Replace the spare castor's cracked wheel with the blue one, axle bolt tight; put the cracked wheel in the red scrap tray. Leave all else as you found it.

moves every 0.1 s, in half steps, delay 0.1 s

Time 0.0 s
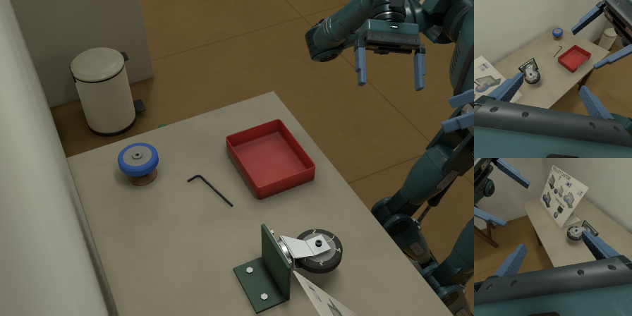C545 R567672476494551414402480495110e546703562 L588667449419556518539529587110e650684384

hold
R500494500 L500494500
R500482500e500482500 L500482500e500482500
R500466500e500466500 L500466500e500464500
R500454500e499454498 L500452500e496456500
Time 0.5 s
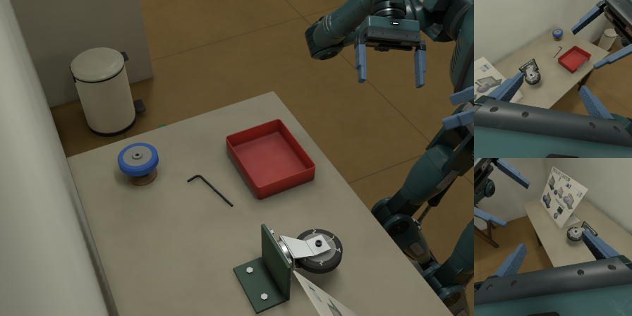C545 R567669476494551414402480495110e546701561 L588664449419557518539529587110e649683384

R500454500e499454498 L500454500e494456502
R500456500e500456500 L500458500e497458499
R500460500e500460500 L500460500e502458499
R500468500e501468502 L500468500e504464500
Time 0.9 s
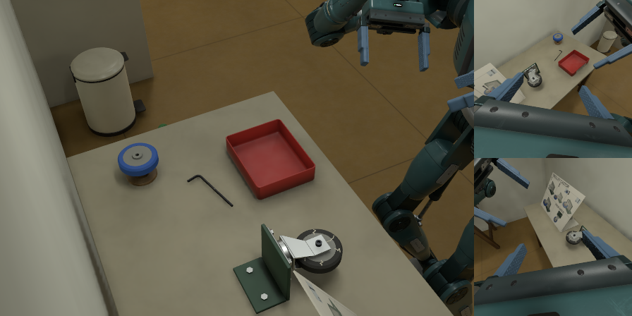C545 R567658476494551414402480495110e546691561 L588654449419556518539529587110e648673385

R500484500e503482505 L500484500e509480499
hold
hold
hold
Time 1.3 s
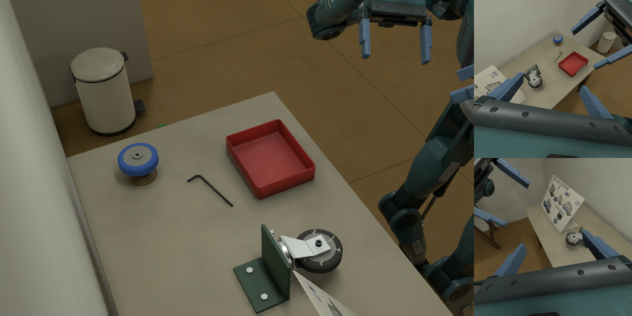C545 R567656476495551414402480495110e546686562 L588651449419556518539529587110e650668384

hold
hold
B506499498
B517498493
B531495487
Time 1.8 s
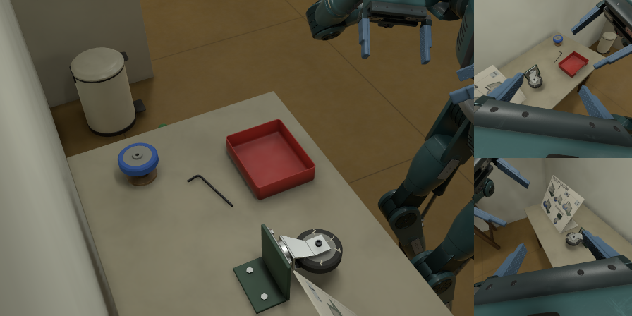C545 R567655476494551414402480495110e545687562 L588651449419556518539529587110e649668384

B543493482
B551492479
B557491477
B559490476
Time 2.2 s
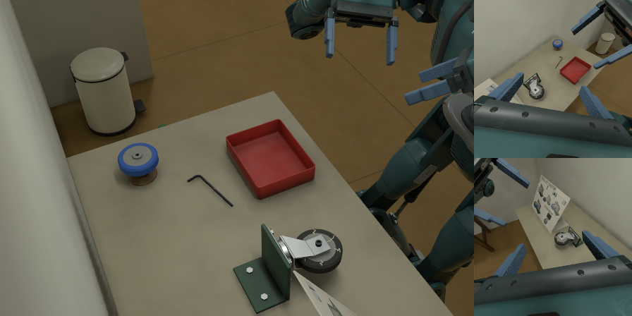C545 R547655477490551415402480500110e530686564 L566651449420556522544529585110e624668381

B557491476
B551492478
B543493482
B532495487
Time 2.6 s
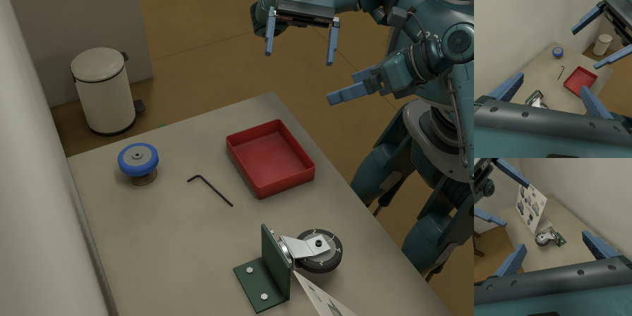C545 R519656480484551416402481507110e509686568 L536651451422557528550529582110e589668379

B519497492
hold
hold
hold
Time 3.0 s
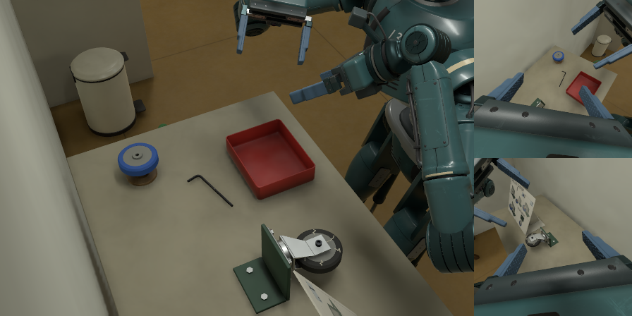C545 R508656482482551416402481510110e501687570 L524651452423557530552529580110e576668379

hold
hold
hold
hold
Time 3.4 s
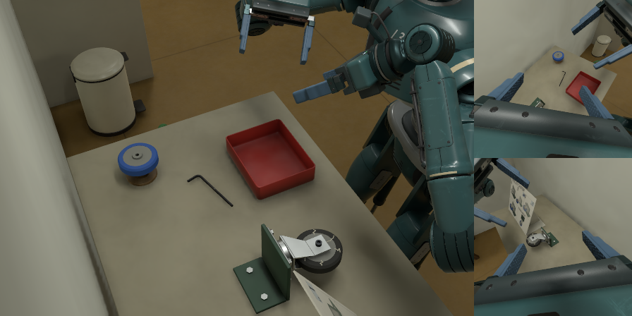C545 R509655482482551416402481510110e501686570 L525651452423556530552529580110e576668378

R496508505503502498460 L495508503499500498460
R489520512507504496460 L488520507497500495460
R477540524511506491460 L476540515494502490460
R467556537515508486460 L466558521492502484460
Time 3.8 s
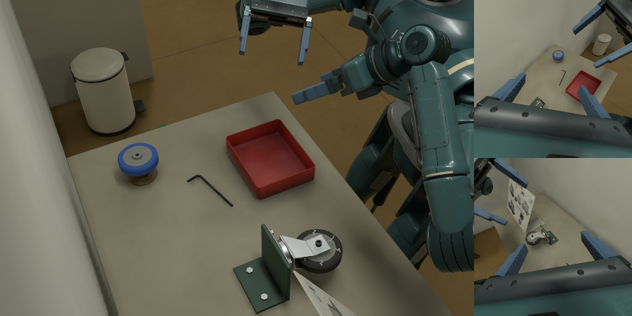C545 R508657483481554418402482511101e501687571 L524653453424558529553529580099e575668379

R458568545521512484460 L459572526490502480460
R457574548524514482460 L456578528489504479460
R456576551524514482460 L454580529489504479460
R456576551525514484460 L453580527489502479468
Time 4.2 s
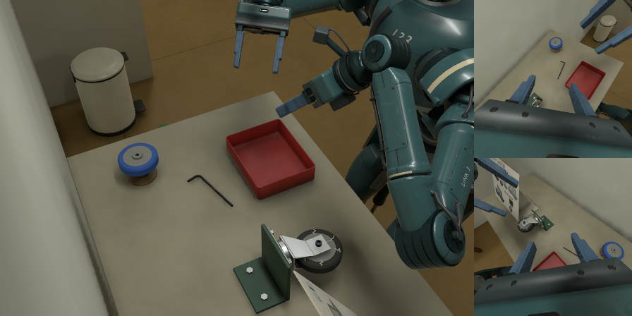C545 R500672492482567428402491517065e504692580 L515668458434571526558526577063e564673384

R459570547524514485500 L453582530489504479500
R465562541519514488500e514514522 L451586531488504477500
R476544529514510491500 L453584530488504477500
R486524516508506495500 L454580529489504479500
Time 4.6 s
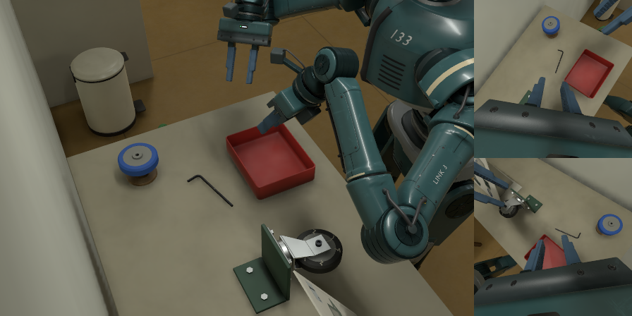C545 R491687503483580443404499526029e508695588 L504687465448583520565522573031e553679392

R493510507 L454578529490504480500
L454578529490504480500
R500500500 L453582530491504478500
L450584529490504476500
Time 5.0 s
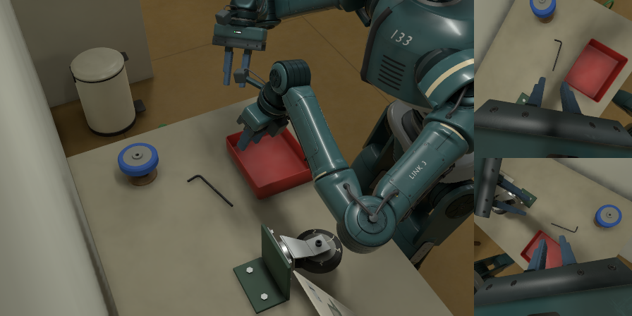C545 R489691505484583446404500529025e508695589 L494705471463592514570517569031e544685402

L452580528490504476500
L454576529491504478500
L454576529492504479500
L454576529492504479500
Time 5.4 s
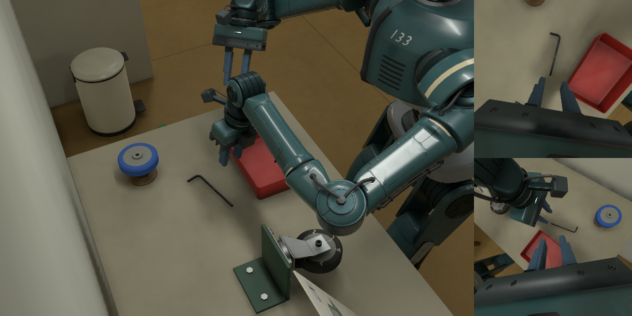C545 R489691505484583446404500529025e508695589 L483723477482598507575509566031e536689415

L458570527491504482500
L463560523492504484500
L474540514495502489500
L484522508498500494500
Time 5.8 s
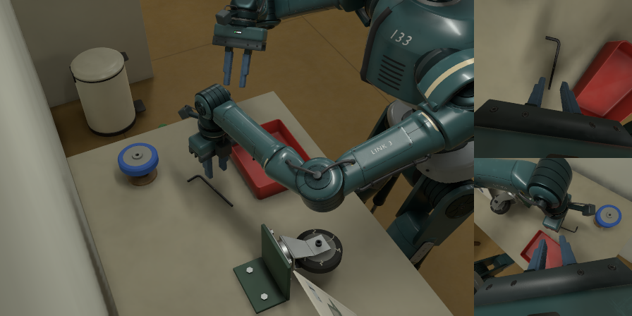C545 R489691505484583446404500529025e508695589 L474739483497600501578502563031e529690430

L492508505
L497502502
hold
hold
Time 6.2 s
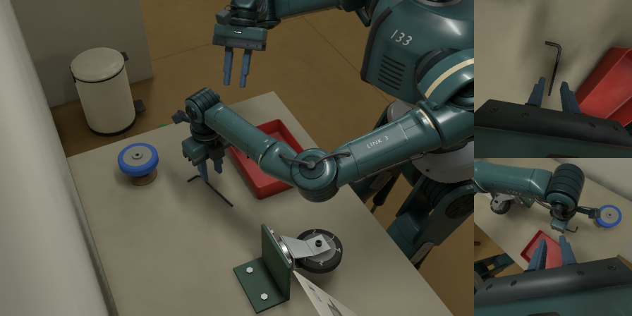C545 R489691505484583446404500529025e508695589 L472742484500600500578500563031e528690435

hold
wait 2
L505506497
L509516492
L513530487500498500500
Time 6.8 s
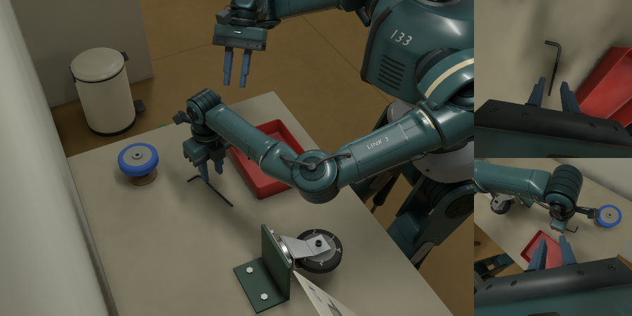C545 R489691505484583446404500529025e508695589 L473743484500600500578500563031e528691434

L516542485
L514546489500498500500
L508544495
L503534498
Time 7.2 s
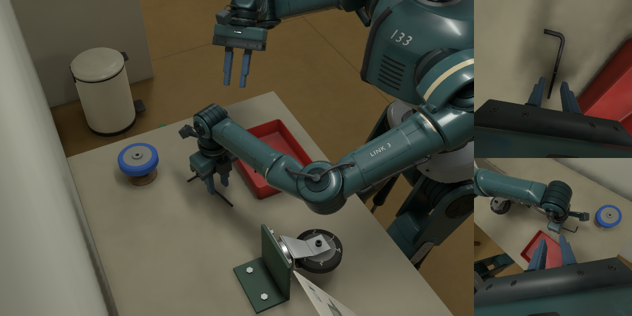C545 R489691505484583446404500529025e508695589 L476752481500600500577500564031e531695431

L502524499
L500516500
hold
L499506503
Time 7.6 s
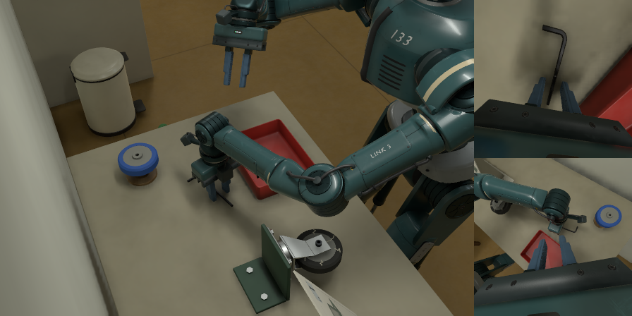C545 R489691505484583446404500529025e508695589 L476756481499600500577500564031e532697431

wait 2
L500506500501500497470
hold
L501506502
hold
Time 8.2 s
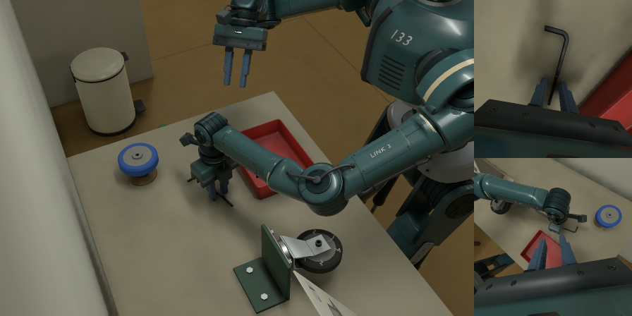C545 R489691505484583446404500529025e508696589 L475756480500600500576500564021e532697432

hold
hold
hold
hold
R500490500 L503500501
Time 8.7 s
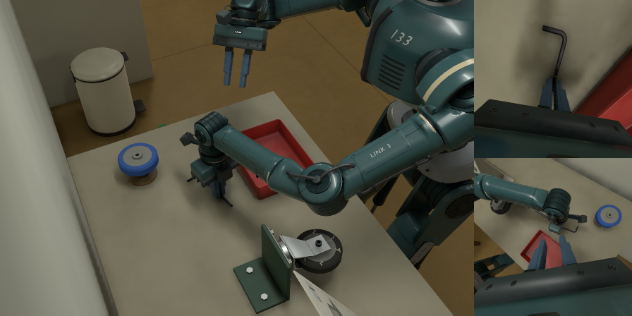C545 R489691505484583446404500529025e508695589 L475756481500600500577500564006e532697432

R500482500e492476503 L503492501502500499500
R497478495503494501500e487466501 L508474497508494502500
R494482490506488501500e485466491 L516458495517488504500
R491500478509478504500 L530448491530480502500e535514435
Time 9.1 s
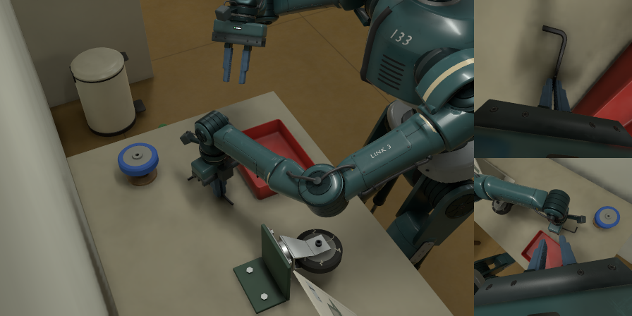C545 R488687505484583446404500527025e507691589 L476754481500600502576499566006e533697429

R484522467512470504500 L540440489542472502500
R481548458515460505500 L547436485549468500500
R478566454516452507500 L551434484553466498500
R477574453515450505500 L554432485555466494500
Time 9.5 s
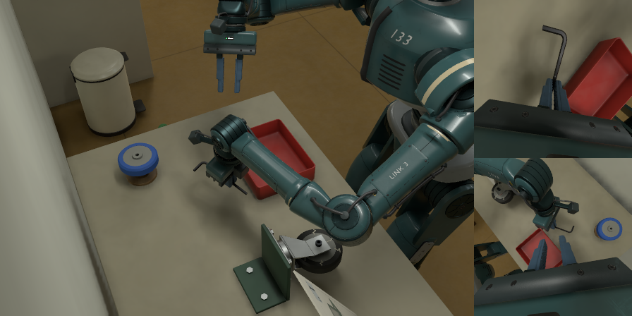C545 R485692498494587452400496504025e504689582 L485741478494595531562480576006e544701413

R477574453514450503500 L554430485558468492500
R479566459512456504500 L553428483561470488500
R483554466509464504500 L553428483559472484500
R488538477506474501500 L550434485556476484500
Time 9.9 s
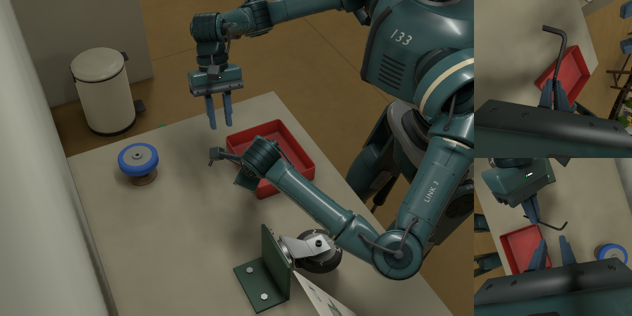C545 R480708488508592462406495467025e502690571 L497726475487574566541444572006e563705397

R491524486503484501500 L543442485550482485500
R496512493501492502500 L530456491536488489500
L518474495522494493500
L508488497511498495500
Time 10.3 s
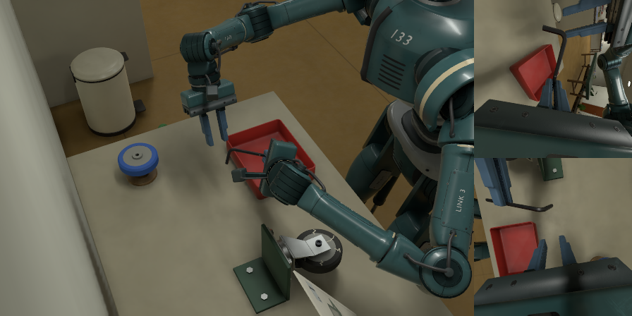C545 R479714484513593467411496454025e502689565 L506713472482549585525418552006e580706390

hold
hold
hold
hold
hold
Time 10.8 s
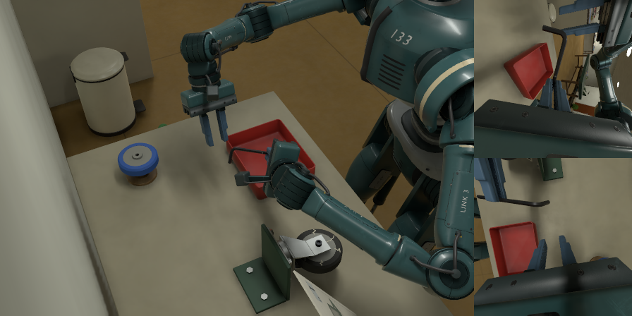C545 R478714484512593467411495454025e502689565 L507712471482545587522415548006e581706390

B497502502
B490507508
B481514517
R505498497500500500500 B472521525
R503498498 B464527531
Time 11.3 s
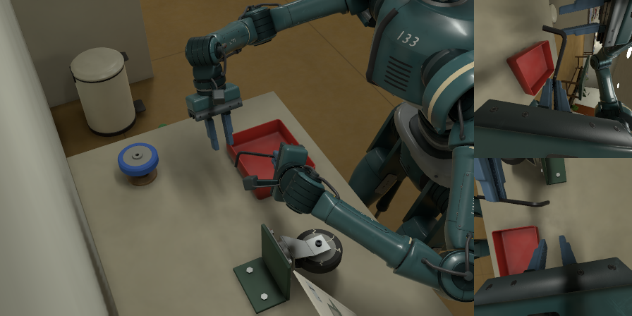C545 R483714479514593467413496452025e505689561 L512712467480545587521415549006e589707387

R502498499 B460530535
B459530536
B461528534
B465525530
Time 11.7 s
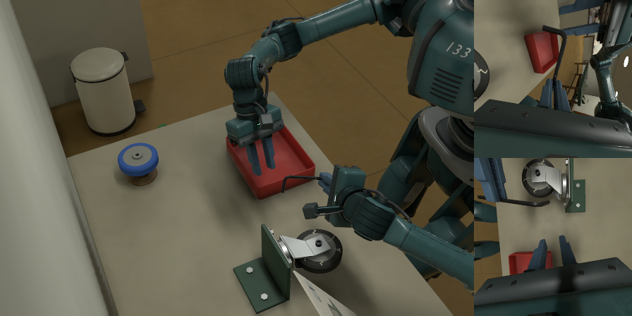C545 R507714458517593468418496443025e520689542 L537712449471545584516415551006e622706379

B473520525
B481514517
B491506508
hold
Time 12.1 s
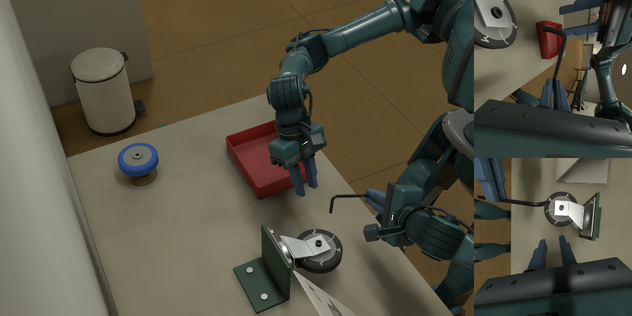C545 R527714445519593470423495437025e532689530 L557712438464545582512415552006e646706374

hold
hold
hold
hold
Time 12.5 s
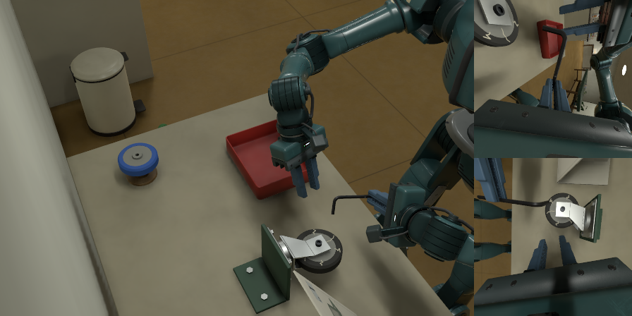C545 R526714445520593470423496437025e532689530 L557712439464545582512415552006e647707375

hold
R500510496500498500500 L498500497504498500500
R501520490502494499500 L497502492512498497500
R498534482503490498500 L495504484524496497500
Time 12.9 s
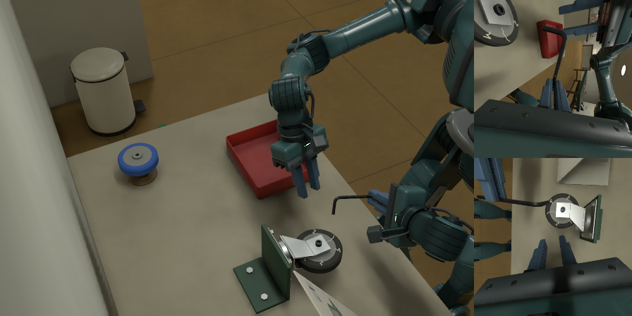C545 R527715445520593470423496436025e533690529 L557712438464544582511415551006e647707375

R497544476503486498500 L491506478535494495500
R498550475504484500500 L486508471544492491500
R498548475504486500500 L484508467549492491500
R499538479502490499500 L486512474543494494500
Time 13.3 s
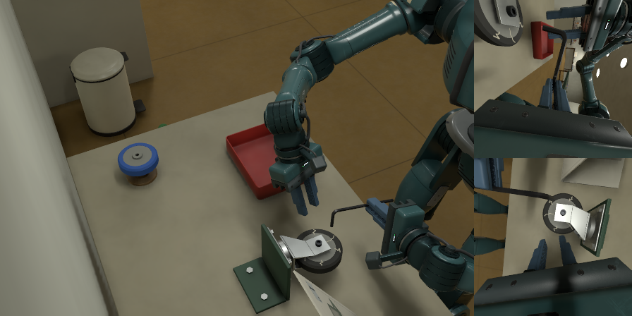C545 R526724440524594475430499429025e535691523 L555713434462524589505404528006e650712378

R499524487500492500500 L487514487535496495500
R500512496 L489514497523498495500
L492514505512500497500
L495512508
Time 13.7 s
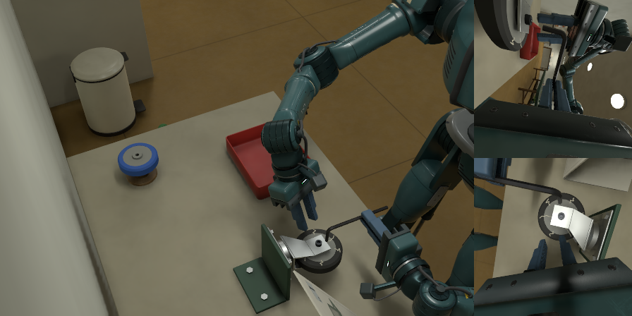C545 R526730437526594477435500424025e536691519 L552716430459502591501400502006e650719384

L497508507
L498504504
hold
hold
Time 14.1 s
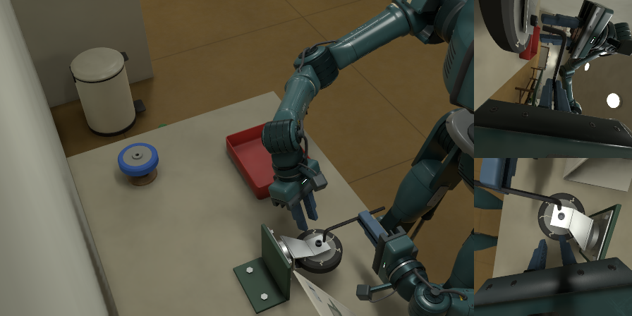C545 R526730437526594477434500424025e536691519 L551718431460500591500400500006e649720386

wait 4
L498502501
L495504503
L493506504500502500500
L492506505
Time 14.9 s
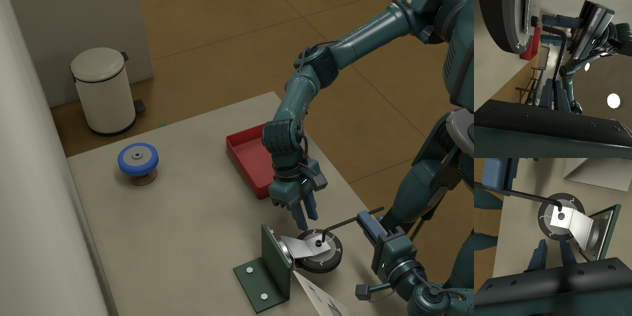C545 R526730437526594477434500424025e536691519 L551718431460500591500400500006e648720386

L492506503
L496504500
L498502501
hold
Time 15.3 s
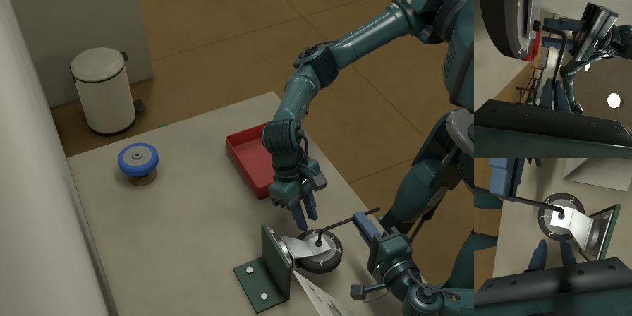C545 R526730437526594477434500424025e536691519 L549719432460500592500400500006e647721387

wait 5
L501502502
L501504502
L499504503
L500506500
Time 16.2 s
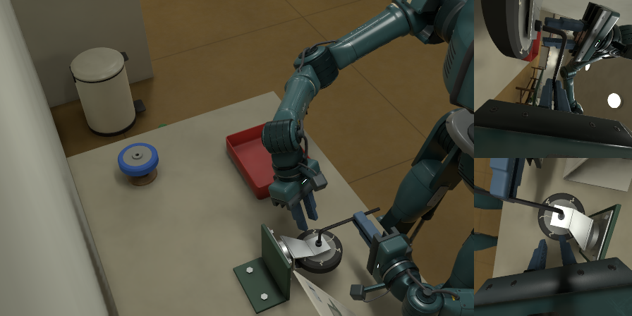C545 R526730437526594477434500424025e536691519 L549720432460500592500400500006e647721387

L500506500
L500506500
hold
hold
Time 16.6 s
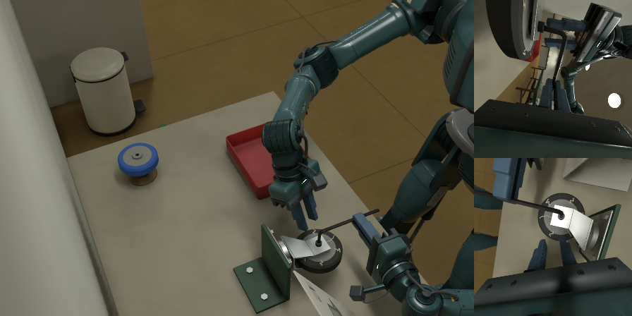C545 R526730437526594477434500424025e536691519 L549721432460500592500400500006e646721387

hold
L499500506500496500500
L496500509500488500500
L495500510500482500500
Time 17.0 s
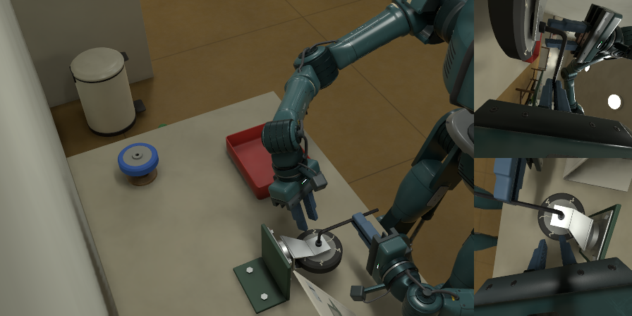C545 R526730437526594477434500424025e536691519 L549721433458500591500400500006e647722387

L492500514500480500500
L491498515502476499500
L489498516502474499500
L486500518500472500500
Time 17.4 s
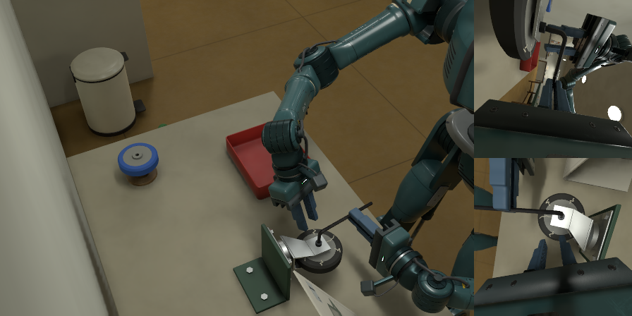C545 R526730437526594477434500424025e536691519 L547721436443500582500400500006e653723389

L484500520500470500500
L481500519500468500500
L480500517500470500500
L484498515500474500500
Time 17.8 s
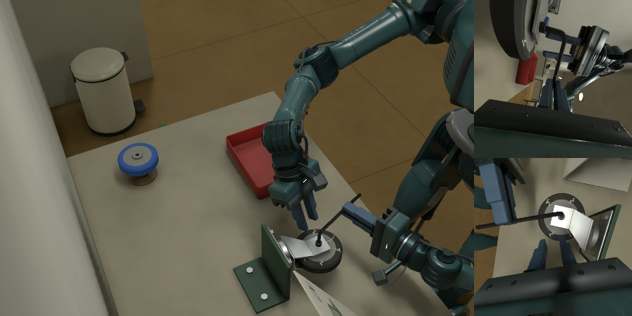C545 R526730437526594477434500424025e536691519 L544722440425500566500400500006e659725391

L484498512500478500500
L488498510500484500500
L491498508500488500500
L496498505501496502500
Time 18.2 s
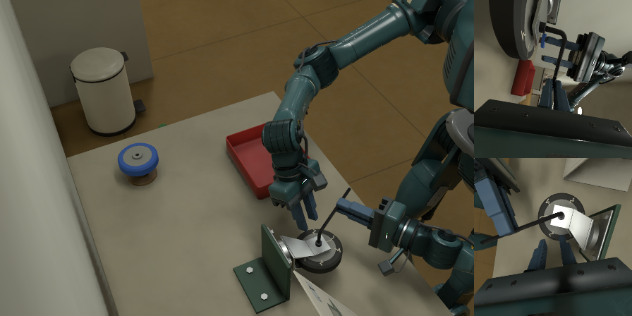C545 R526730437526594477434500424025e536691519 L541722442415501552500400500006e659723390

L501498502501504502500
L504498500500508500500
L504500500500508500500
hold
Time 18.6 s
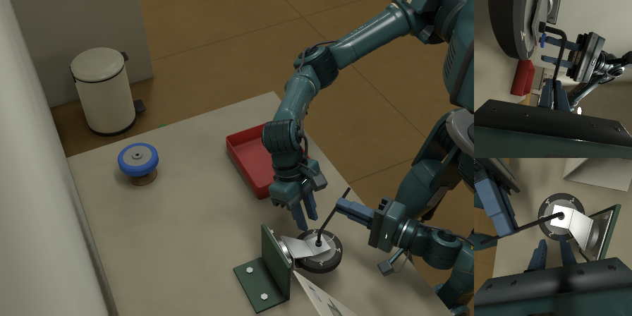C545 R526730437526594477434500424025e536691519 L541721441416500554500400500006e659724390

L501500502500502500500
hold
hold
R495500510500506500500 L501498502
R489498521501512502500
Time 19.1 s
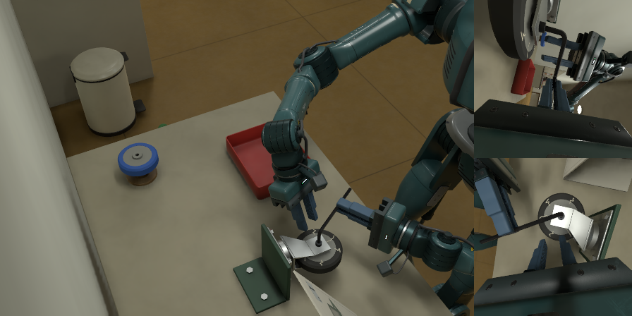C545 R526730437526594477434500424025e536691519 L541722441417500555500400500006e660724391

R480498536499522503500 L500494500
R470498554498534504500 L500490500
R460496575498546504500 L500488500
R453494586496554505500e496522599 L499482498
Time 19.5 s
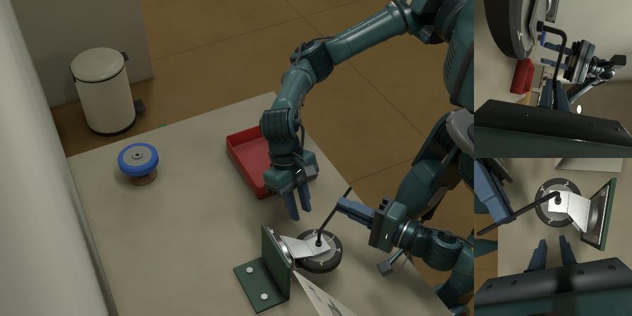C545 R522729445519594473423498437025e534693529 L541720441417500556500400500006e659723390

R453496586493554504500 L502468496e497480476
R454496585492552503500 L509454492e497462462
R453496584491552501500 L517436489e495432439
R455496583490550499500 L521422489e491402423
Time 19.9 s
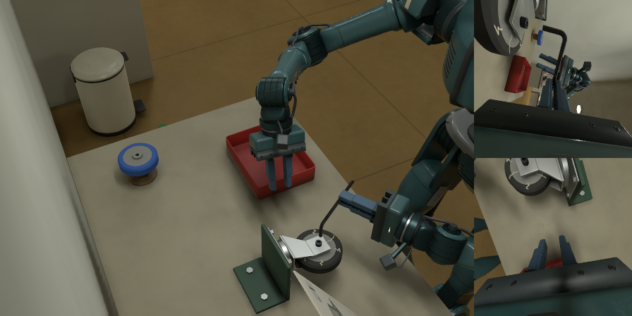C545 R511728464503593464404493473025e535697552 L542714441417500555500400500006e658718384

R460496572490544499500 L521424489498502501500e488386425
R466496562490538499500 L520434490e492390442
R467496561488536500500 L520438490e499404461
R460494575483544499500 L521432489
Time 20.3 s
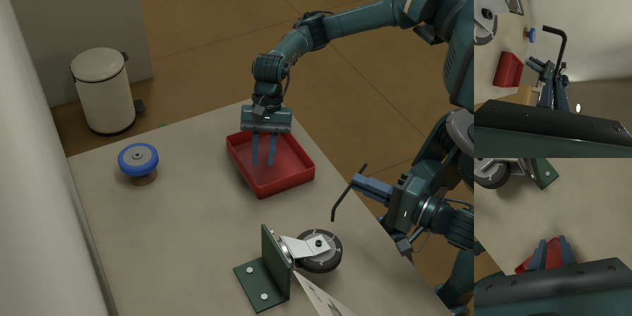C545 R503727481489590458401492509025e539698569 L547698438417500556500400501006e657694368

R454494585480548498500 L521430489
R459494578482544497500 L516446492
R466494559485534498500 L508468495
R476496541489524497500 L503486498
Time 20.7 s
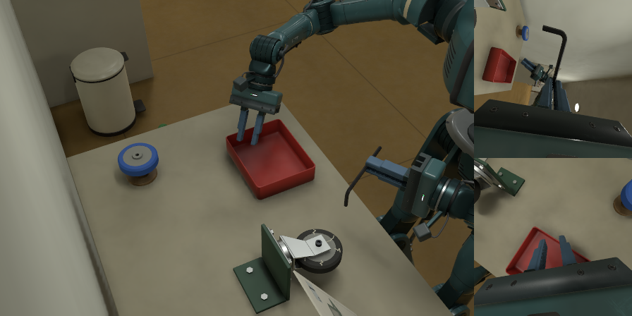C545 R494726498475584452409497542025e547697585 L551684435417500555500400500006e660679364

R487498525494514499500
R493500511
hold
R500500500500500500500
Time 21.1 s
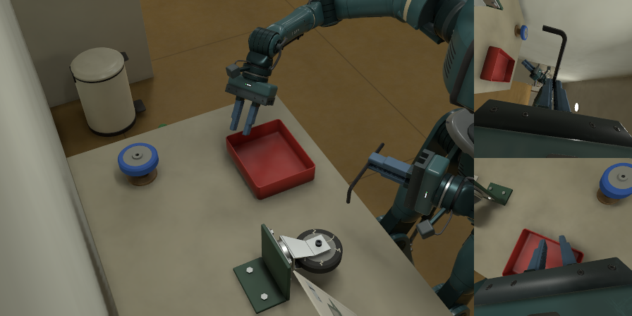C545 R490725504469582451415500553025e550695590 L552682435417500556501400500006e660678364

hold
hold
L498500501499502498500
L498502504
L494502509498504497500
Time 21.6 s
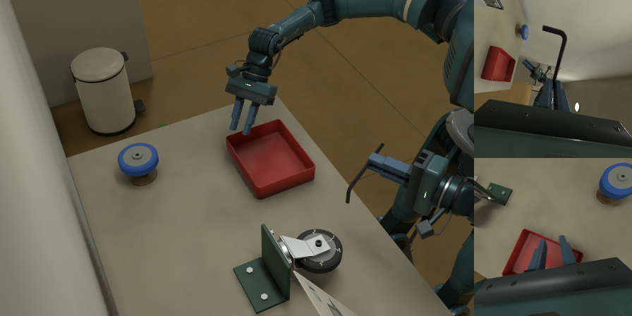C545 R490725504469582451415500553025e550695590 L552682435417500556500400501006e660678364

L491504515497508495500
L487510520495514492500
L483516530491518489500e458510501
L478518540486522485500e442508501
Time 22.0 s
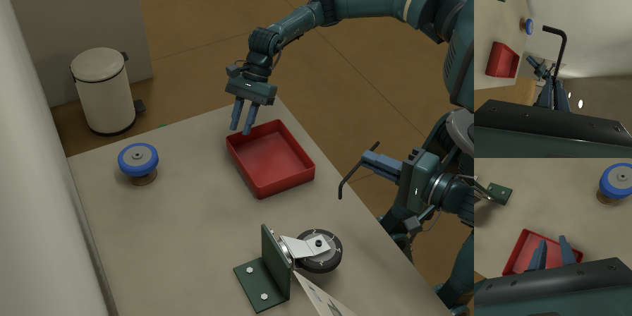C545 R490725504469582451415500553025e550695590 L549684439422506563495400504006e655677363

L476522544483524480500
R500502500 L474524545477526479500
L475526547472526478500e412502515
L477528545468524475500e408498520
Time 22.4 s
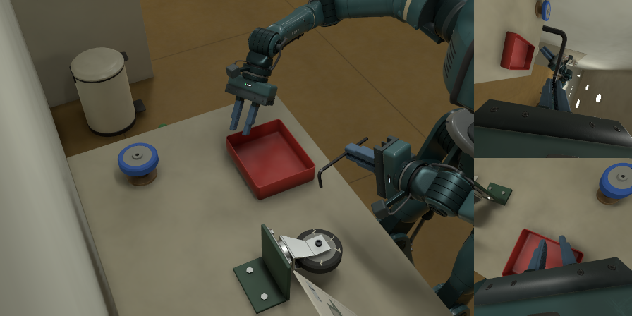C545 R490725504469582451415500553025e550695590 L543689449438527574483404521006e640678364

L478528544464522473500e403482526
L479526542458522474500e396474537
L480526536453518475500e397468546
L483522530452514473500e403460552
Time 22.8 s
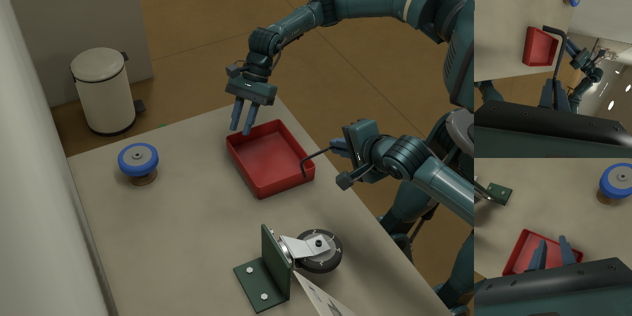C545 R490725504469582451415500553025e550695590 L538695459460559570471419551006e619675370

L484516524451510474500e406454561
L486512518450506477500e417458564
L490506514453502478500e424462571
L492496510456498478500e436462571
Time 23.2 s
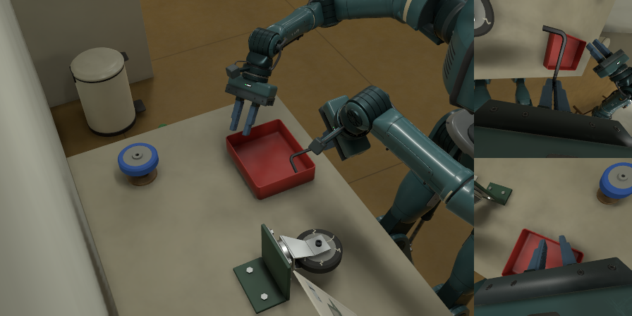C545 R490725504469582451415500553025e550696590 L535698464478587544461450578006e598666383

L495490508459496481500e447464569
L499486506462496481500e456474565
L500478504467494485500e465476560
L502474503474492488500e472482553
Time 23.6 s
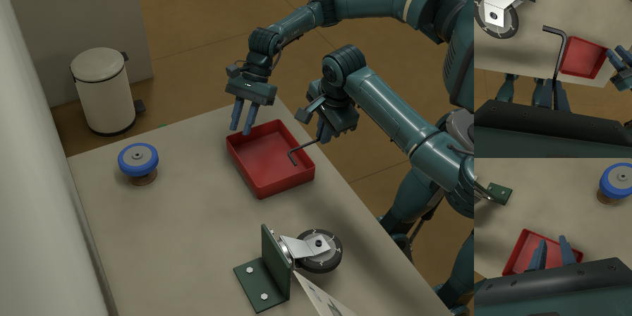C545 R490725504469582451415500553025e550695590 L534695466492598516454482587006e586659399

L504474502479492489500e480484543
L506476501485494491500e487486532
L506482501490496495500e491492523
L504490502495498496500e494498513
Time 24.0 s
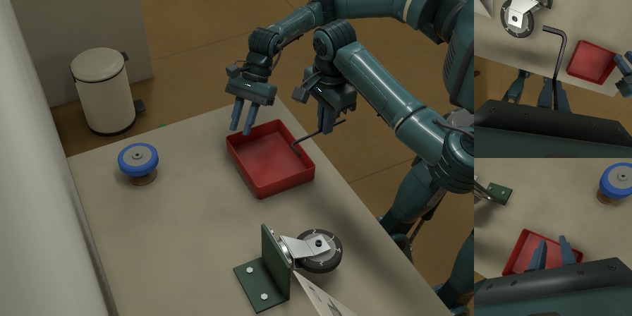C545 R490725504469582451415500553025e550696590 L535690466499600501448498585006e581655408

hold
L500500500500500500500
hold
hold
L500512500e502494496
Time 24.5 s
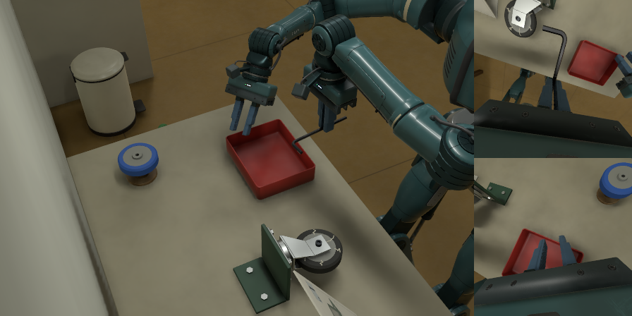C545 R490725504469582451415500553025e550695590 L536689466500600500447500585006e580655410

L500530500e505492492
L500552500
L501574502
L501592502
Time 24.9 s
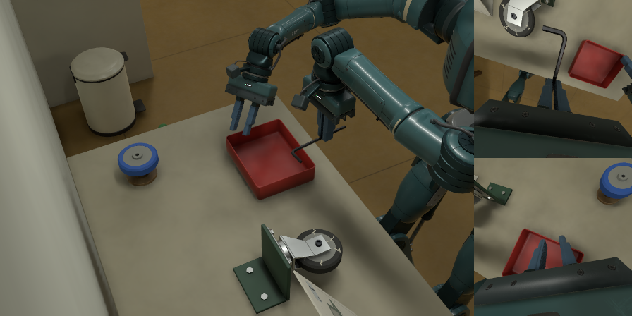C545 R490725504469582451415500553025e550695590 L535698467500600500448500585006e581655409

L500602500
L500606500
L501606502
L501600502
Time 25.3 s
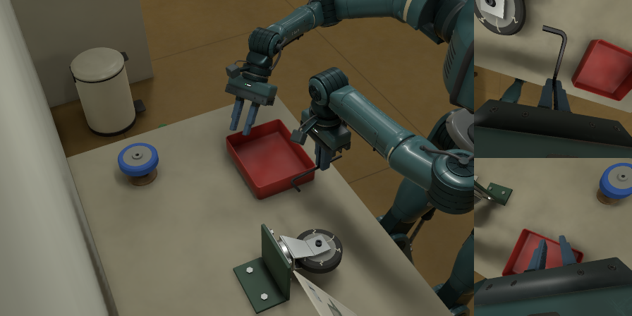C545 R490725504469582451415500553025e550695590 L535721467500600500447500585006e581667408

L501598502
L501596502
L501592502
L501576502
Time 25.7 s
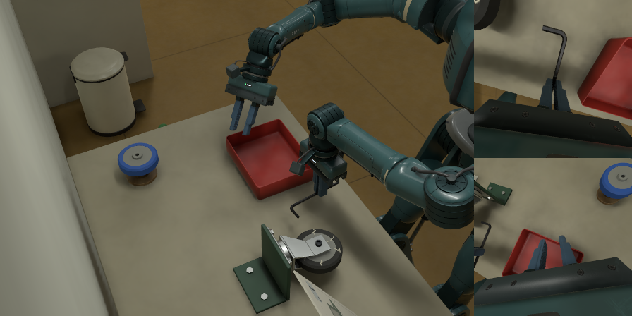C545 R490725504469582451415500553025e550695590 L535743467500600500447501585006e581678409

L500560500501500502500
L500542500
L500526500
L498514501
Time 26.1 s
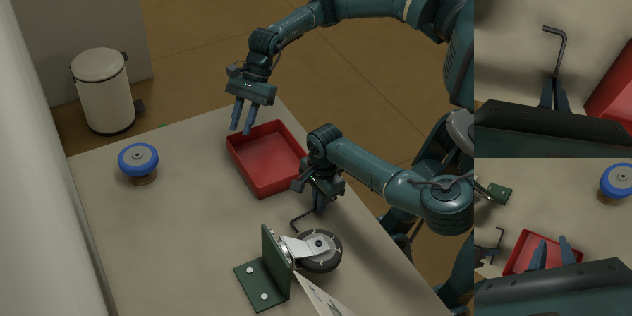C545 R490725504469582451415500553025e550695590 L535755467500600500447500585006e583685411

L500506500
L500502500
hold
hold
L500502500501500497519
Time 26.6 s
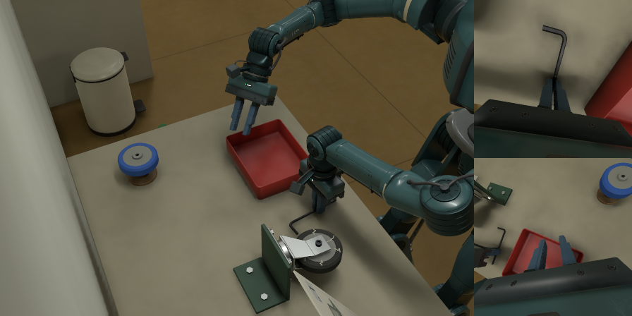C545 R490725504469582451415500553025e550695590 L535756467499600500447500585006e583686411

hold
L501502502500500500500
L499502503
hold
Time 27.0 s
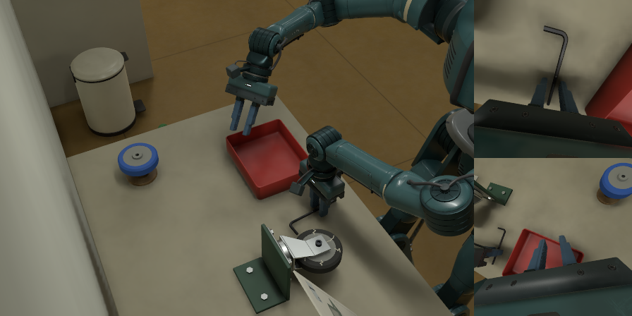C545 R490725504469582451415500553025e550695590 L535756466500600500447500585024e583686411

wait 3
R506500491500498500540 L499496503
R513500480500494500540 L499488503
R529500460500488500540 L499470498500502500500
R544500442502482499540 L498454494500504500500
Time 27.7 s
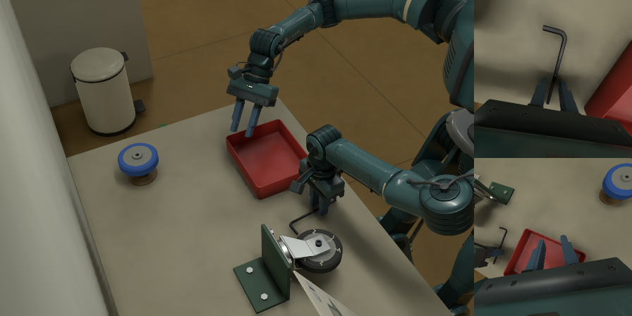C545 R492725502470582450414500551035e550696589 L535755467500600500447500585025e582686411

R552500429502478499540 L497446483500512500500
R557500422502478499540 L495446470500524500500
R559500421502476499540 L495448454500536500500
R559498421500476500539 L493452440500546500500
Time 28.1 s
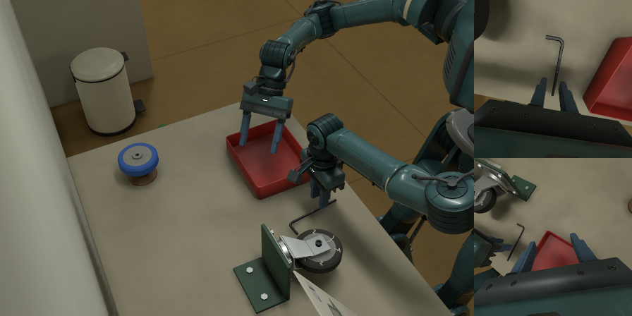C545 R503725487479582447407500537071e546700581 L535744463500600500456500590025e583679407

R559500421498476501500 L491450433502556499500
R560500422498476501500 L491446425502562499500
R556498427500478500500 L491444425500562500500
R548500437499480498500 L490446428500558500500
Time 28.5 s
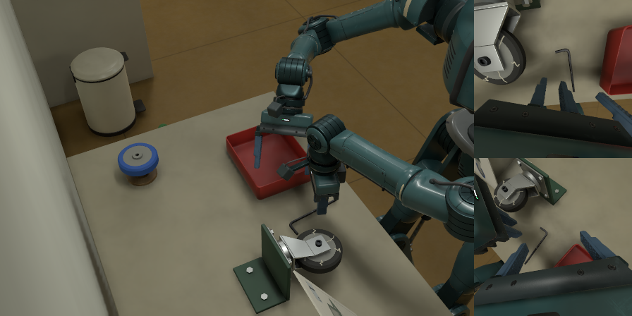C545 R516725469489582444402500520107e542704568 L533733449500600500496500600025e587672397

R533500455497486499500 L490458428499558498500
R519500474498492501500 L490472431499558498500
R507500489 L491486437500552500500
L493498443500546500500
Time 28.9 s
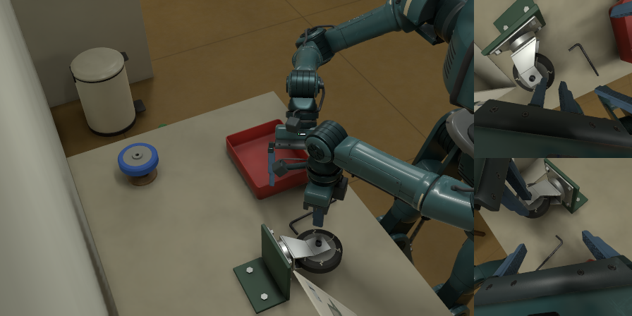C545 R523725459495582443400500509110e540705559 L531723433500600500540500592025e592667390

R500500500 L496502460500534500500
L498502478500520500500
L499502491500508500500
hold
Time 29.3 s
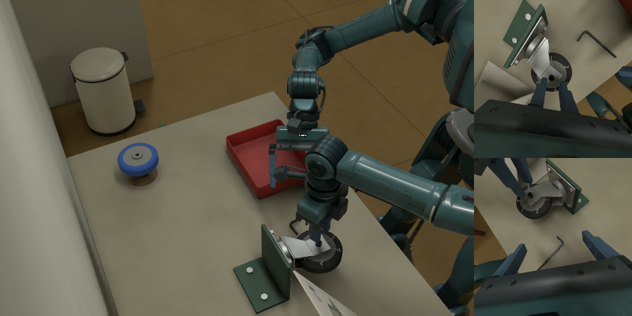C545 R524725458495582443400500508110e540705559 L530723424500600500562500578025e595667386

hold
L500500500
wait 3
L500510500
L498520501
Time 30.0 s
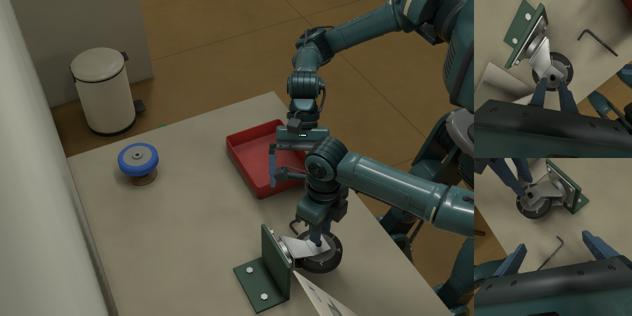C545 R523725458495582442400500508110e540705559 L530723423500600500563500578025e595667386

L498524501
L498524501
L500522500
L499518498
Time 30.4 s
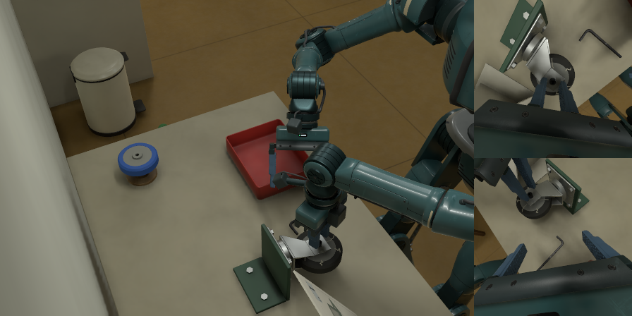C545 R523725458495582442400500508110e540705559 L530728424500600500563500578025e595669387

L499514498
L500510500
hold
hold
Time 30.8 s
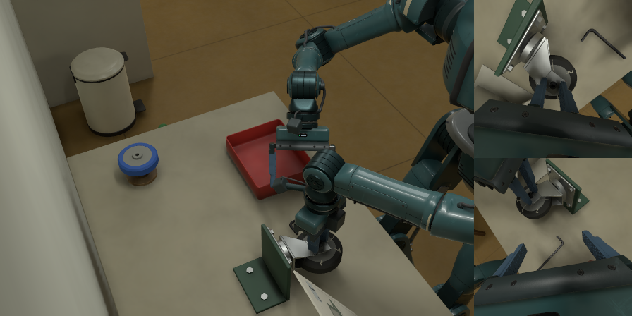C545 R524725458495582442400500508110e540705559 L530730423500600500563500578025e595670387

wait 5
L502500499
L502496499499500498475
hold
hold
hold
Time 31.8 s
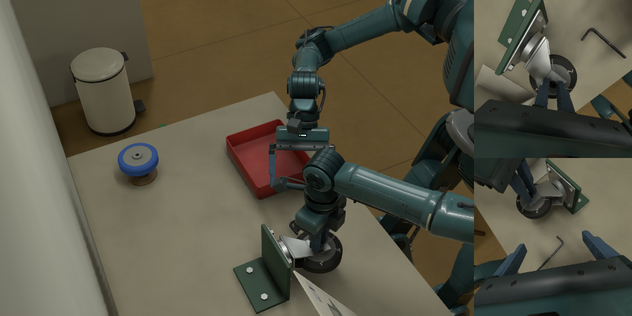C545 R523725458495582442400500508110e540705559 L530730423500600499563500578013e595670387

hold
hold
L500500500500460500500
L500500500500418500500
L500500500500404500500
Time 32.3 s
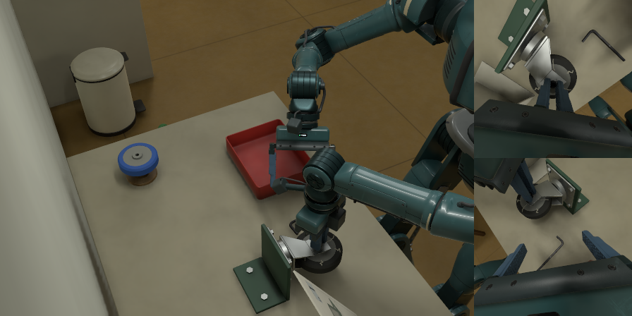C545 R523725458495582442400500508110e540705559 L530730423500600500553500585012e595670387

L500500500498404501500
L500500500498404501500
L500500500498404501500
L500500500498404501500
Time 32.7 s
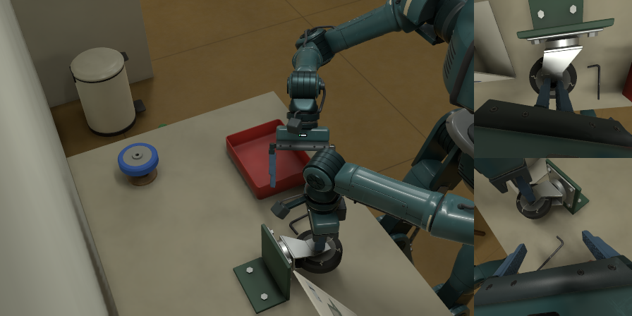C545 R523725458495582442400500508110e540705559 L530730423500600500482500598012e595671387

L500498500500404500500
L500498500499404498500
L500498500499404498500e500492500
L500500500498404501500
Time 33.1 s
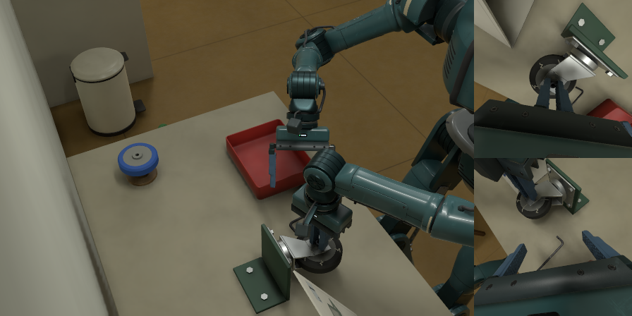C545 R523725458495582442400500508110e540705559 L530730423500600500420500560012e595672387

L500500500498404501500
L500500500499404498500
L500498500499404498500
L500498500498404501500
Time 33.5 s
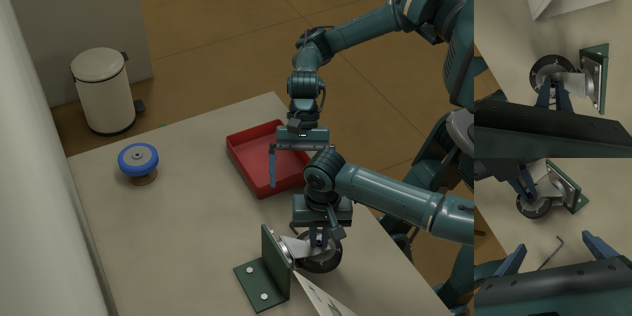C545 R523725458495582442400500508110e540705559 L530730423500600500400500491012e595671387

L500498500498410501500
L500500500500444500500
L500500500500480500510
L500500500500498500507
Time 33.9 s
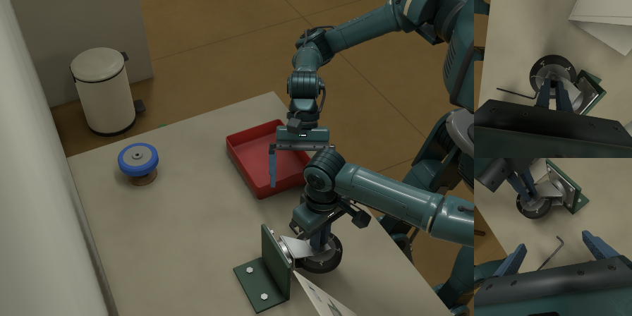C545 R523725458495582442400500508110e540705559 L530730423500600500423500436012e595672387

hold
hold
L500500500500508500500
L500500500500544500500
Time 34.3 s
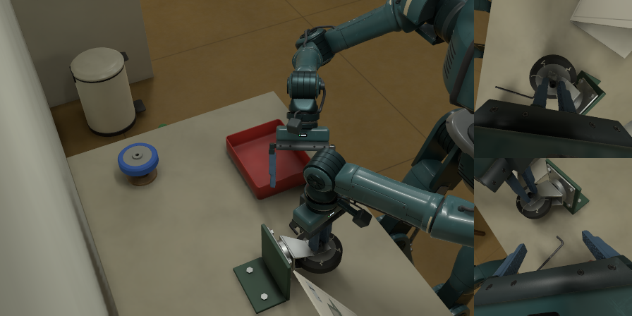C545 R523725458495582442400500508110e540705559 L530730423500600500424500435019e595672387

L500500500500584500500
L501500502502602499500
L501500502502604499500
L500500500500606500500
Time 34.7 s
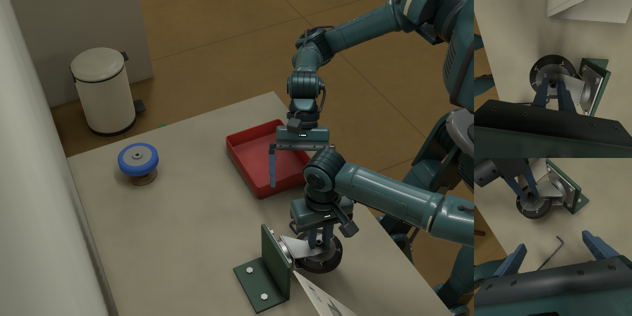C545 R523725458495582442400500508110e540705559 L530730423500600500401500483019e595672387

L499500498501606502500
L499500498503604501500
L500500500502604499500
L500500500500606500500
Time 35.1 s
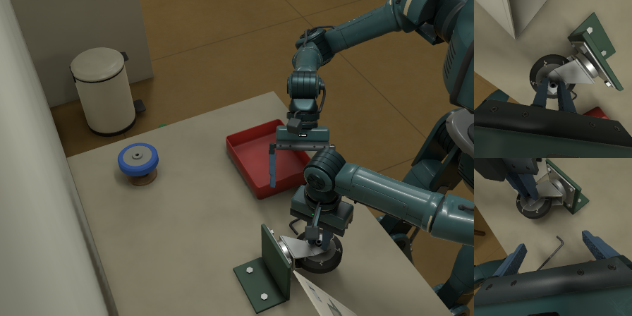C545 R523725458495582442400500508110e540705559 L530730423500600500419500559019e595671387

L500500500500606500500
L500500500500604500500
L500500500503604501500
L500500500503604501500
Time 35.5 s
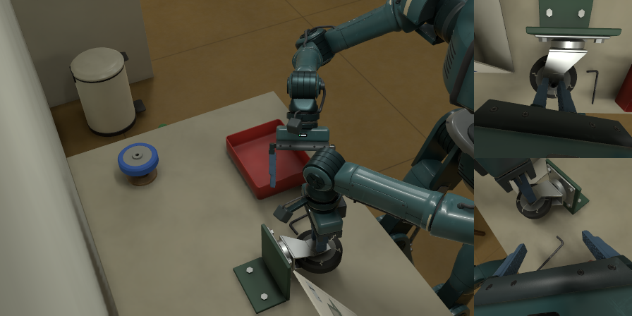C545 R523725458495582442400500508110e540705559 L530730423500600499487501599019e595671387

L500500500502606499500
L500500500500606500500
L500500500500604500500
L500500500502604499500
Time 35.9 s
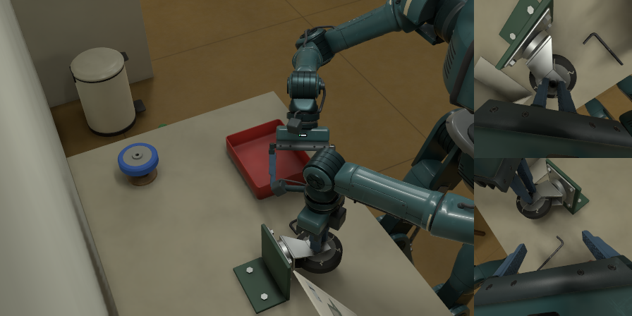C545 R523725458495582442400500508110e540705559 L530730423500600500562500578019e595671387

L500500500502604499500
L500500500503604501500
L500500500503606501500
L500500500500606500500
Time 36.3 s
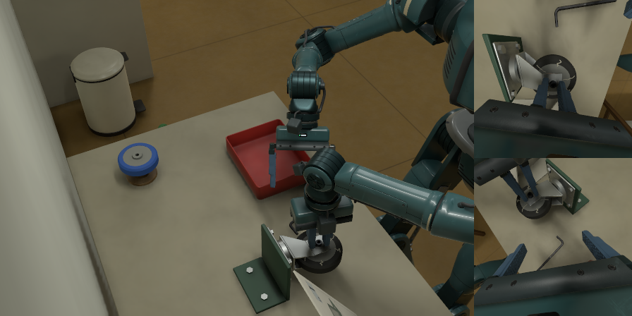C545 R523725458495582442400500508110e540705559 L530730423500600500600500510019e595670387

L500500500500604500500
L500500500502606499500
L500500500502606499500
L500500500500606500500
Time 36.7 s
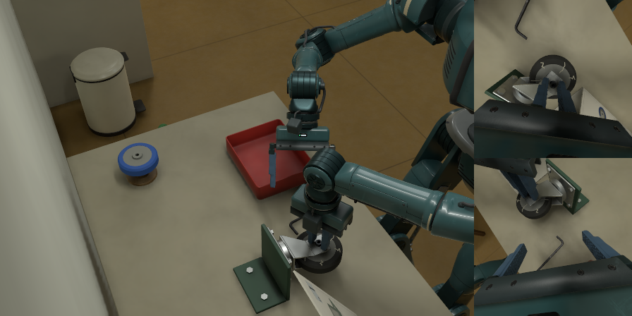C545 R523725458495582442400500508110e540705559 L530730423500600500576500435019e595670387

L500500500500604500500
L500500500502604499500
L500500500502598499500
L500500500501560502500
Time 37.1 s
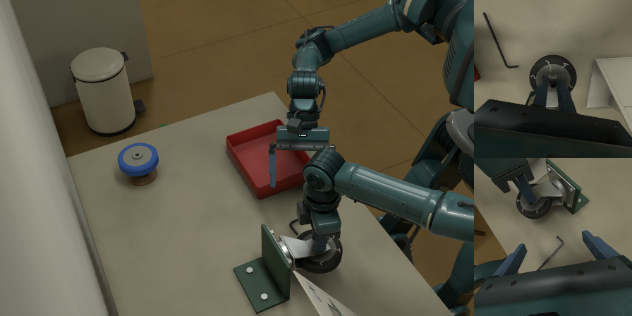C545 R523725458495582442400500508110e540705559 L530730423500600500506500400019e595670387

L500500500501520502500
hold
hold
L500500500500500500481
hold
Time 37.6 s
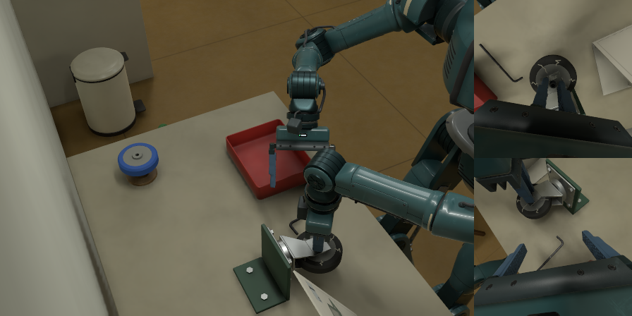C545 R523725458495582442400500508110e540705559 L530730423500600500479500402019e595670387

hold
hold
hold
hold
hold
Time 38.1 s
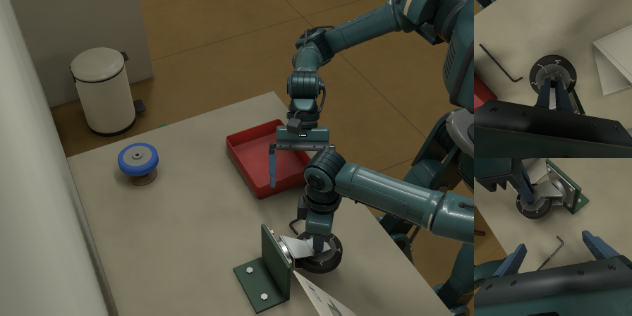C545 R523725458495582442400500508110e540705559 L530730423500600500479500402012e595670386

hold
L500500500499456498500
L500500500497410499500e497492502
L500500500498396501500
L500500500498396501500
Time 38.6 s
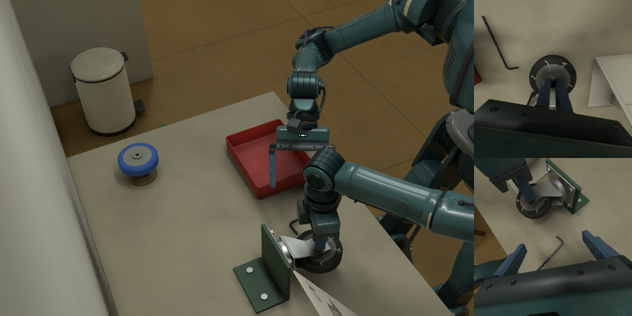C545 R524725458495582443400500508110e540706559 L530730423500600500522500402012e595669387

L500500500500394500500
L500500500500394500500
L500500500498396501500
L500500500498396501500
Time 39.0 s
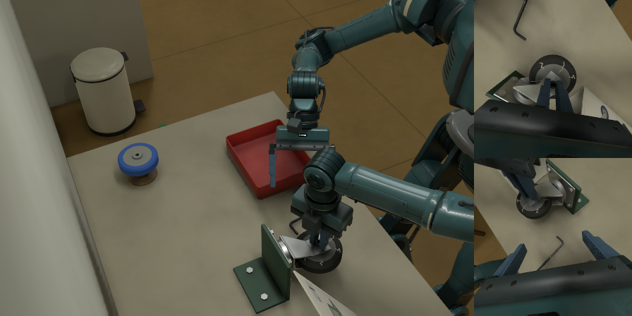C545 R523725458495582442400500508110e540706559 L530730423500600500585500448012e595669387

L500500500500394500500
L500500500500394500500
L500500500499396498500
L500498500499396498500
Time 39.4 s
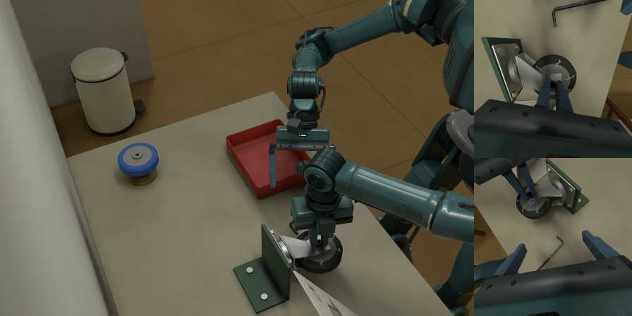C545 R523725458495582442400500508110e540706559 L530730423500600500597500526012e595670387

L500498500497396499500
L500498500498394501500
L500500500498394501500
L500500500498396501500
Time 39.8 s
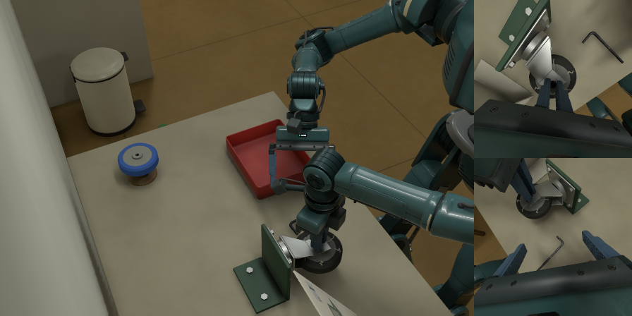C545 R523725458495582442400500508110e540706559 L530730423500600500549500587012e595670387

L500500500497396499500
L500500500499396498500
L500500500500394500500
L500498500498394501500e502496499
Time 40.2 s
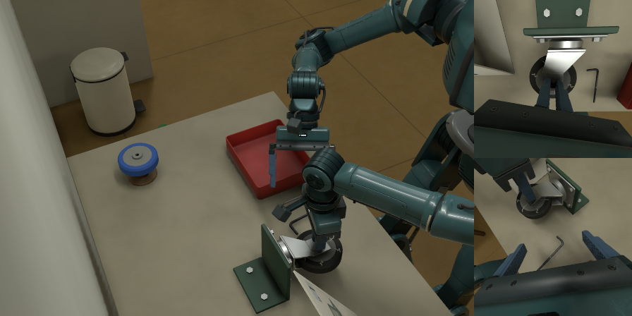C545 R523725458495582442400500508110e540706559 L530730423500600500471500596012e595671387

L500498500498394501500
L501498502497396499500
L500498500499396498500
L501498502500396500500
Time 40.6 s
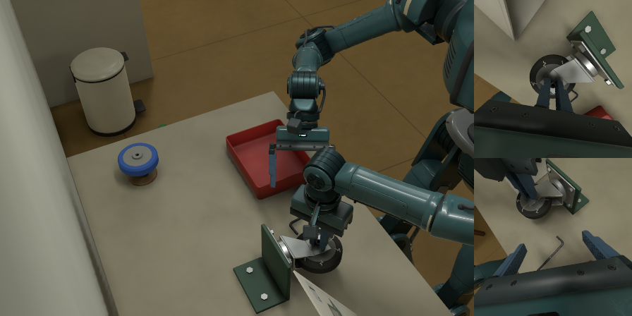C545 R523725458495582442400500508110e540705559 L530730423500600500411500546012e595671387

L500498500498394501500
L500500500497394499500
L500500500500394500500
L500500500500402500500
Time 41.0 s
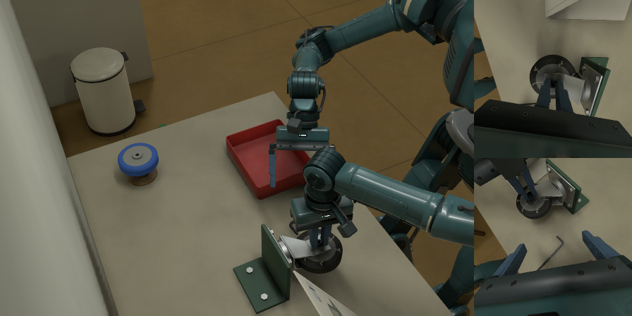C545 R524725458495582442400500508110e540705559 L530730423500600500406500467012e595672387

L498500501500440500500
L498500501500480500510
L498500501500496500507
L500500500
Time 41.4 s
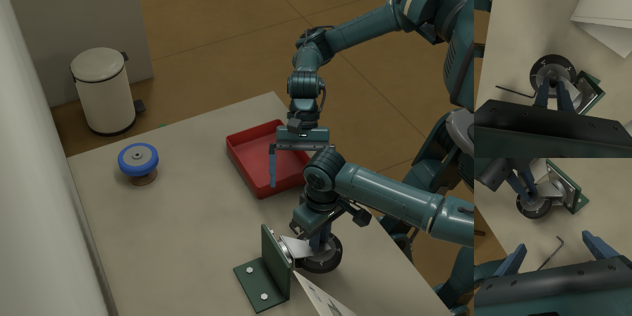C545 R524725458495582442400500508110e540705559 L530730423500600500424500435021e595673387

hold
L502500499500508500500
L500500500500546500500e500492500
L500500500500586500500
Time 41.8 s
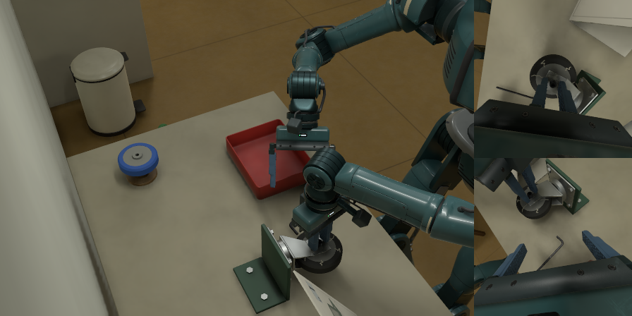C545 R523725458495582442400500508110e540705559 L530730423500600500420500440022e595673387

L500500500500602500500
L500500500502604499500
L500500500502604499500
L500500500502606499500
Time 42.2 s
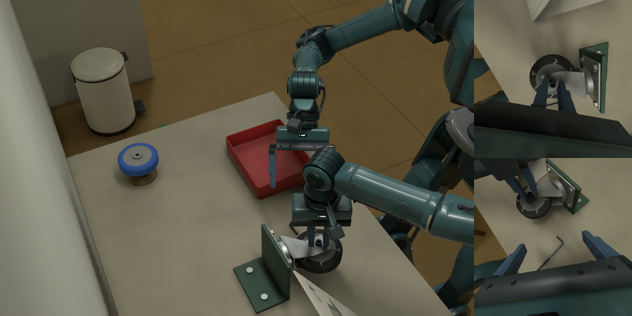C545 R523725458495582442400500508110e541705559 L530730423500600500401500513019e595671387

L500500500501606502500
L500500500501604502500
L500500500502604499500
L500500500502604499500
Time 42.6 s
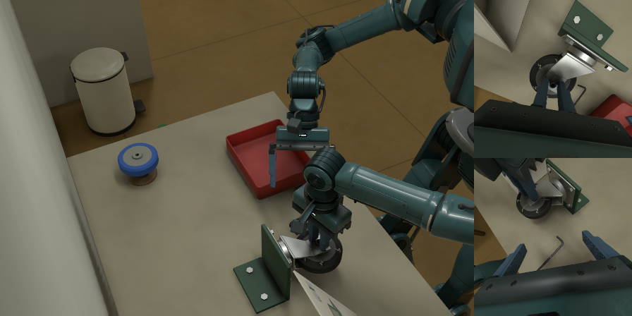C545 R524725458495582442400500508110e541705559 L530730423500600500440500580019e595671387

L500500500501606502500
L500500500501606502500
L500500500500604500500
L500500500502604499500
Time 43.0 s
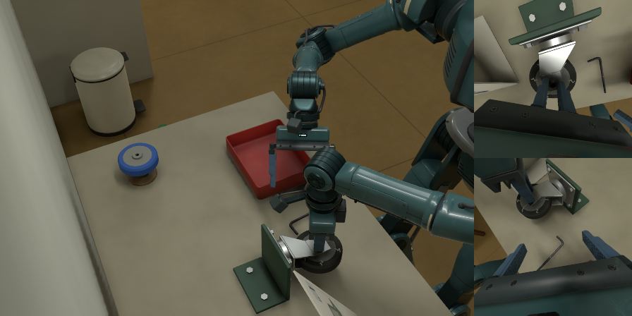C545 R524725458495582442400500508110e541705559 L530730423500600500517500599019e595670387

L500500500502604499500
L500500500500604500500
L500500500500606500500
L500500500502606499500
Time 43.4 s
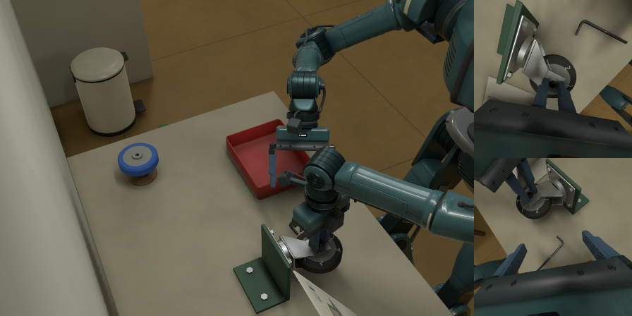C545 R523725458495582442400500508110e541705559 L530730423500600499583500556019e595670387

L500500500502606499500
L500500500502604499500
L500500500502604499500
L500500500502604499500
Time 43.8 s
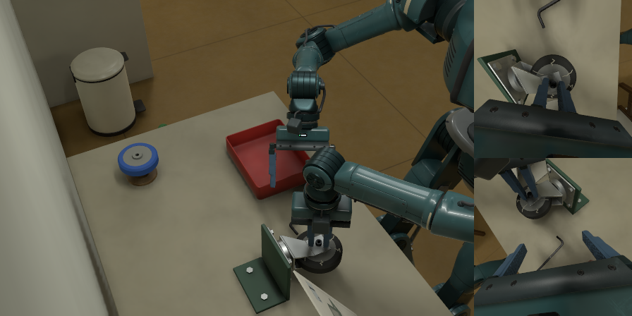C545 R523725458495582442400500508110e541705559 L530730423500600500598500479019e595670387

L500500500503604501500
L500500500503606501500
L500500500500606500500
L500500500500604500500
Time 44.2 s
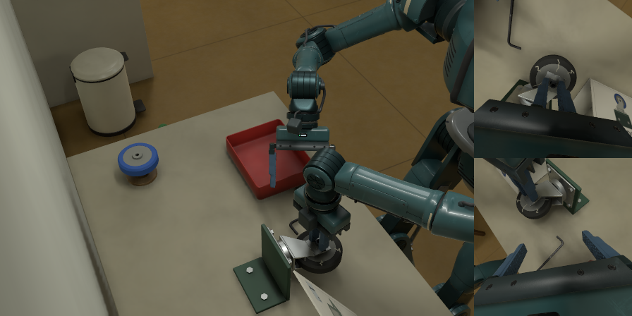C545 R524725458495582442400500508110e541705559 L530730423500600500553500415019e595669387

L500500500500604500500
L500500500502598499500
L500498500502560499500
L500498500500520500500
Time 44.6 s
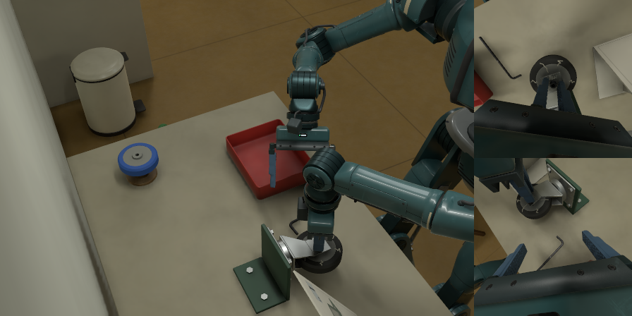C545 R524725458495582442400500508110e541705559 L530730423500600500482500402019e595669387

hold
hold
L500500500500500500481
hold
hold
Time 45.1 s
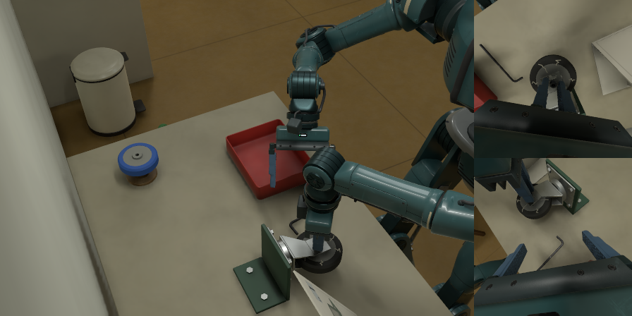C545 R523725458495582442400500508110e541705559 L530729423500600500479500402017e595669387

hold
hold
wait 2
L500500500500456500500
L500500500500410500500
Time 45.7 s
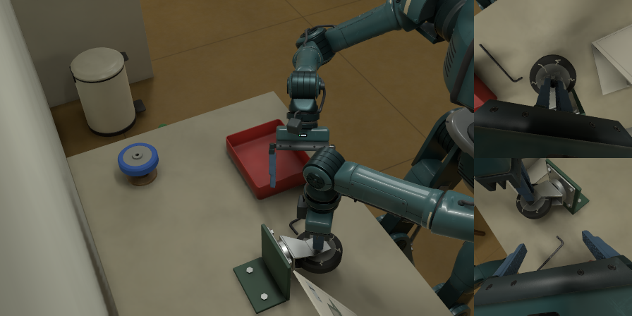C545 R523725458495582442400500508110e541705559 L530729423500600500483500401012e595669387

L500500500498396501500
L500500500498396501500
L500500500498394501500
L500500500500394500500e498498501
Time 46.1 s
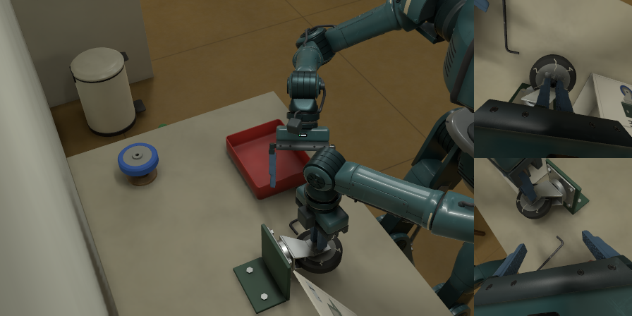C545 R523725458495582442400500508110e541705559 L530729423500600500558500419012e595670387

Re499506498 L500500500500396500500
L500500500498394501500e498500501
L500500500497394499500
L500500500500396500500
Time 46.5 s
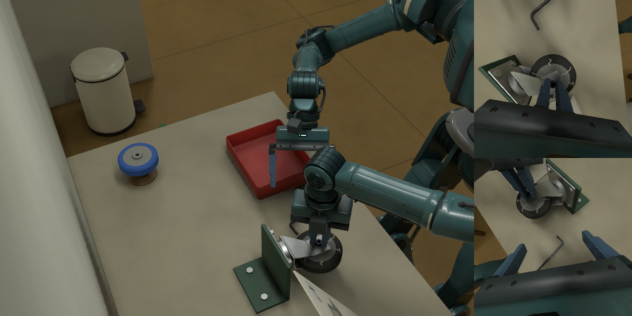C545 R523725458495582442400500508110e541705559 L530729423500600500599500486012e595670387

L500500500500396500500
L500500500498396501500
L500500500498394501500
L500500500500394500500e497496499
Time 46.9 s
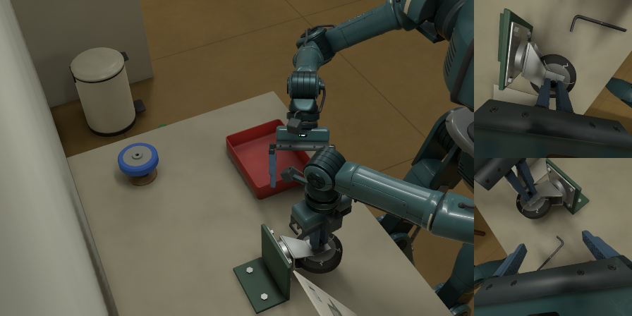C545 R524725458495582442400500508110e541705559 L530729423500600500579500561012e595670387

L500500500500396500500
L500500500497396499500
L500500500497394499500
L500500500498394501500
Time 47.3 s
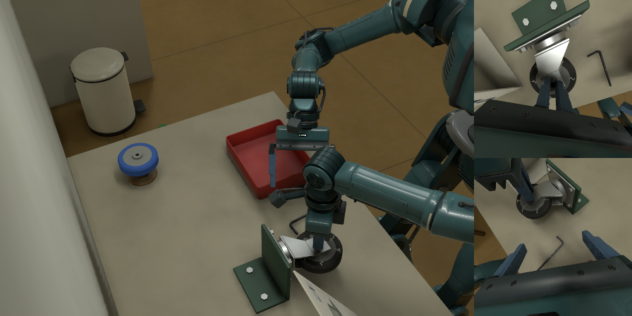C545 R523725458495582442400500508110e540706559 L530729423500600500511500599012e595670387

L500500500500394500500
L500500500500396500500
L500500500497396499500
L500500500497394499500
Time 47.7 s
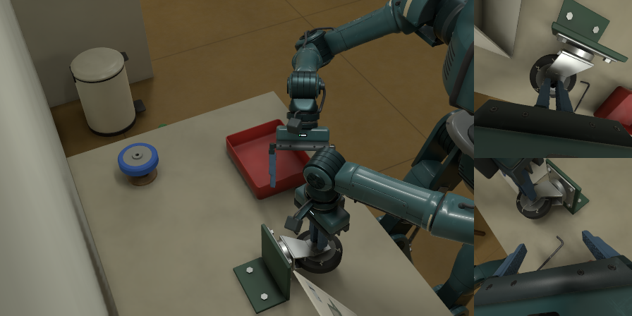C545 R523725458495582442400500508110e540706559 L530729423500600500436500577012e595671387

L500500500498394501500
L500500500500394500500
L500500500500396500500
L500500500498396501500
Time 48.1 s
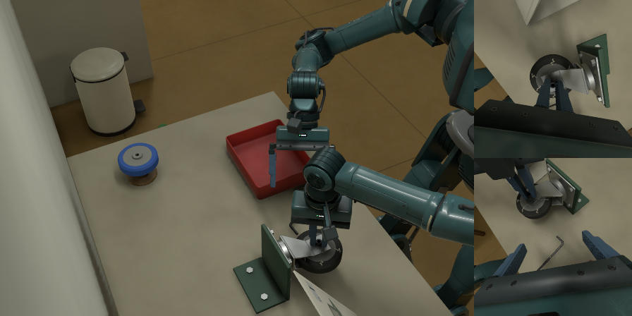C545 R524725458495582442400500508110e540706559 L530729423500600500400500507012e595671387

L500500500497396499500
L500500500499402498500
L500500500500440500500
L500500500500480500510
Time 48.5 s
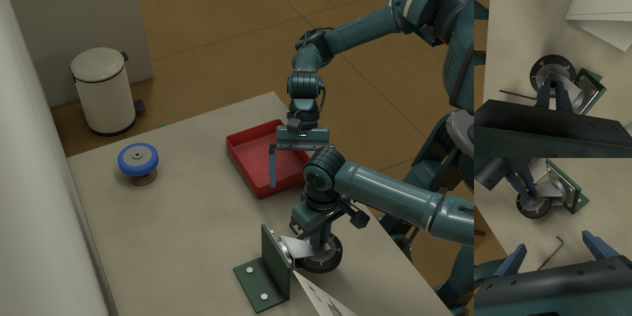C545 R523725458495582442400500508110e540706559 L530729423500600500422500438012e595672387

L500500500500496500507
hold
hold
L500500500500508500500
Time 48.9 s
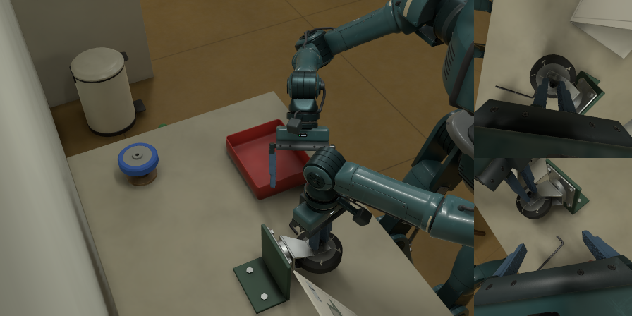C545 R523725458495582442400500508110e540706559 L530729423500600500424500435019e595672387

L500500500500546500500
L500500500502584499500
L500500500502602499500
L500500500501606502500
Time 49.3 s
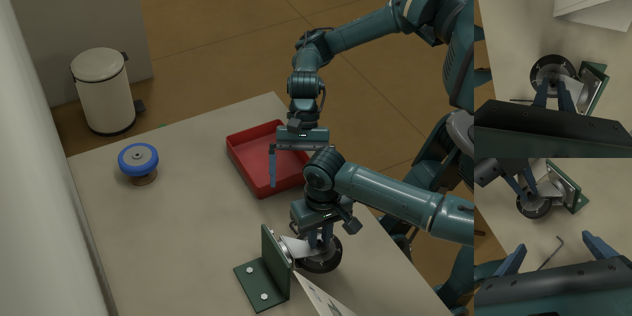C545 R523725458495582442400500508110e540706559 L530729423500600500404500473019e595672387

L500500500501604502500
L500500500502604499500e498488501
L500500500502604499500
L500500500500606500500
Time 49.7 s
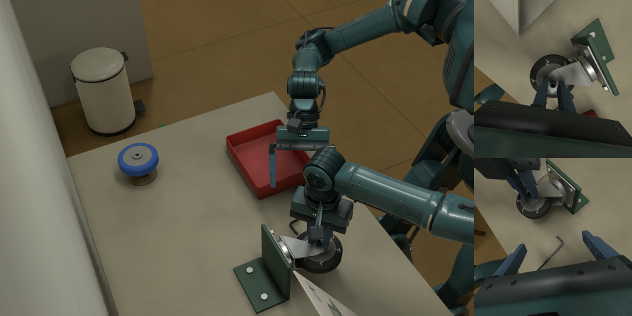C545 R523725458495582442400500508110e540706559 L530729423500600500414500550019e595671387

L500500500500606500500
L498500501502606499500
L500500500503606501500
L500500500503604501500
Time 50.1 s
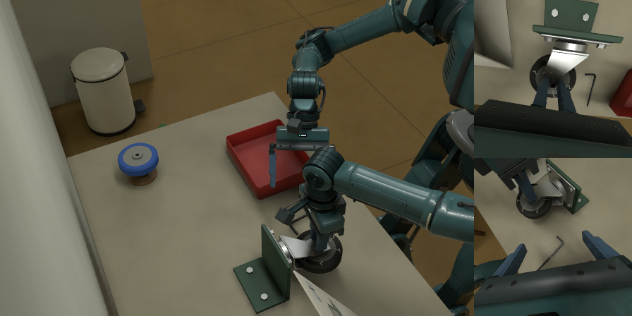C545 R523725458495582442400500508110e540706559 L530729423500600500477500597019e595670387

L500500500500604500500
L500500500500604500500
L500500500502604499500
L500500500502606499500
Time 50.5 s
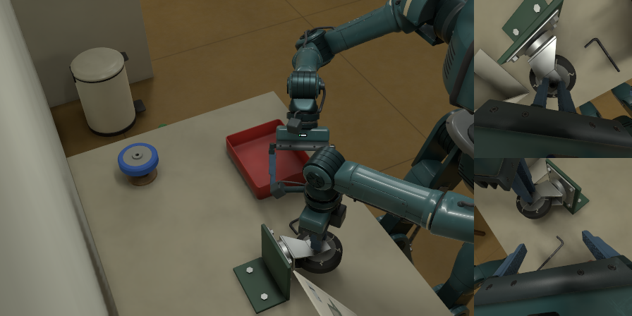C545 R523725458495582442400500508110e540706559 L530729423500600500554500584019e595670387

L500500500501606502500
L500500500501606502500
L502500499502604499500
L500500500502604499500
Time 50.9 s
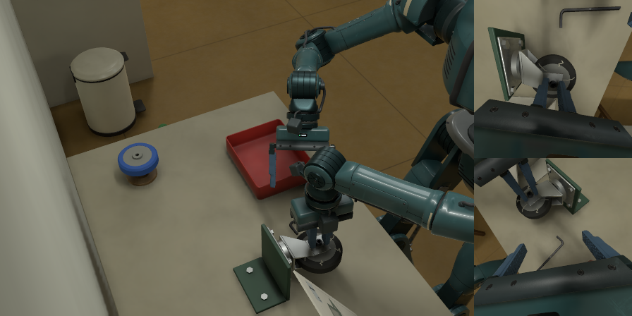C545 R523725458495582442400500508110e540706559 L530729423500600500598500519019e595670387

L500500500502606499500
L500500500500604500500
L500500500500604500500
L500500500502604499500
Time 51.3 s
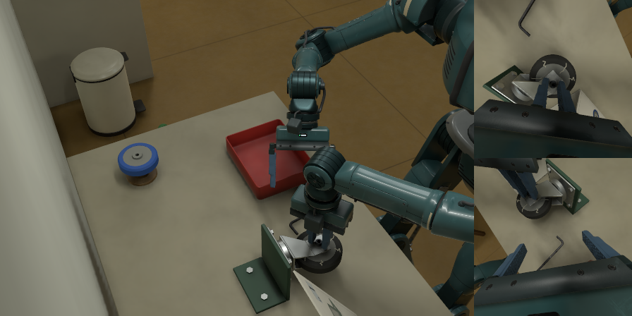C545 R523725458495582442400500508110e540706559 L530729423500600500582500443019e595670387

L500500500502606499500
L500500500502606499500
L500500500502606499500
L500500500501596502500
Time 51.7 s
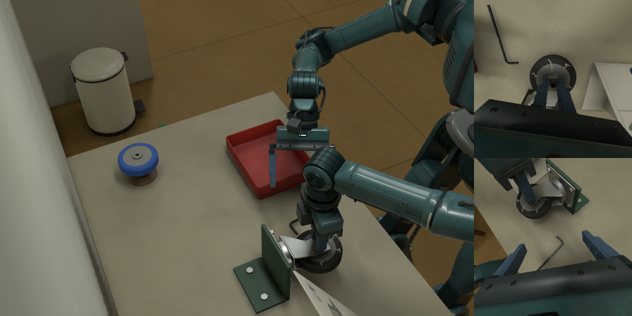C545 R523725458495582442400500508110e540706559 L530729423500600500515500401019e595669387

L500500500501560502500
L500500500500522500500
hold
hold
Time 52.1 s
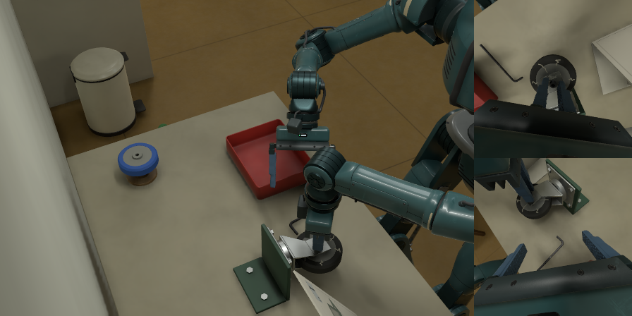C545 R524725458495582442400500508110e540706559 L530729423500600500478500402019e595669387

L500500500500498500481
hold
hold
hold
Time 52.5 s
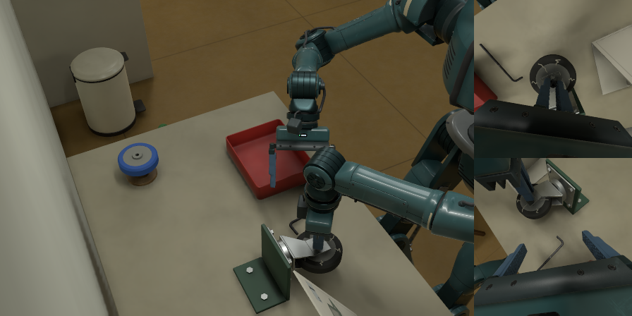C545 R523725458495582442400500508110e540706559 L530729423500600500479500402013e595669387

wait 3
L500500500500456500500
L500500500500410500500e498496501
L500500500500396500500
L500500500498396501500
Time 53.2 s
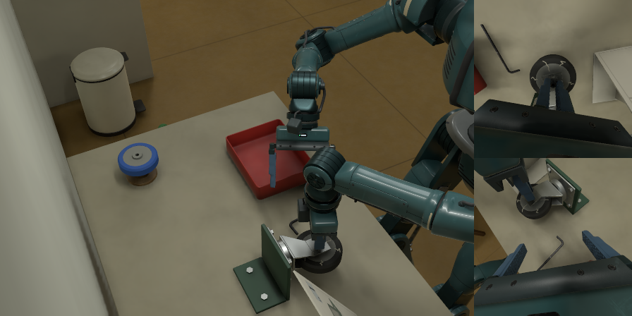C545 R523725458495582442400500508110e540706559 L530729423500600500512500401012e595669387

L500500500497396499500
L500500500499396498500
L500500500500394500500
L500500500498394501500
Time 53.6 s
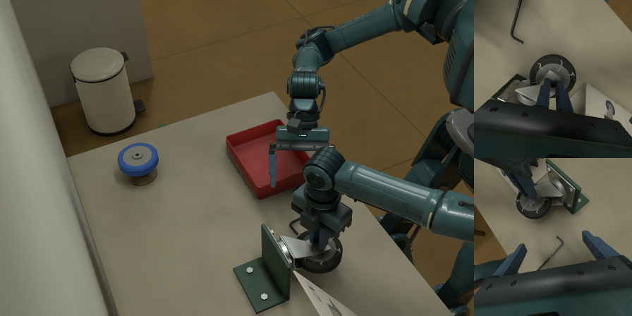C545 R523725458495582442400500508110e541705559 L530729423500600500579500439012e595669387

L500500500498394501500
L500500500498394501500
L500500500500396500500e497498502
L500500500500396500500
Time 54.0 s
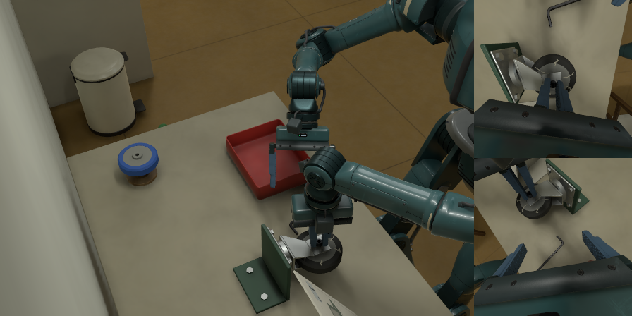C545 R523725458495582442400500508110e541705559 L530729423500600500599500516012e595670387

L500500500498394501500
L500500500497394499500
L500500500498396501500
L500500500498396501500
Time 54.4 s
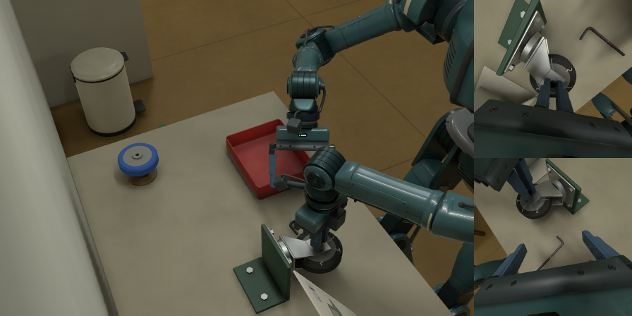C545 R523725458495582442400500508110e541705559 L530729423500600500557500582012e595670387

L500500500500394500500
L500500500500394500500e497498502
L500500500497396499500
L500500500497396499500
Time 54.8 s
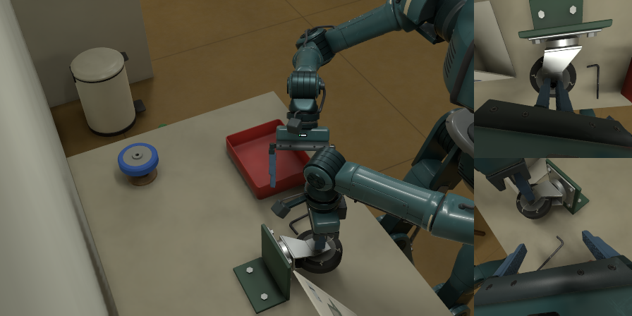C545 R523725458495582442400500508110e541705559 L530729423500600500480500598012e595670387

L500500500498396501500
L500500500498394501500
L500500500500394500500
L500500500500394500500
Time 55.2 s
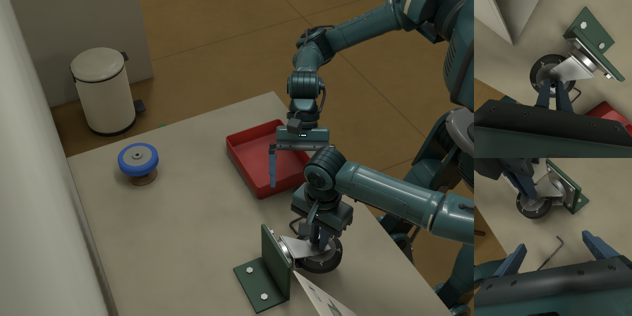C545 R523725458495582442400500508110e541705559 L530729423500600500416500554012e595671387

L500500500499396498500e497498502
L500500500499396498500
L500500500498394501500
L500500500498402501500
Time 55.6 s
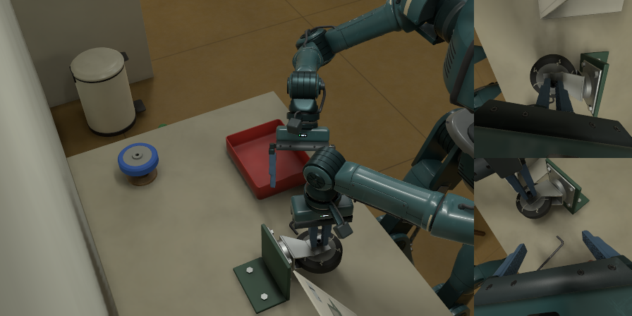C545 R523725458495582443400500508110e541705559 L530729423500600500403500477012e595671387

L500500500500440500500
L500500500500480500510
L500500500500496500507
hold
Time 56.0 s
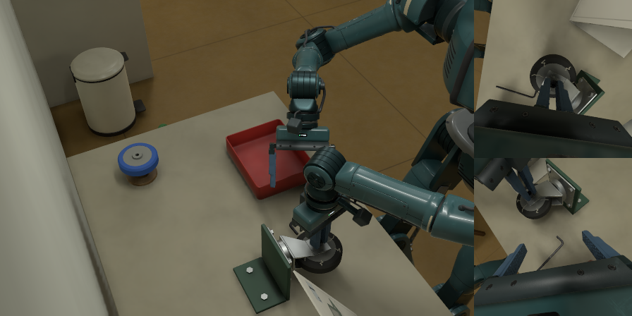C545 R523725458495582442400500508110e541705559 L530729423500600500424500435016e595672387

hold
L500500500500508500500
L500500500500546500500
L500500500502586499500
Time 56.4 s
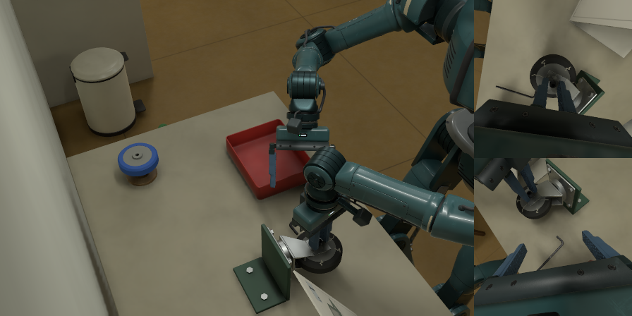C545 R523725458495582442400500508110e541705559 L530729423500600500423500437019e595672387

L500500500502602499500
L500500500500604500500
L500500500500604500500
L500500500500606500500
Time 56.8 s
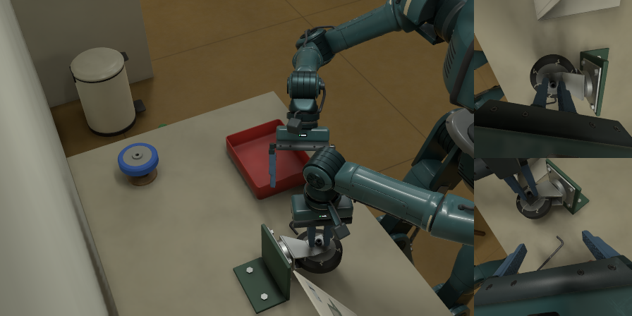C545 R523725458495582442400500508110e541705559 L530729423500600500400500503019e595671387

L500500500503606501500
L500500500503604501500
L500500500500604500500
L500500500500604500500
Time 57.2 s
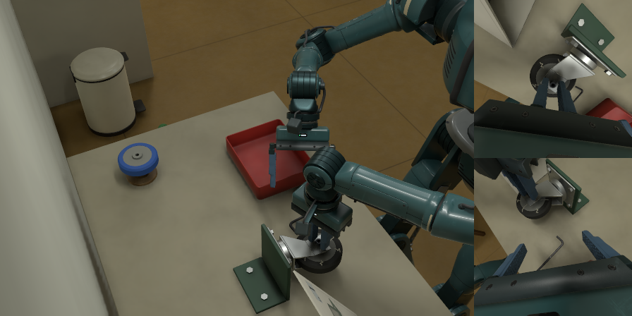C545 R523725458495582442400500508110e541705559 L530729423500600500433500574019e595671387

L500500500502604499500
L500500500502606499500
L500500500503606501500
L500500500503604501500
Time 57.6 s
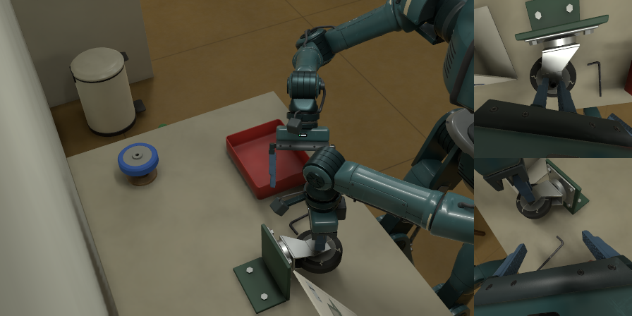C545 R523725458495582442400500508110e541705559 L530729423500600500507500600019e595670387

L500500500500604500500
L500500500500606500500
L500500500502606499500
L500500500503604501500
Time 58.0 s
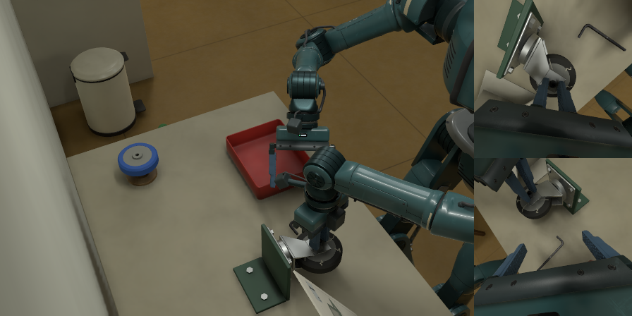C545 R523725458495582442400500508110e541705559 L530729423500600500577500564019e595670387

L500500500503606501500
L500500500500606500500
L500500500500604500500
L500500500502604499500
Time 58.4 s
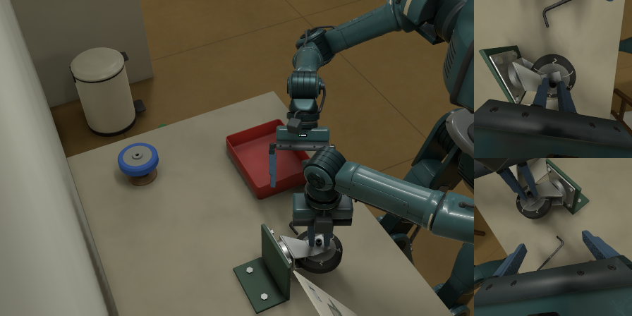C545 R523725458495582442400500508110e541705559 L530729423500600500599500489019e595670387

L500500500502604499500
L500500500500606500500
L500500500500606500500
L500500500502604499500
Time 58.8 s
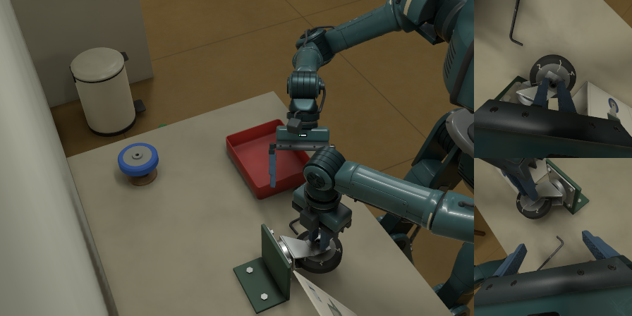C545 R523725458495582442400500508110e541705559 L530729423500600500561500421019e595669387

L500500500502604499500
L500500500501598502500
L500500500500560500500
L499500498500520500500
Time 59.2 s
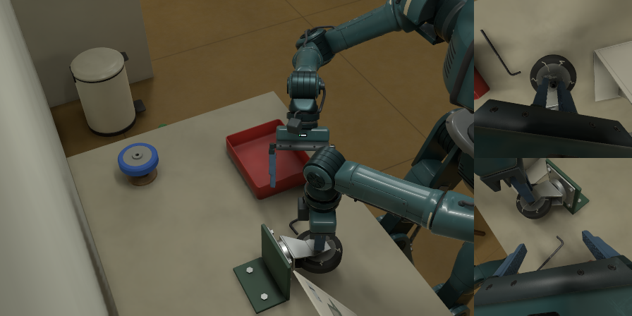C545 R523725458495582442400500508110e541705559 L530729423500600500488500401019e595669387

hold
L500500500500500500500
L501500502500500500481
hold
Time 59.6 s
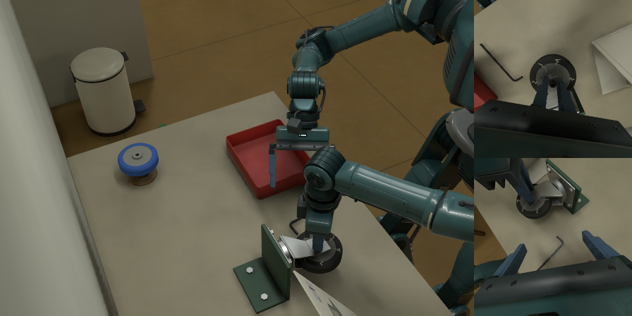C545 R523725458495582442400500508110e541705559 L530729423500600500479500402019e595669387

hold
hold
L500500500
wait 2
L500500500500456500500
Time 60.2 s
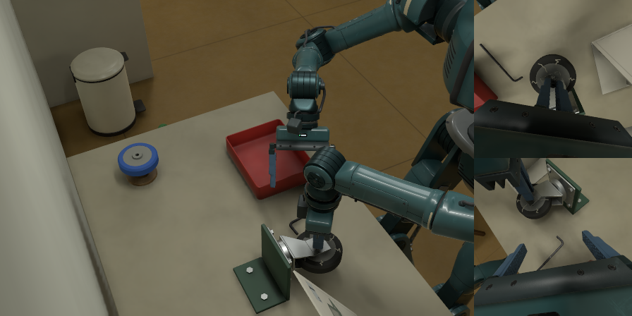C545 R523725458495582442400500508110e541705559 L530729423500600500479500402012e595669387

L500500500500410500500e497496502
L500500500500396500500
L500500500500396500500
L500500500499394498500
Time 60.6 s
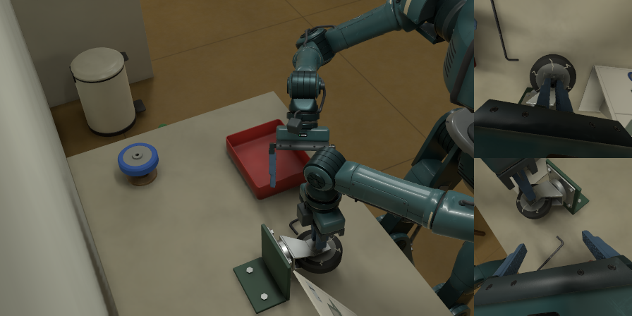C545 R524725458495582442400500508110e541705559 L530729423500600500541500409012e595669387

L500500500497396499500
L500500500498396501500
L500500500498396501500
L500500500500394500500
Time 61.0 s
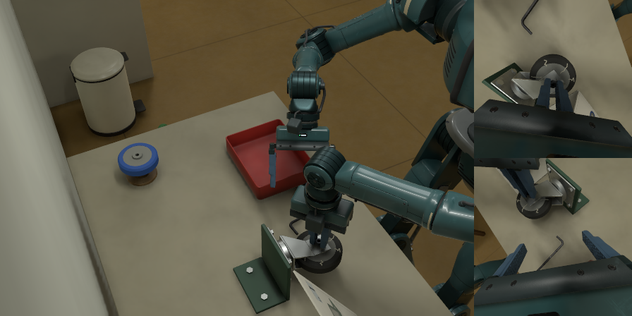C545 R524725458495582442400500508110e541705559 L530729423500600500594500466012e595669387

L500500500500394500500e498498501
L500500500498394501500
L500500500497394499500
L500500500500396500500
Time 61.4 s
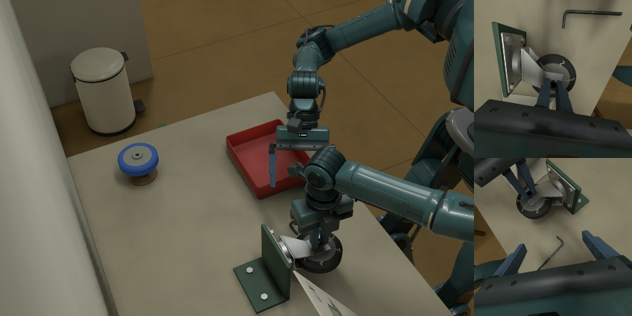C545 R524725458495582442400500508110e541705559 L530729423500600500590500544012e595669387

L500500500500396500500
L500500500498394501500
L500500500497394499500
L500500500500396500500e497494499
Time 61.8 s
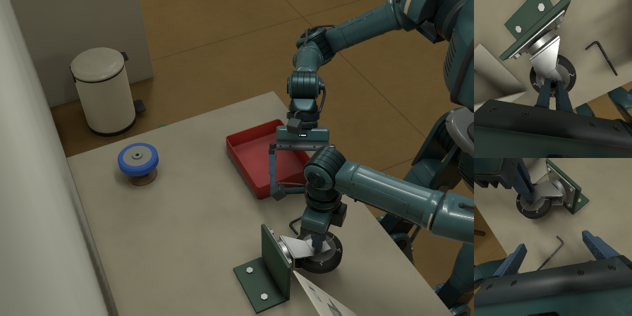C545 R523725458495582442400500508110e541705559 L530729423500600500530500595012e595670387

L500500500498396501500
L500500500497396499500
L500500500499394498500
L500500500498394501500
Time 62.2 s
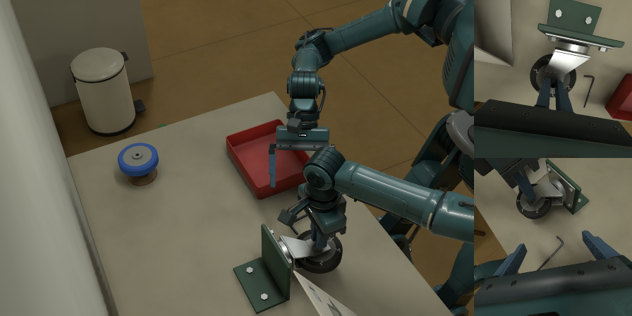C545 R523725458495582442400500508110e540706559 L530729423500600500452500588012e595670387

L500500500498396501500
L500500500499396498500
L500500500499394498500
L500500500498394501500
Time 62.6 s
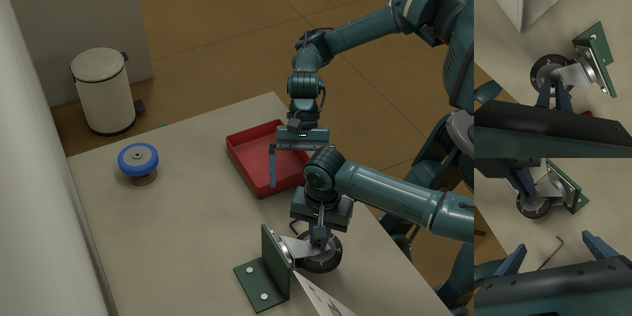C545 R523725458495582442400500508110e540706559 L530729423500600500404500527012e595670387

L500500500498394501500
L500500500500396500500
L500500500499404498500
L500500500499440498500
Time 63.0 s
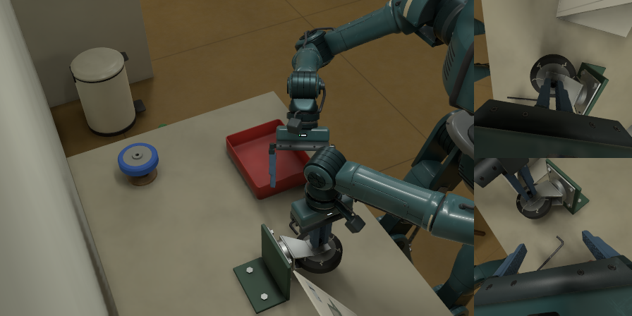C545 R524725458495582442400500508110e540706559 L530729423500600500414500450012e595671386

L500500500500478500500
hold
L500500500
hold
L500496500
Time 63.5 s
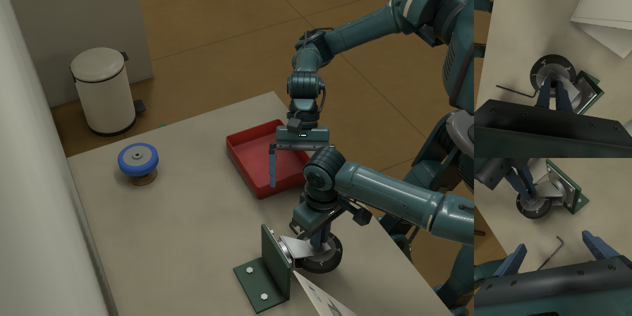C545 R524725458495582442400500508110e540706559 L530729423500600500424500435012e595671387

L500492500
hold
hold
hold
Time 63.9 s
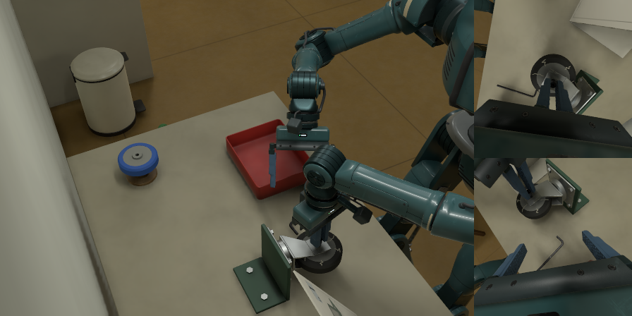C545 R523725458495582442400500508110e540706559 L530728423500600500424500435012e595671387

R502494499 L500492500
R503488493502504499500 L500484500
R507486481503514498500 L500474500
R513488468503524498500 L500464500
R520496452504532500500 L499456498
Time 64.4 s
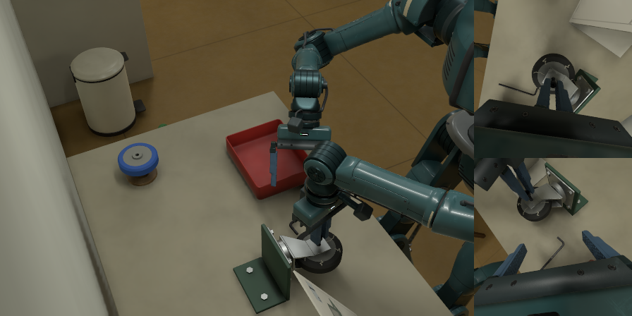C545 R524723457493582444401500513110e539706556 L530724423500600500424500435012e595669386

R524502440506542498500 L501452497500502500500
R529510430505550497500 L508458490502508506500
R530514424503554498500 L513466480504514514500
R532514430503550501500 L523482465506522525500
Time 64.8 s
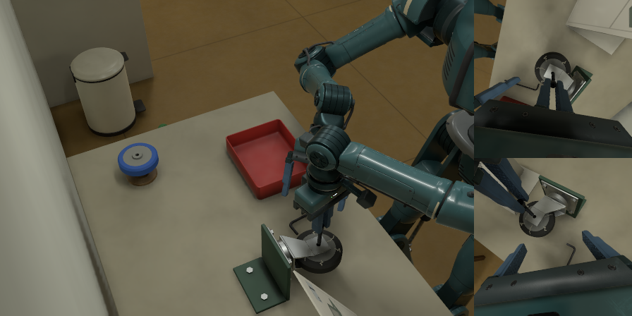C545 R529724444478585451410501543110e539707539 L531715423498600501422499437012e596665385

R526512444501544502500e511486420 L533496451507532533500
R518508461499532503500e502478447 L540506447507538541500
R510506475498518501500e501482468 L541510446505538542500
R505504490500508500500 L537510450503534538500
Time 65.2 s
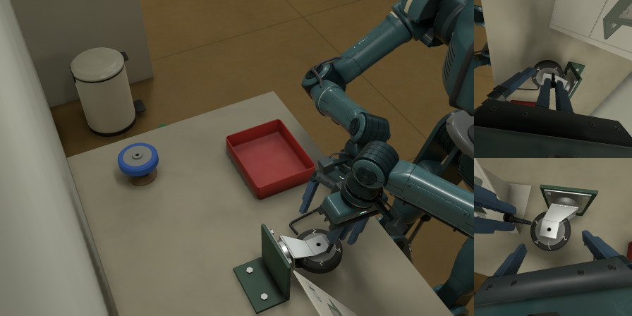C545 R535726431463585462429500570110e542705521 L537713413474596508412480456012e615667371

R502500499500502500500 L532508456501528535500
L523506469500520526500
L515504479499514517500
L508502490
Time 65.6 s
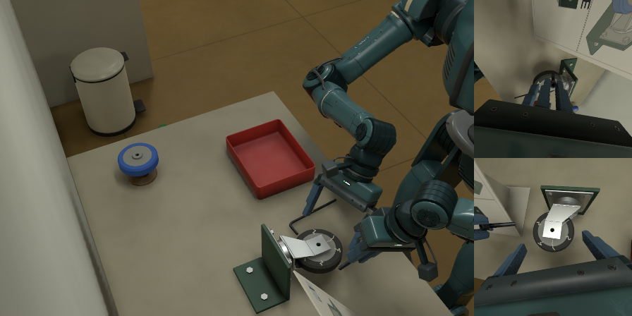C545 R535726430461585464431500573110e542704519 L545714403453587516413457475012e638671363

hold
hold
L500500500500500500500
hold
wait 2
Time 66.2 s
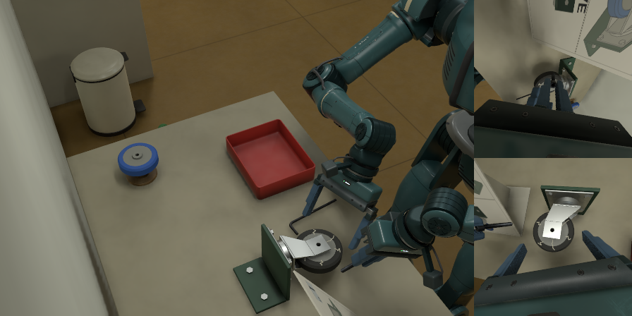C545 R535727430461585463431500573110e542704519 L546715402450585517414454478012e642672363

hold
hold
R497502499
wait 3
R498506497
R493514493e493490500
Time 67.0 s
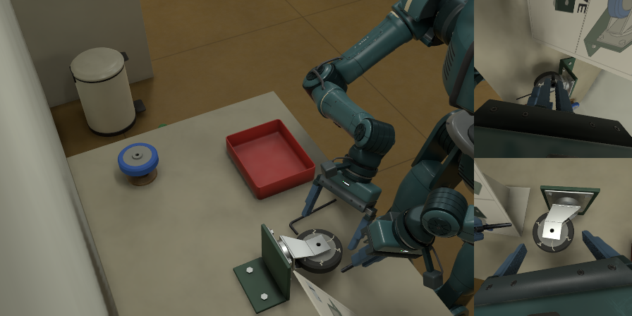C545 R535727430461585463431500573110e542704519 L546715402450585517414454478012e642672363

R488524489500502500500e490484499
R483530487e496492498
R484532486
R487530487
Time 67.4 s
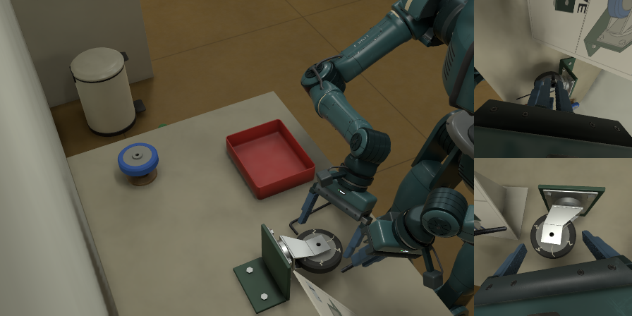C545 R532732427461585464432500573110e541702519 L546715402450585517414454478012e641672363

R488528489
R488526489
R490520492
R495512496
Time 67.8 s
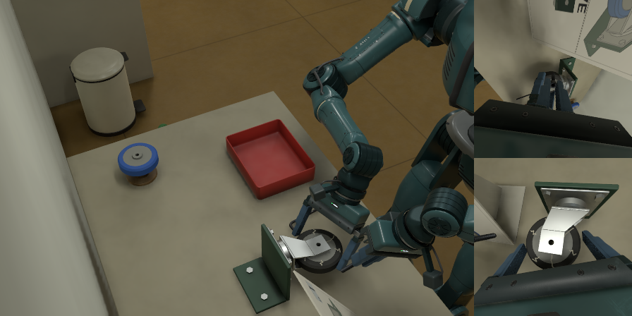C545 R529738425461585464432500573110e542704518 L546715402450585517414454478012e641672363

R497504499500502500500
hold
hold
hold
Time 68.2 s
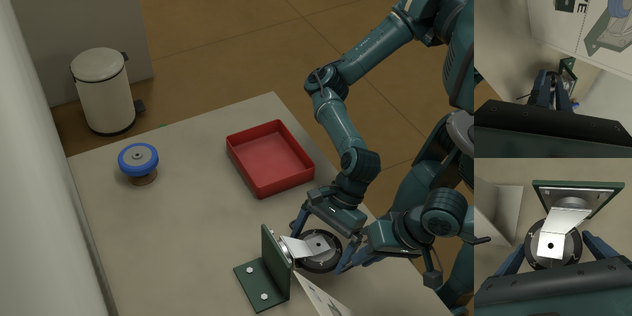C545 R529740424461585464432500574110e543704517 L546715402450585517414454478012e641672363

R500500500
R500500500500500500478
hold
hold
hold
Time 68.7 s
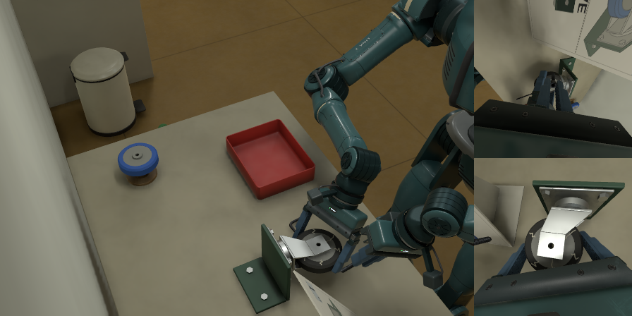C545 R529740424461585464432500574099e543704517 L546715402450585517414454478012e641672363

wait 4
R504500502
R509500504
R517500508
R524500511
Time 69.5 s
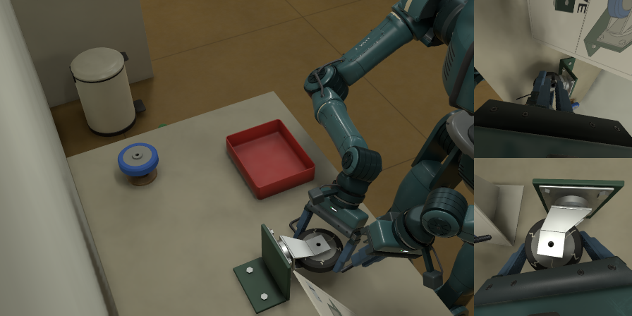C545 R530740424461585464432500574099e543705518 L546715402450585517414454478012e641672363

R536500515
R543500520
R549498526 L500500500
R548498531e489492516
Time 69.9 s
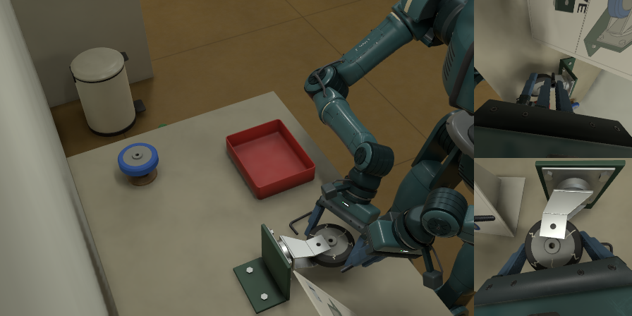C545 R537740428461585464432500574099e543707520 L546715402450585517414454478012e641672363

R531500542e482488528
R510500553
R484498569501502497500
R461498581
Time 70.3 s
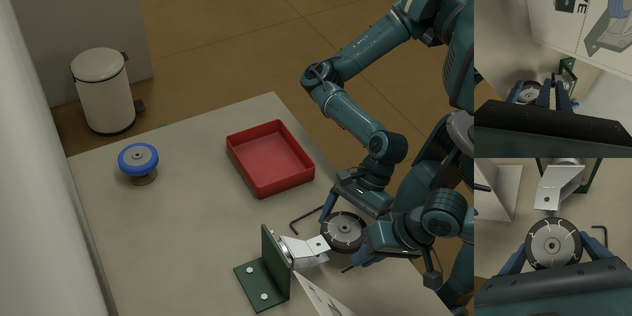C545 R544740437461585464432500574099e541706526 L546715402450585517414454478012e641672363

R449498589500502500500
R445498589
R443498590500504500500
R443500590
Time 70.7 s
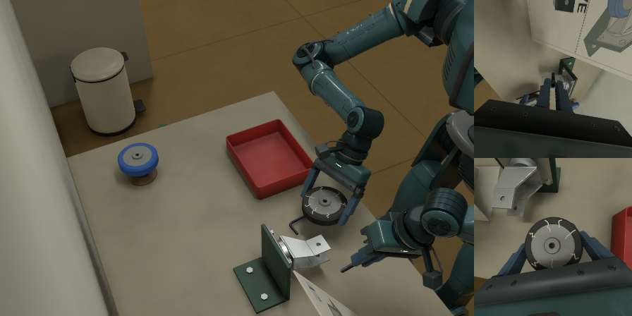C545 R534739456461585464433500575099e538705547 L546715402450585517414454478012e641672363

R447498585
R449498584500502500500
R447498585500504500500e516464589
R445496589e521458586
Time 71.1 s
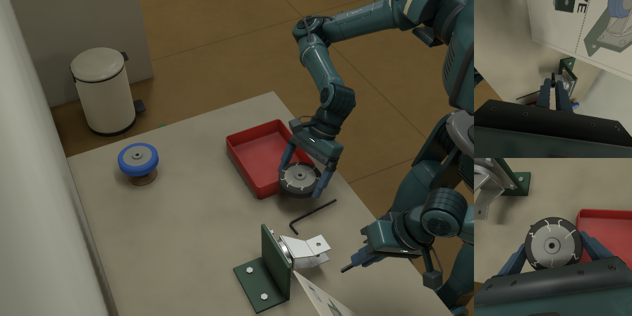C545 R522739476460585465435501576099e539700569 L546715402450585517414454478012e641672363

R443496590500504500500e531466582
R445498589
R452498578501502502500
R461498565501502502500
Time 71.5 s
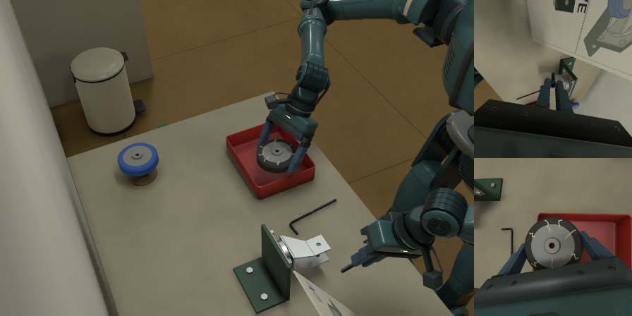C545 R510739495459585466437501577099e546692588 L546715402450585517414454478012e641672363

R472498546
R483500530500502500500
R491500515
hold
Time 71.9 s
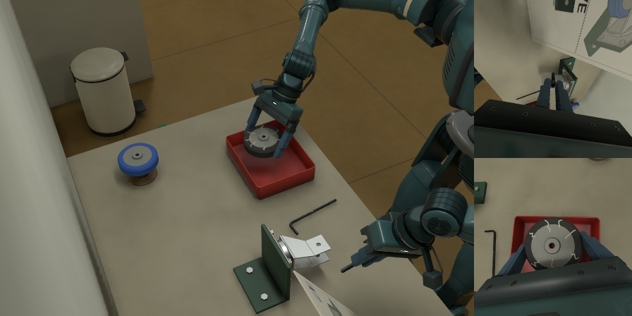C545 R503738506459585467438500578099e550687595 L546715402450585517414454478012e641672363

hold
hold
hold
R505502497
R511508495
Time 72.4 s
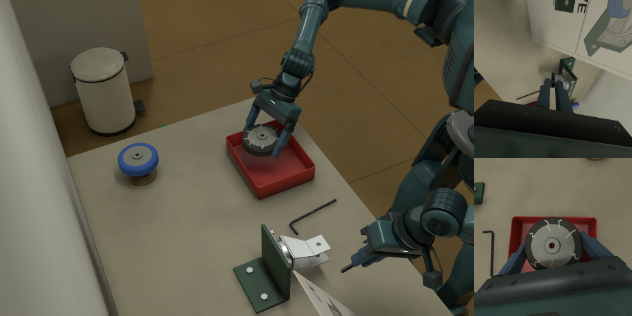C545 R503738507458585467438500578099e550687596 L546715402450585517414454478012e641672363

R516520495
R516532495
R511544495500502500500
R503550498
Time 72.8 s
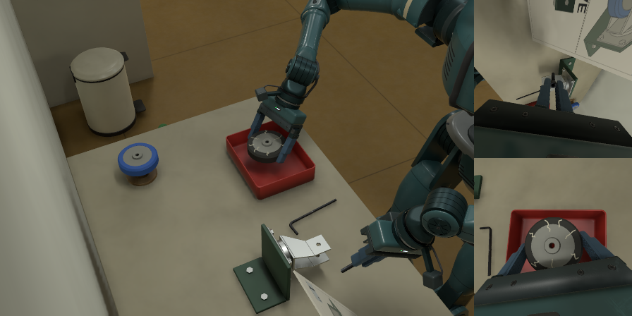C545 R506744506458585467438500578099e551689595 L546715402450585517414454478012e641672363

R502542499
R501532502
R500522500
R500516500
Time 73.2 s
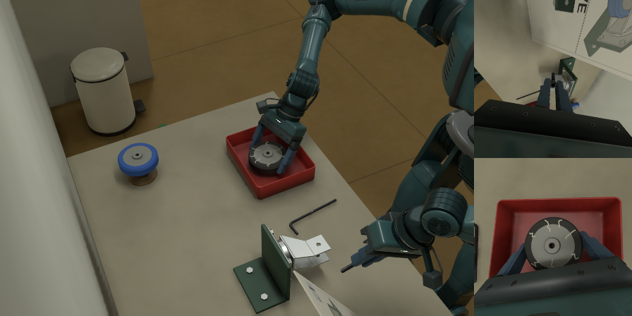C545 R506753506458585468438500579099e551693594 L546715402450585517414454478012e641672363

R500510500
R501506502
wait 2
R500500500500500500500
hold
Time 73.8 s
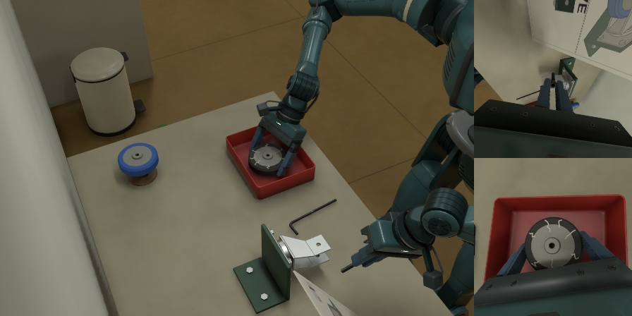C545 R506754505458584467438500579099e551694593 L546715402450585517414454478012e641672363

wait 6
R500500500500500500511
hold
hold
hold
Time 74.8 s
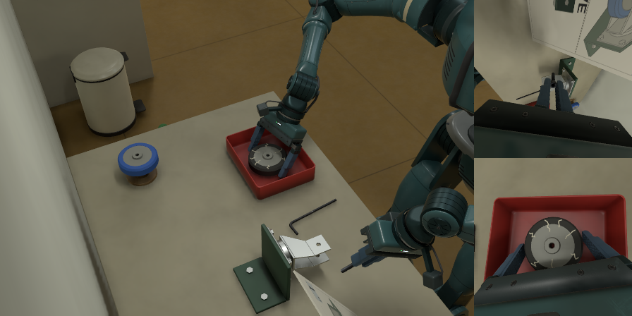C545 R506754505458585467438500579110e551694593 L546715402450585517414454478012e641672363

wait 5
R503500501501500497500
hold
R500500500500500500500
hold
hold
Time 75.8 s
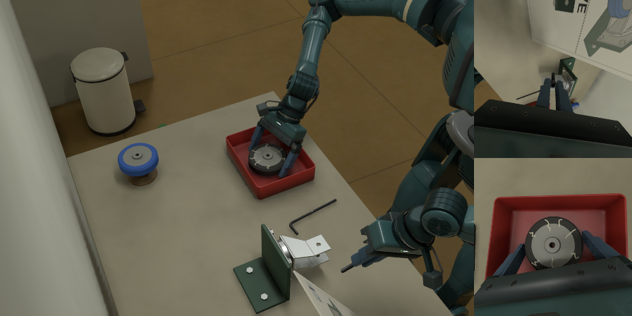C545 R506754505458585467438500579110e551694593 L546715402450585517414454478012e641672363

R500498500 L496496505
L494492513
R499484503 L487482527
R502464503 L481472541
R503446505 L476464553
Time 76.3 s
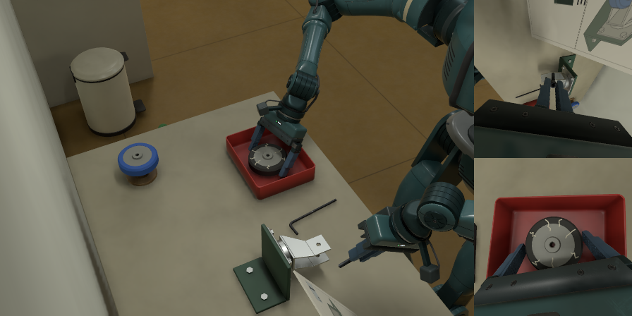C545 R506753506458585467438500579110e551693594 L544713405450585517414454478012e638672363

R504434507 L473460559
R493428507500504500500 L473460559
R473432510500508500500 L474464556
R446444512500512500500 L480472543
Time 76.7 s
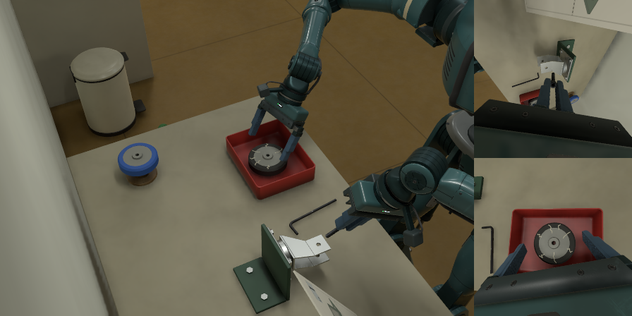C545 R506739507458585468439500580110e551688596 L538704417451585517414455478012e626669366

R422462516502518499500 L487482527
R409474517502522499500 L493490516
R405480517500524500500
R408484515499522503500
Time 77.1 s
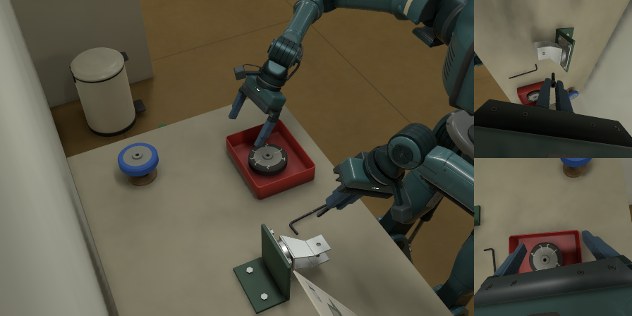C545 R491729510455585474450500587110e547686592 L535700425451585517414455478012e619667369

R414486514499520503500e474498467 L500500500
R432488512501516502500 Le500494500
R456492509501512502500
R475496506
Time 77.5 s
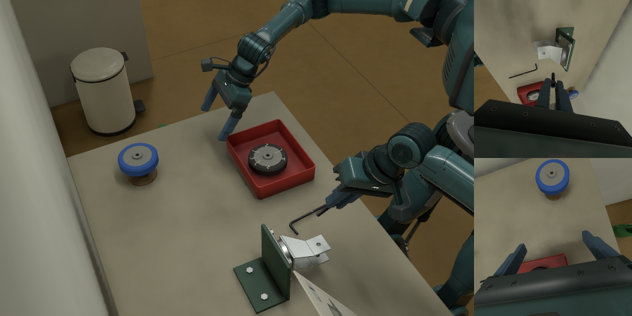C545 R472726514451585481464500593110e542686585 L535700425451585517414455478012e619667369

hold
hold
hold
B505500500
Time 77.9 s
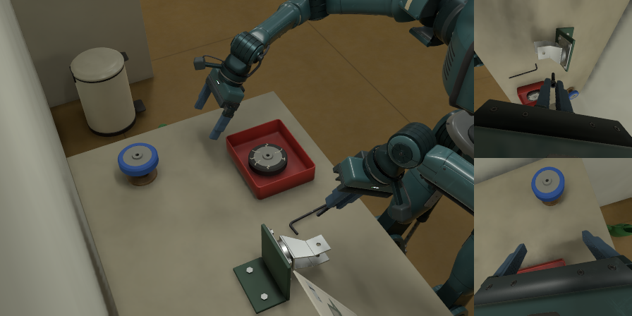C545 R469726514450585482466500594110e541686584 L535700425451585517414455478012e619667369

B518500501
B534500501
B546500502
B550500502
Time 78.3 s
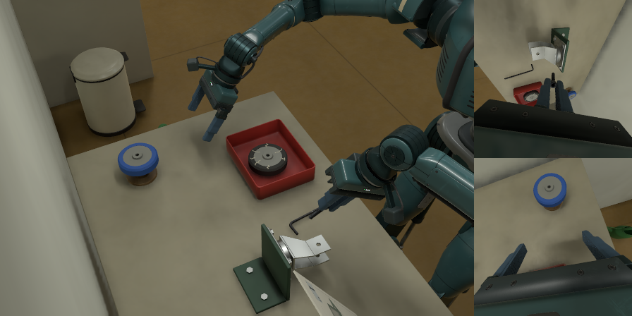C545 R463725511449584482466500594110e534686581 L529699422450585517414454478012e613667366

B546500502
B536500501
B520500500
hold
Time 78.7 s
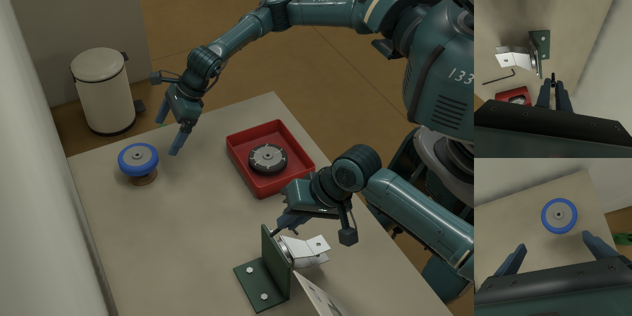C545 R444726502450585482465499594110e515686572 L510700412451585517414455477012e595667357

hold
hold
hold
hold
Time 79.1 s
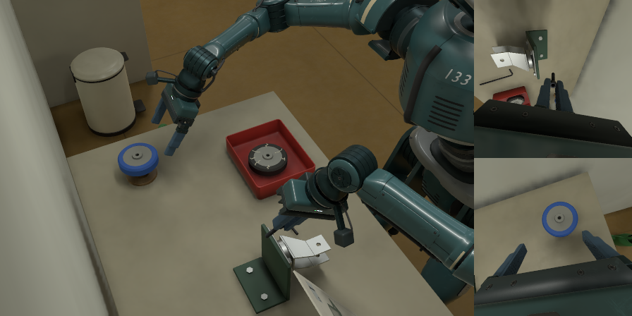C545 R443725502450585482466500594110e514686572 L510700412450585517414454477012e594667357

hold
hold
R491504501500502500500
R482508502500504500500
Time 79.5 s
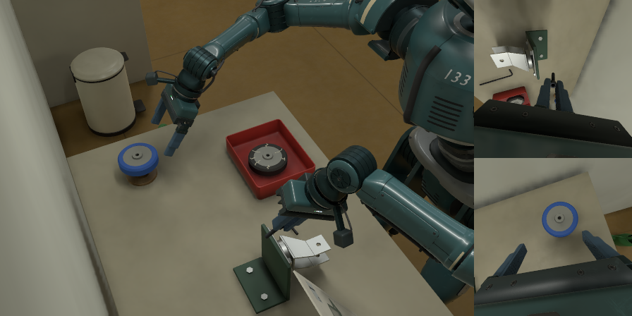C545 R443726501450585482466499594110e514686572 L510700412450585517414454477012e594667357

R465514505500508500500
R450518508498512501500
R444522509499514503500
R448522507499512503500
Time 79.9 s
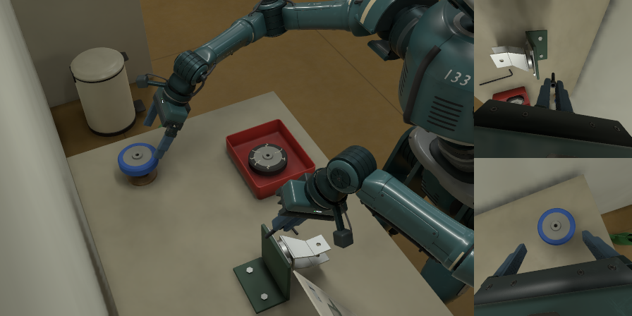C545 R436729503449585485471500596110e512687567 L509700412450585517414454477012e594667357

R461516506499508503500
R476508503499506503500
R489502502500504500500
hold
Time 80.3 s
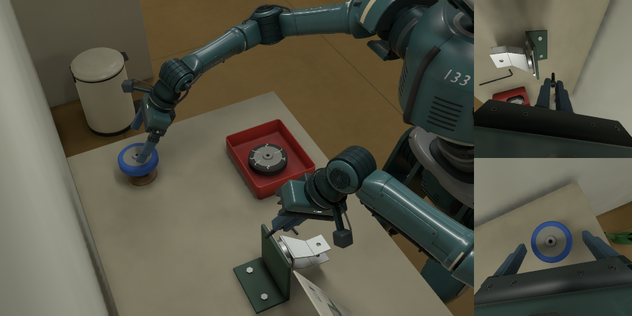C545 R427732504447584488478500598110e510689562 L509700412450585517414454477012e594667357

hold
hold
hold
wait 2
R503508498
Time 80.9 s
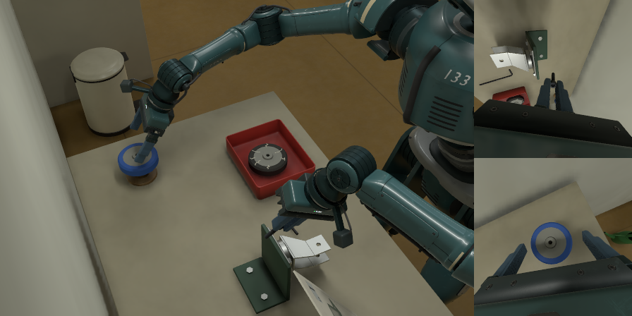C545 R426732504447584488479500598110e510689562 L509700412450585517414454477012e594667357

R507516496
R510524494
R509532492
R502534492
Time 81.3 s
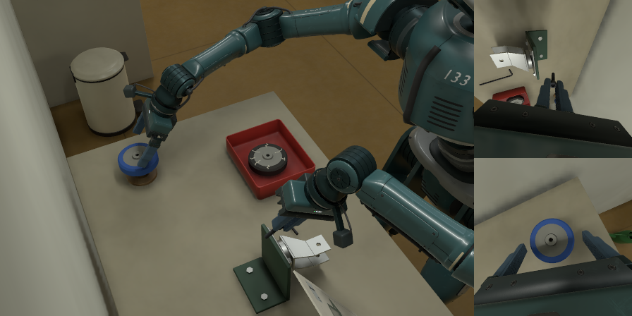C545 R428736503447584488479500598110e511690562 L509700412450585517414454477012e594667357

R494530494
R488528496
R485526495
R489518497
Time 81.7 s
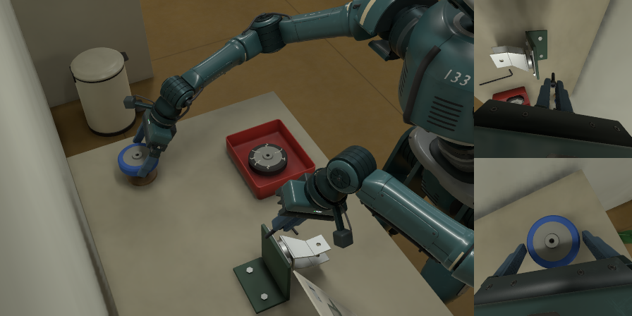C545 R426743502447584488479500598110e511693559 L509700412450585517414454477012e594667357

R493510497
R497504499
hold
R498500501
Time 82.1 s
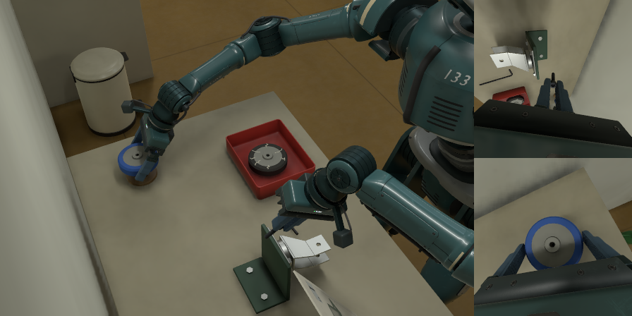C545 R425745501447584488479500598110e510694557 L509700412450585517414454477012e594667357

hold
R500500500500500500478
hold
hold
hold
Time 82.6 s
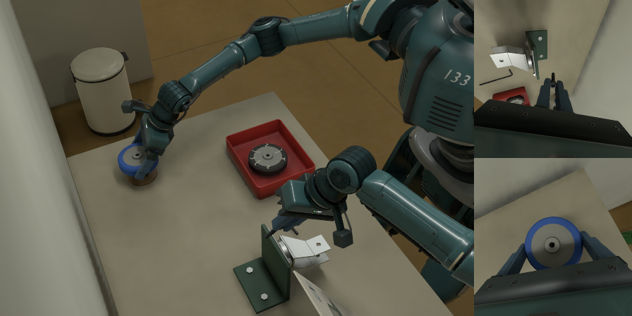C545 R425745501447584488479500598099e510694557 L509700412450585517414454477012e594667357

hold
hold
R500496500 L508498495
R500490500 L519494488
R507476496 L534488476
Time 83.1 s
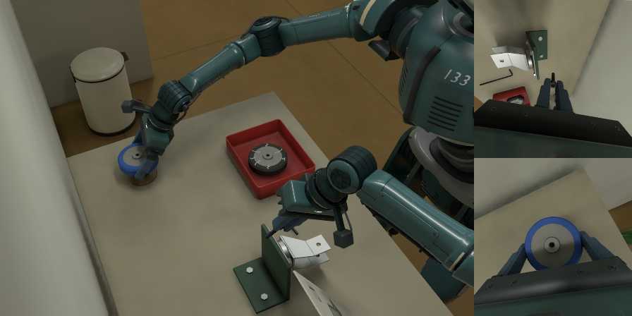C545 R425745501447584489479500598099e510694557 L510700412450585517414454477012e595667357

R515468490 L547484466
R531466478 L562482456
R545468467 L569480452
R560470460 L565480457
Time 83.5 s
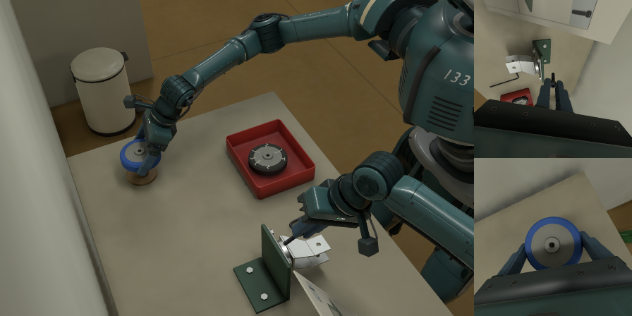C545 R429740499447584488479500598099e510692559 L520696405450585517414454477012e607666353

R568474455 L555482463
R567480456 L538488474
R561482457500498500500 L523494483
R543488471 L510498494
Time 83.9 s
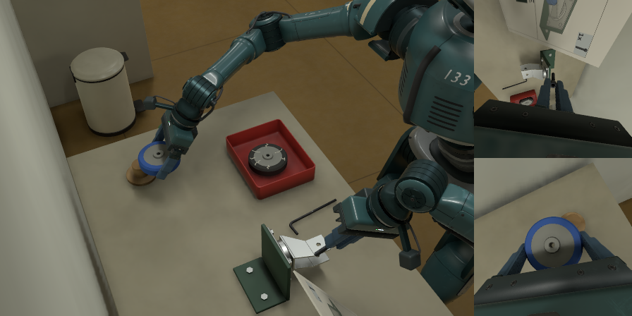C545 R442734489447584489479500598099e511692560 L532693397450585517414454477012e622665350

R525492484
R510496494
R502498496
hold
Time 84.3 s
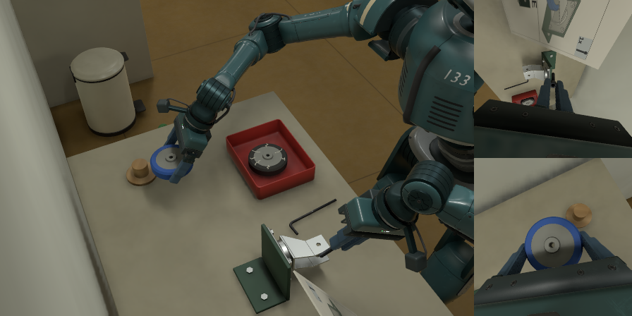C545 R449732485447584488478500598099e510693559 L533692396450585517414454477012e623665350

hold
B498500500
B490500500
B476500501
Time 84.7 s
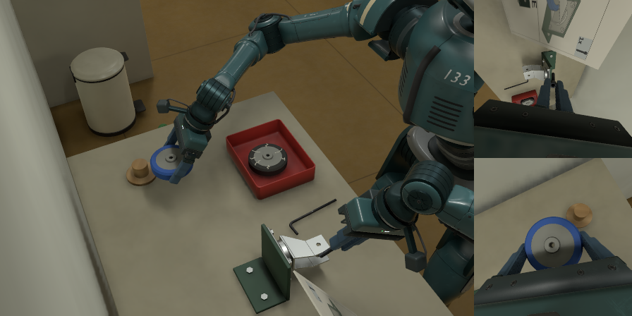C545 R449732485447584488478500598099e511693559 L534692396450585517414454477012e624665350

B461500501
B452500501
B450500501
B456500501
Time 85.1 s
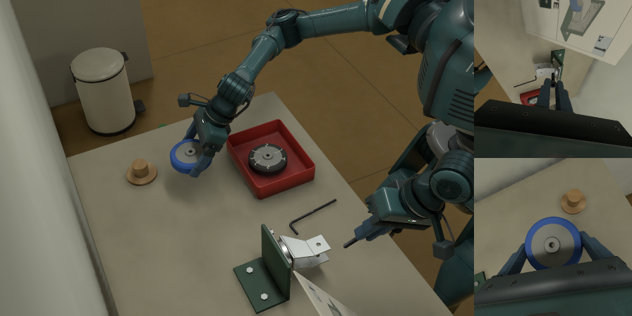C545 R463732491447584488478500598099e524693565 L548692402450585517414454477012e638665357

B468500501
B485500501
hold
hold
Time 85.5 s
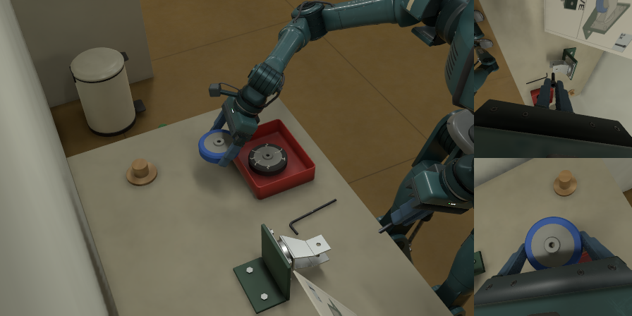C545 R477731497446583488477500597099e537693570 L562692408450585517414454477012e652665363

hold
hold
hold
hold
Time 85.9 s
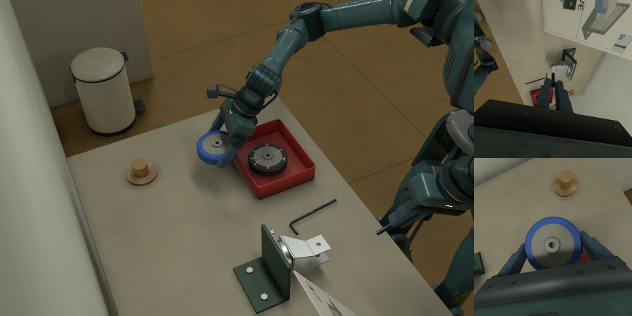C545 R476732496447584488478500597099e537693570 L561692408450585517414454477012e651665363

R509500492500498500500
R523500481500496500500
R544504465500492500500
R559506451502488499500
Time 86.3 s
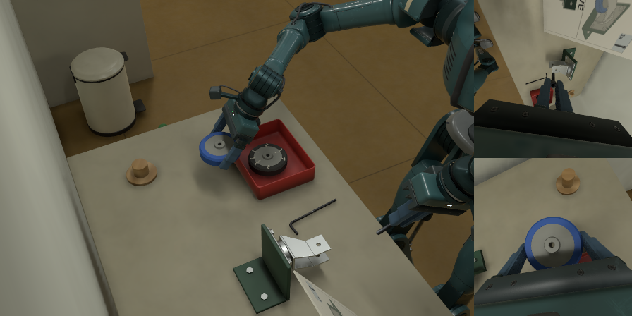C545 R478732494447584487476500597099e537693569 L561692408450585517414454477012e651665363

R573506440501486497500
R581506433501484497500
R583508429502482499500
R585508428500482500500
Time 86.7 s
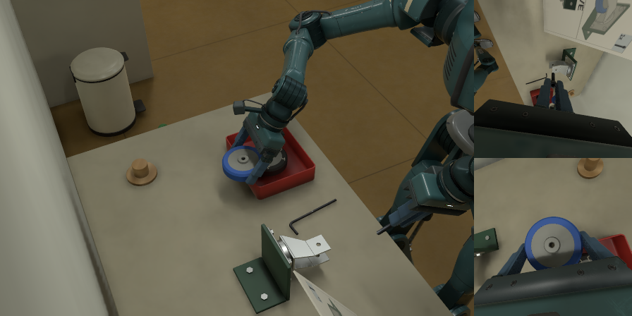C545 R493734481449584482466500594099e536696564 L561692408450585517414454477012e651665363

R586506430499484498500
R584508431499484498500
R584508431500482500500
R584508431500482500500
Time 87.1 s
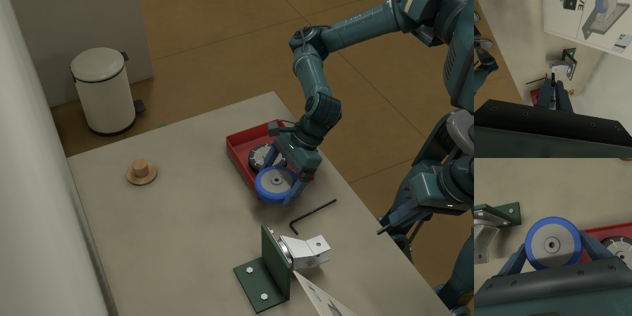C545 R512735465453585476454500589099e536701552 L561692408450585517414454477012e651665363

R581506433500484500500
R577506435500484500500
R579506434498484501500e510506437
R581506433498484501500
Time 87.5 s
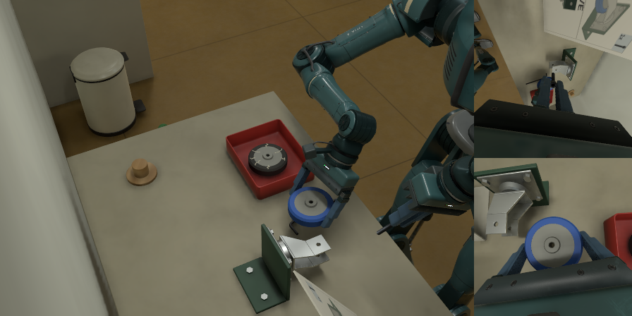C545 R530737450456585470443500582099e538705538 L561692408450585517414454477012e651665363

R571504436498484501500
R555504442498486501500
R526504451500490500500
R499502461499494498500
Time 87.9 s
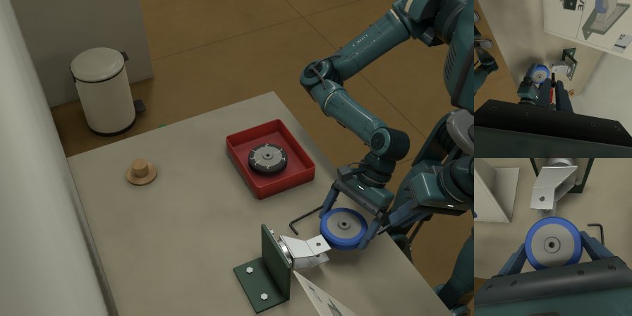C545 R545739436459584464434500575099e541706524 L561692408450585517414454477012e651665363

R479500473
R468498483
R474496488
R483496492
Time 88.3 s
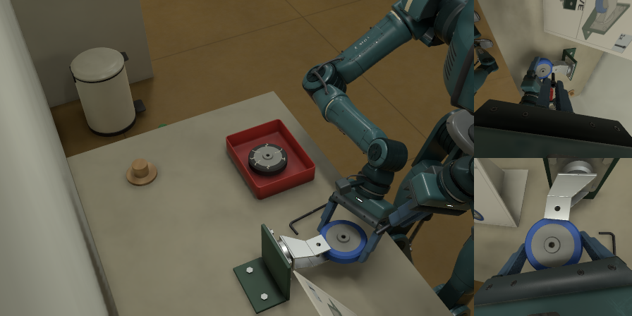C545 R542739429461584463432500573099e542705520 L561692408450585517414454477012e651665363

hold
hold
R500500500
hold
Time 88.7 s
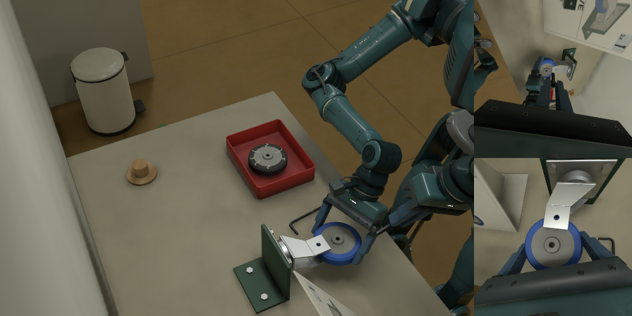C545 R539739428461584463432500573099e542704520 L561692408450585517414454477012e651665363

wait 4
R496500500
R493500500
R490500499
R490498499
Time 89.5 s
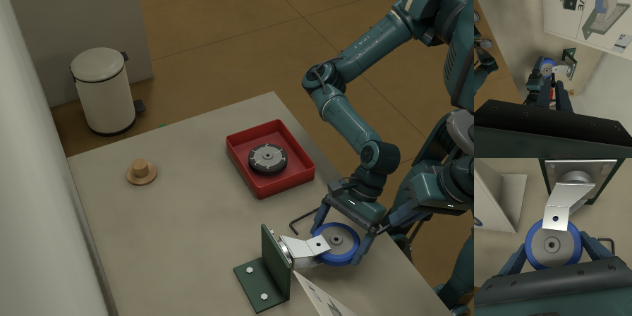C545 R538739428461584463432500573099e542704520 L561692408450585517414454477012e651665363

R489498497
R490498495
R492498495
R491498496
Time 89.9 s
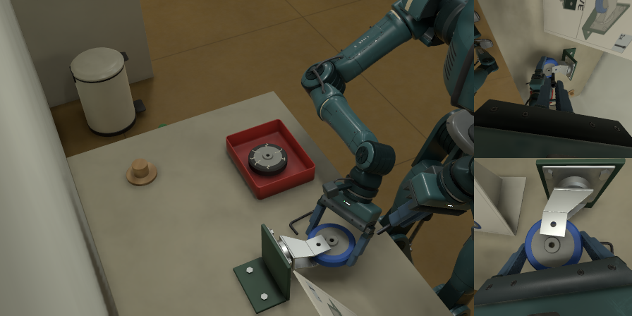C545 R536739427461584463432500573099e541703520 L561692408450585517414454477012e651665363

R491500496
R490498495
R490498495
R490500495
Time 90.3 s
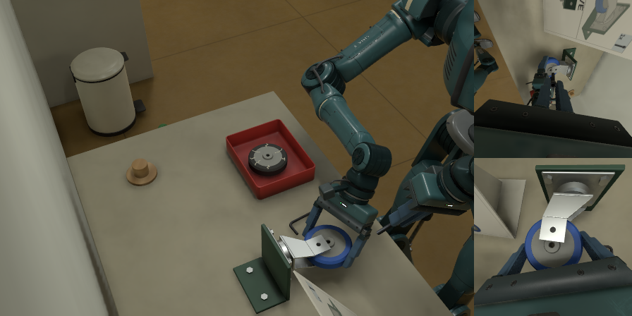C545 R534739426461584463432500573099e541703519 L561692408450585517414454477012e651665363

R492500495
R491498496501500502500
R491498496
R491500496
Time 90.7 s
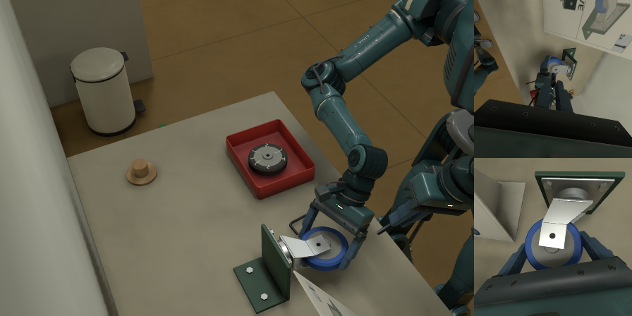C545 R532739425460584463432500573099e541702519 L561692408450585517414454477012e651665363

R491500496
R491498496
R492498495
R495498496
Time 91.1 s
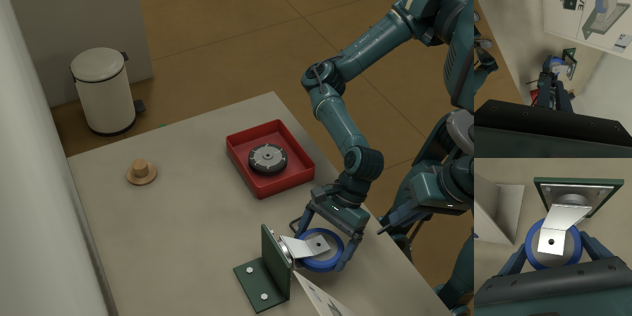C545 R530739425460584464432500573099e541702518 L561692408450585517414454477012e651665363

hold
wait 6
R500502500
R500504500500500500511
hold
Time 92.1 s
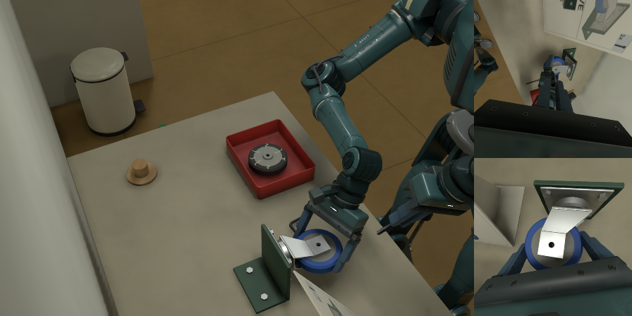C545 R529739424460584463432500573099e541701518 L561692408450585517414454477012e651665363

hold
hold
hold
hold
R502494503 L493504504498502497500
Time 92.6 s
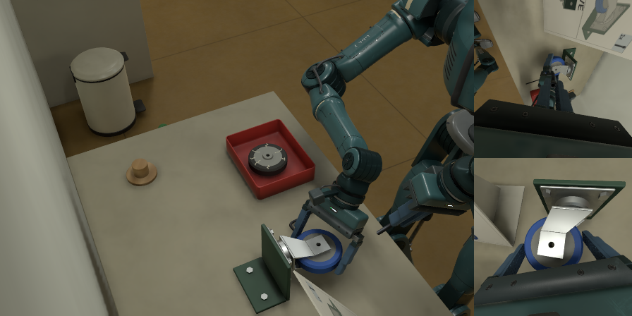C545 R529740424460584463432500573110e541702518 L561692408450585517414454477012e651665363

R506488506 L482510509495504492500
R510474512 L467518516491506486500
R516462521500498500460 L456526523489508479500
R510456534500490500460 L444534531486510474500
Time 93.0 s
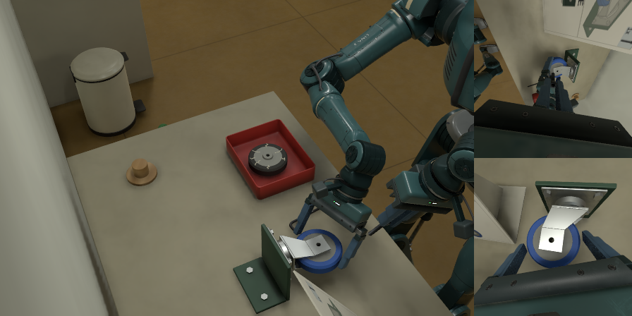C545 R531735426460584463432500573110e540701519 L556695410458590515410461482012e643665363

R497456544501482497460 L434538534484512470500
R479468553501470497460 L432538535484514470500
R465482560499460498460 L436536533486512471500
R449490570497452499460 L442536532487512472500
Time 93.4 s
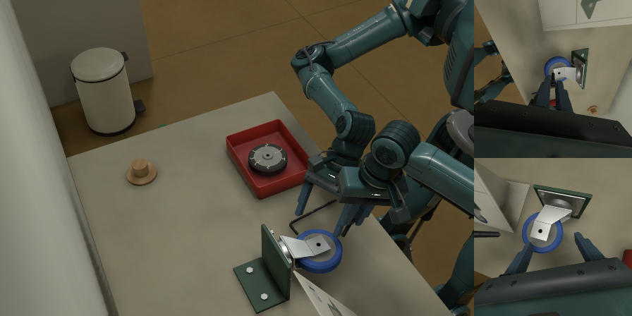C545 R529727436468584457420500560077e535698530 L541704418481598507402482494012e616664372

R441494572497448502460 L449536528490510476500
R444496568495450503467 L462532519491508482500
R450496560494456502500 L477526512495506489500
R466496543494468502500 L489516505
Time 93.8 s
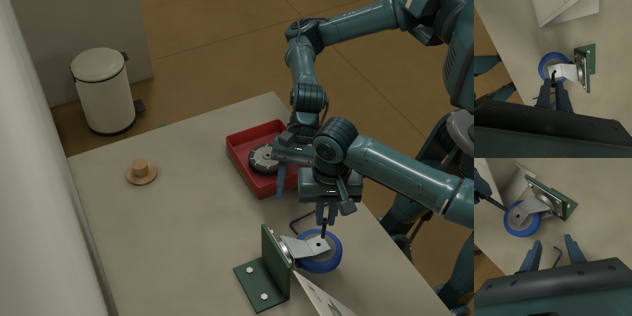C545 R517726452486582445403500526041e533694553 L531711423499600500400499502012e598664385

R479498527497480502500 L497510502
R489500512 L500506500500500500500
L500502500
R500500500500500500500
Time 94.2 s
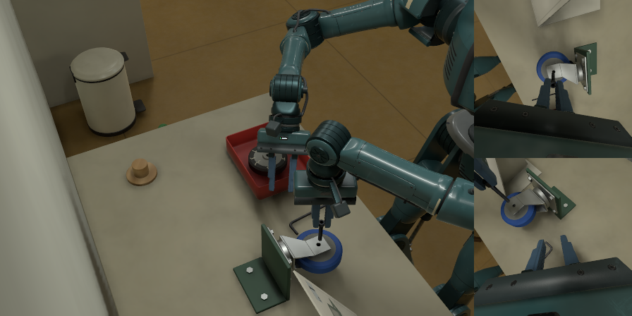C545 R513726457492581442401500514030e534693561 L530713423500600500400500502012e596665387

hold
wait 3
L500502500
L497504502
L498508504
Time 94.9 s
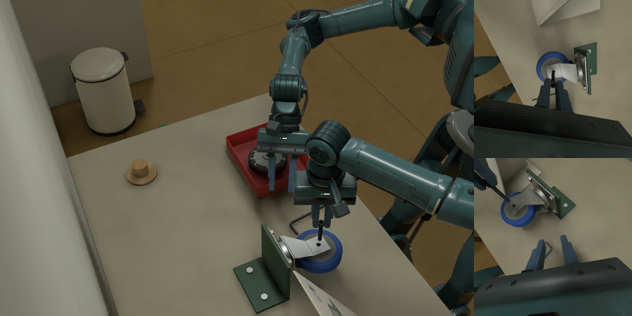C545 R513726457492581442401500514030e534693561 L530713423500600500400500502012e596665387

L499510503
L500510500
L500510500
L500510500
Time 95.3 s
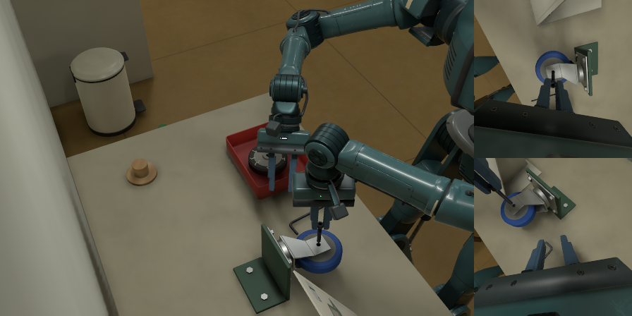C545 R513726457492581442401500514030e534693561 L530716424500600500400500502012e595666388

L500510500
L500510500
L500510500
L500510500
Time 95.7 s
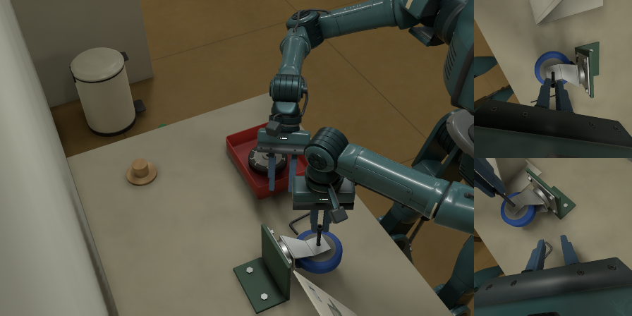C545 R513726457492581442401500514030e534693561 L530718424500600500400500502012e595667388

L500510500
L500510500
L500510500
L500510500
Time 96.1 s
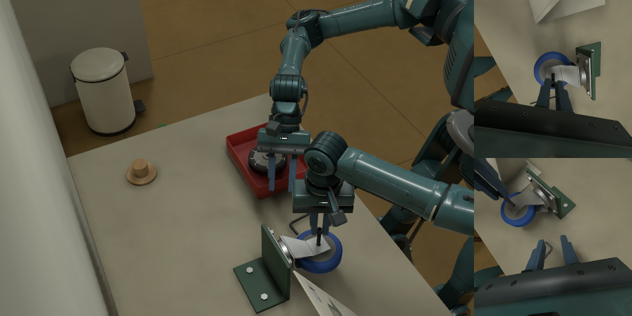C545 R513726457492581442401500514030e534693561 L530720424500600500400500502012e595668388

L500510500
L500510500
L500512500
L500510500
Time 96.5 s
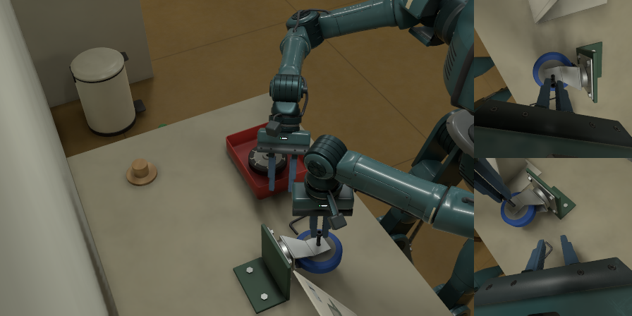C545 R513726457492581442401500514030e534693561 L530722424500600500400500502012e596669388

L500510500
L500510500
L501510502
L500510500
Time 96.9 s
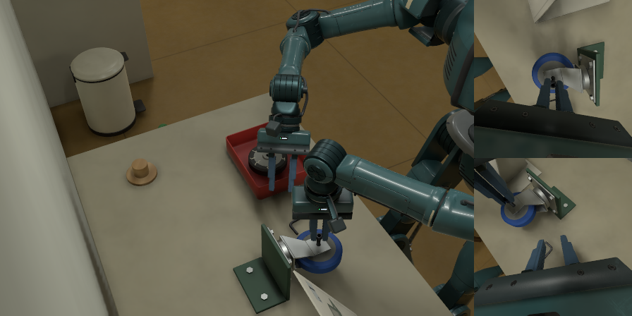C545 R513726457492581442401500514030e534693561 L530725424500600500400500502012e596671388

L500510500
L500510500
L500510500
L500510500
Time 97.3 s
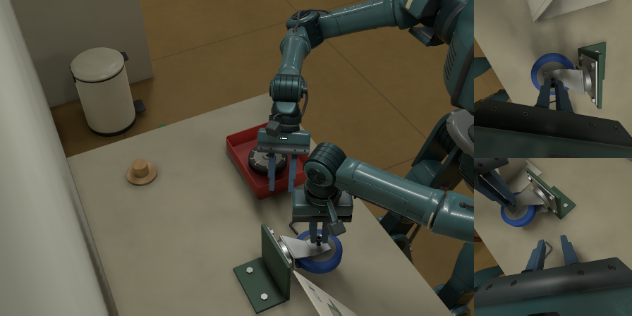C545 R513726457492581442401500514030e534693561 L530727424500600500400500502012e596672388

L500510500
L500508500
hold
hold
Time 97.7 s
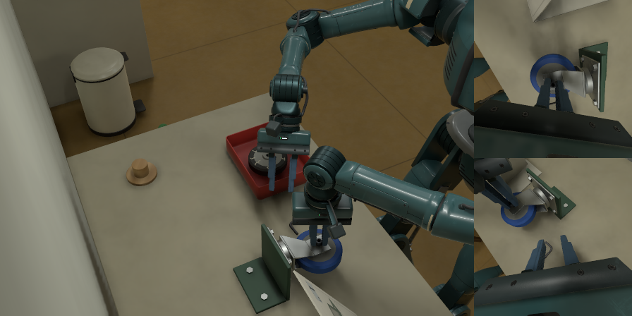C545 R513726457492581442401500514030e534693561 L530729423500600500400500502012e596673388

L501502502500546500500
L501502502502592499500
L499502503502608499500
L498502501503608501500
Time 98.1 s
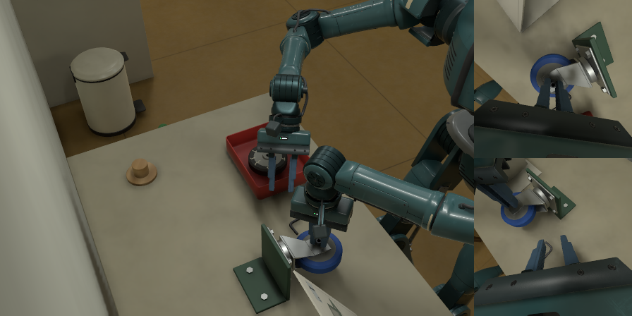C545 R513726457492581442401500514030e534693561 L530729423500600500411500545012e596672388

L498502501503608501500
L499502503502608499500
L499502503503608501500
L499502503503608501500
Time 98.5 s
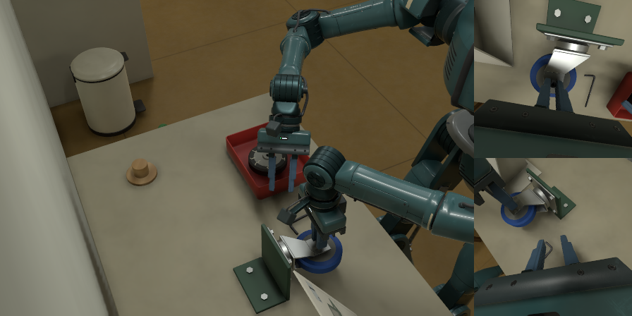C545 R513726457492581442401500514030e534693561 L530729423500600500473501596012e596672388

L499502503503610501500
L499502503503608501500
L498502504503608501500
L498502504502608499500
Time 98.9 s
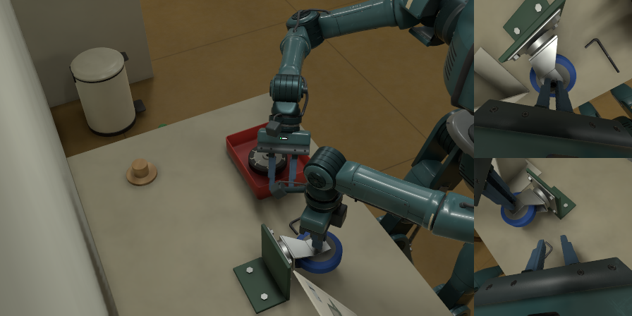C545 R513726457492581442401500514030e534693561 L530729423500600500553500585012e596671388

L499502503502610499500
L500502504503610501500
L500502504503608501500
L500502504502608499500
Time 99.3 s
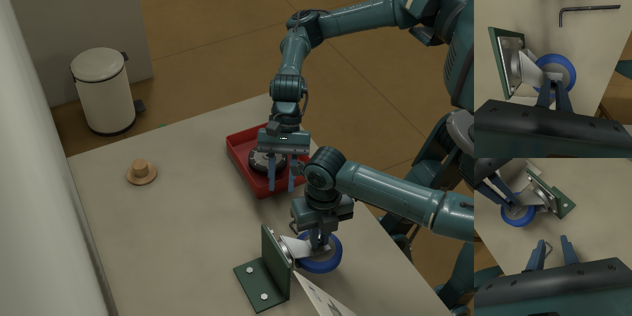C545 R513726457492581442401500514030e534693561 L530729423499600499598501518012e596671388

L500502504502608499500
L500502504503608498500
L500502504503610498500
L500502504502608499500
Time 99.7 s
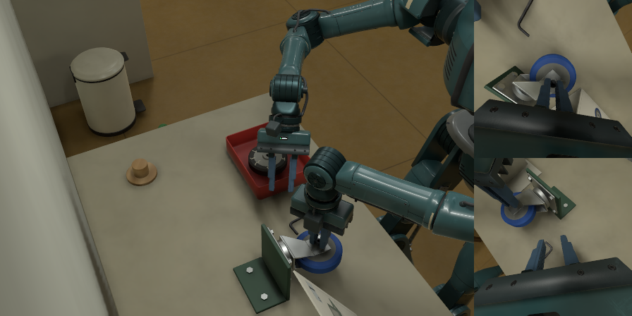C545 R513726457492581442401500514030e534693561 L530729423500600500580500440012e596671388

L500502504502608499500
L500502504502608499500
L502502503502608499500
L502502503502602499510
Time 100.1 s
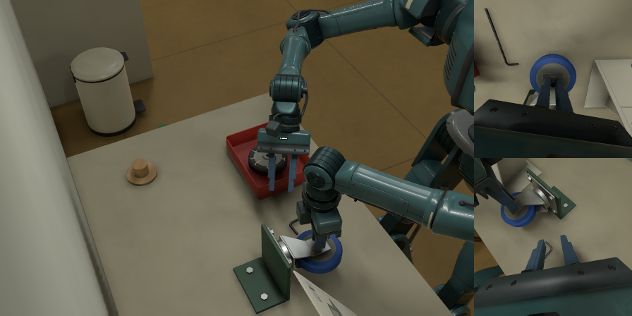C545 R513726457492581442401500514030e534693561 L530729423500600500510500400012e596670388

L502502503502564499508
hold
hold
L499500498500492500500
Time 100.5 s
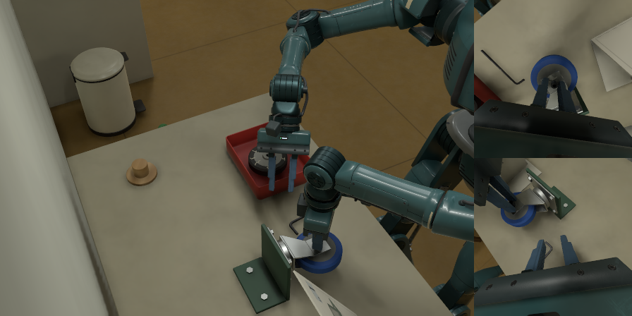C545 R513726457492581442401500514030e534693561 L530729424500600500471500404020e596670388

L499500498500454500500
L500500500500414500500
L500500500498398501500
L500498500497394499500
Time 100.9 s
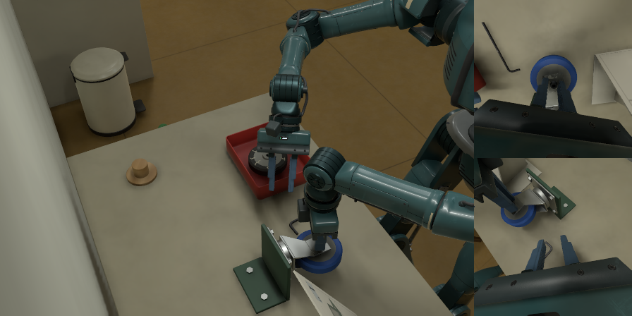C545 R513726457492581442401500514030e534693561 L530729424500600500515500401020e596671388

L500498500499394498500e500492500
L500500500500394500500
L500500500498394501500
L500500500498394501500
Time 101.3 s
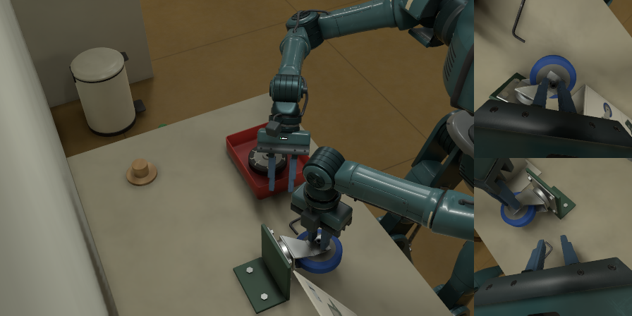C545 R513726457492581442401500514030e534693561 L530729424500600500582500443020e595670388

L500500500500394500500
L500500500500394500500
L500502500498394501500
L500502500498394501500
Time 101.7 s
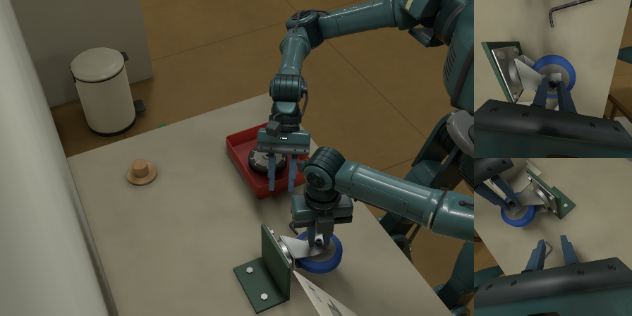C545 R513726457492581442401500514030e534693561 L530729424500600500598500520020e596671388

L500500500500394500500
L500498500500394500500
L500500500497394499500
L500500500497394499500
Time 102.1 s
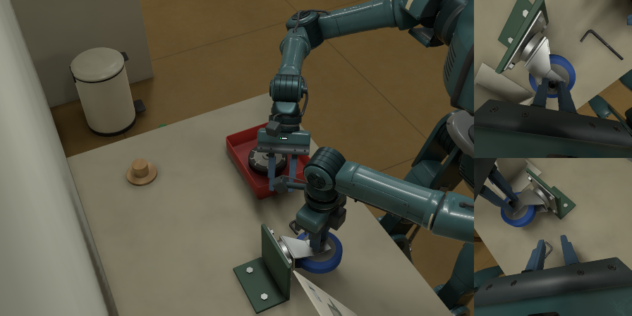C545 R513726457492581442401500514030e534693561 L530729423500600500552500585020e596671388

L500500500500394500500
L500500500500394500500
L500500500498394501500
L501500502497394499500
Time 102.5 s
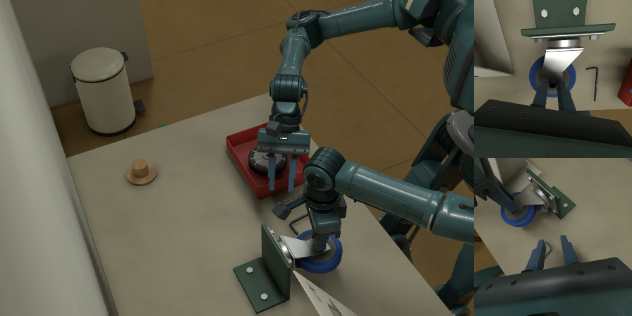C545 R513726457492581442401500514030e534693561 L530729424500600500474500597020e596672388

L500500500499394498500
L500500500500394500500
L500500500498394501500
L500500500498394501500
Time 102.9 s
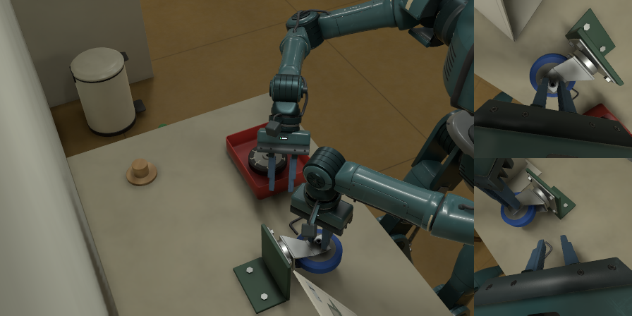C545 R513726457492581442401500514030e534693561 L530729424500600500412500548020e596673388

L500500500498394501500e498496501
L500500500499394498500
L500500500500394500500
L500502500500402500500
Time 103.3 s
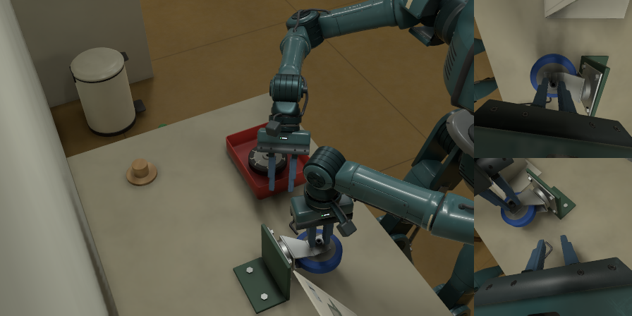C545 R513726457492581442401500514030e534692561 L530729424500600500405500469020e596673388

L500500500500438500500
hold
L500500500500498500500
R500500500 L500500500
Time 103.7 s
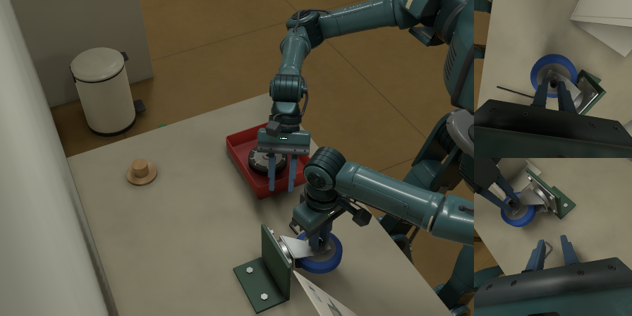C545 R513726457492581442401500514030e534693561 L530729424500600500423500436020e596673388

L500500500500500500481
hold
hold
hold
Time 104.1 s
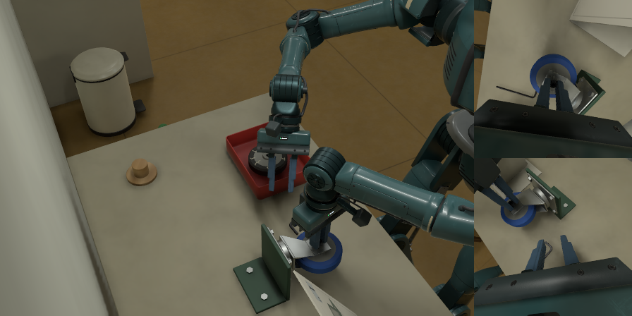C545 R513726457492581442401500514030e534693561 L530729423500600500423500436012e596673388

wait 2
L501500502500546500500
L501500502500590500500
L501500502502604499500
L501500502502606499500
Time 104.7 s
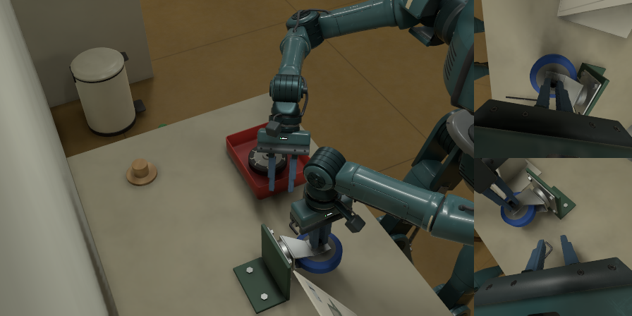C545 R513726457492581442401500514030e534693561 L530729423500600500406500465012e596673388

L501500502500606500500
L500500500500606500500
L500500500502606499500
L498500501502606499500
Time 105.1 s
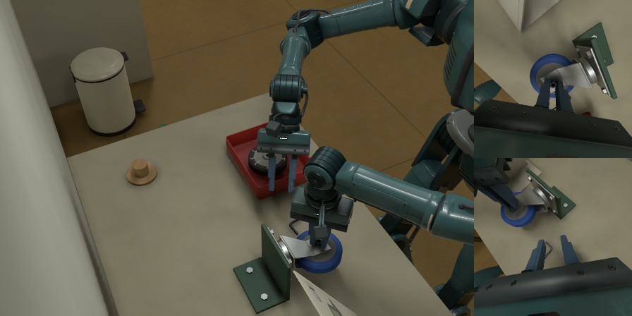C545 R513726457492581442401500514030e534693561 L530729423500600499410500544012e596672388

L498500501503606501500
L498500501503608501500
L498500501503606501500
L499500503501606502500
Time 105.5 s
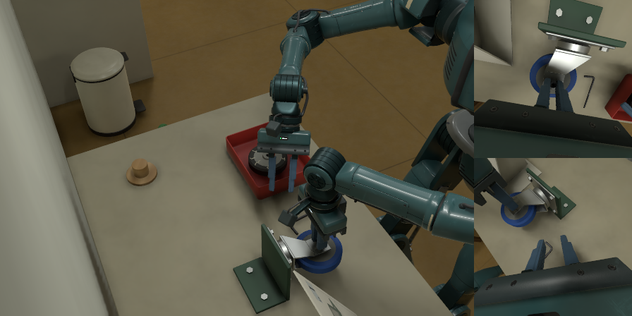C545 R513726457492581442401500514030e534693561 L530729423500600500471500596012e596672388

L498500504501606502500
L498500504502606499500
L498500504502606499500
L498500504503606501500
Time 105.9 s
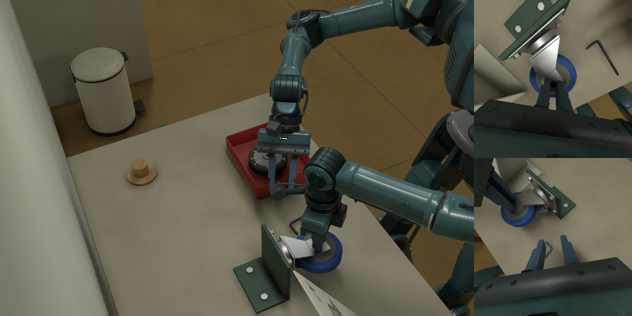C545 R513726457492581442401500514030e534693561 L530729423500600499549501587012e596671388

L498500504503606501500
L499500506504608500500
L499500506503606498500
L500500504502606499500
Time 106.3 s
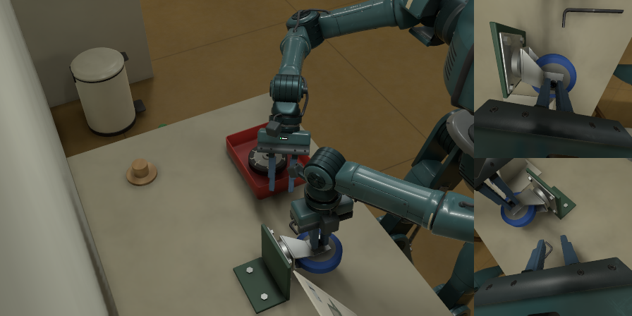C545 R513726457492581442401500514030e534693561 L530729423500600499597500524012e596671388

L500500504503606501500
L500500504504606500500
L500500504502606499500
L500500504502606499500
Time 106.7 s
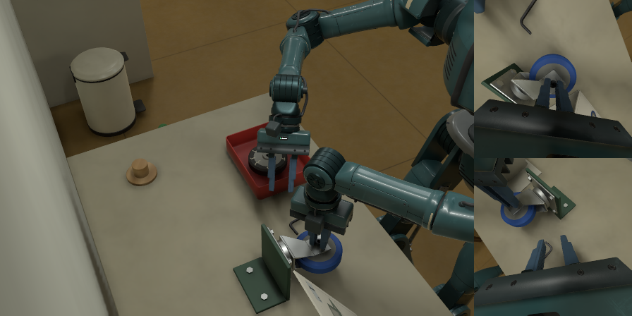C545 R513726457492581442401500514030e534693561 L530729423500600500584500446012e596671388

L500500504502606499500
L502500503502608499500
L502500503502608499500
L502500503502598499510
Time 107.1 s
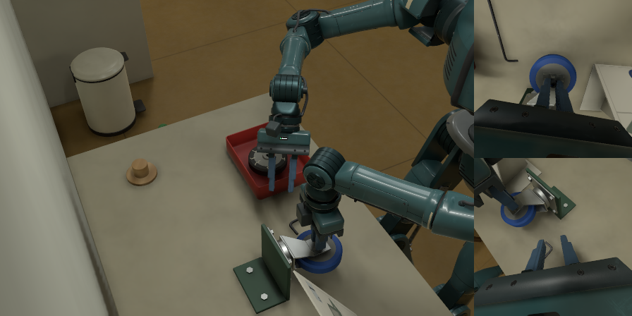C545 R513726457492581442401500514030e534693561 L530729423500600499519499402012e596670388

L502500503502560499507
L500500500502520499500
hold
L500500500500492500500
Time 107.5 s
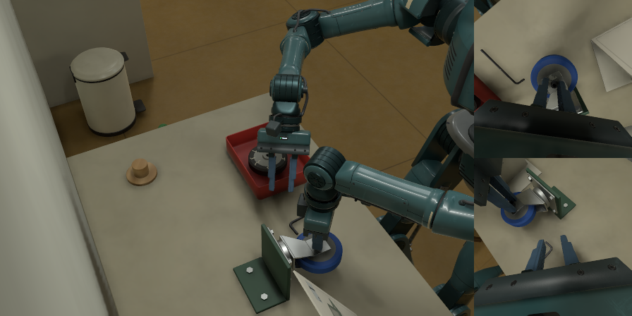C545 R513726457492581442401500514030e534693561 L530729424500600500472500404019e596670388

L500500500498454501500
L500500500497414499500
L502500499499398498500
L500500500500396500500
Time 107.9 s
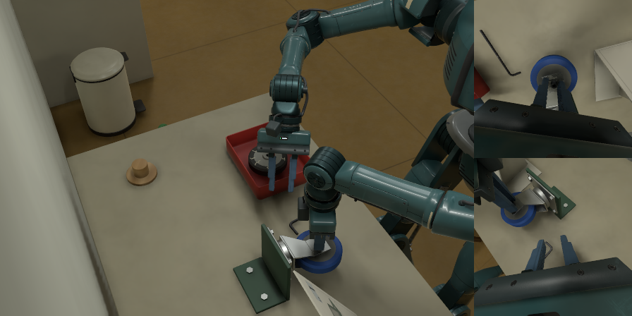C545 R513726457492581442401500514030e534693561 L530729424500600500506500400019e595671388

L499500498498394501500
L500500500498394501500e498496501
L500500500500394500500
L500500500500394500500
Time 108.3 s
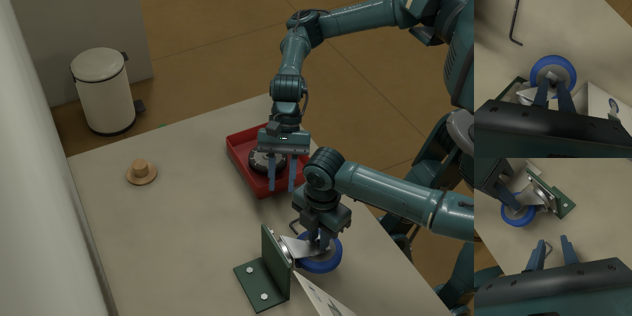C545 R513726457492581442401500514030e534692561 L530730424500600500576500435019e595671388

L500500500498394501500
L500500500498394501500
L500500500500394500500
L500500500500394500500
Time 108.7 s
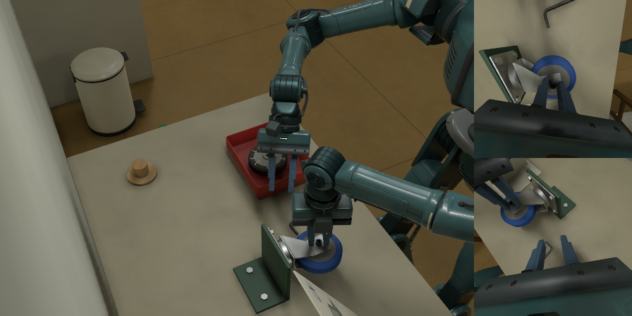C545 R513726457492581442401500514030e534692561 L530729424500600500599500511019e596671388

L500500500497394499500
L500500500497394499500e498498501
L500500500498394501500
L500500500498394501500
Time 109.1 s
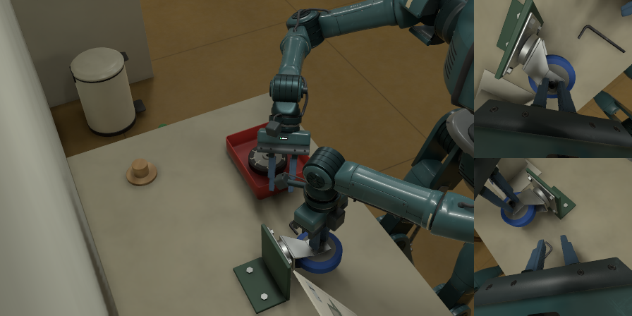C545 R513726457492581442401500514030e534692561 L530729424500600500561500580019e595672388

L500500500500394500500
L500500500500394500500
L500500500498394501500
L500500500498394501500
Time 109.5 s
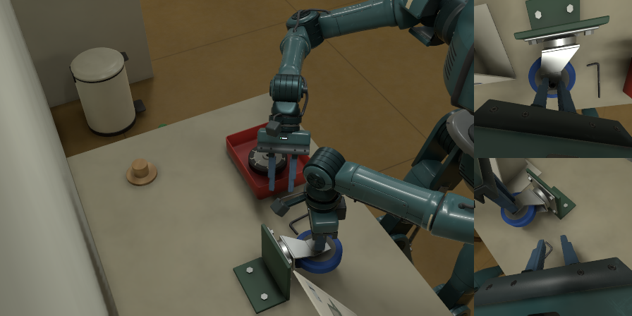C545 R513726457492581442401500514030e534693561 L530729424500600500484500599019e596672388

L500500500500394500500e498498501
L500500500499394498500
L500500500499394498500
L500500500498394501500
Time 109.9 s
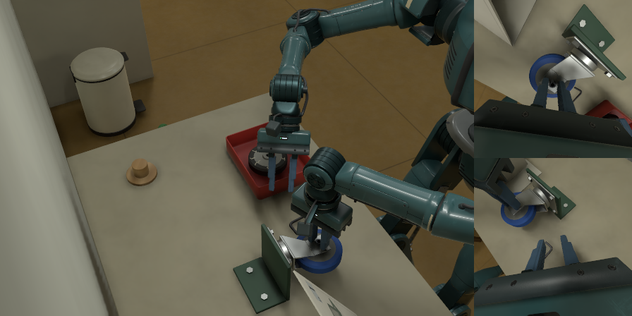C545 R513726457492581442401500514030e534692561 L530729424500600500417500556019e596672388

L500500500498394501500
L500500500500394500500
L500500500500394500500
L500500500499402498500
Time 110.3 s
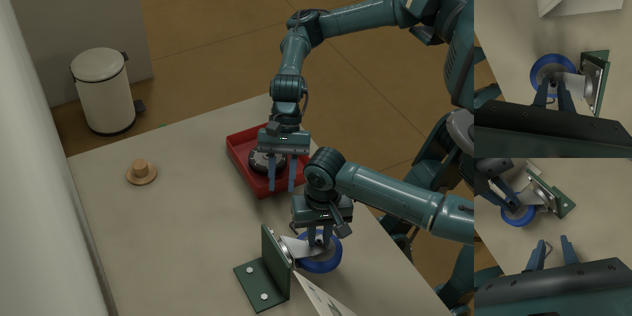C545 R513726457492581442401500514030e534692561 L530729424500600500402500478019e596673388

L500500500499440498500
L500500500498480501500
hold
L502500499500500500500
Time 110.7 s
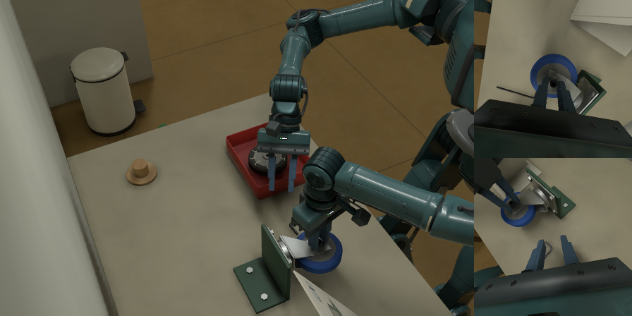C545 R513726457492581442401500514030e534692561 L530729424500600500423500436019e596674388

L500500500
L500500500500500500481
hold
hold
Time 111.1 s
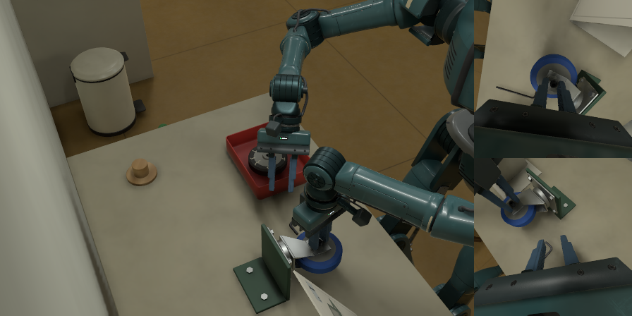C545 R513726457492581442401500514030e534692561 L530729424500600500423500436017e596674388

hold
hold
hold
L501500502502546499500
L501500502502592499500
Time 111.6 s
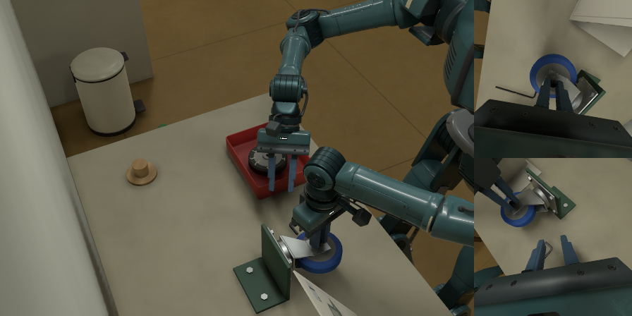C545 R513726457492581442401500514030e534692561 L530729423500600500420499440012e596674388

L501500502502604499500
L501500502502606499500
L500500500502606499500
L500500500502606499500
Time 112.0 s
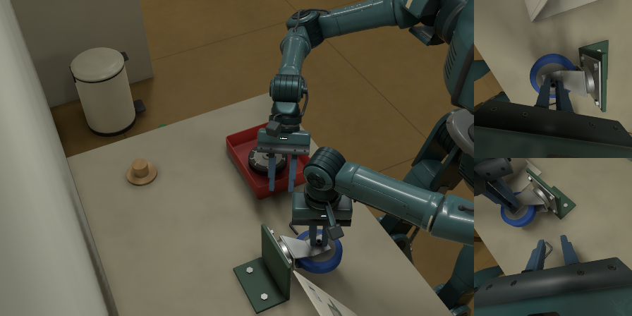C545 R513726457492581442401500514030e534692561 L530729424500600500401500515012e596673388

L500500500500608500500
L498500501501606502500
L498500501503606501500
L498500501503606501500
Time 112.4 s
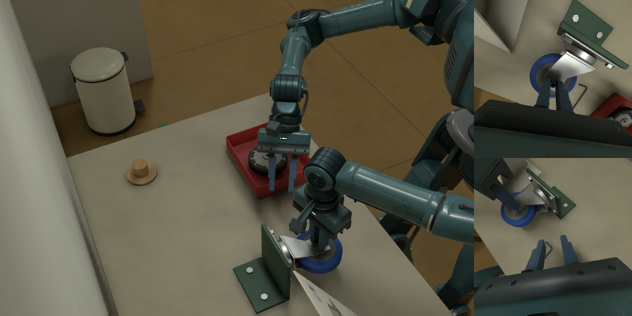C545 R513726457492581442401500514030e534692561 L530730423500600500443500582012e596673388

L498500501503606501500
L497500502503606501500
L498500504503606501500
L498500504501606502500
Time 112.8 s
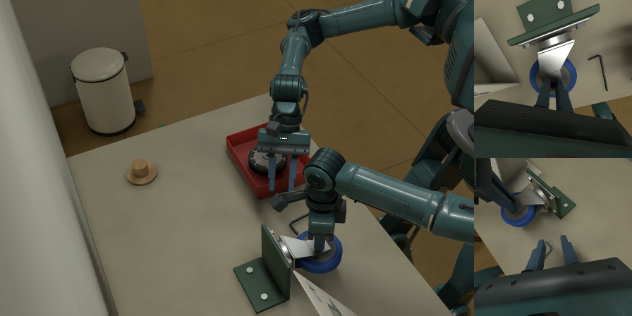C545 R513726457492581442401500514030e534692561 L530730423500600500521500598012e596672388

L498500504503606501500
L498500504503606501500
L498500504503608501500
L499500506503608501500
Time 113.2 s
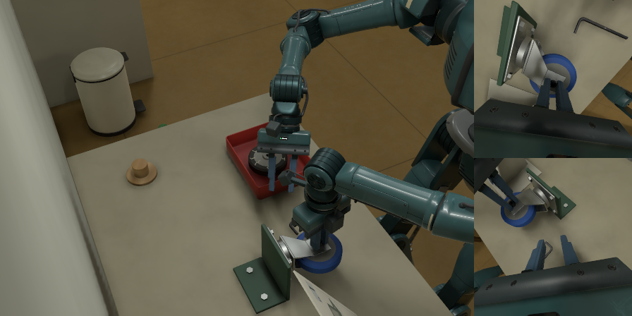C545 R513726457492581442401500514030e534692561 L530730423500600499585500552012e596671388

L499500506502606499500
L499500506502606499500
L500500504503606501500
L500500504504608500500
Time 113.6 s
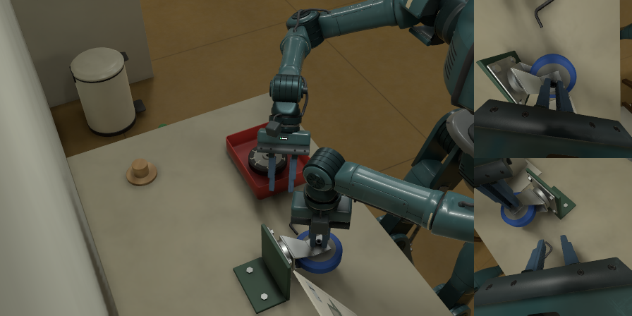C545 R513726457492581442401500514030e534692561 L530730423500600499597500474012e595671388

L500500504503608498500
L500500504502606499500
L500500504502606499500
L502500503502608499500
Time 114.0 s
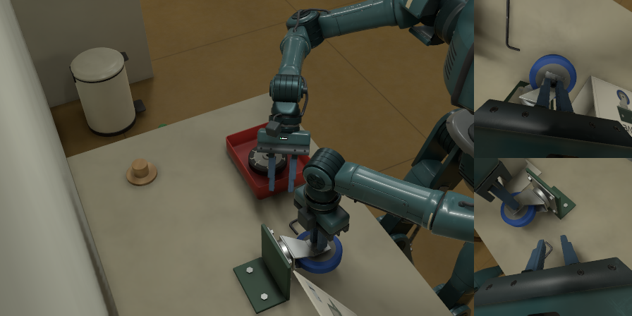C545 R513726457492581442401500514030e534692561 L530730423500600500547500412012e596671388

L502500503502606499500
L502500503502598499510
L502500503502560499507
L500500500500522500500
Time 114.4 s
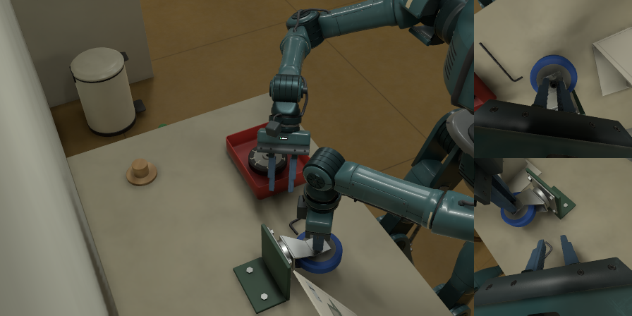C545 R513726457492581442401500514030e534692561 L530730424500600500475500403021e595670388

hold
L500500500500492500500
L500500500500454500500
L500500500500414500500
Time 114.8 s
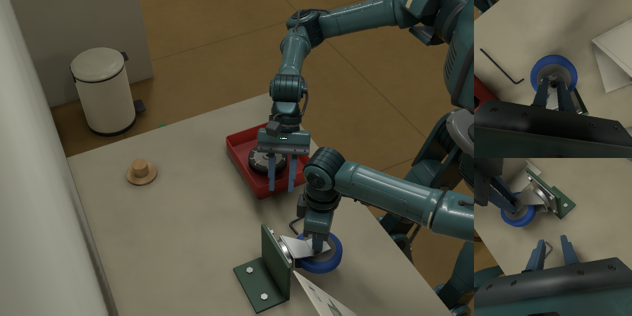C545 R513726457492581442401500514030e534692561 L530730424500600500478500403019e595670388

L499500498498396501500
L500500500498394501500
L501500502500394500500e498498501
L500500500500394500500
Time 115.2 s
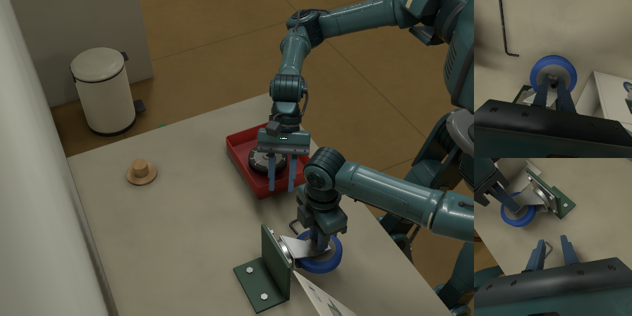C545 R513726457492581442401500514030e534692561 L530730424500600500553500415019e596671388

L500500500500394500500
L500500500500394500500
L500500500497394499500
L500500500497394499500
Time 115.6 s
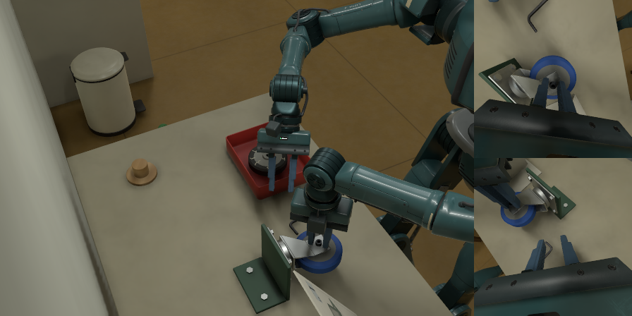C545 R513726457492581442401500514030e534692561 L530730424500600500598500480019e596671388

L500500500498394501500
L499500498498394501500e501496497
L500500500500394500500
L500498500500394500500
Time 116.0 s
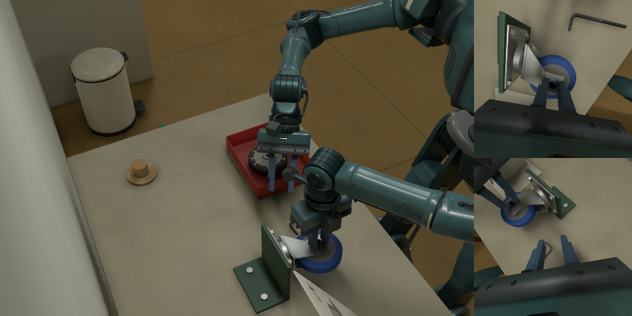C545 R513726457492581442401500514030e534693561 L530730424500600500582500557019e595671388

L500498500498394501500
L501502502498394501500
L500502500500394500500
L500500500500394500500
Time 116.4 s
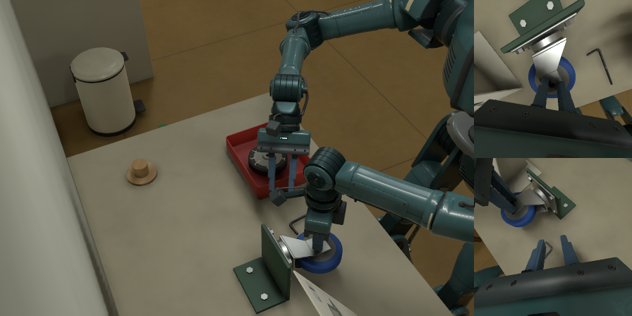C545 R513726457492581442401500514030e534693561 L530730424500600500515500599019e596671388

L500500500497394499500
L500500500497394499500
L500500500500394500500
L500500500500394500500
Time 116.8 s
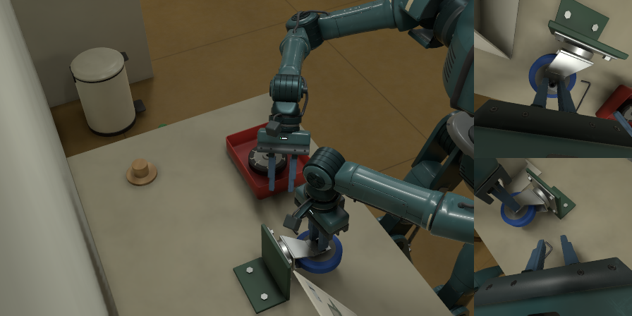C545 R513726457492581442401500514030e534694561 L530730424500600500438500579019e595672388

L500500500498394501500
L500500500497394499500
L500500500500394500500
L500500500500394500500
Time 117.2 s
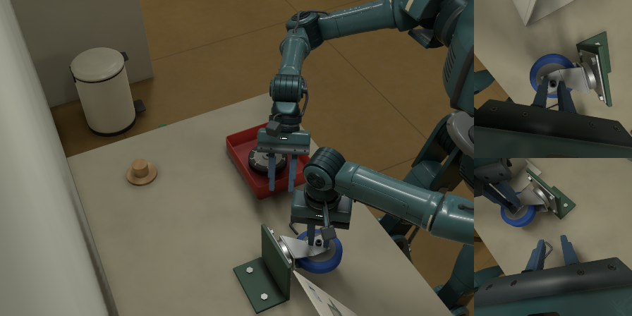C545 R513726457492581442401500514030e534694561 L530730424500600500400500509019e596673388

L500500500500394500500
L500500500497402499500
L500500500497438499500
hold
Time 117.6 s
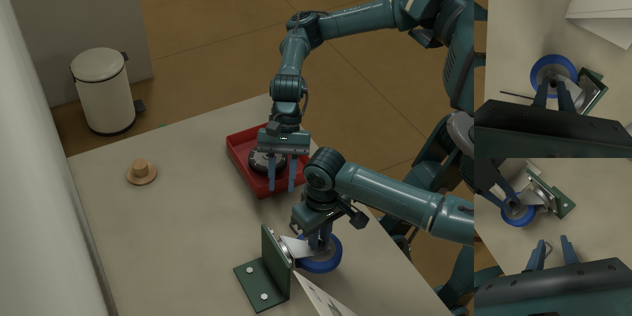C545 R513726457492581442401500514030e534694561 L530730424500600500420500440019e596674388

hold
hold
L500500500500500500481
hold
hold
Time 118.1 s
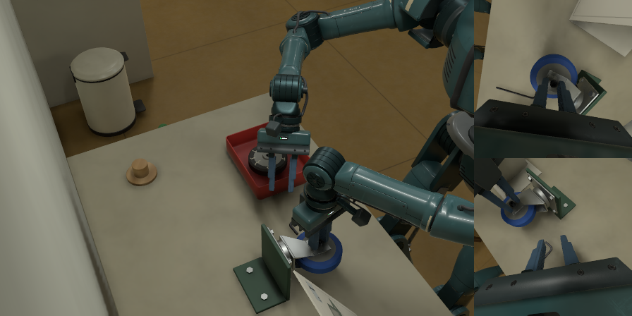C545 R513726457492581442401500514030e534694561 L530730424500600499423500436015e595674388

hold
hold
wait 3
L503500501502546499500
L503500501502590499500
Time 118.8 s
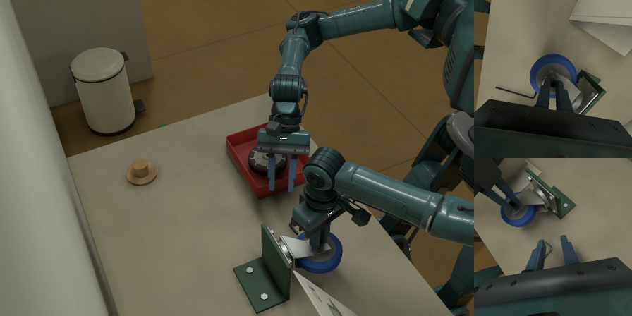C545 R513726457492581442401500514030e534694561 L530730424500600499420500440012e595674388

L501500502502604499500
L500500500502606499500
L500500500502608499500
L500500500502606499500
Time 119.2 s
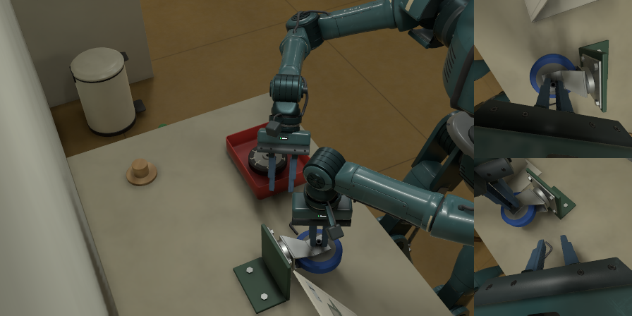C545 R513726457492581442401500514030e534694561 L530730424500600500401500516012e596673388

L500500500503606501500
L498500501503606501500
L498500501501606502500
L498502501501606502500
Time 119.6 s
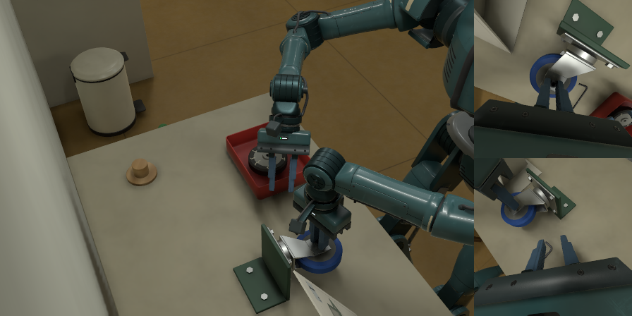C545 R513726457492581442401500514030e534694561 L530730423500600500444500583012e596673388

L498502501503606501500
L497502502503606501500
L497502502503606501500
L498502504503606501500
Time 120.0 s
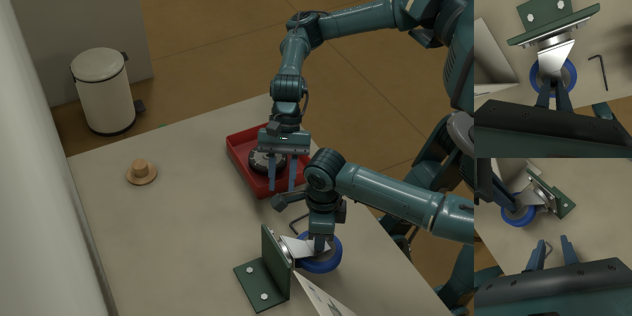C545 R513726457492581442401500514030e534694561 L530730423500600500521500598012e596673388

L498502504503606501500
L498500504503606501500
L499500506503606501500
L499500506502608499500
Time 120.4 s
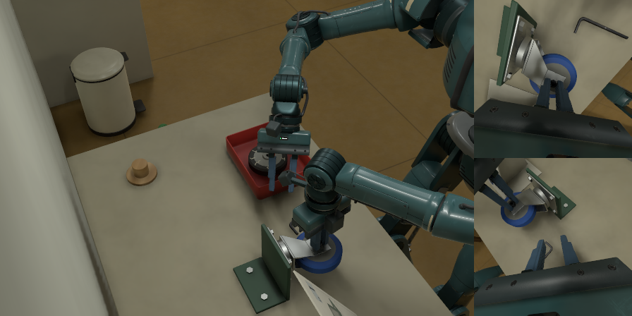C545 R513726457492581442401500514030e534694561 L530730423500600500585500552012e596672388

L499500506502608499500
L499502506504606500500
L500502507504606500500
L502502506502608499500
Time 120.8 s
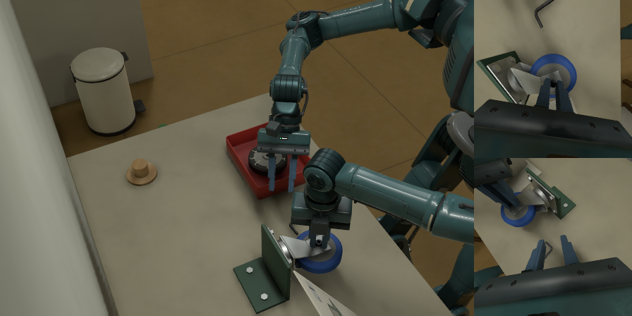C545 R513726457492581442401500514030e534694561 L530730423500600500597500474012e596672388

L502502506502608499500
L502502506502606499500
L502502506502606499500
L503502505503606498500
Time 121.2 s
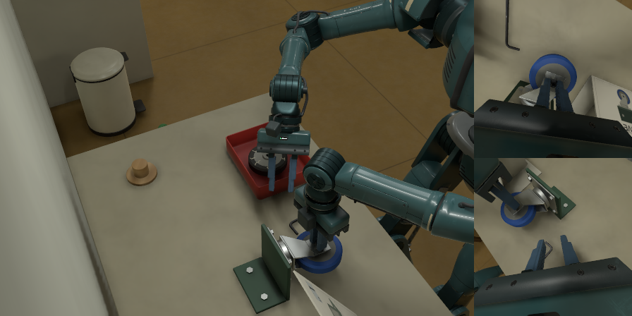C545 R513726457492581442401500514030e534694561 L530730423499600499547500412012e596672388

L503502505503606498500
L502500503502600499510
L502500503502562499507
L501500502500520500500
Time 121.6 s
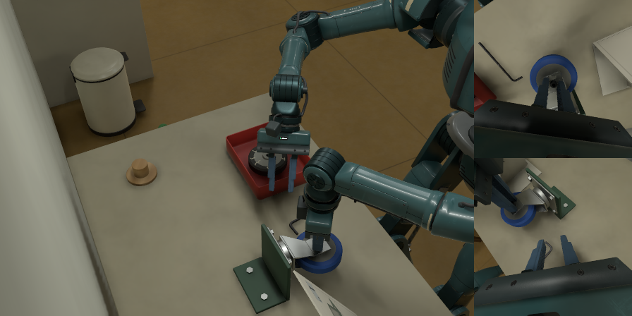C545 R513726457492581442401500514030e534694561 L530730424500600500475500403022e596672388

hold
L500502500500492500500
L502500499500454500500
L500500500500414500500
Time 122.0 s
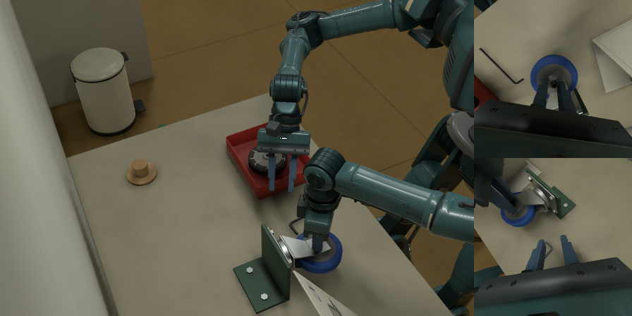C545 R513726457492581442401500514030e534694561 L530730424500600500478500402019e596672388

L499500498500398500500
L500500500499396498500
L500500500499394498500e500492500
L500500500498394501500
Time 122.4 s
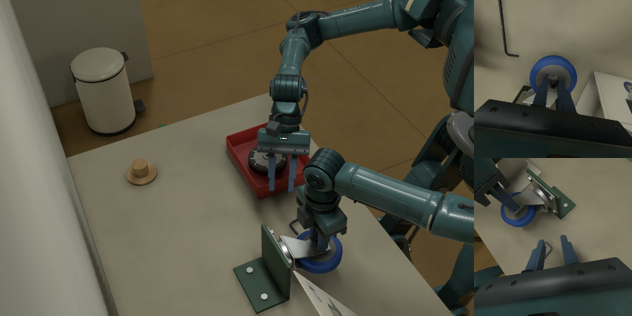C545 R513726457492581442401500514030e534694561 L530730424500600500552500415019e596672388

L500498500498394501500
L500498500500394500500
L500500500500392500500
L500502500498394501500
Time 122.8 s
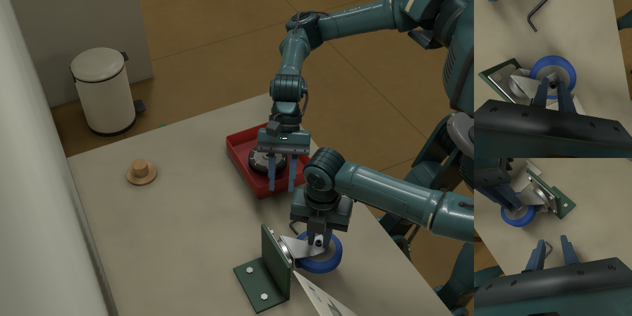C545 R513726457492581442401500514030e533694561 L530730424500600500598500480019e595671388

L500502500497396499500
L500500500500394500500
L500500500500394500500
L500500500498394501500
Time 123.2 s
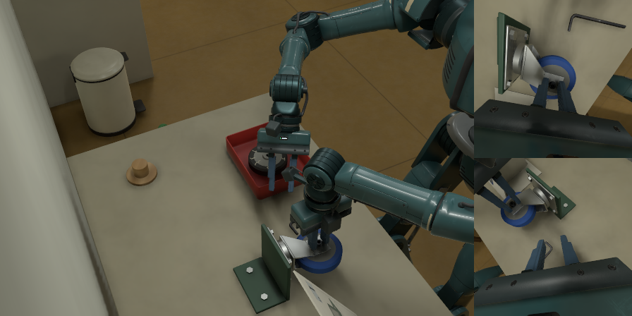C545 R513726457492581442401500514030e533694561 L530730424500600500582500557019e595672388

L500500500498394501500
L500500500500394500500
L500500500499394498500
L500500500497394499500
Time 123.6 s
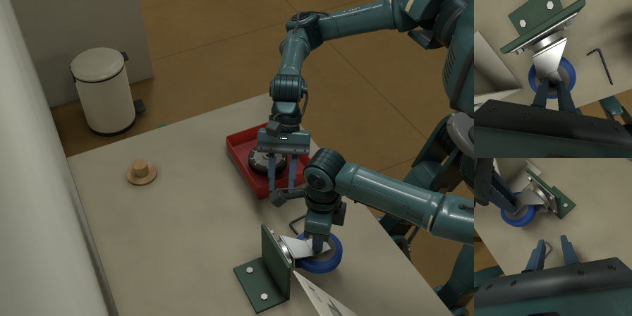C545 R513726457492581442401500514030e533694561 L530730424500600501515500599019e596673388

L500500500498394501500
L500500500498394501500
L500500500500392500500
L500500500500394500500
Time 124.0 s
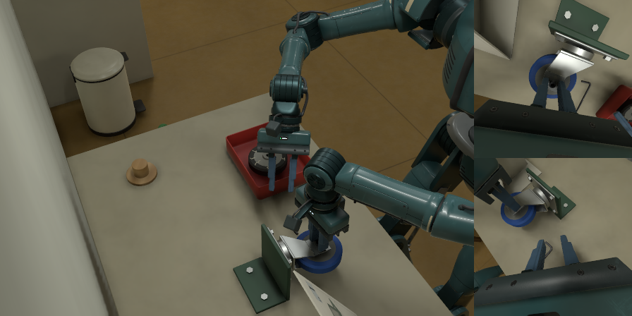C545 R513726457492581442401500514030e533694561 L530730424500600500438500579019e596673388

L500500500499394498500
L500500500497394499500
L500500500498394501500
L500500500500394500500
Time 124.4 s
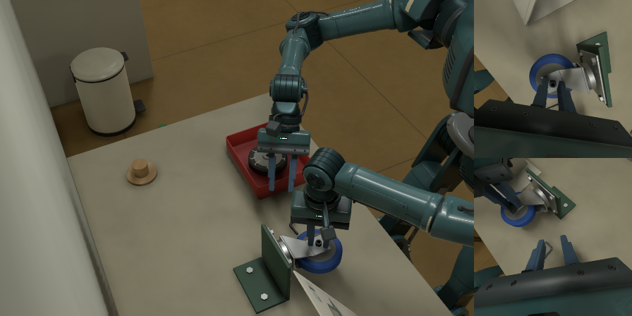C545 R513726457492581442401500514030e533694561 L530730424500600500400500509019e596674388

L500500500500394500500
L500500500498402501500
L500500500500440500500
L500500500500480500500
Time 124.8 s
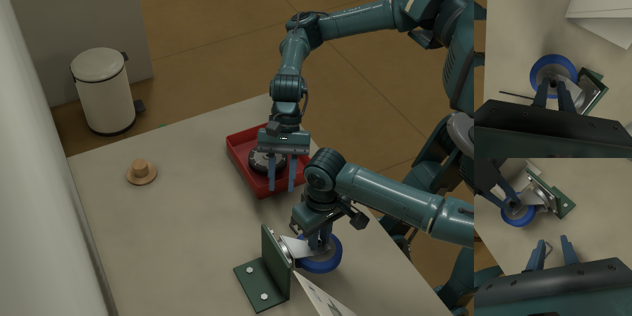C545 R513726457492581442401500514030e533694561 L530730424499600500420500440019e596675388

hold
hold
L501500502500500500481
hold
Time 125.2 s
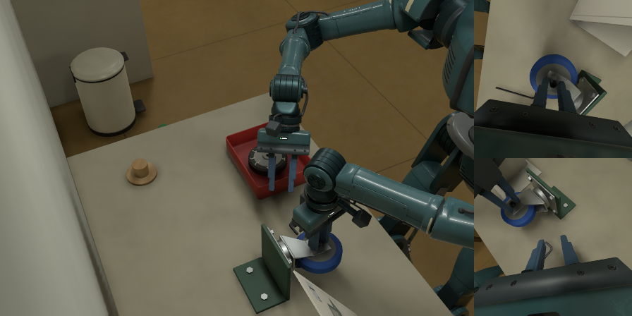C545 R513726457492581442401500514030e533694561 L530730424500600500423500437019e596675388

L500500500
hold
hold
hold
L501500502501546497500e500488500
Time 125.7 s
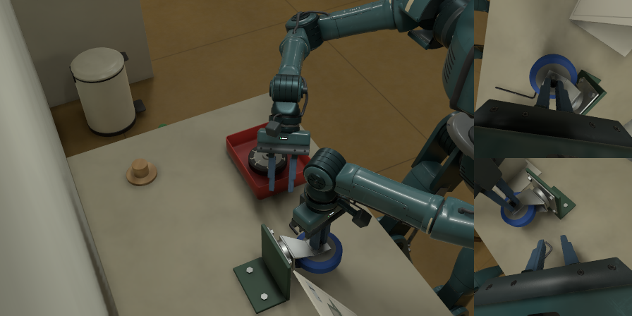C545 R513726457492581442401500514030e533694561 L530730424499600500423499436012e596675388

L501500502502592499500
L501500502502606499500
L501500502502606499500
L500500500502606499500
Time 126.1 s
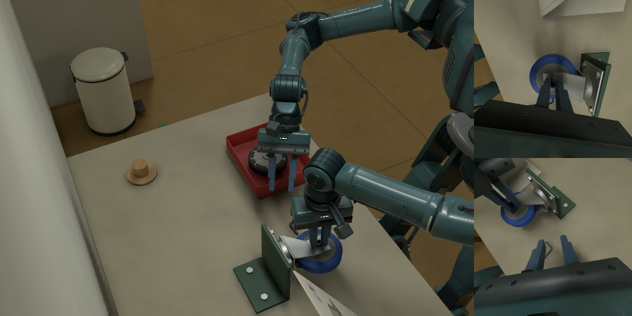C545 R513726457492581442401500514030e533694561 L530730424500600500400500496012e596673388

L500500500502606499500
L500500500501606502500
L498500501501600502500
L498500501500576500500
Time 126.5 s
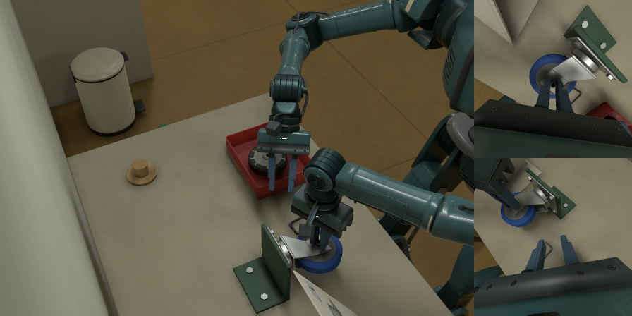C545 R513726457492581442401500514030e533694561 L530730423500600500428500569012e596673388

L498500501502550499500
L498500501502538499500
L498500501501534502500
L498500501501534502500
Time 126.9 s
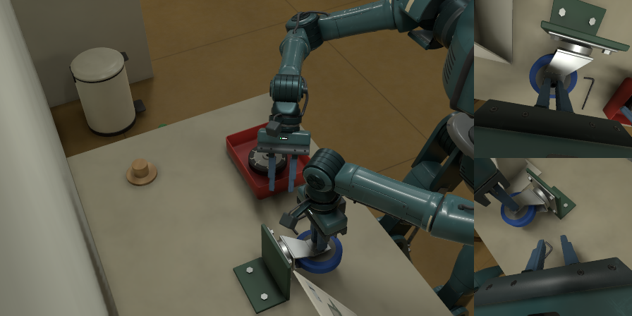C545 R513726457492581442401500514030e533694561 L530730423501600500460500591012e596673388

L497500502501540502500
L497500502500566500500
L497500502503592501500
L498500504503604501500
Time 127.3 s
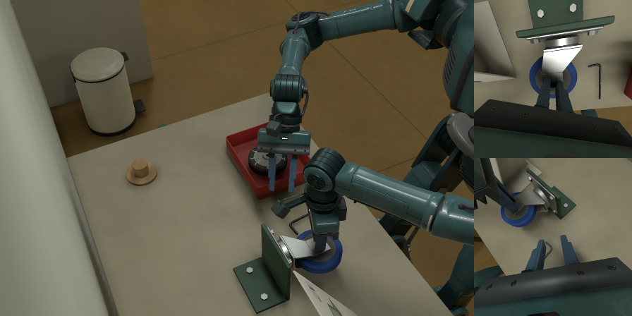C545 R513726457492581442401500514030e533694561 L530730423501600499502501600012e595673388

L498500504503600501500
L498500504503576501500
L498500504503550501500
L498500504503538501500
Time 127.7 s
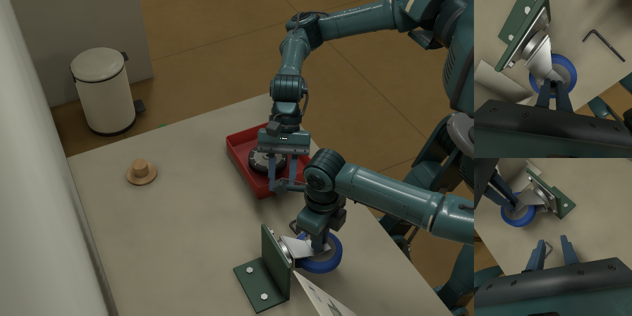C545 R513726457492581442401500514030e533694561 L530730423500600499562500579012e596673388

L499500506503536501500
L499500506501534502500
L499500506502540499500
L499500506502566499500
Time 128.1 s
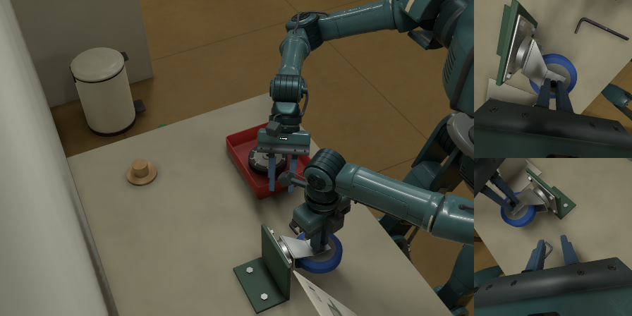C545 R513726457492581442401500514030e533694561 L530730423500600499581500559012e596672388

L499500506503592501500
L499500506503604501500
L499500506503606501500
L500500500500490500500
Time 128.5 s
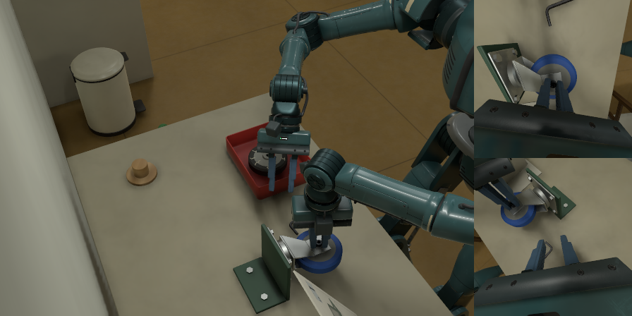C545 R513726457492581442401500514030e533694561 L530730423500600499600500494013e596672388

hold
hold
hold
hold
L500500500500546500500
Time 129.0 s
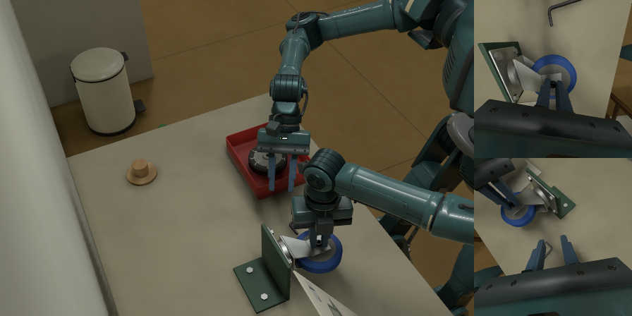C545 R513726457492581442401500514030e533694561 L530730423500600500600500508012e596672388

L500500500500582500500
L500500500500560500500
L500500500500522500512
hold
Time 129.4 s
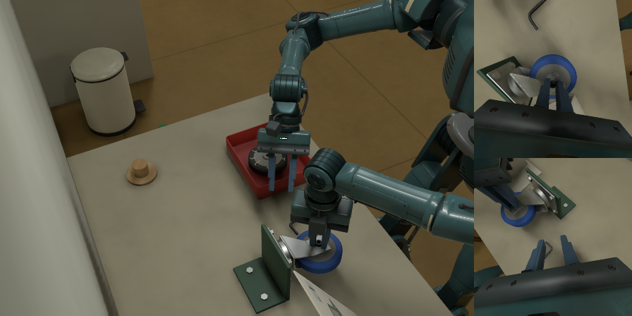C545 R513726457492581442401500514030e533694561 L530730423499600499595500470013e596672388

hold
hold
hold
hold
R492500498500500500495 L500494500
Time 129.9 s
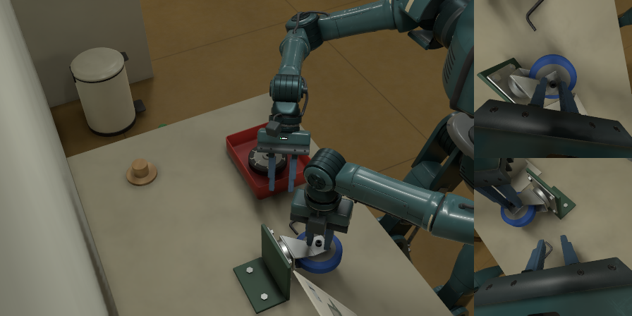C545 R513726457492581442401500514030e533694561 L530730423499600499595500468025e596672388

R482500495500502500500 L500486500
R469500489498504501500 L499476503500496500500
R453498485498504501500 L502470506500490500505
R435498479497504499500 L501468513500476500500
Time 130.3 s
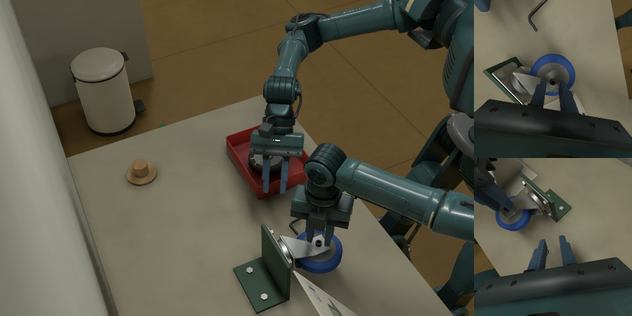C545 R508726455491581442401500515025e533694559 L530726424499600499596500470026e596671388

R424500477496506500500 L502470522500462500500
R432500479497506502500 L503482531500452500500
R446498482498506501500 L504492536500444500500
R464498487 L506496539500438500500
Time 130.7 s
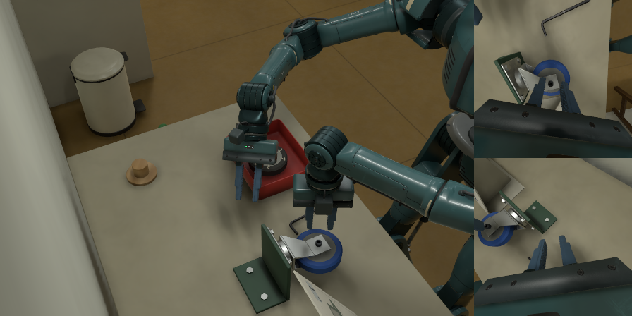C545 R493726451489579440402500519025e532693551 L531721429500600499600500501030e594668389

R477500493498502501500 L506496539500434500500
L507498541500432500500
R497500499 L505498542500432500500
L504500540498436501500
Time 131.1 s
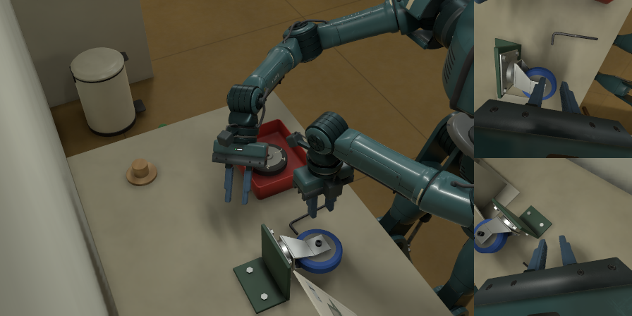C545 R489726449488579440402500520025e531692547 L532721438500600500587500550030e592668392

L506504539498438501500
L506514539500436500500
L506522539500434500500
L505528542500432500500
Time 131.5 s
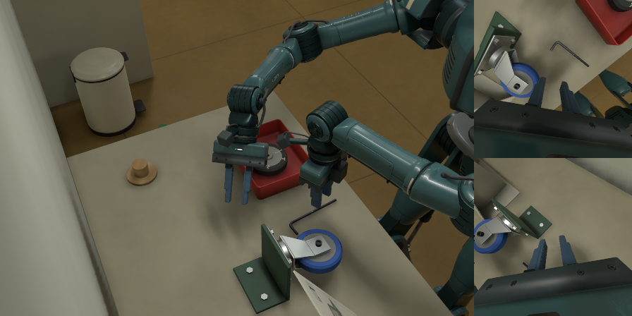C545 R488726449488579440402500520025e531692547 L533723447500600499553500585030e589669397

L506532543500432500500
L506534539500436500500e488514522
L505534537500438500500e489514521
R500500500 L506534539501436502500e489516521
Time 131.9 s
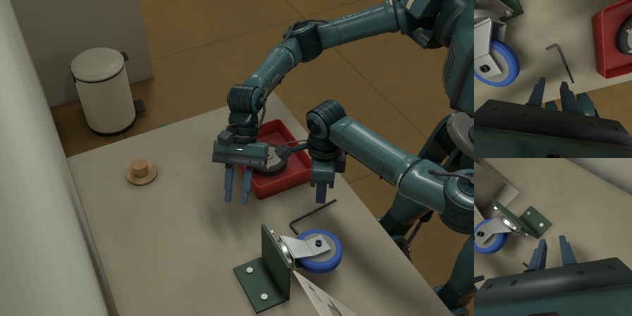C545 R488725449488579440402500520025e531692547 L534730456501600500506500600030e586672401

L506534539500434500500
L505530537500442500500
L503524531500452500500
L504516521500464500500
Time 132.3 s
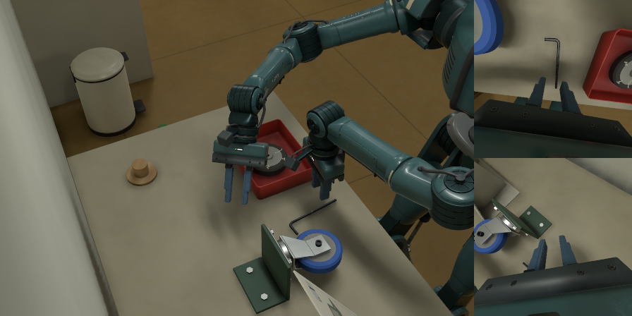C545 R488726449488579440402500520025e531692547 L535737464500600500461500592030e583676407

L501512513500478500500
L502506506500490500500
hold
hold
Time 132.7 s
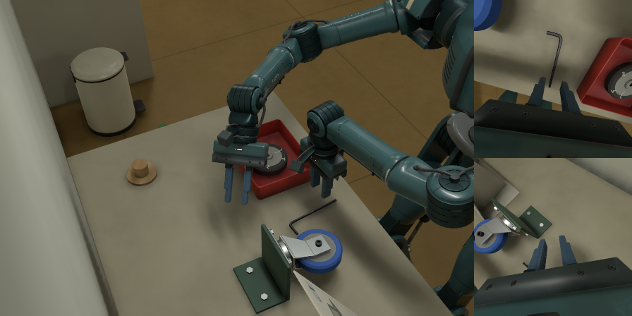C545 R488726449488579440402500520025e531692547 L535739467501600500448500585030e582678409

hold
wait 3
L498512501
L498524501
L501540502498500501500
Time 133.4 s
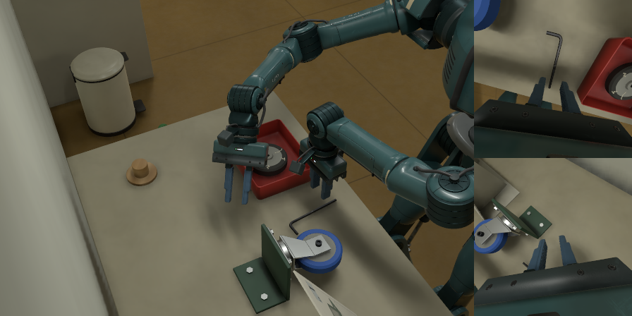C545 R488726449488579440402500520025e531692547 L535741467500600500448500585030e582678409

L501550502
L499554503
L499552503
L501540502501500502500
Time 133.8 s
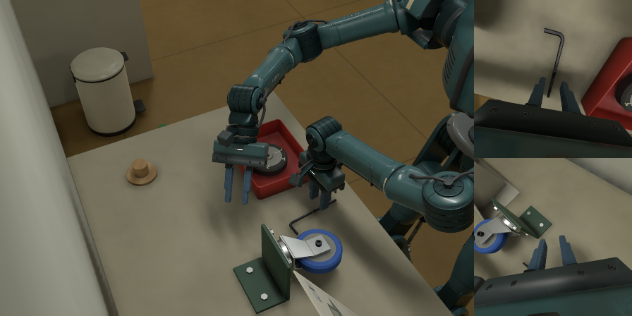C545 R488726449488579440402500520025e531692547 L535752467500600499448501585030e583683411

L502526499
L499514498
L500508500
hold
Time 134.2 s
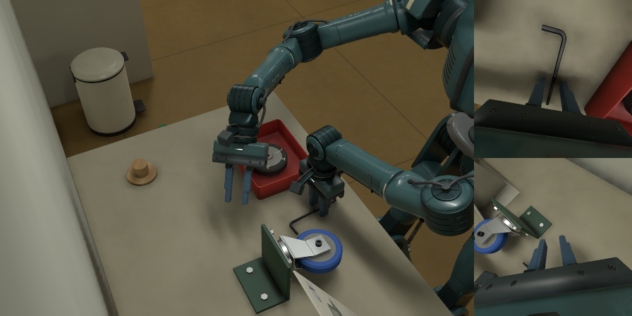C545 R489725449488579440402500520025e531692547 L535756467499600500448500585029e583687412

hold
L500504500500500500471
hold
hold
hold
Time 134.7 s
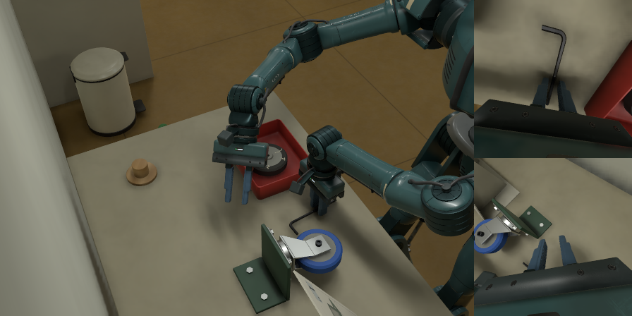C545 R489726449488579440402500520025e531692547 L535756467499600500448500585016e583687411

hold
hold
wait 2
R506498498504496502500 L500500500
R516494495507488503500 L502492499
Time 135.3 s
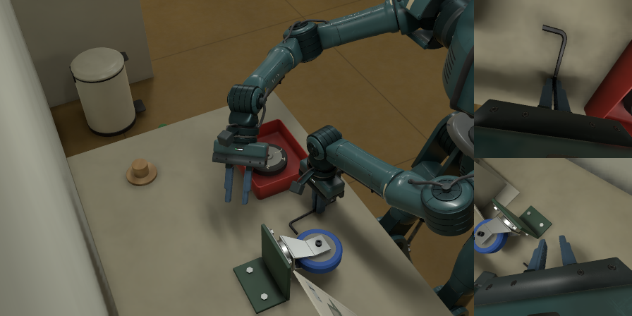C545 R489726449488579440402500520025e531692547 L535756467499600500448500585006e583687412

R530488488512476504500 L508476497505498504500
R543482482516466507500 L517462497511498510500
R555478479519456507500 L530450495520496516500
R563482477521448508500 L542442492526494522500
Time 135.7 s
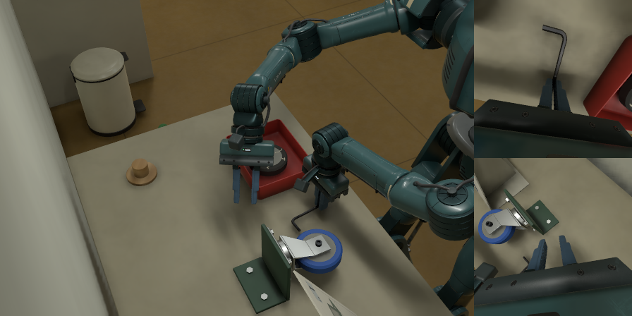C545 R495723447494583445400496503025e530689543 L537752467495600504447495585006e585685407

R565492476520444506500 L551436487534494528500
R568504476519444504500 L557432485542494533500
R566520477515444502500 L553436479543494534500
R564532478514444500500 L542442473544494536500
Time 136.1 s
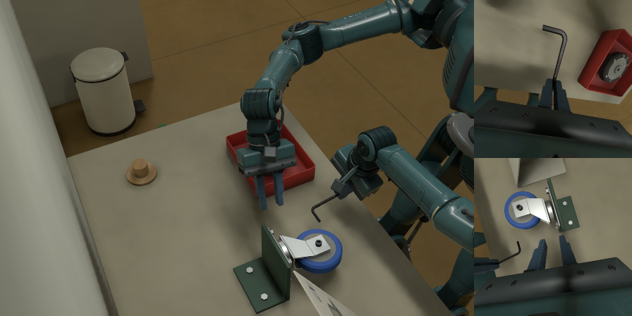C545 R509721442510591460408493462025e530684533 L548738464474593527448463577006e600684385

R557536481512450500500 L530444465548494536500
R549530484508458497500 L521446458551496536500e648506438
R533522489506470498500 L513450454550496537500e639498458
R520514494503482498500 L506458454547498534500e614492475
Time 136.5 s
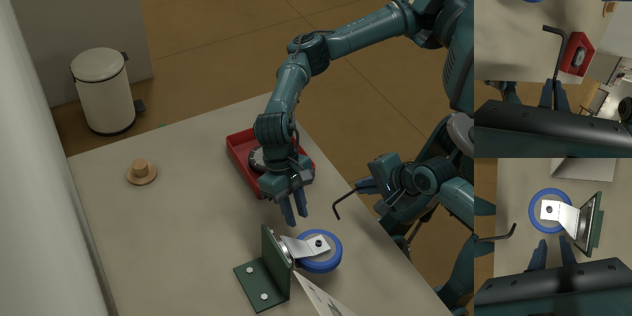C545 R522728437524594474429499429025e532685522 L556725456449567555461426554006e631687368

R510506496502492499500 L498470459538498526500e577490487
R502502499500498500500 L490482466526498519500e546502497
L487486472521498515500e534524505
L486488471520498516500
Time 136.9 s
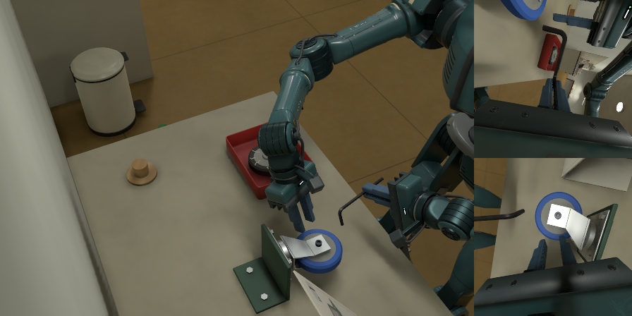C545 R525730436526594478435500424025e533685519 L556718447437537569478407530006e649686365

L488488470520498516500
R500500500 L482488464525500517500e536568527
L476490458530500521500e527584540
L474496467527498521500e514578541
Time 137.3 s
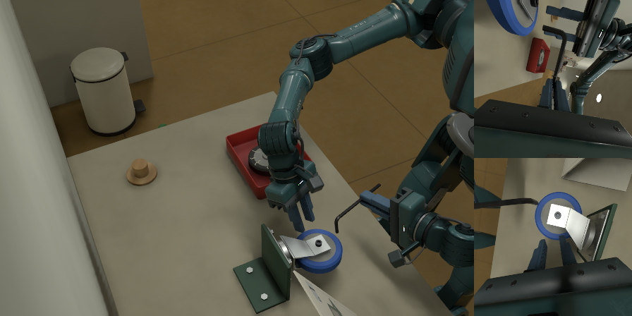C545 R525730436526594478435500424025e533685519 L553716440433518572488402514006e657698369

L479504482518498514500
L485506495508498509500
L490508504
L496504505500500500500
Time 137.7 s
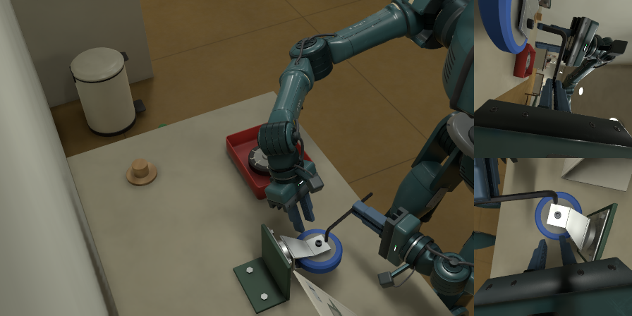C545 R524730436526594478435500424025e533685519 L548716435432500573500400500006e658711376

hold
hold
L500500500
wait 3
L498502504
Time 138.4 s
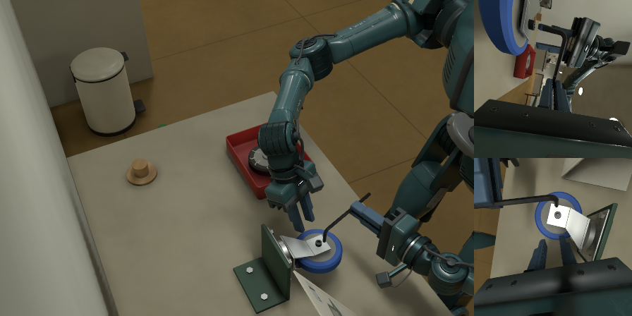C545 R525730436526594478435500424025e533685519 L548717436432500573500400500006e658711376

L494506506
L491510508500498500500
L490512511
L492510510500498500500
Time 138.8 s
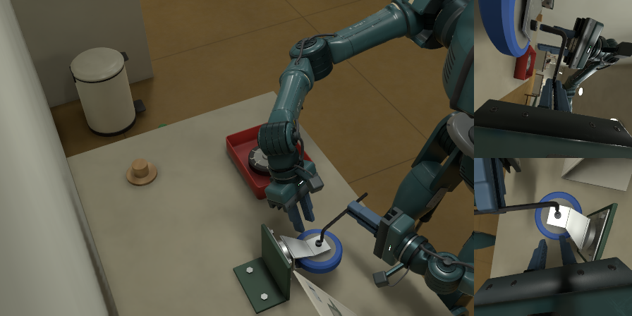C545 R525730436526594478435500424025e533685519 L546719437431500572500400500006e656713377

L494506506
hold
hold
L500500500
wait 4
L500502500
L500504500
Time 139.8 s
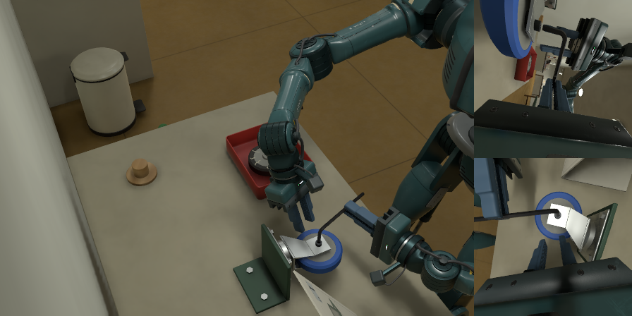C545 R525730436526594478435500424025e533685519 L545720438431500572500400500006e655714378

L500506500
L500506500
L500506500
L500506500
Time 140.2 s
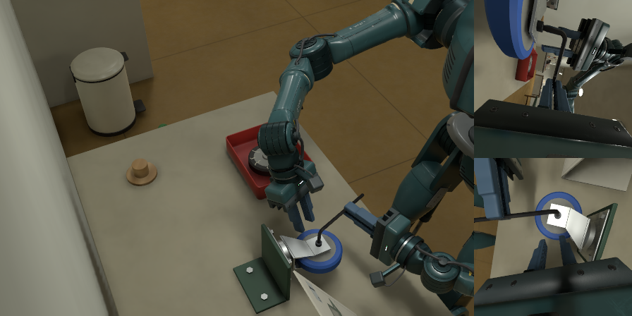C545 R525730436526594478435500424025e533685519 L545721438431500572500400500006e655715378

L500506500
hold
hold
L500498500500500500510
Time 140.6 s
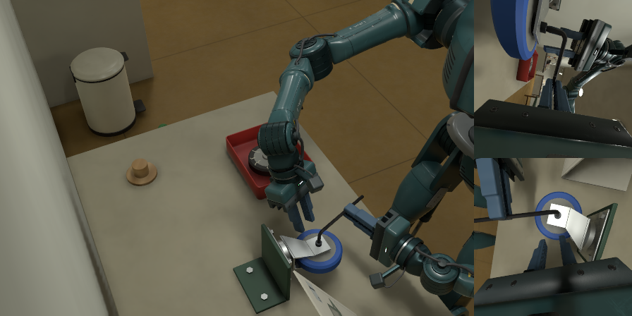C545 R525730436526594478435500424025e533685519 L545722438431500572500400500006e655715379

L500498500500500500508
L500500500
hold
L501500502
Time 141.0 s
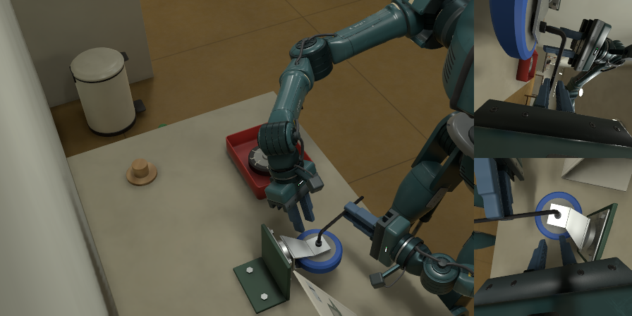C545 R525730436526594478435500424025e533685519 L545722438431500572500400500014e655715379

L507500507
L515500516
L521500527
L524498530
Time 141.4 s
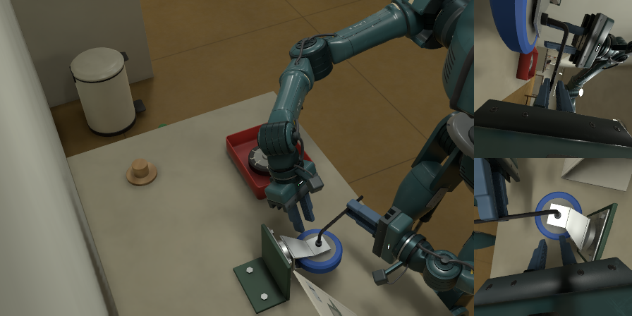C545 R524730436526594478435500424025e533685519 L547722441430500572500400500014e657715379

L520498525
L512500516
L507500507
hold
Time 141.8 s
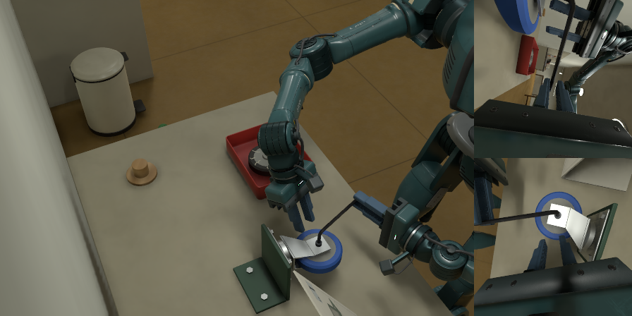C545 R525730436526594478435500424025e533685519 L551722445430500572500400500014e659715379

L500500500
L500500500501500502486
hold
L500500500500500500500
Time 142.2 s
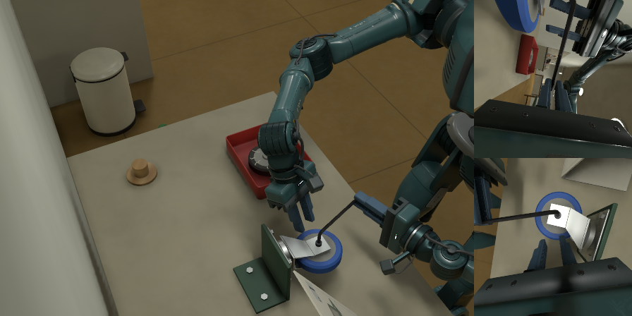C545 R525730436526594478435500424025e533685519 L551722446431500572500400500007e659715379

hold
hold
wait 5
L501500497500502500500
L504500495500506500500
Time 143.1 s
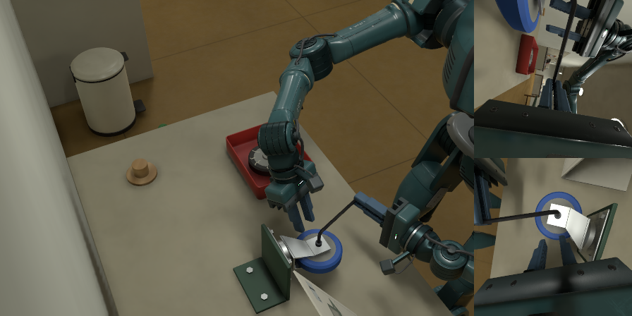C545 R525730436526594478435500424025e533685519 L551722446431500572500400500006e659715379

L507500493500510500500
L508500490500510500500
L506500491500510500500
L506500491500510500500
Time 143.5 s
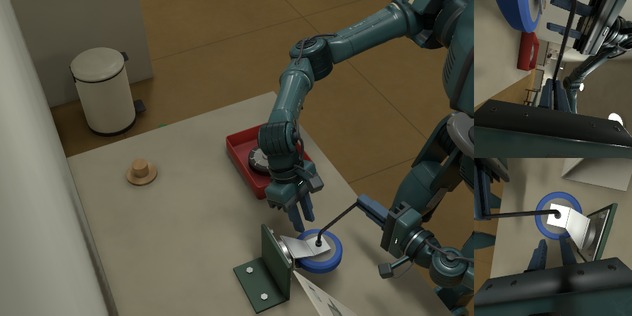C545 R525730436526594478435500424025e533685519 L553722444436500577500400500006e659714379

L506500491498510501500
L506500491498510501500
L506500491500510500500
L506500491500510500500
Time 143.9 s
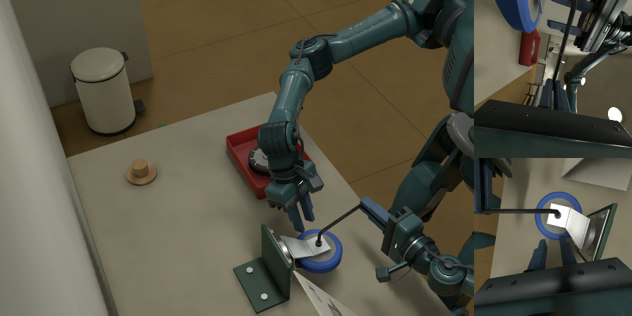C545 R525730436526594478435500424025e533685519 L554722442442500582500400500006e658713378

L506500491500510500500
L508502490500510500500
L507502489500510500500
L507500489500510500500
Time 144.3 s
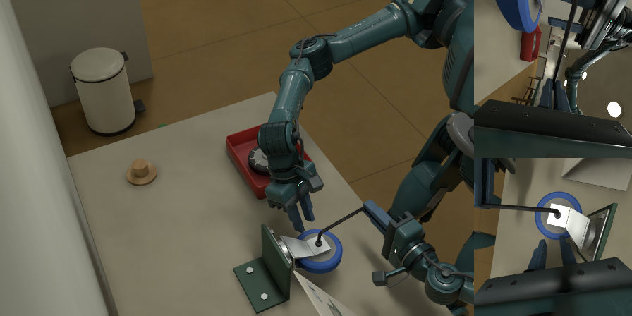C545 R524730436526594478435500424025e533685519 L556722440449500586500400500006e657713377

L505500490500510500500
L505500490500510500500
L507502489500510500500
L507502489500510500500
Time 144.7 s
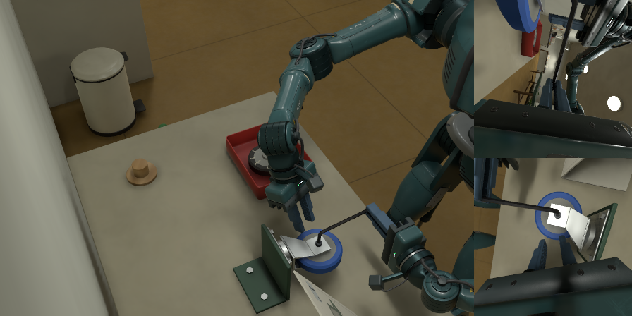C545 R525730436526594478435500424025e533685519 L557722438456500590500400500006e655712376

L505502490500510500500
L505500490500510500500
L506500487500510500500
L504500488500510500500
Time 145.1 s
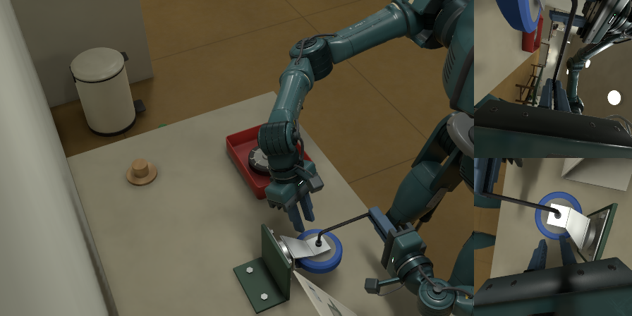C545 R524730436526594478435500424025e533685519 L558722436463500593500400499006e653712376

L505500490500508500500
L505502490500508500500
L504502488500508500500
L505500485500510500500
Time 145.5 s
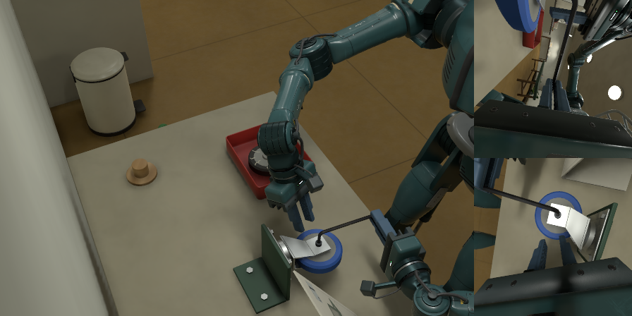C545 R524730437526594478435500424025e533685519 L559722435469499595500400499006e650712376

L502500499500500500500
hold
hold
hold
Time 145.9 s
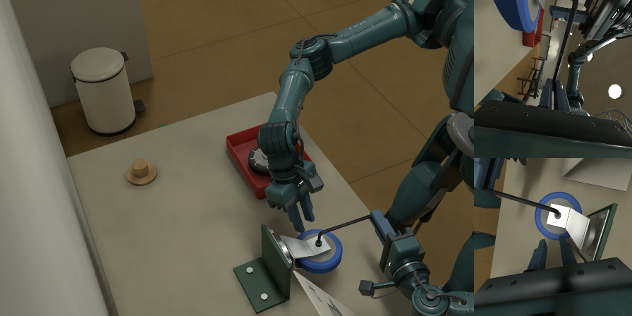C545 R525730436526594478435500424025e533685519 L559722435470499595500400499006e649712376

hold
hold
L501500494500502500500
L504500491500504500500
L504500491500506500500
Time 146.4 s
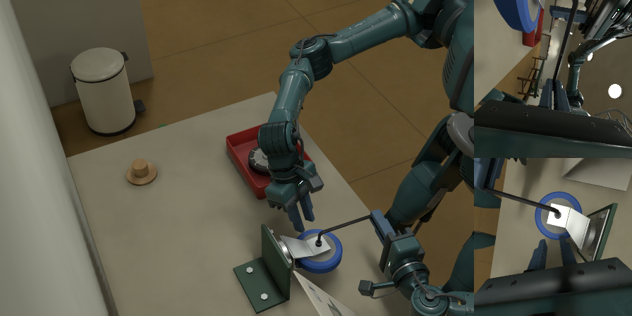C545 R524730436526594478435500424025e533685519 L559722435471499596500400499006e649712376

L505500490500506500500
L504502488500504500500
hold
hold
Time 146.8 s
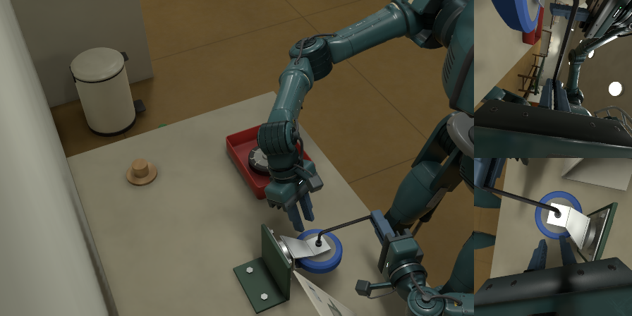C545 R524730437526594478435500424025e533685519 L559722434474499597500400499006e647712377

L498500504500486500500
L492500514500474500500
L494500513500480500500
hold
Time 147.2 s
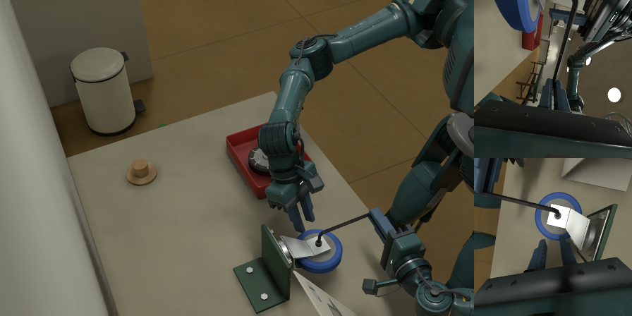C545 R525730436526594478435500424025e533685519 L558722436464499593500400499006e651712376

hold
hold
R501498509
R502494522 L500498500
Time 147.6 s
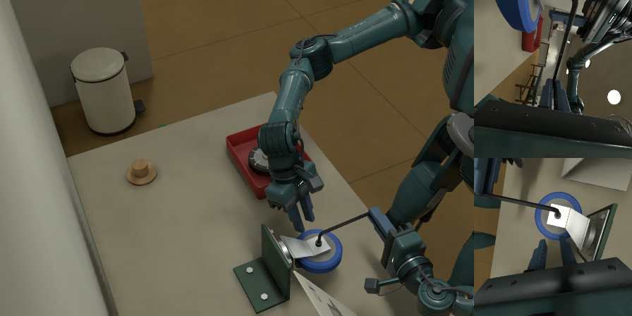C545 R525730436526594478435500424025e533685519 L558722436462499593500400499006e652712376

R503490543 L500496500
R507486560 L500494500
R508480573 L498490501
R509478582 L498486501
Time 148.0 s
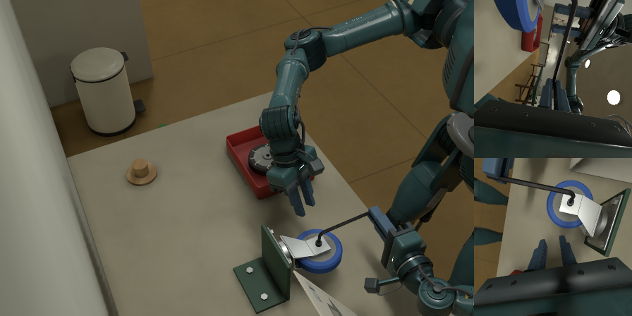C545 R526727447526594478435500424025e531686529 L558721436462499593500400499006e652712376

R509480577 L501484502495502503500
R507484567 L502484503488502503500
R505488546 L503490508474502504500
R503492527 L504496514462502507500
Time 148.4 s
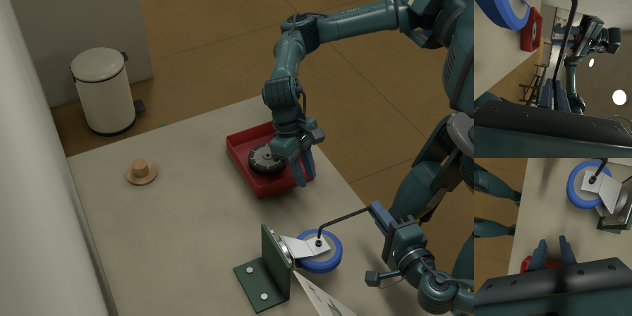C545 R527723463525594478435499424025e529686546 L558718437463505593502400506006e652709375

R501498513 L507504515451506509500
R500500504 L507510515447508510500
L507510512451508509500
L506508510458508508500
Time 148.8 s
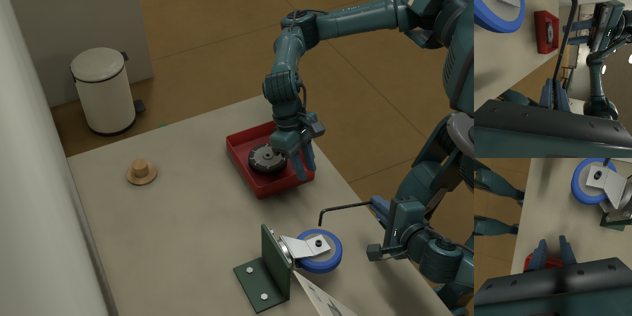C545 R528723465526594478435500424025e529686549 L559718441466536587509409541006e650701370

L504506507470506505500
L502504503482504502500
hold
L500500500498502501500
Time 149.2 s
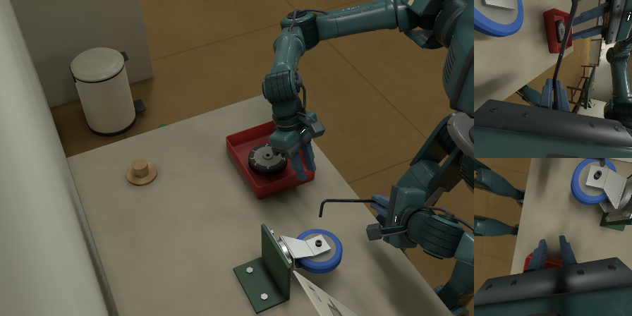C545 R528723465526594478435500424025e529686549 L560720442468552579514420558006e646696368

hold
hold
B502498497
B508492490
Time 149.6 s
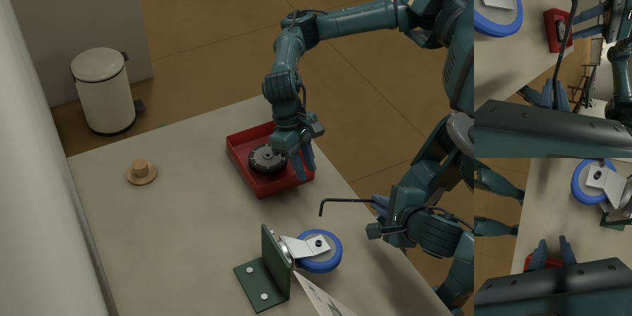C545 R528722465526594478435500424025e529686549 L560720442468552580515420558006e646696368

B516485481
B524477471
B529472464
B532469461
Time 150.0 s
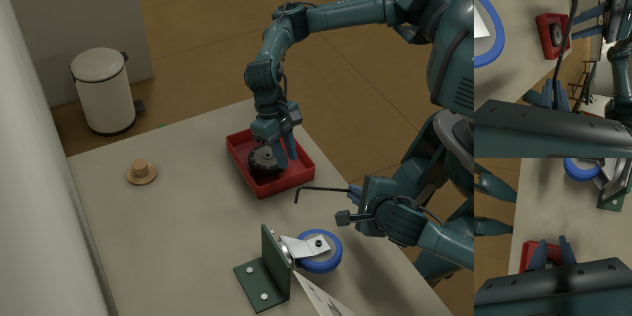C545 R515722477524594476430500428025e524686558 L546720451474551582519420557006e631696371

B532468461
B530470463
B526474467
B520480475
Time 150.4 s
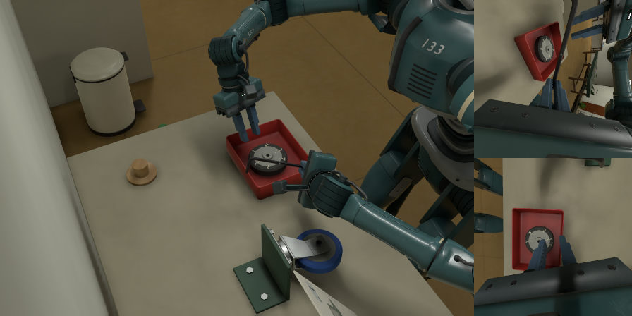C545 R495723499521594473422500437025e514686579 L523720470484552584525420554006e597696380

B512488484
hold
hold
hold
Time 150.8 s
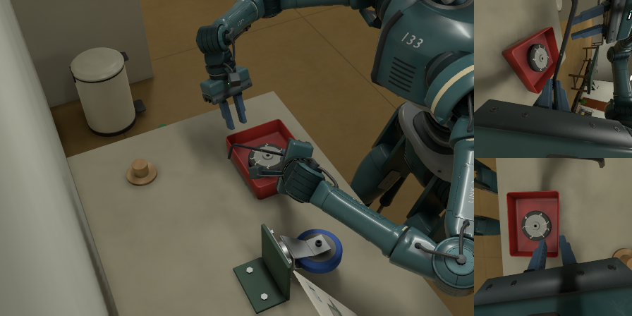C545 R490723507520594472420500440025e510686588 L516720477487552585527420553006e583696385

hold
hold
hold
hold
L493506500492502503500
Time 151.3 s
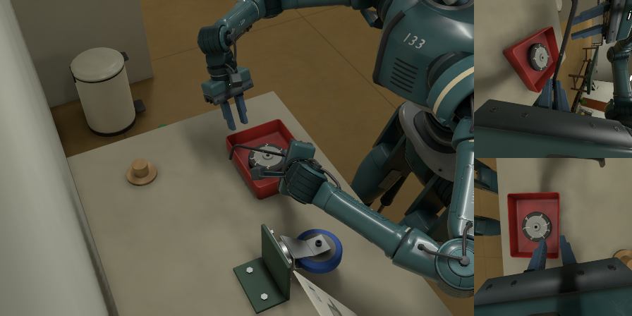C545 R490723507520594473420500440025e511686588 L516720476487552585527420553006e584696385

L481516500484506505500
L466528498471512511500
L455540495459516514500
L446546496450520515500
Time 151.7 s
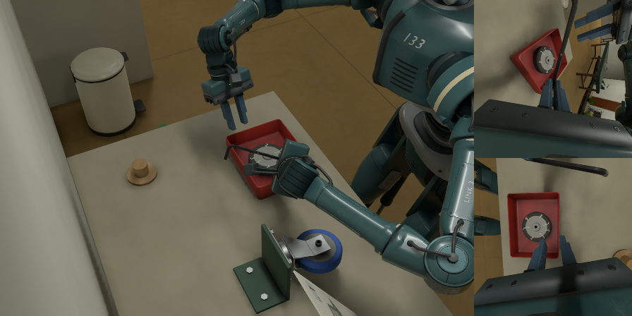C545 R490722507520594473420500440025e510686588 L512723476489561578533428561006e577695387

L440548495446524515500
L438550492444528512500
L435550491443532510500
L435550491443534507500
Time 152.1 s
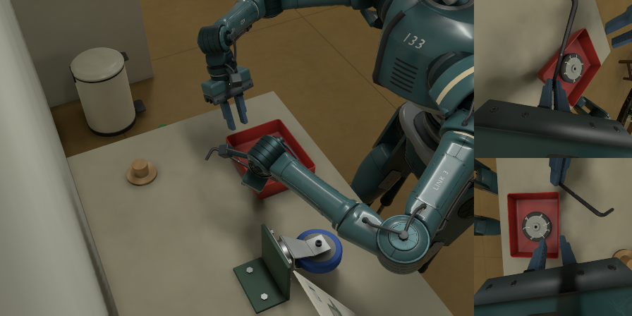C545 R490722507520594473420500440025e510686588 L499734475494586550552460576006e559693398

L438550492444534505500
L446550494452530502500
L456552494462524500500
L472550496477514500500
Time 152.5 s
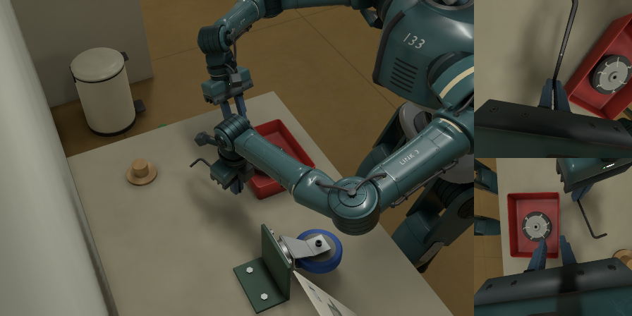C545 R490723507520594473420500440025e510686588 L486745473499599512571492570006e542688416

L487544499488508500500
L497536499
L500524500
L500514500
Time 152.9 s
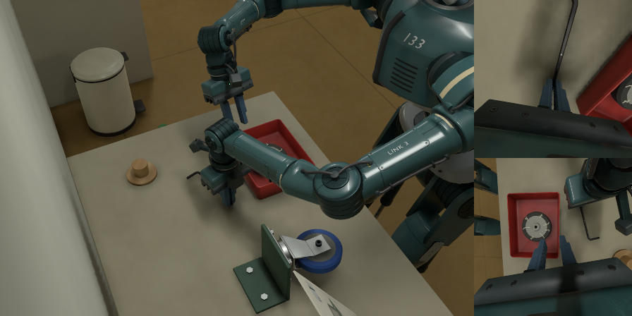C545 R490722507520594473420500440025e510686588 L482755472500600499576500565006e538690424

L501508502
L501506502
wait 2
L500500500500500500500
hold
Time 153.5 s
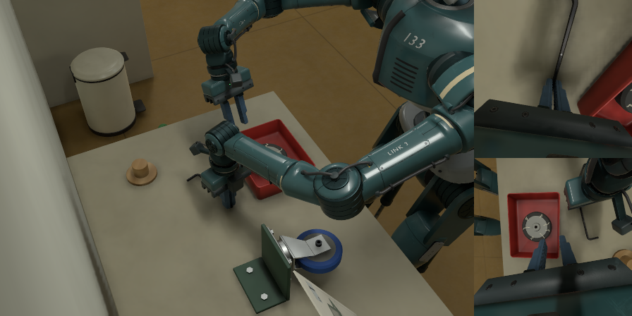C545 R490723507520594473420500440025e510686588 L482756472500600499576501565006e538691425

hold
hold
L500500500500500500519
hold
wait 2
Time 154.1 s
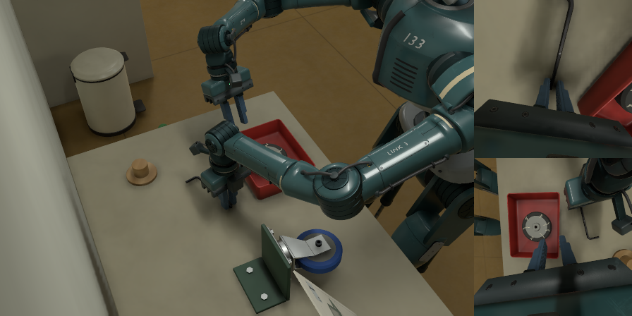C545 R490723507520594473420500440025e510686588 L482756472500600499576501565018e538690425

hold
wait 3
R502496499498508501540 L500498500
R501488497498518501540 L503490501502500499500
R501480497494528502540 L502472499
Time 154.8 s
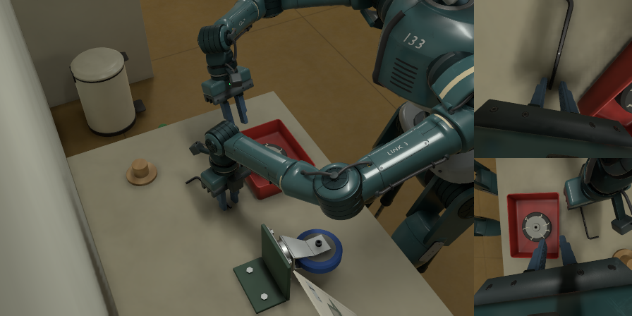C545 R490722507519594472418499442029e511686589 L482756472500600499576501565025e538690425

R501472494491540501540 L502456496501500502540
R503466493488550500540 L507438489502500503540
R502460492487556501540 L513426475505500504540
R502456492485560498540 L519424462509500506540
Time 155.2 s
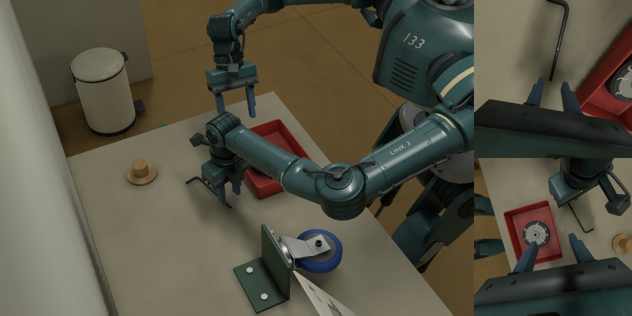C545 R490716506509592462405496469065e512685594 L483747471499600501576500565038e539686421

R502454492481560496535 L526428455511500507540
R503460493478554495500 L530426446513500509540
R501466494481546496500 L534426441513500509540
R501476497488532496500 L537424439513500509536
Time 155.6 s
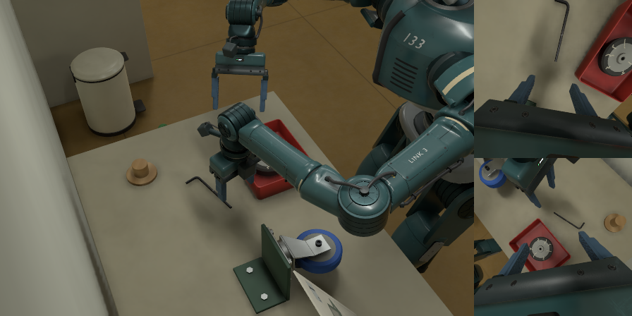C545 R491707504490586449401497513101e515684600 L488730462493599509576500565074e547680406

R501486497493518497500 L537426439514500510500
R499494498496508498500 L534428441512500511500
L532428442511500510500
L532428442513500509500
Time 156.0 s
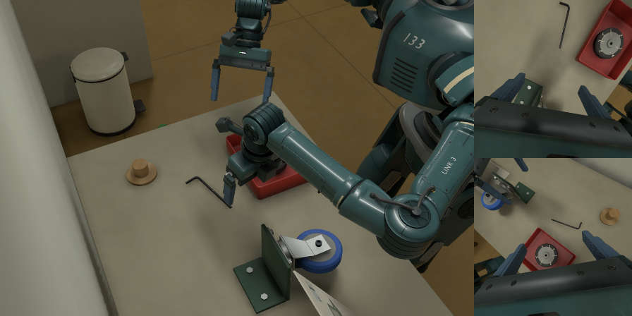C545 R491703503483582446405500530109e516684601 L496713448484597518576501565110e561675391

L535426440513500509500
L535424440513500509500
L534422438514500510500
L534426441514500510500
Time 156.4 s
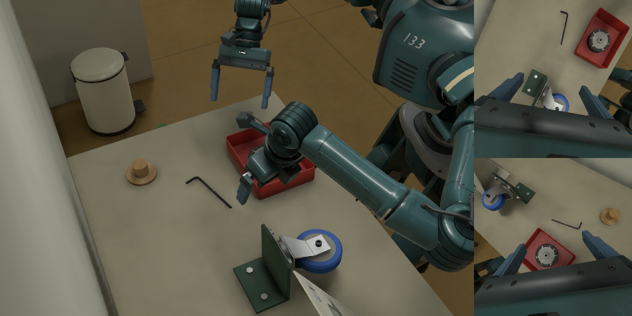C545 R491703503483582446404500530109e516684601 L504696435476593528576500565110e577671382

L533428444513500509500
L533428444513500509500
L532428442513500509500
L531434448511500510500
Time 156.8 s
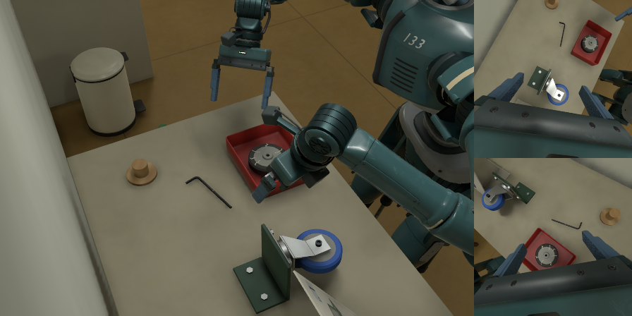C545 R491703503484582446404500530109e516684601 L512679422469588537576500565110e590667378

L524444456510500508500
L516460469506500506500
L510476482504500502500
L506488491
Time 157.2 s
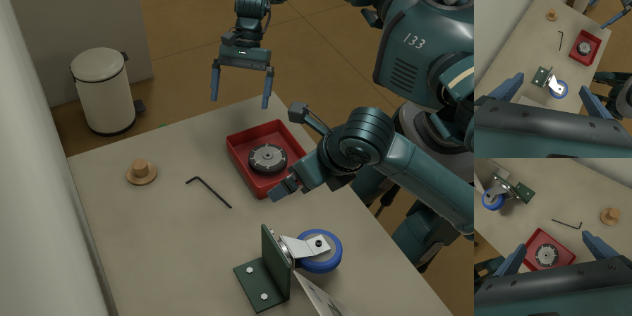C545 R491703503484582446404500530109e516684601 L518667412463582543576500564110e597666377

hold
hold
hold
hold
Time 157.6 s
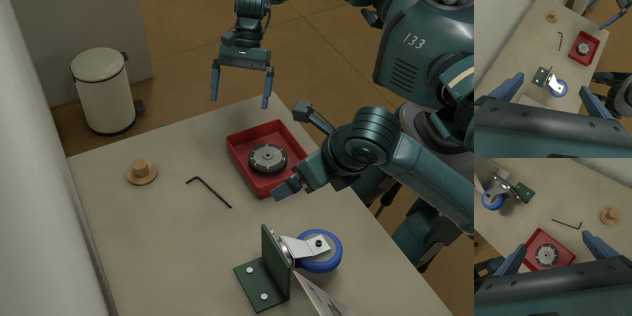C545 R491703503484582446404500530109e516684601 L519665411463582544576500564110e598665377

hold
hold
hold
hold
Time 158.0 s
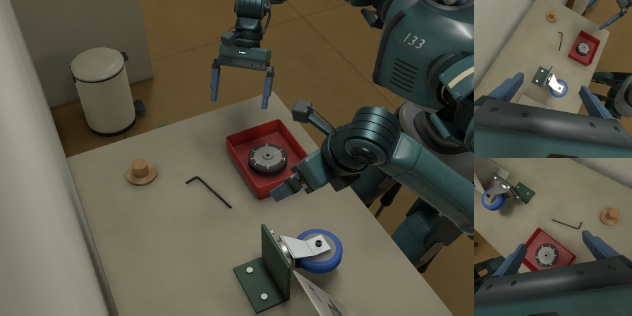C545 R491703503483582446404500530109e516684601 L519665411463582544576500564110e598665377

hold
hold
hold
hold
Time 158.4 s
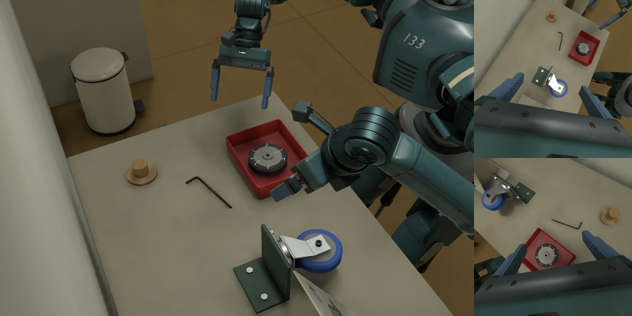C545 R491703503483582446404500530109e516684601 L519665411463582544576500564110e598665377

done
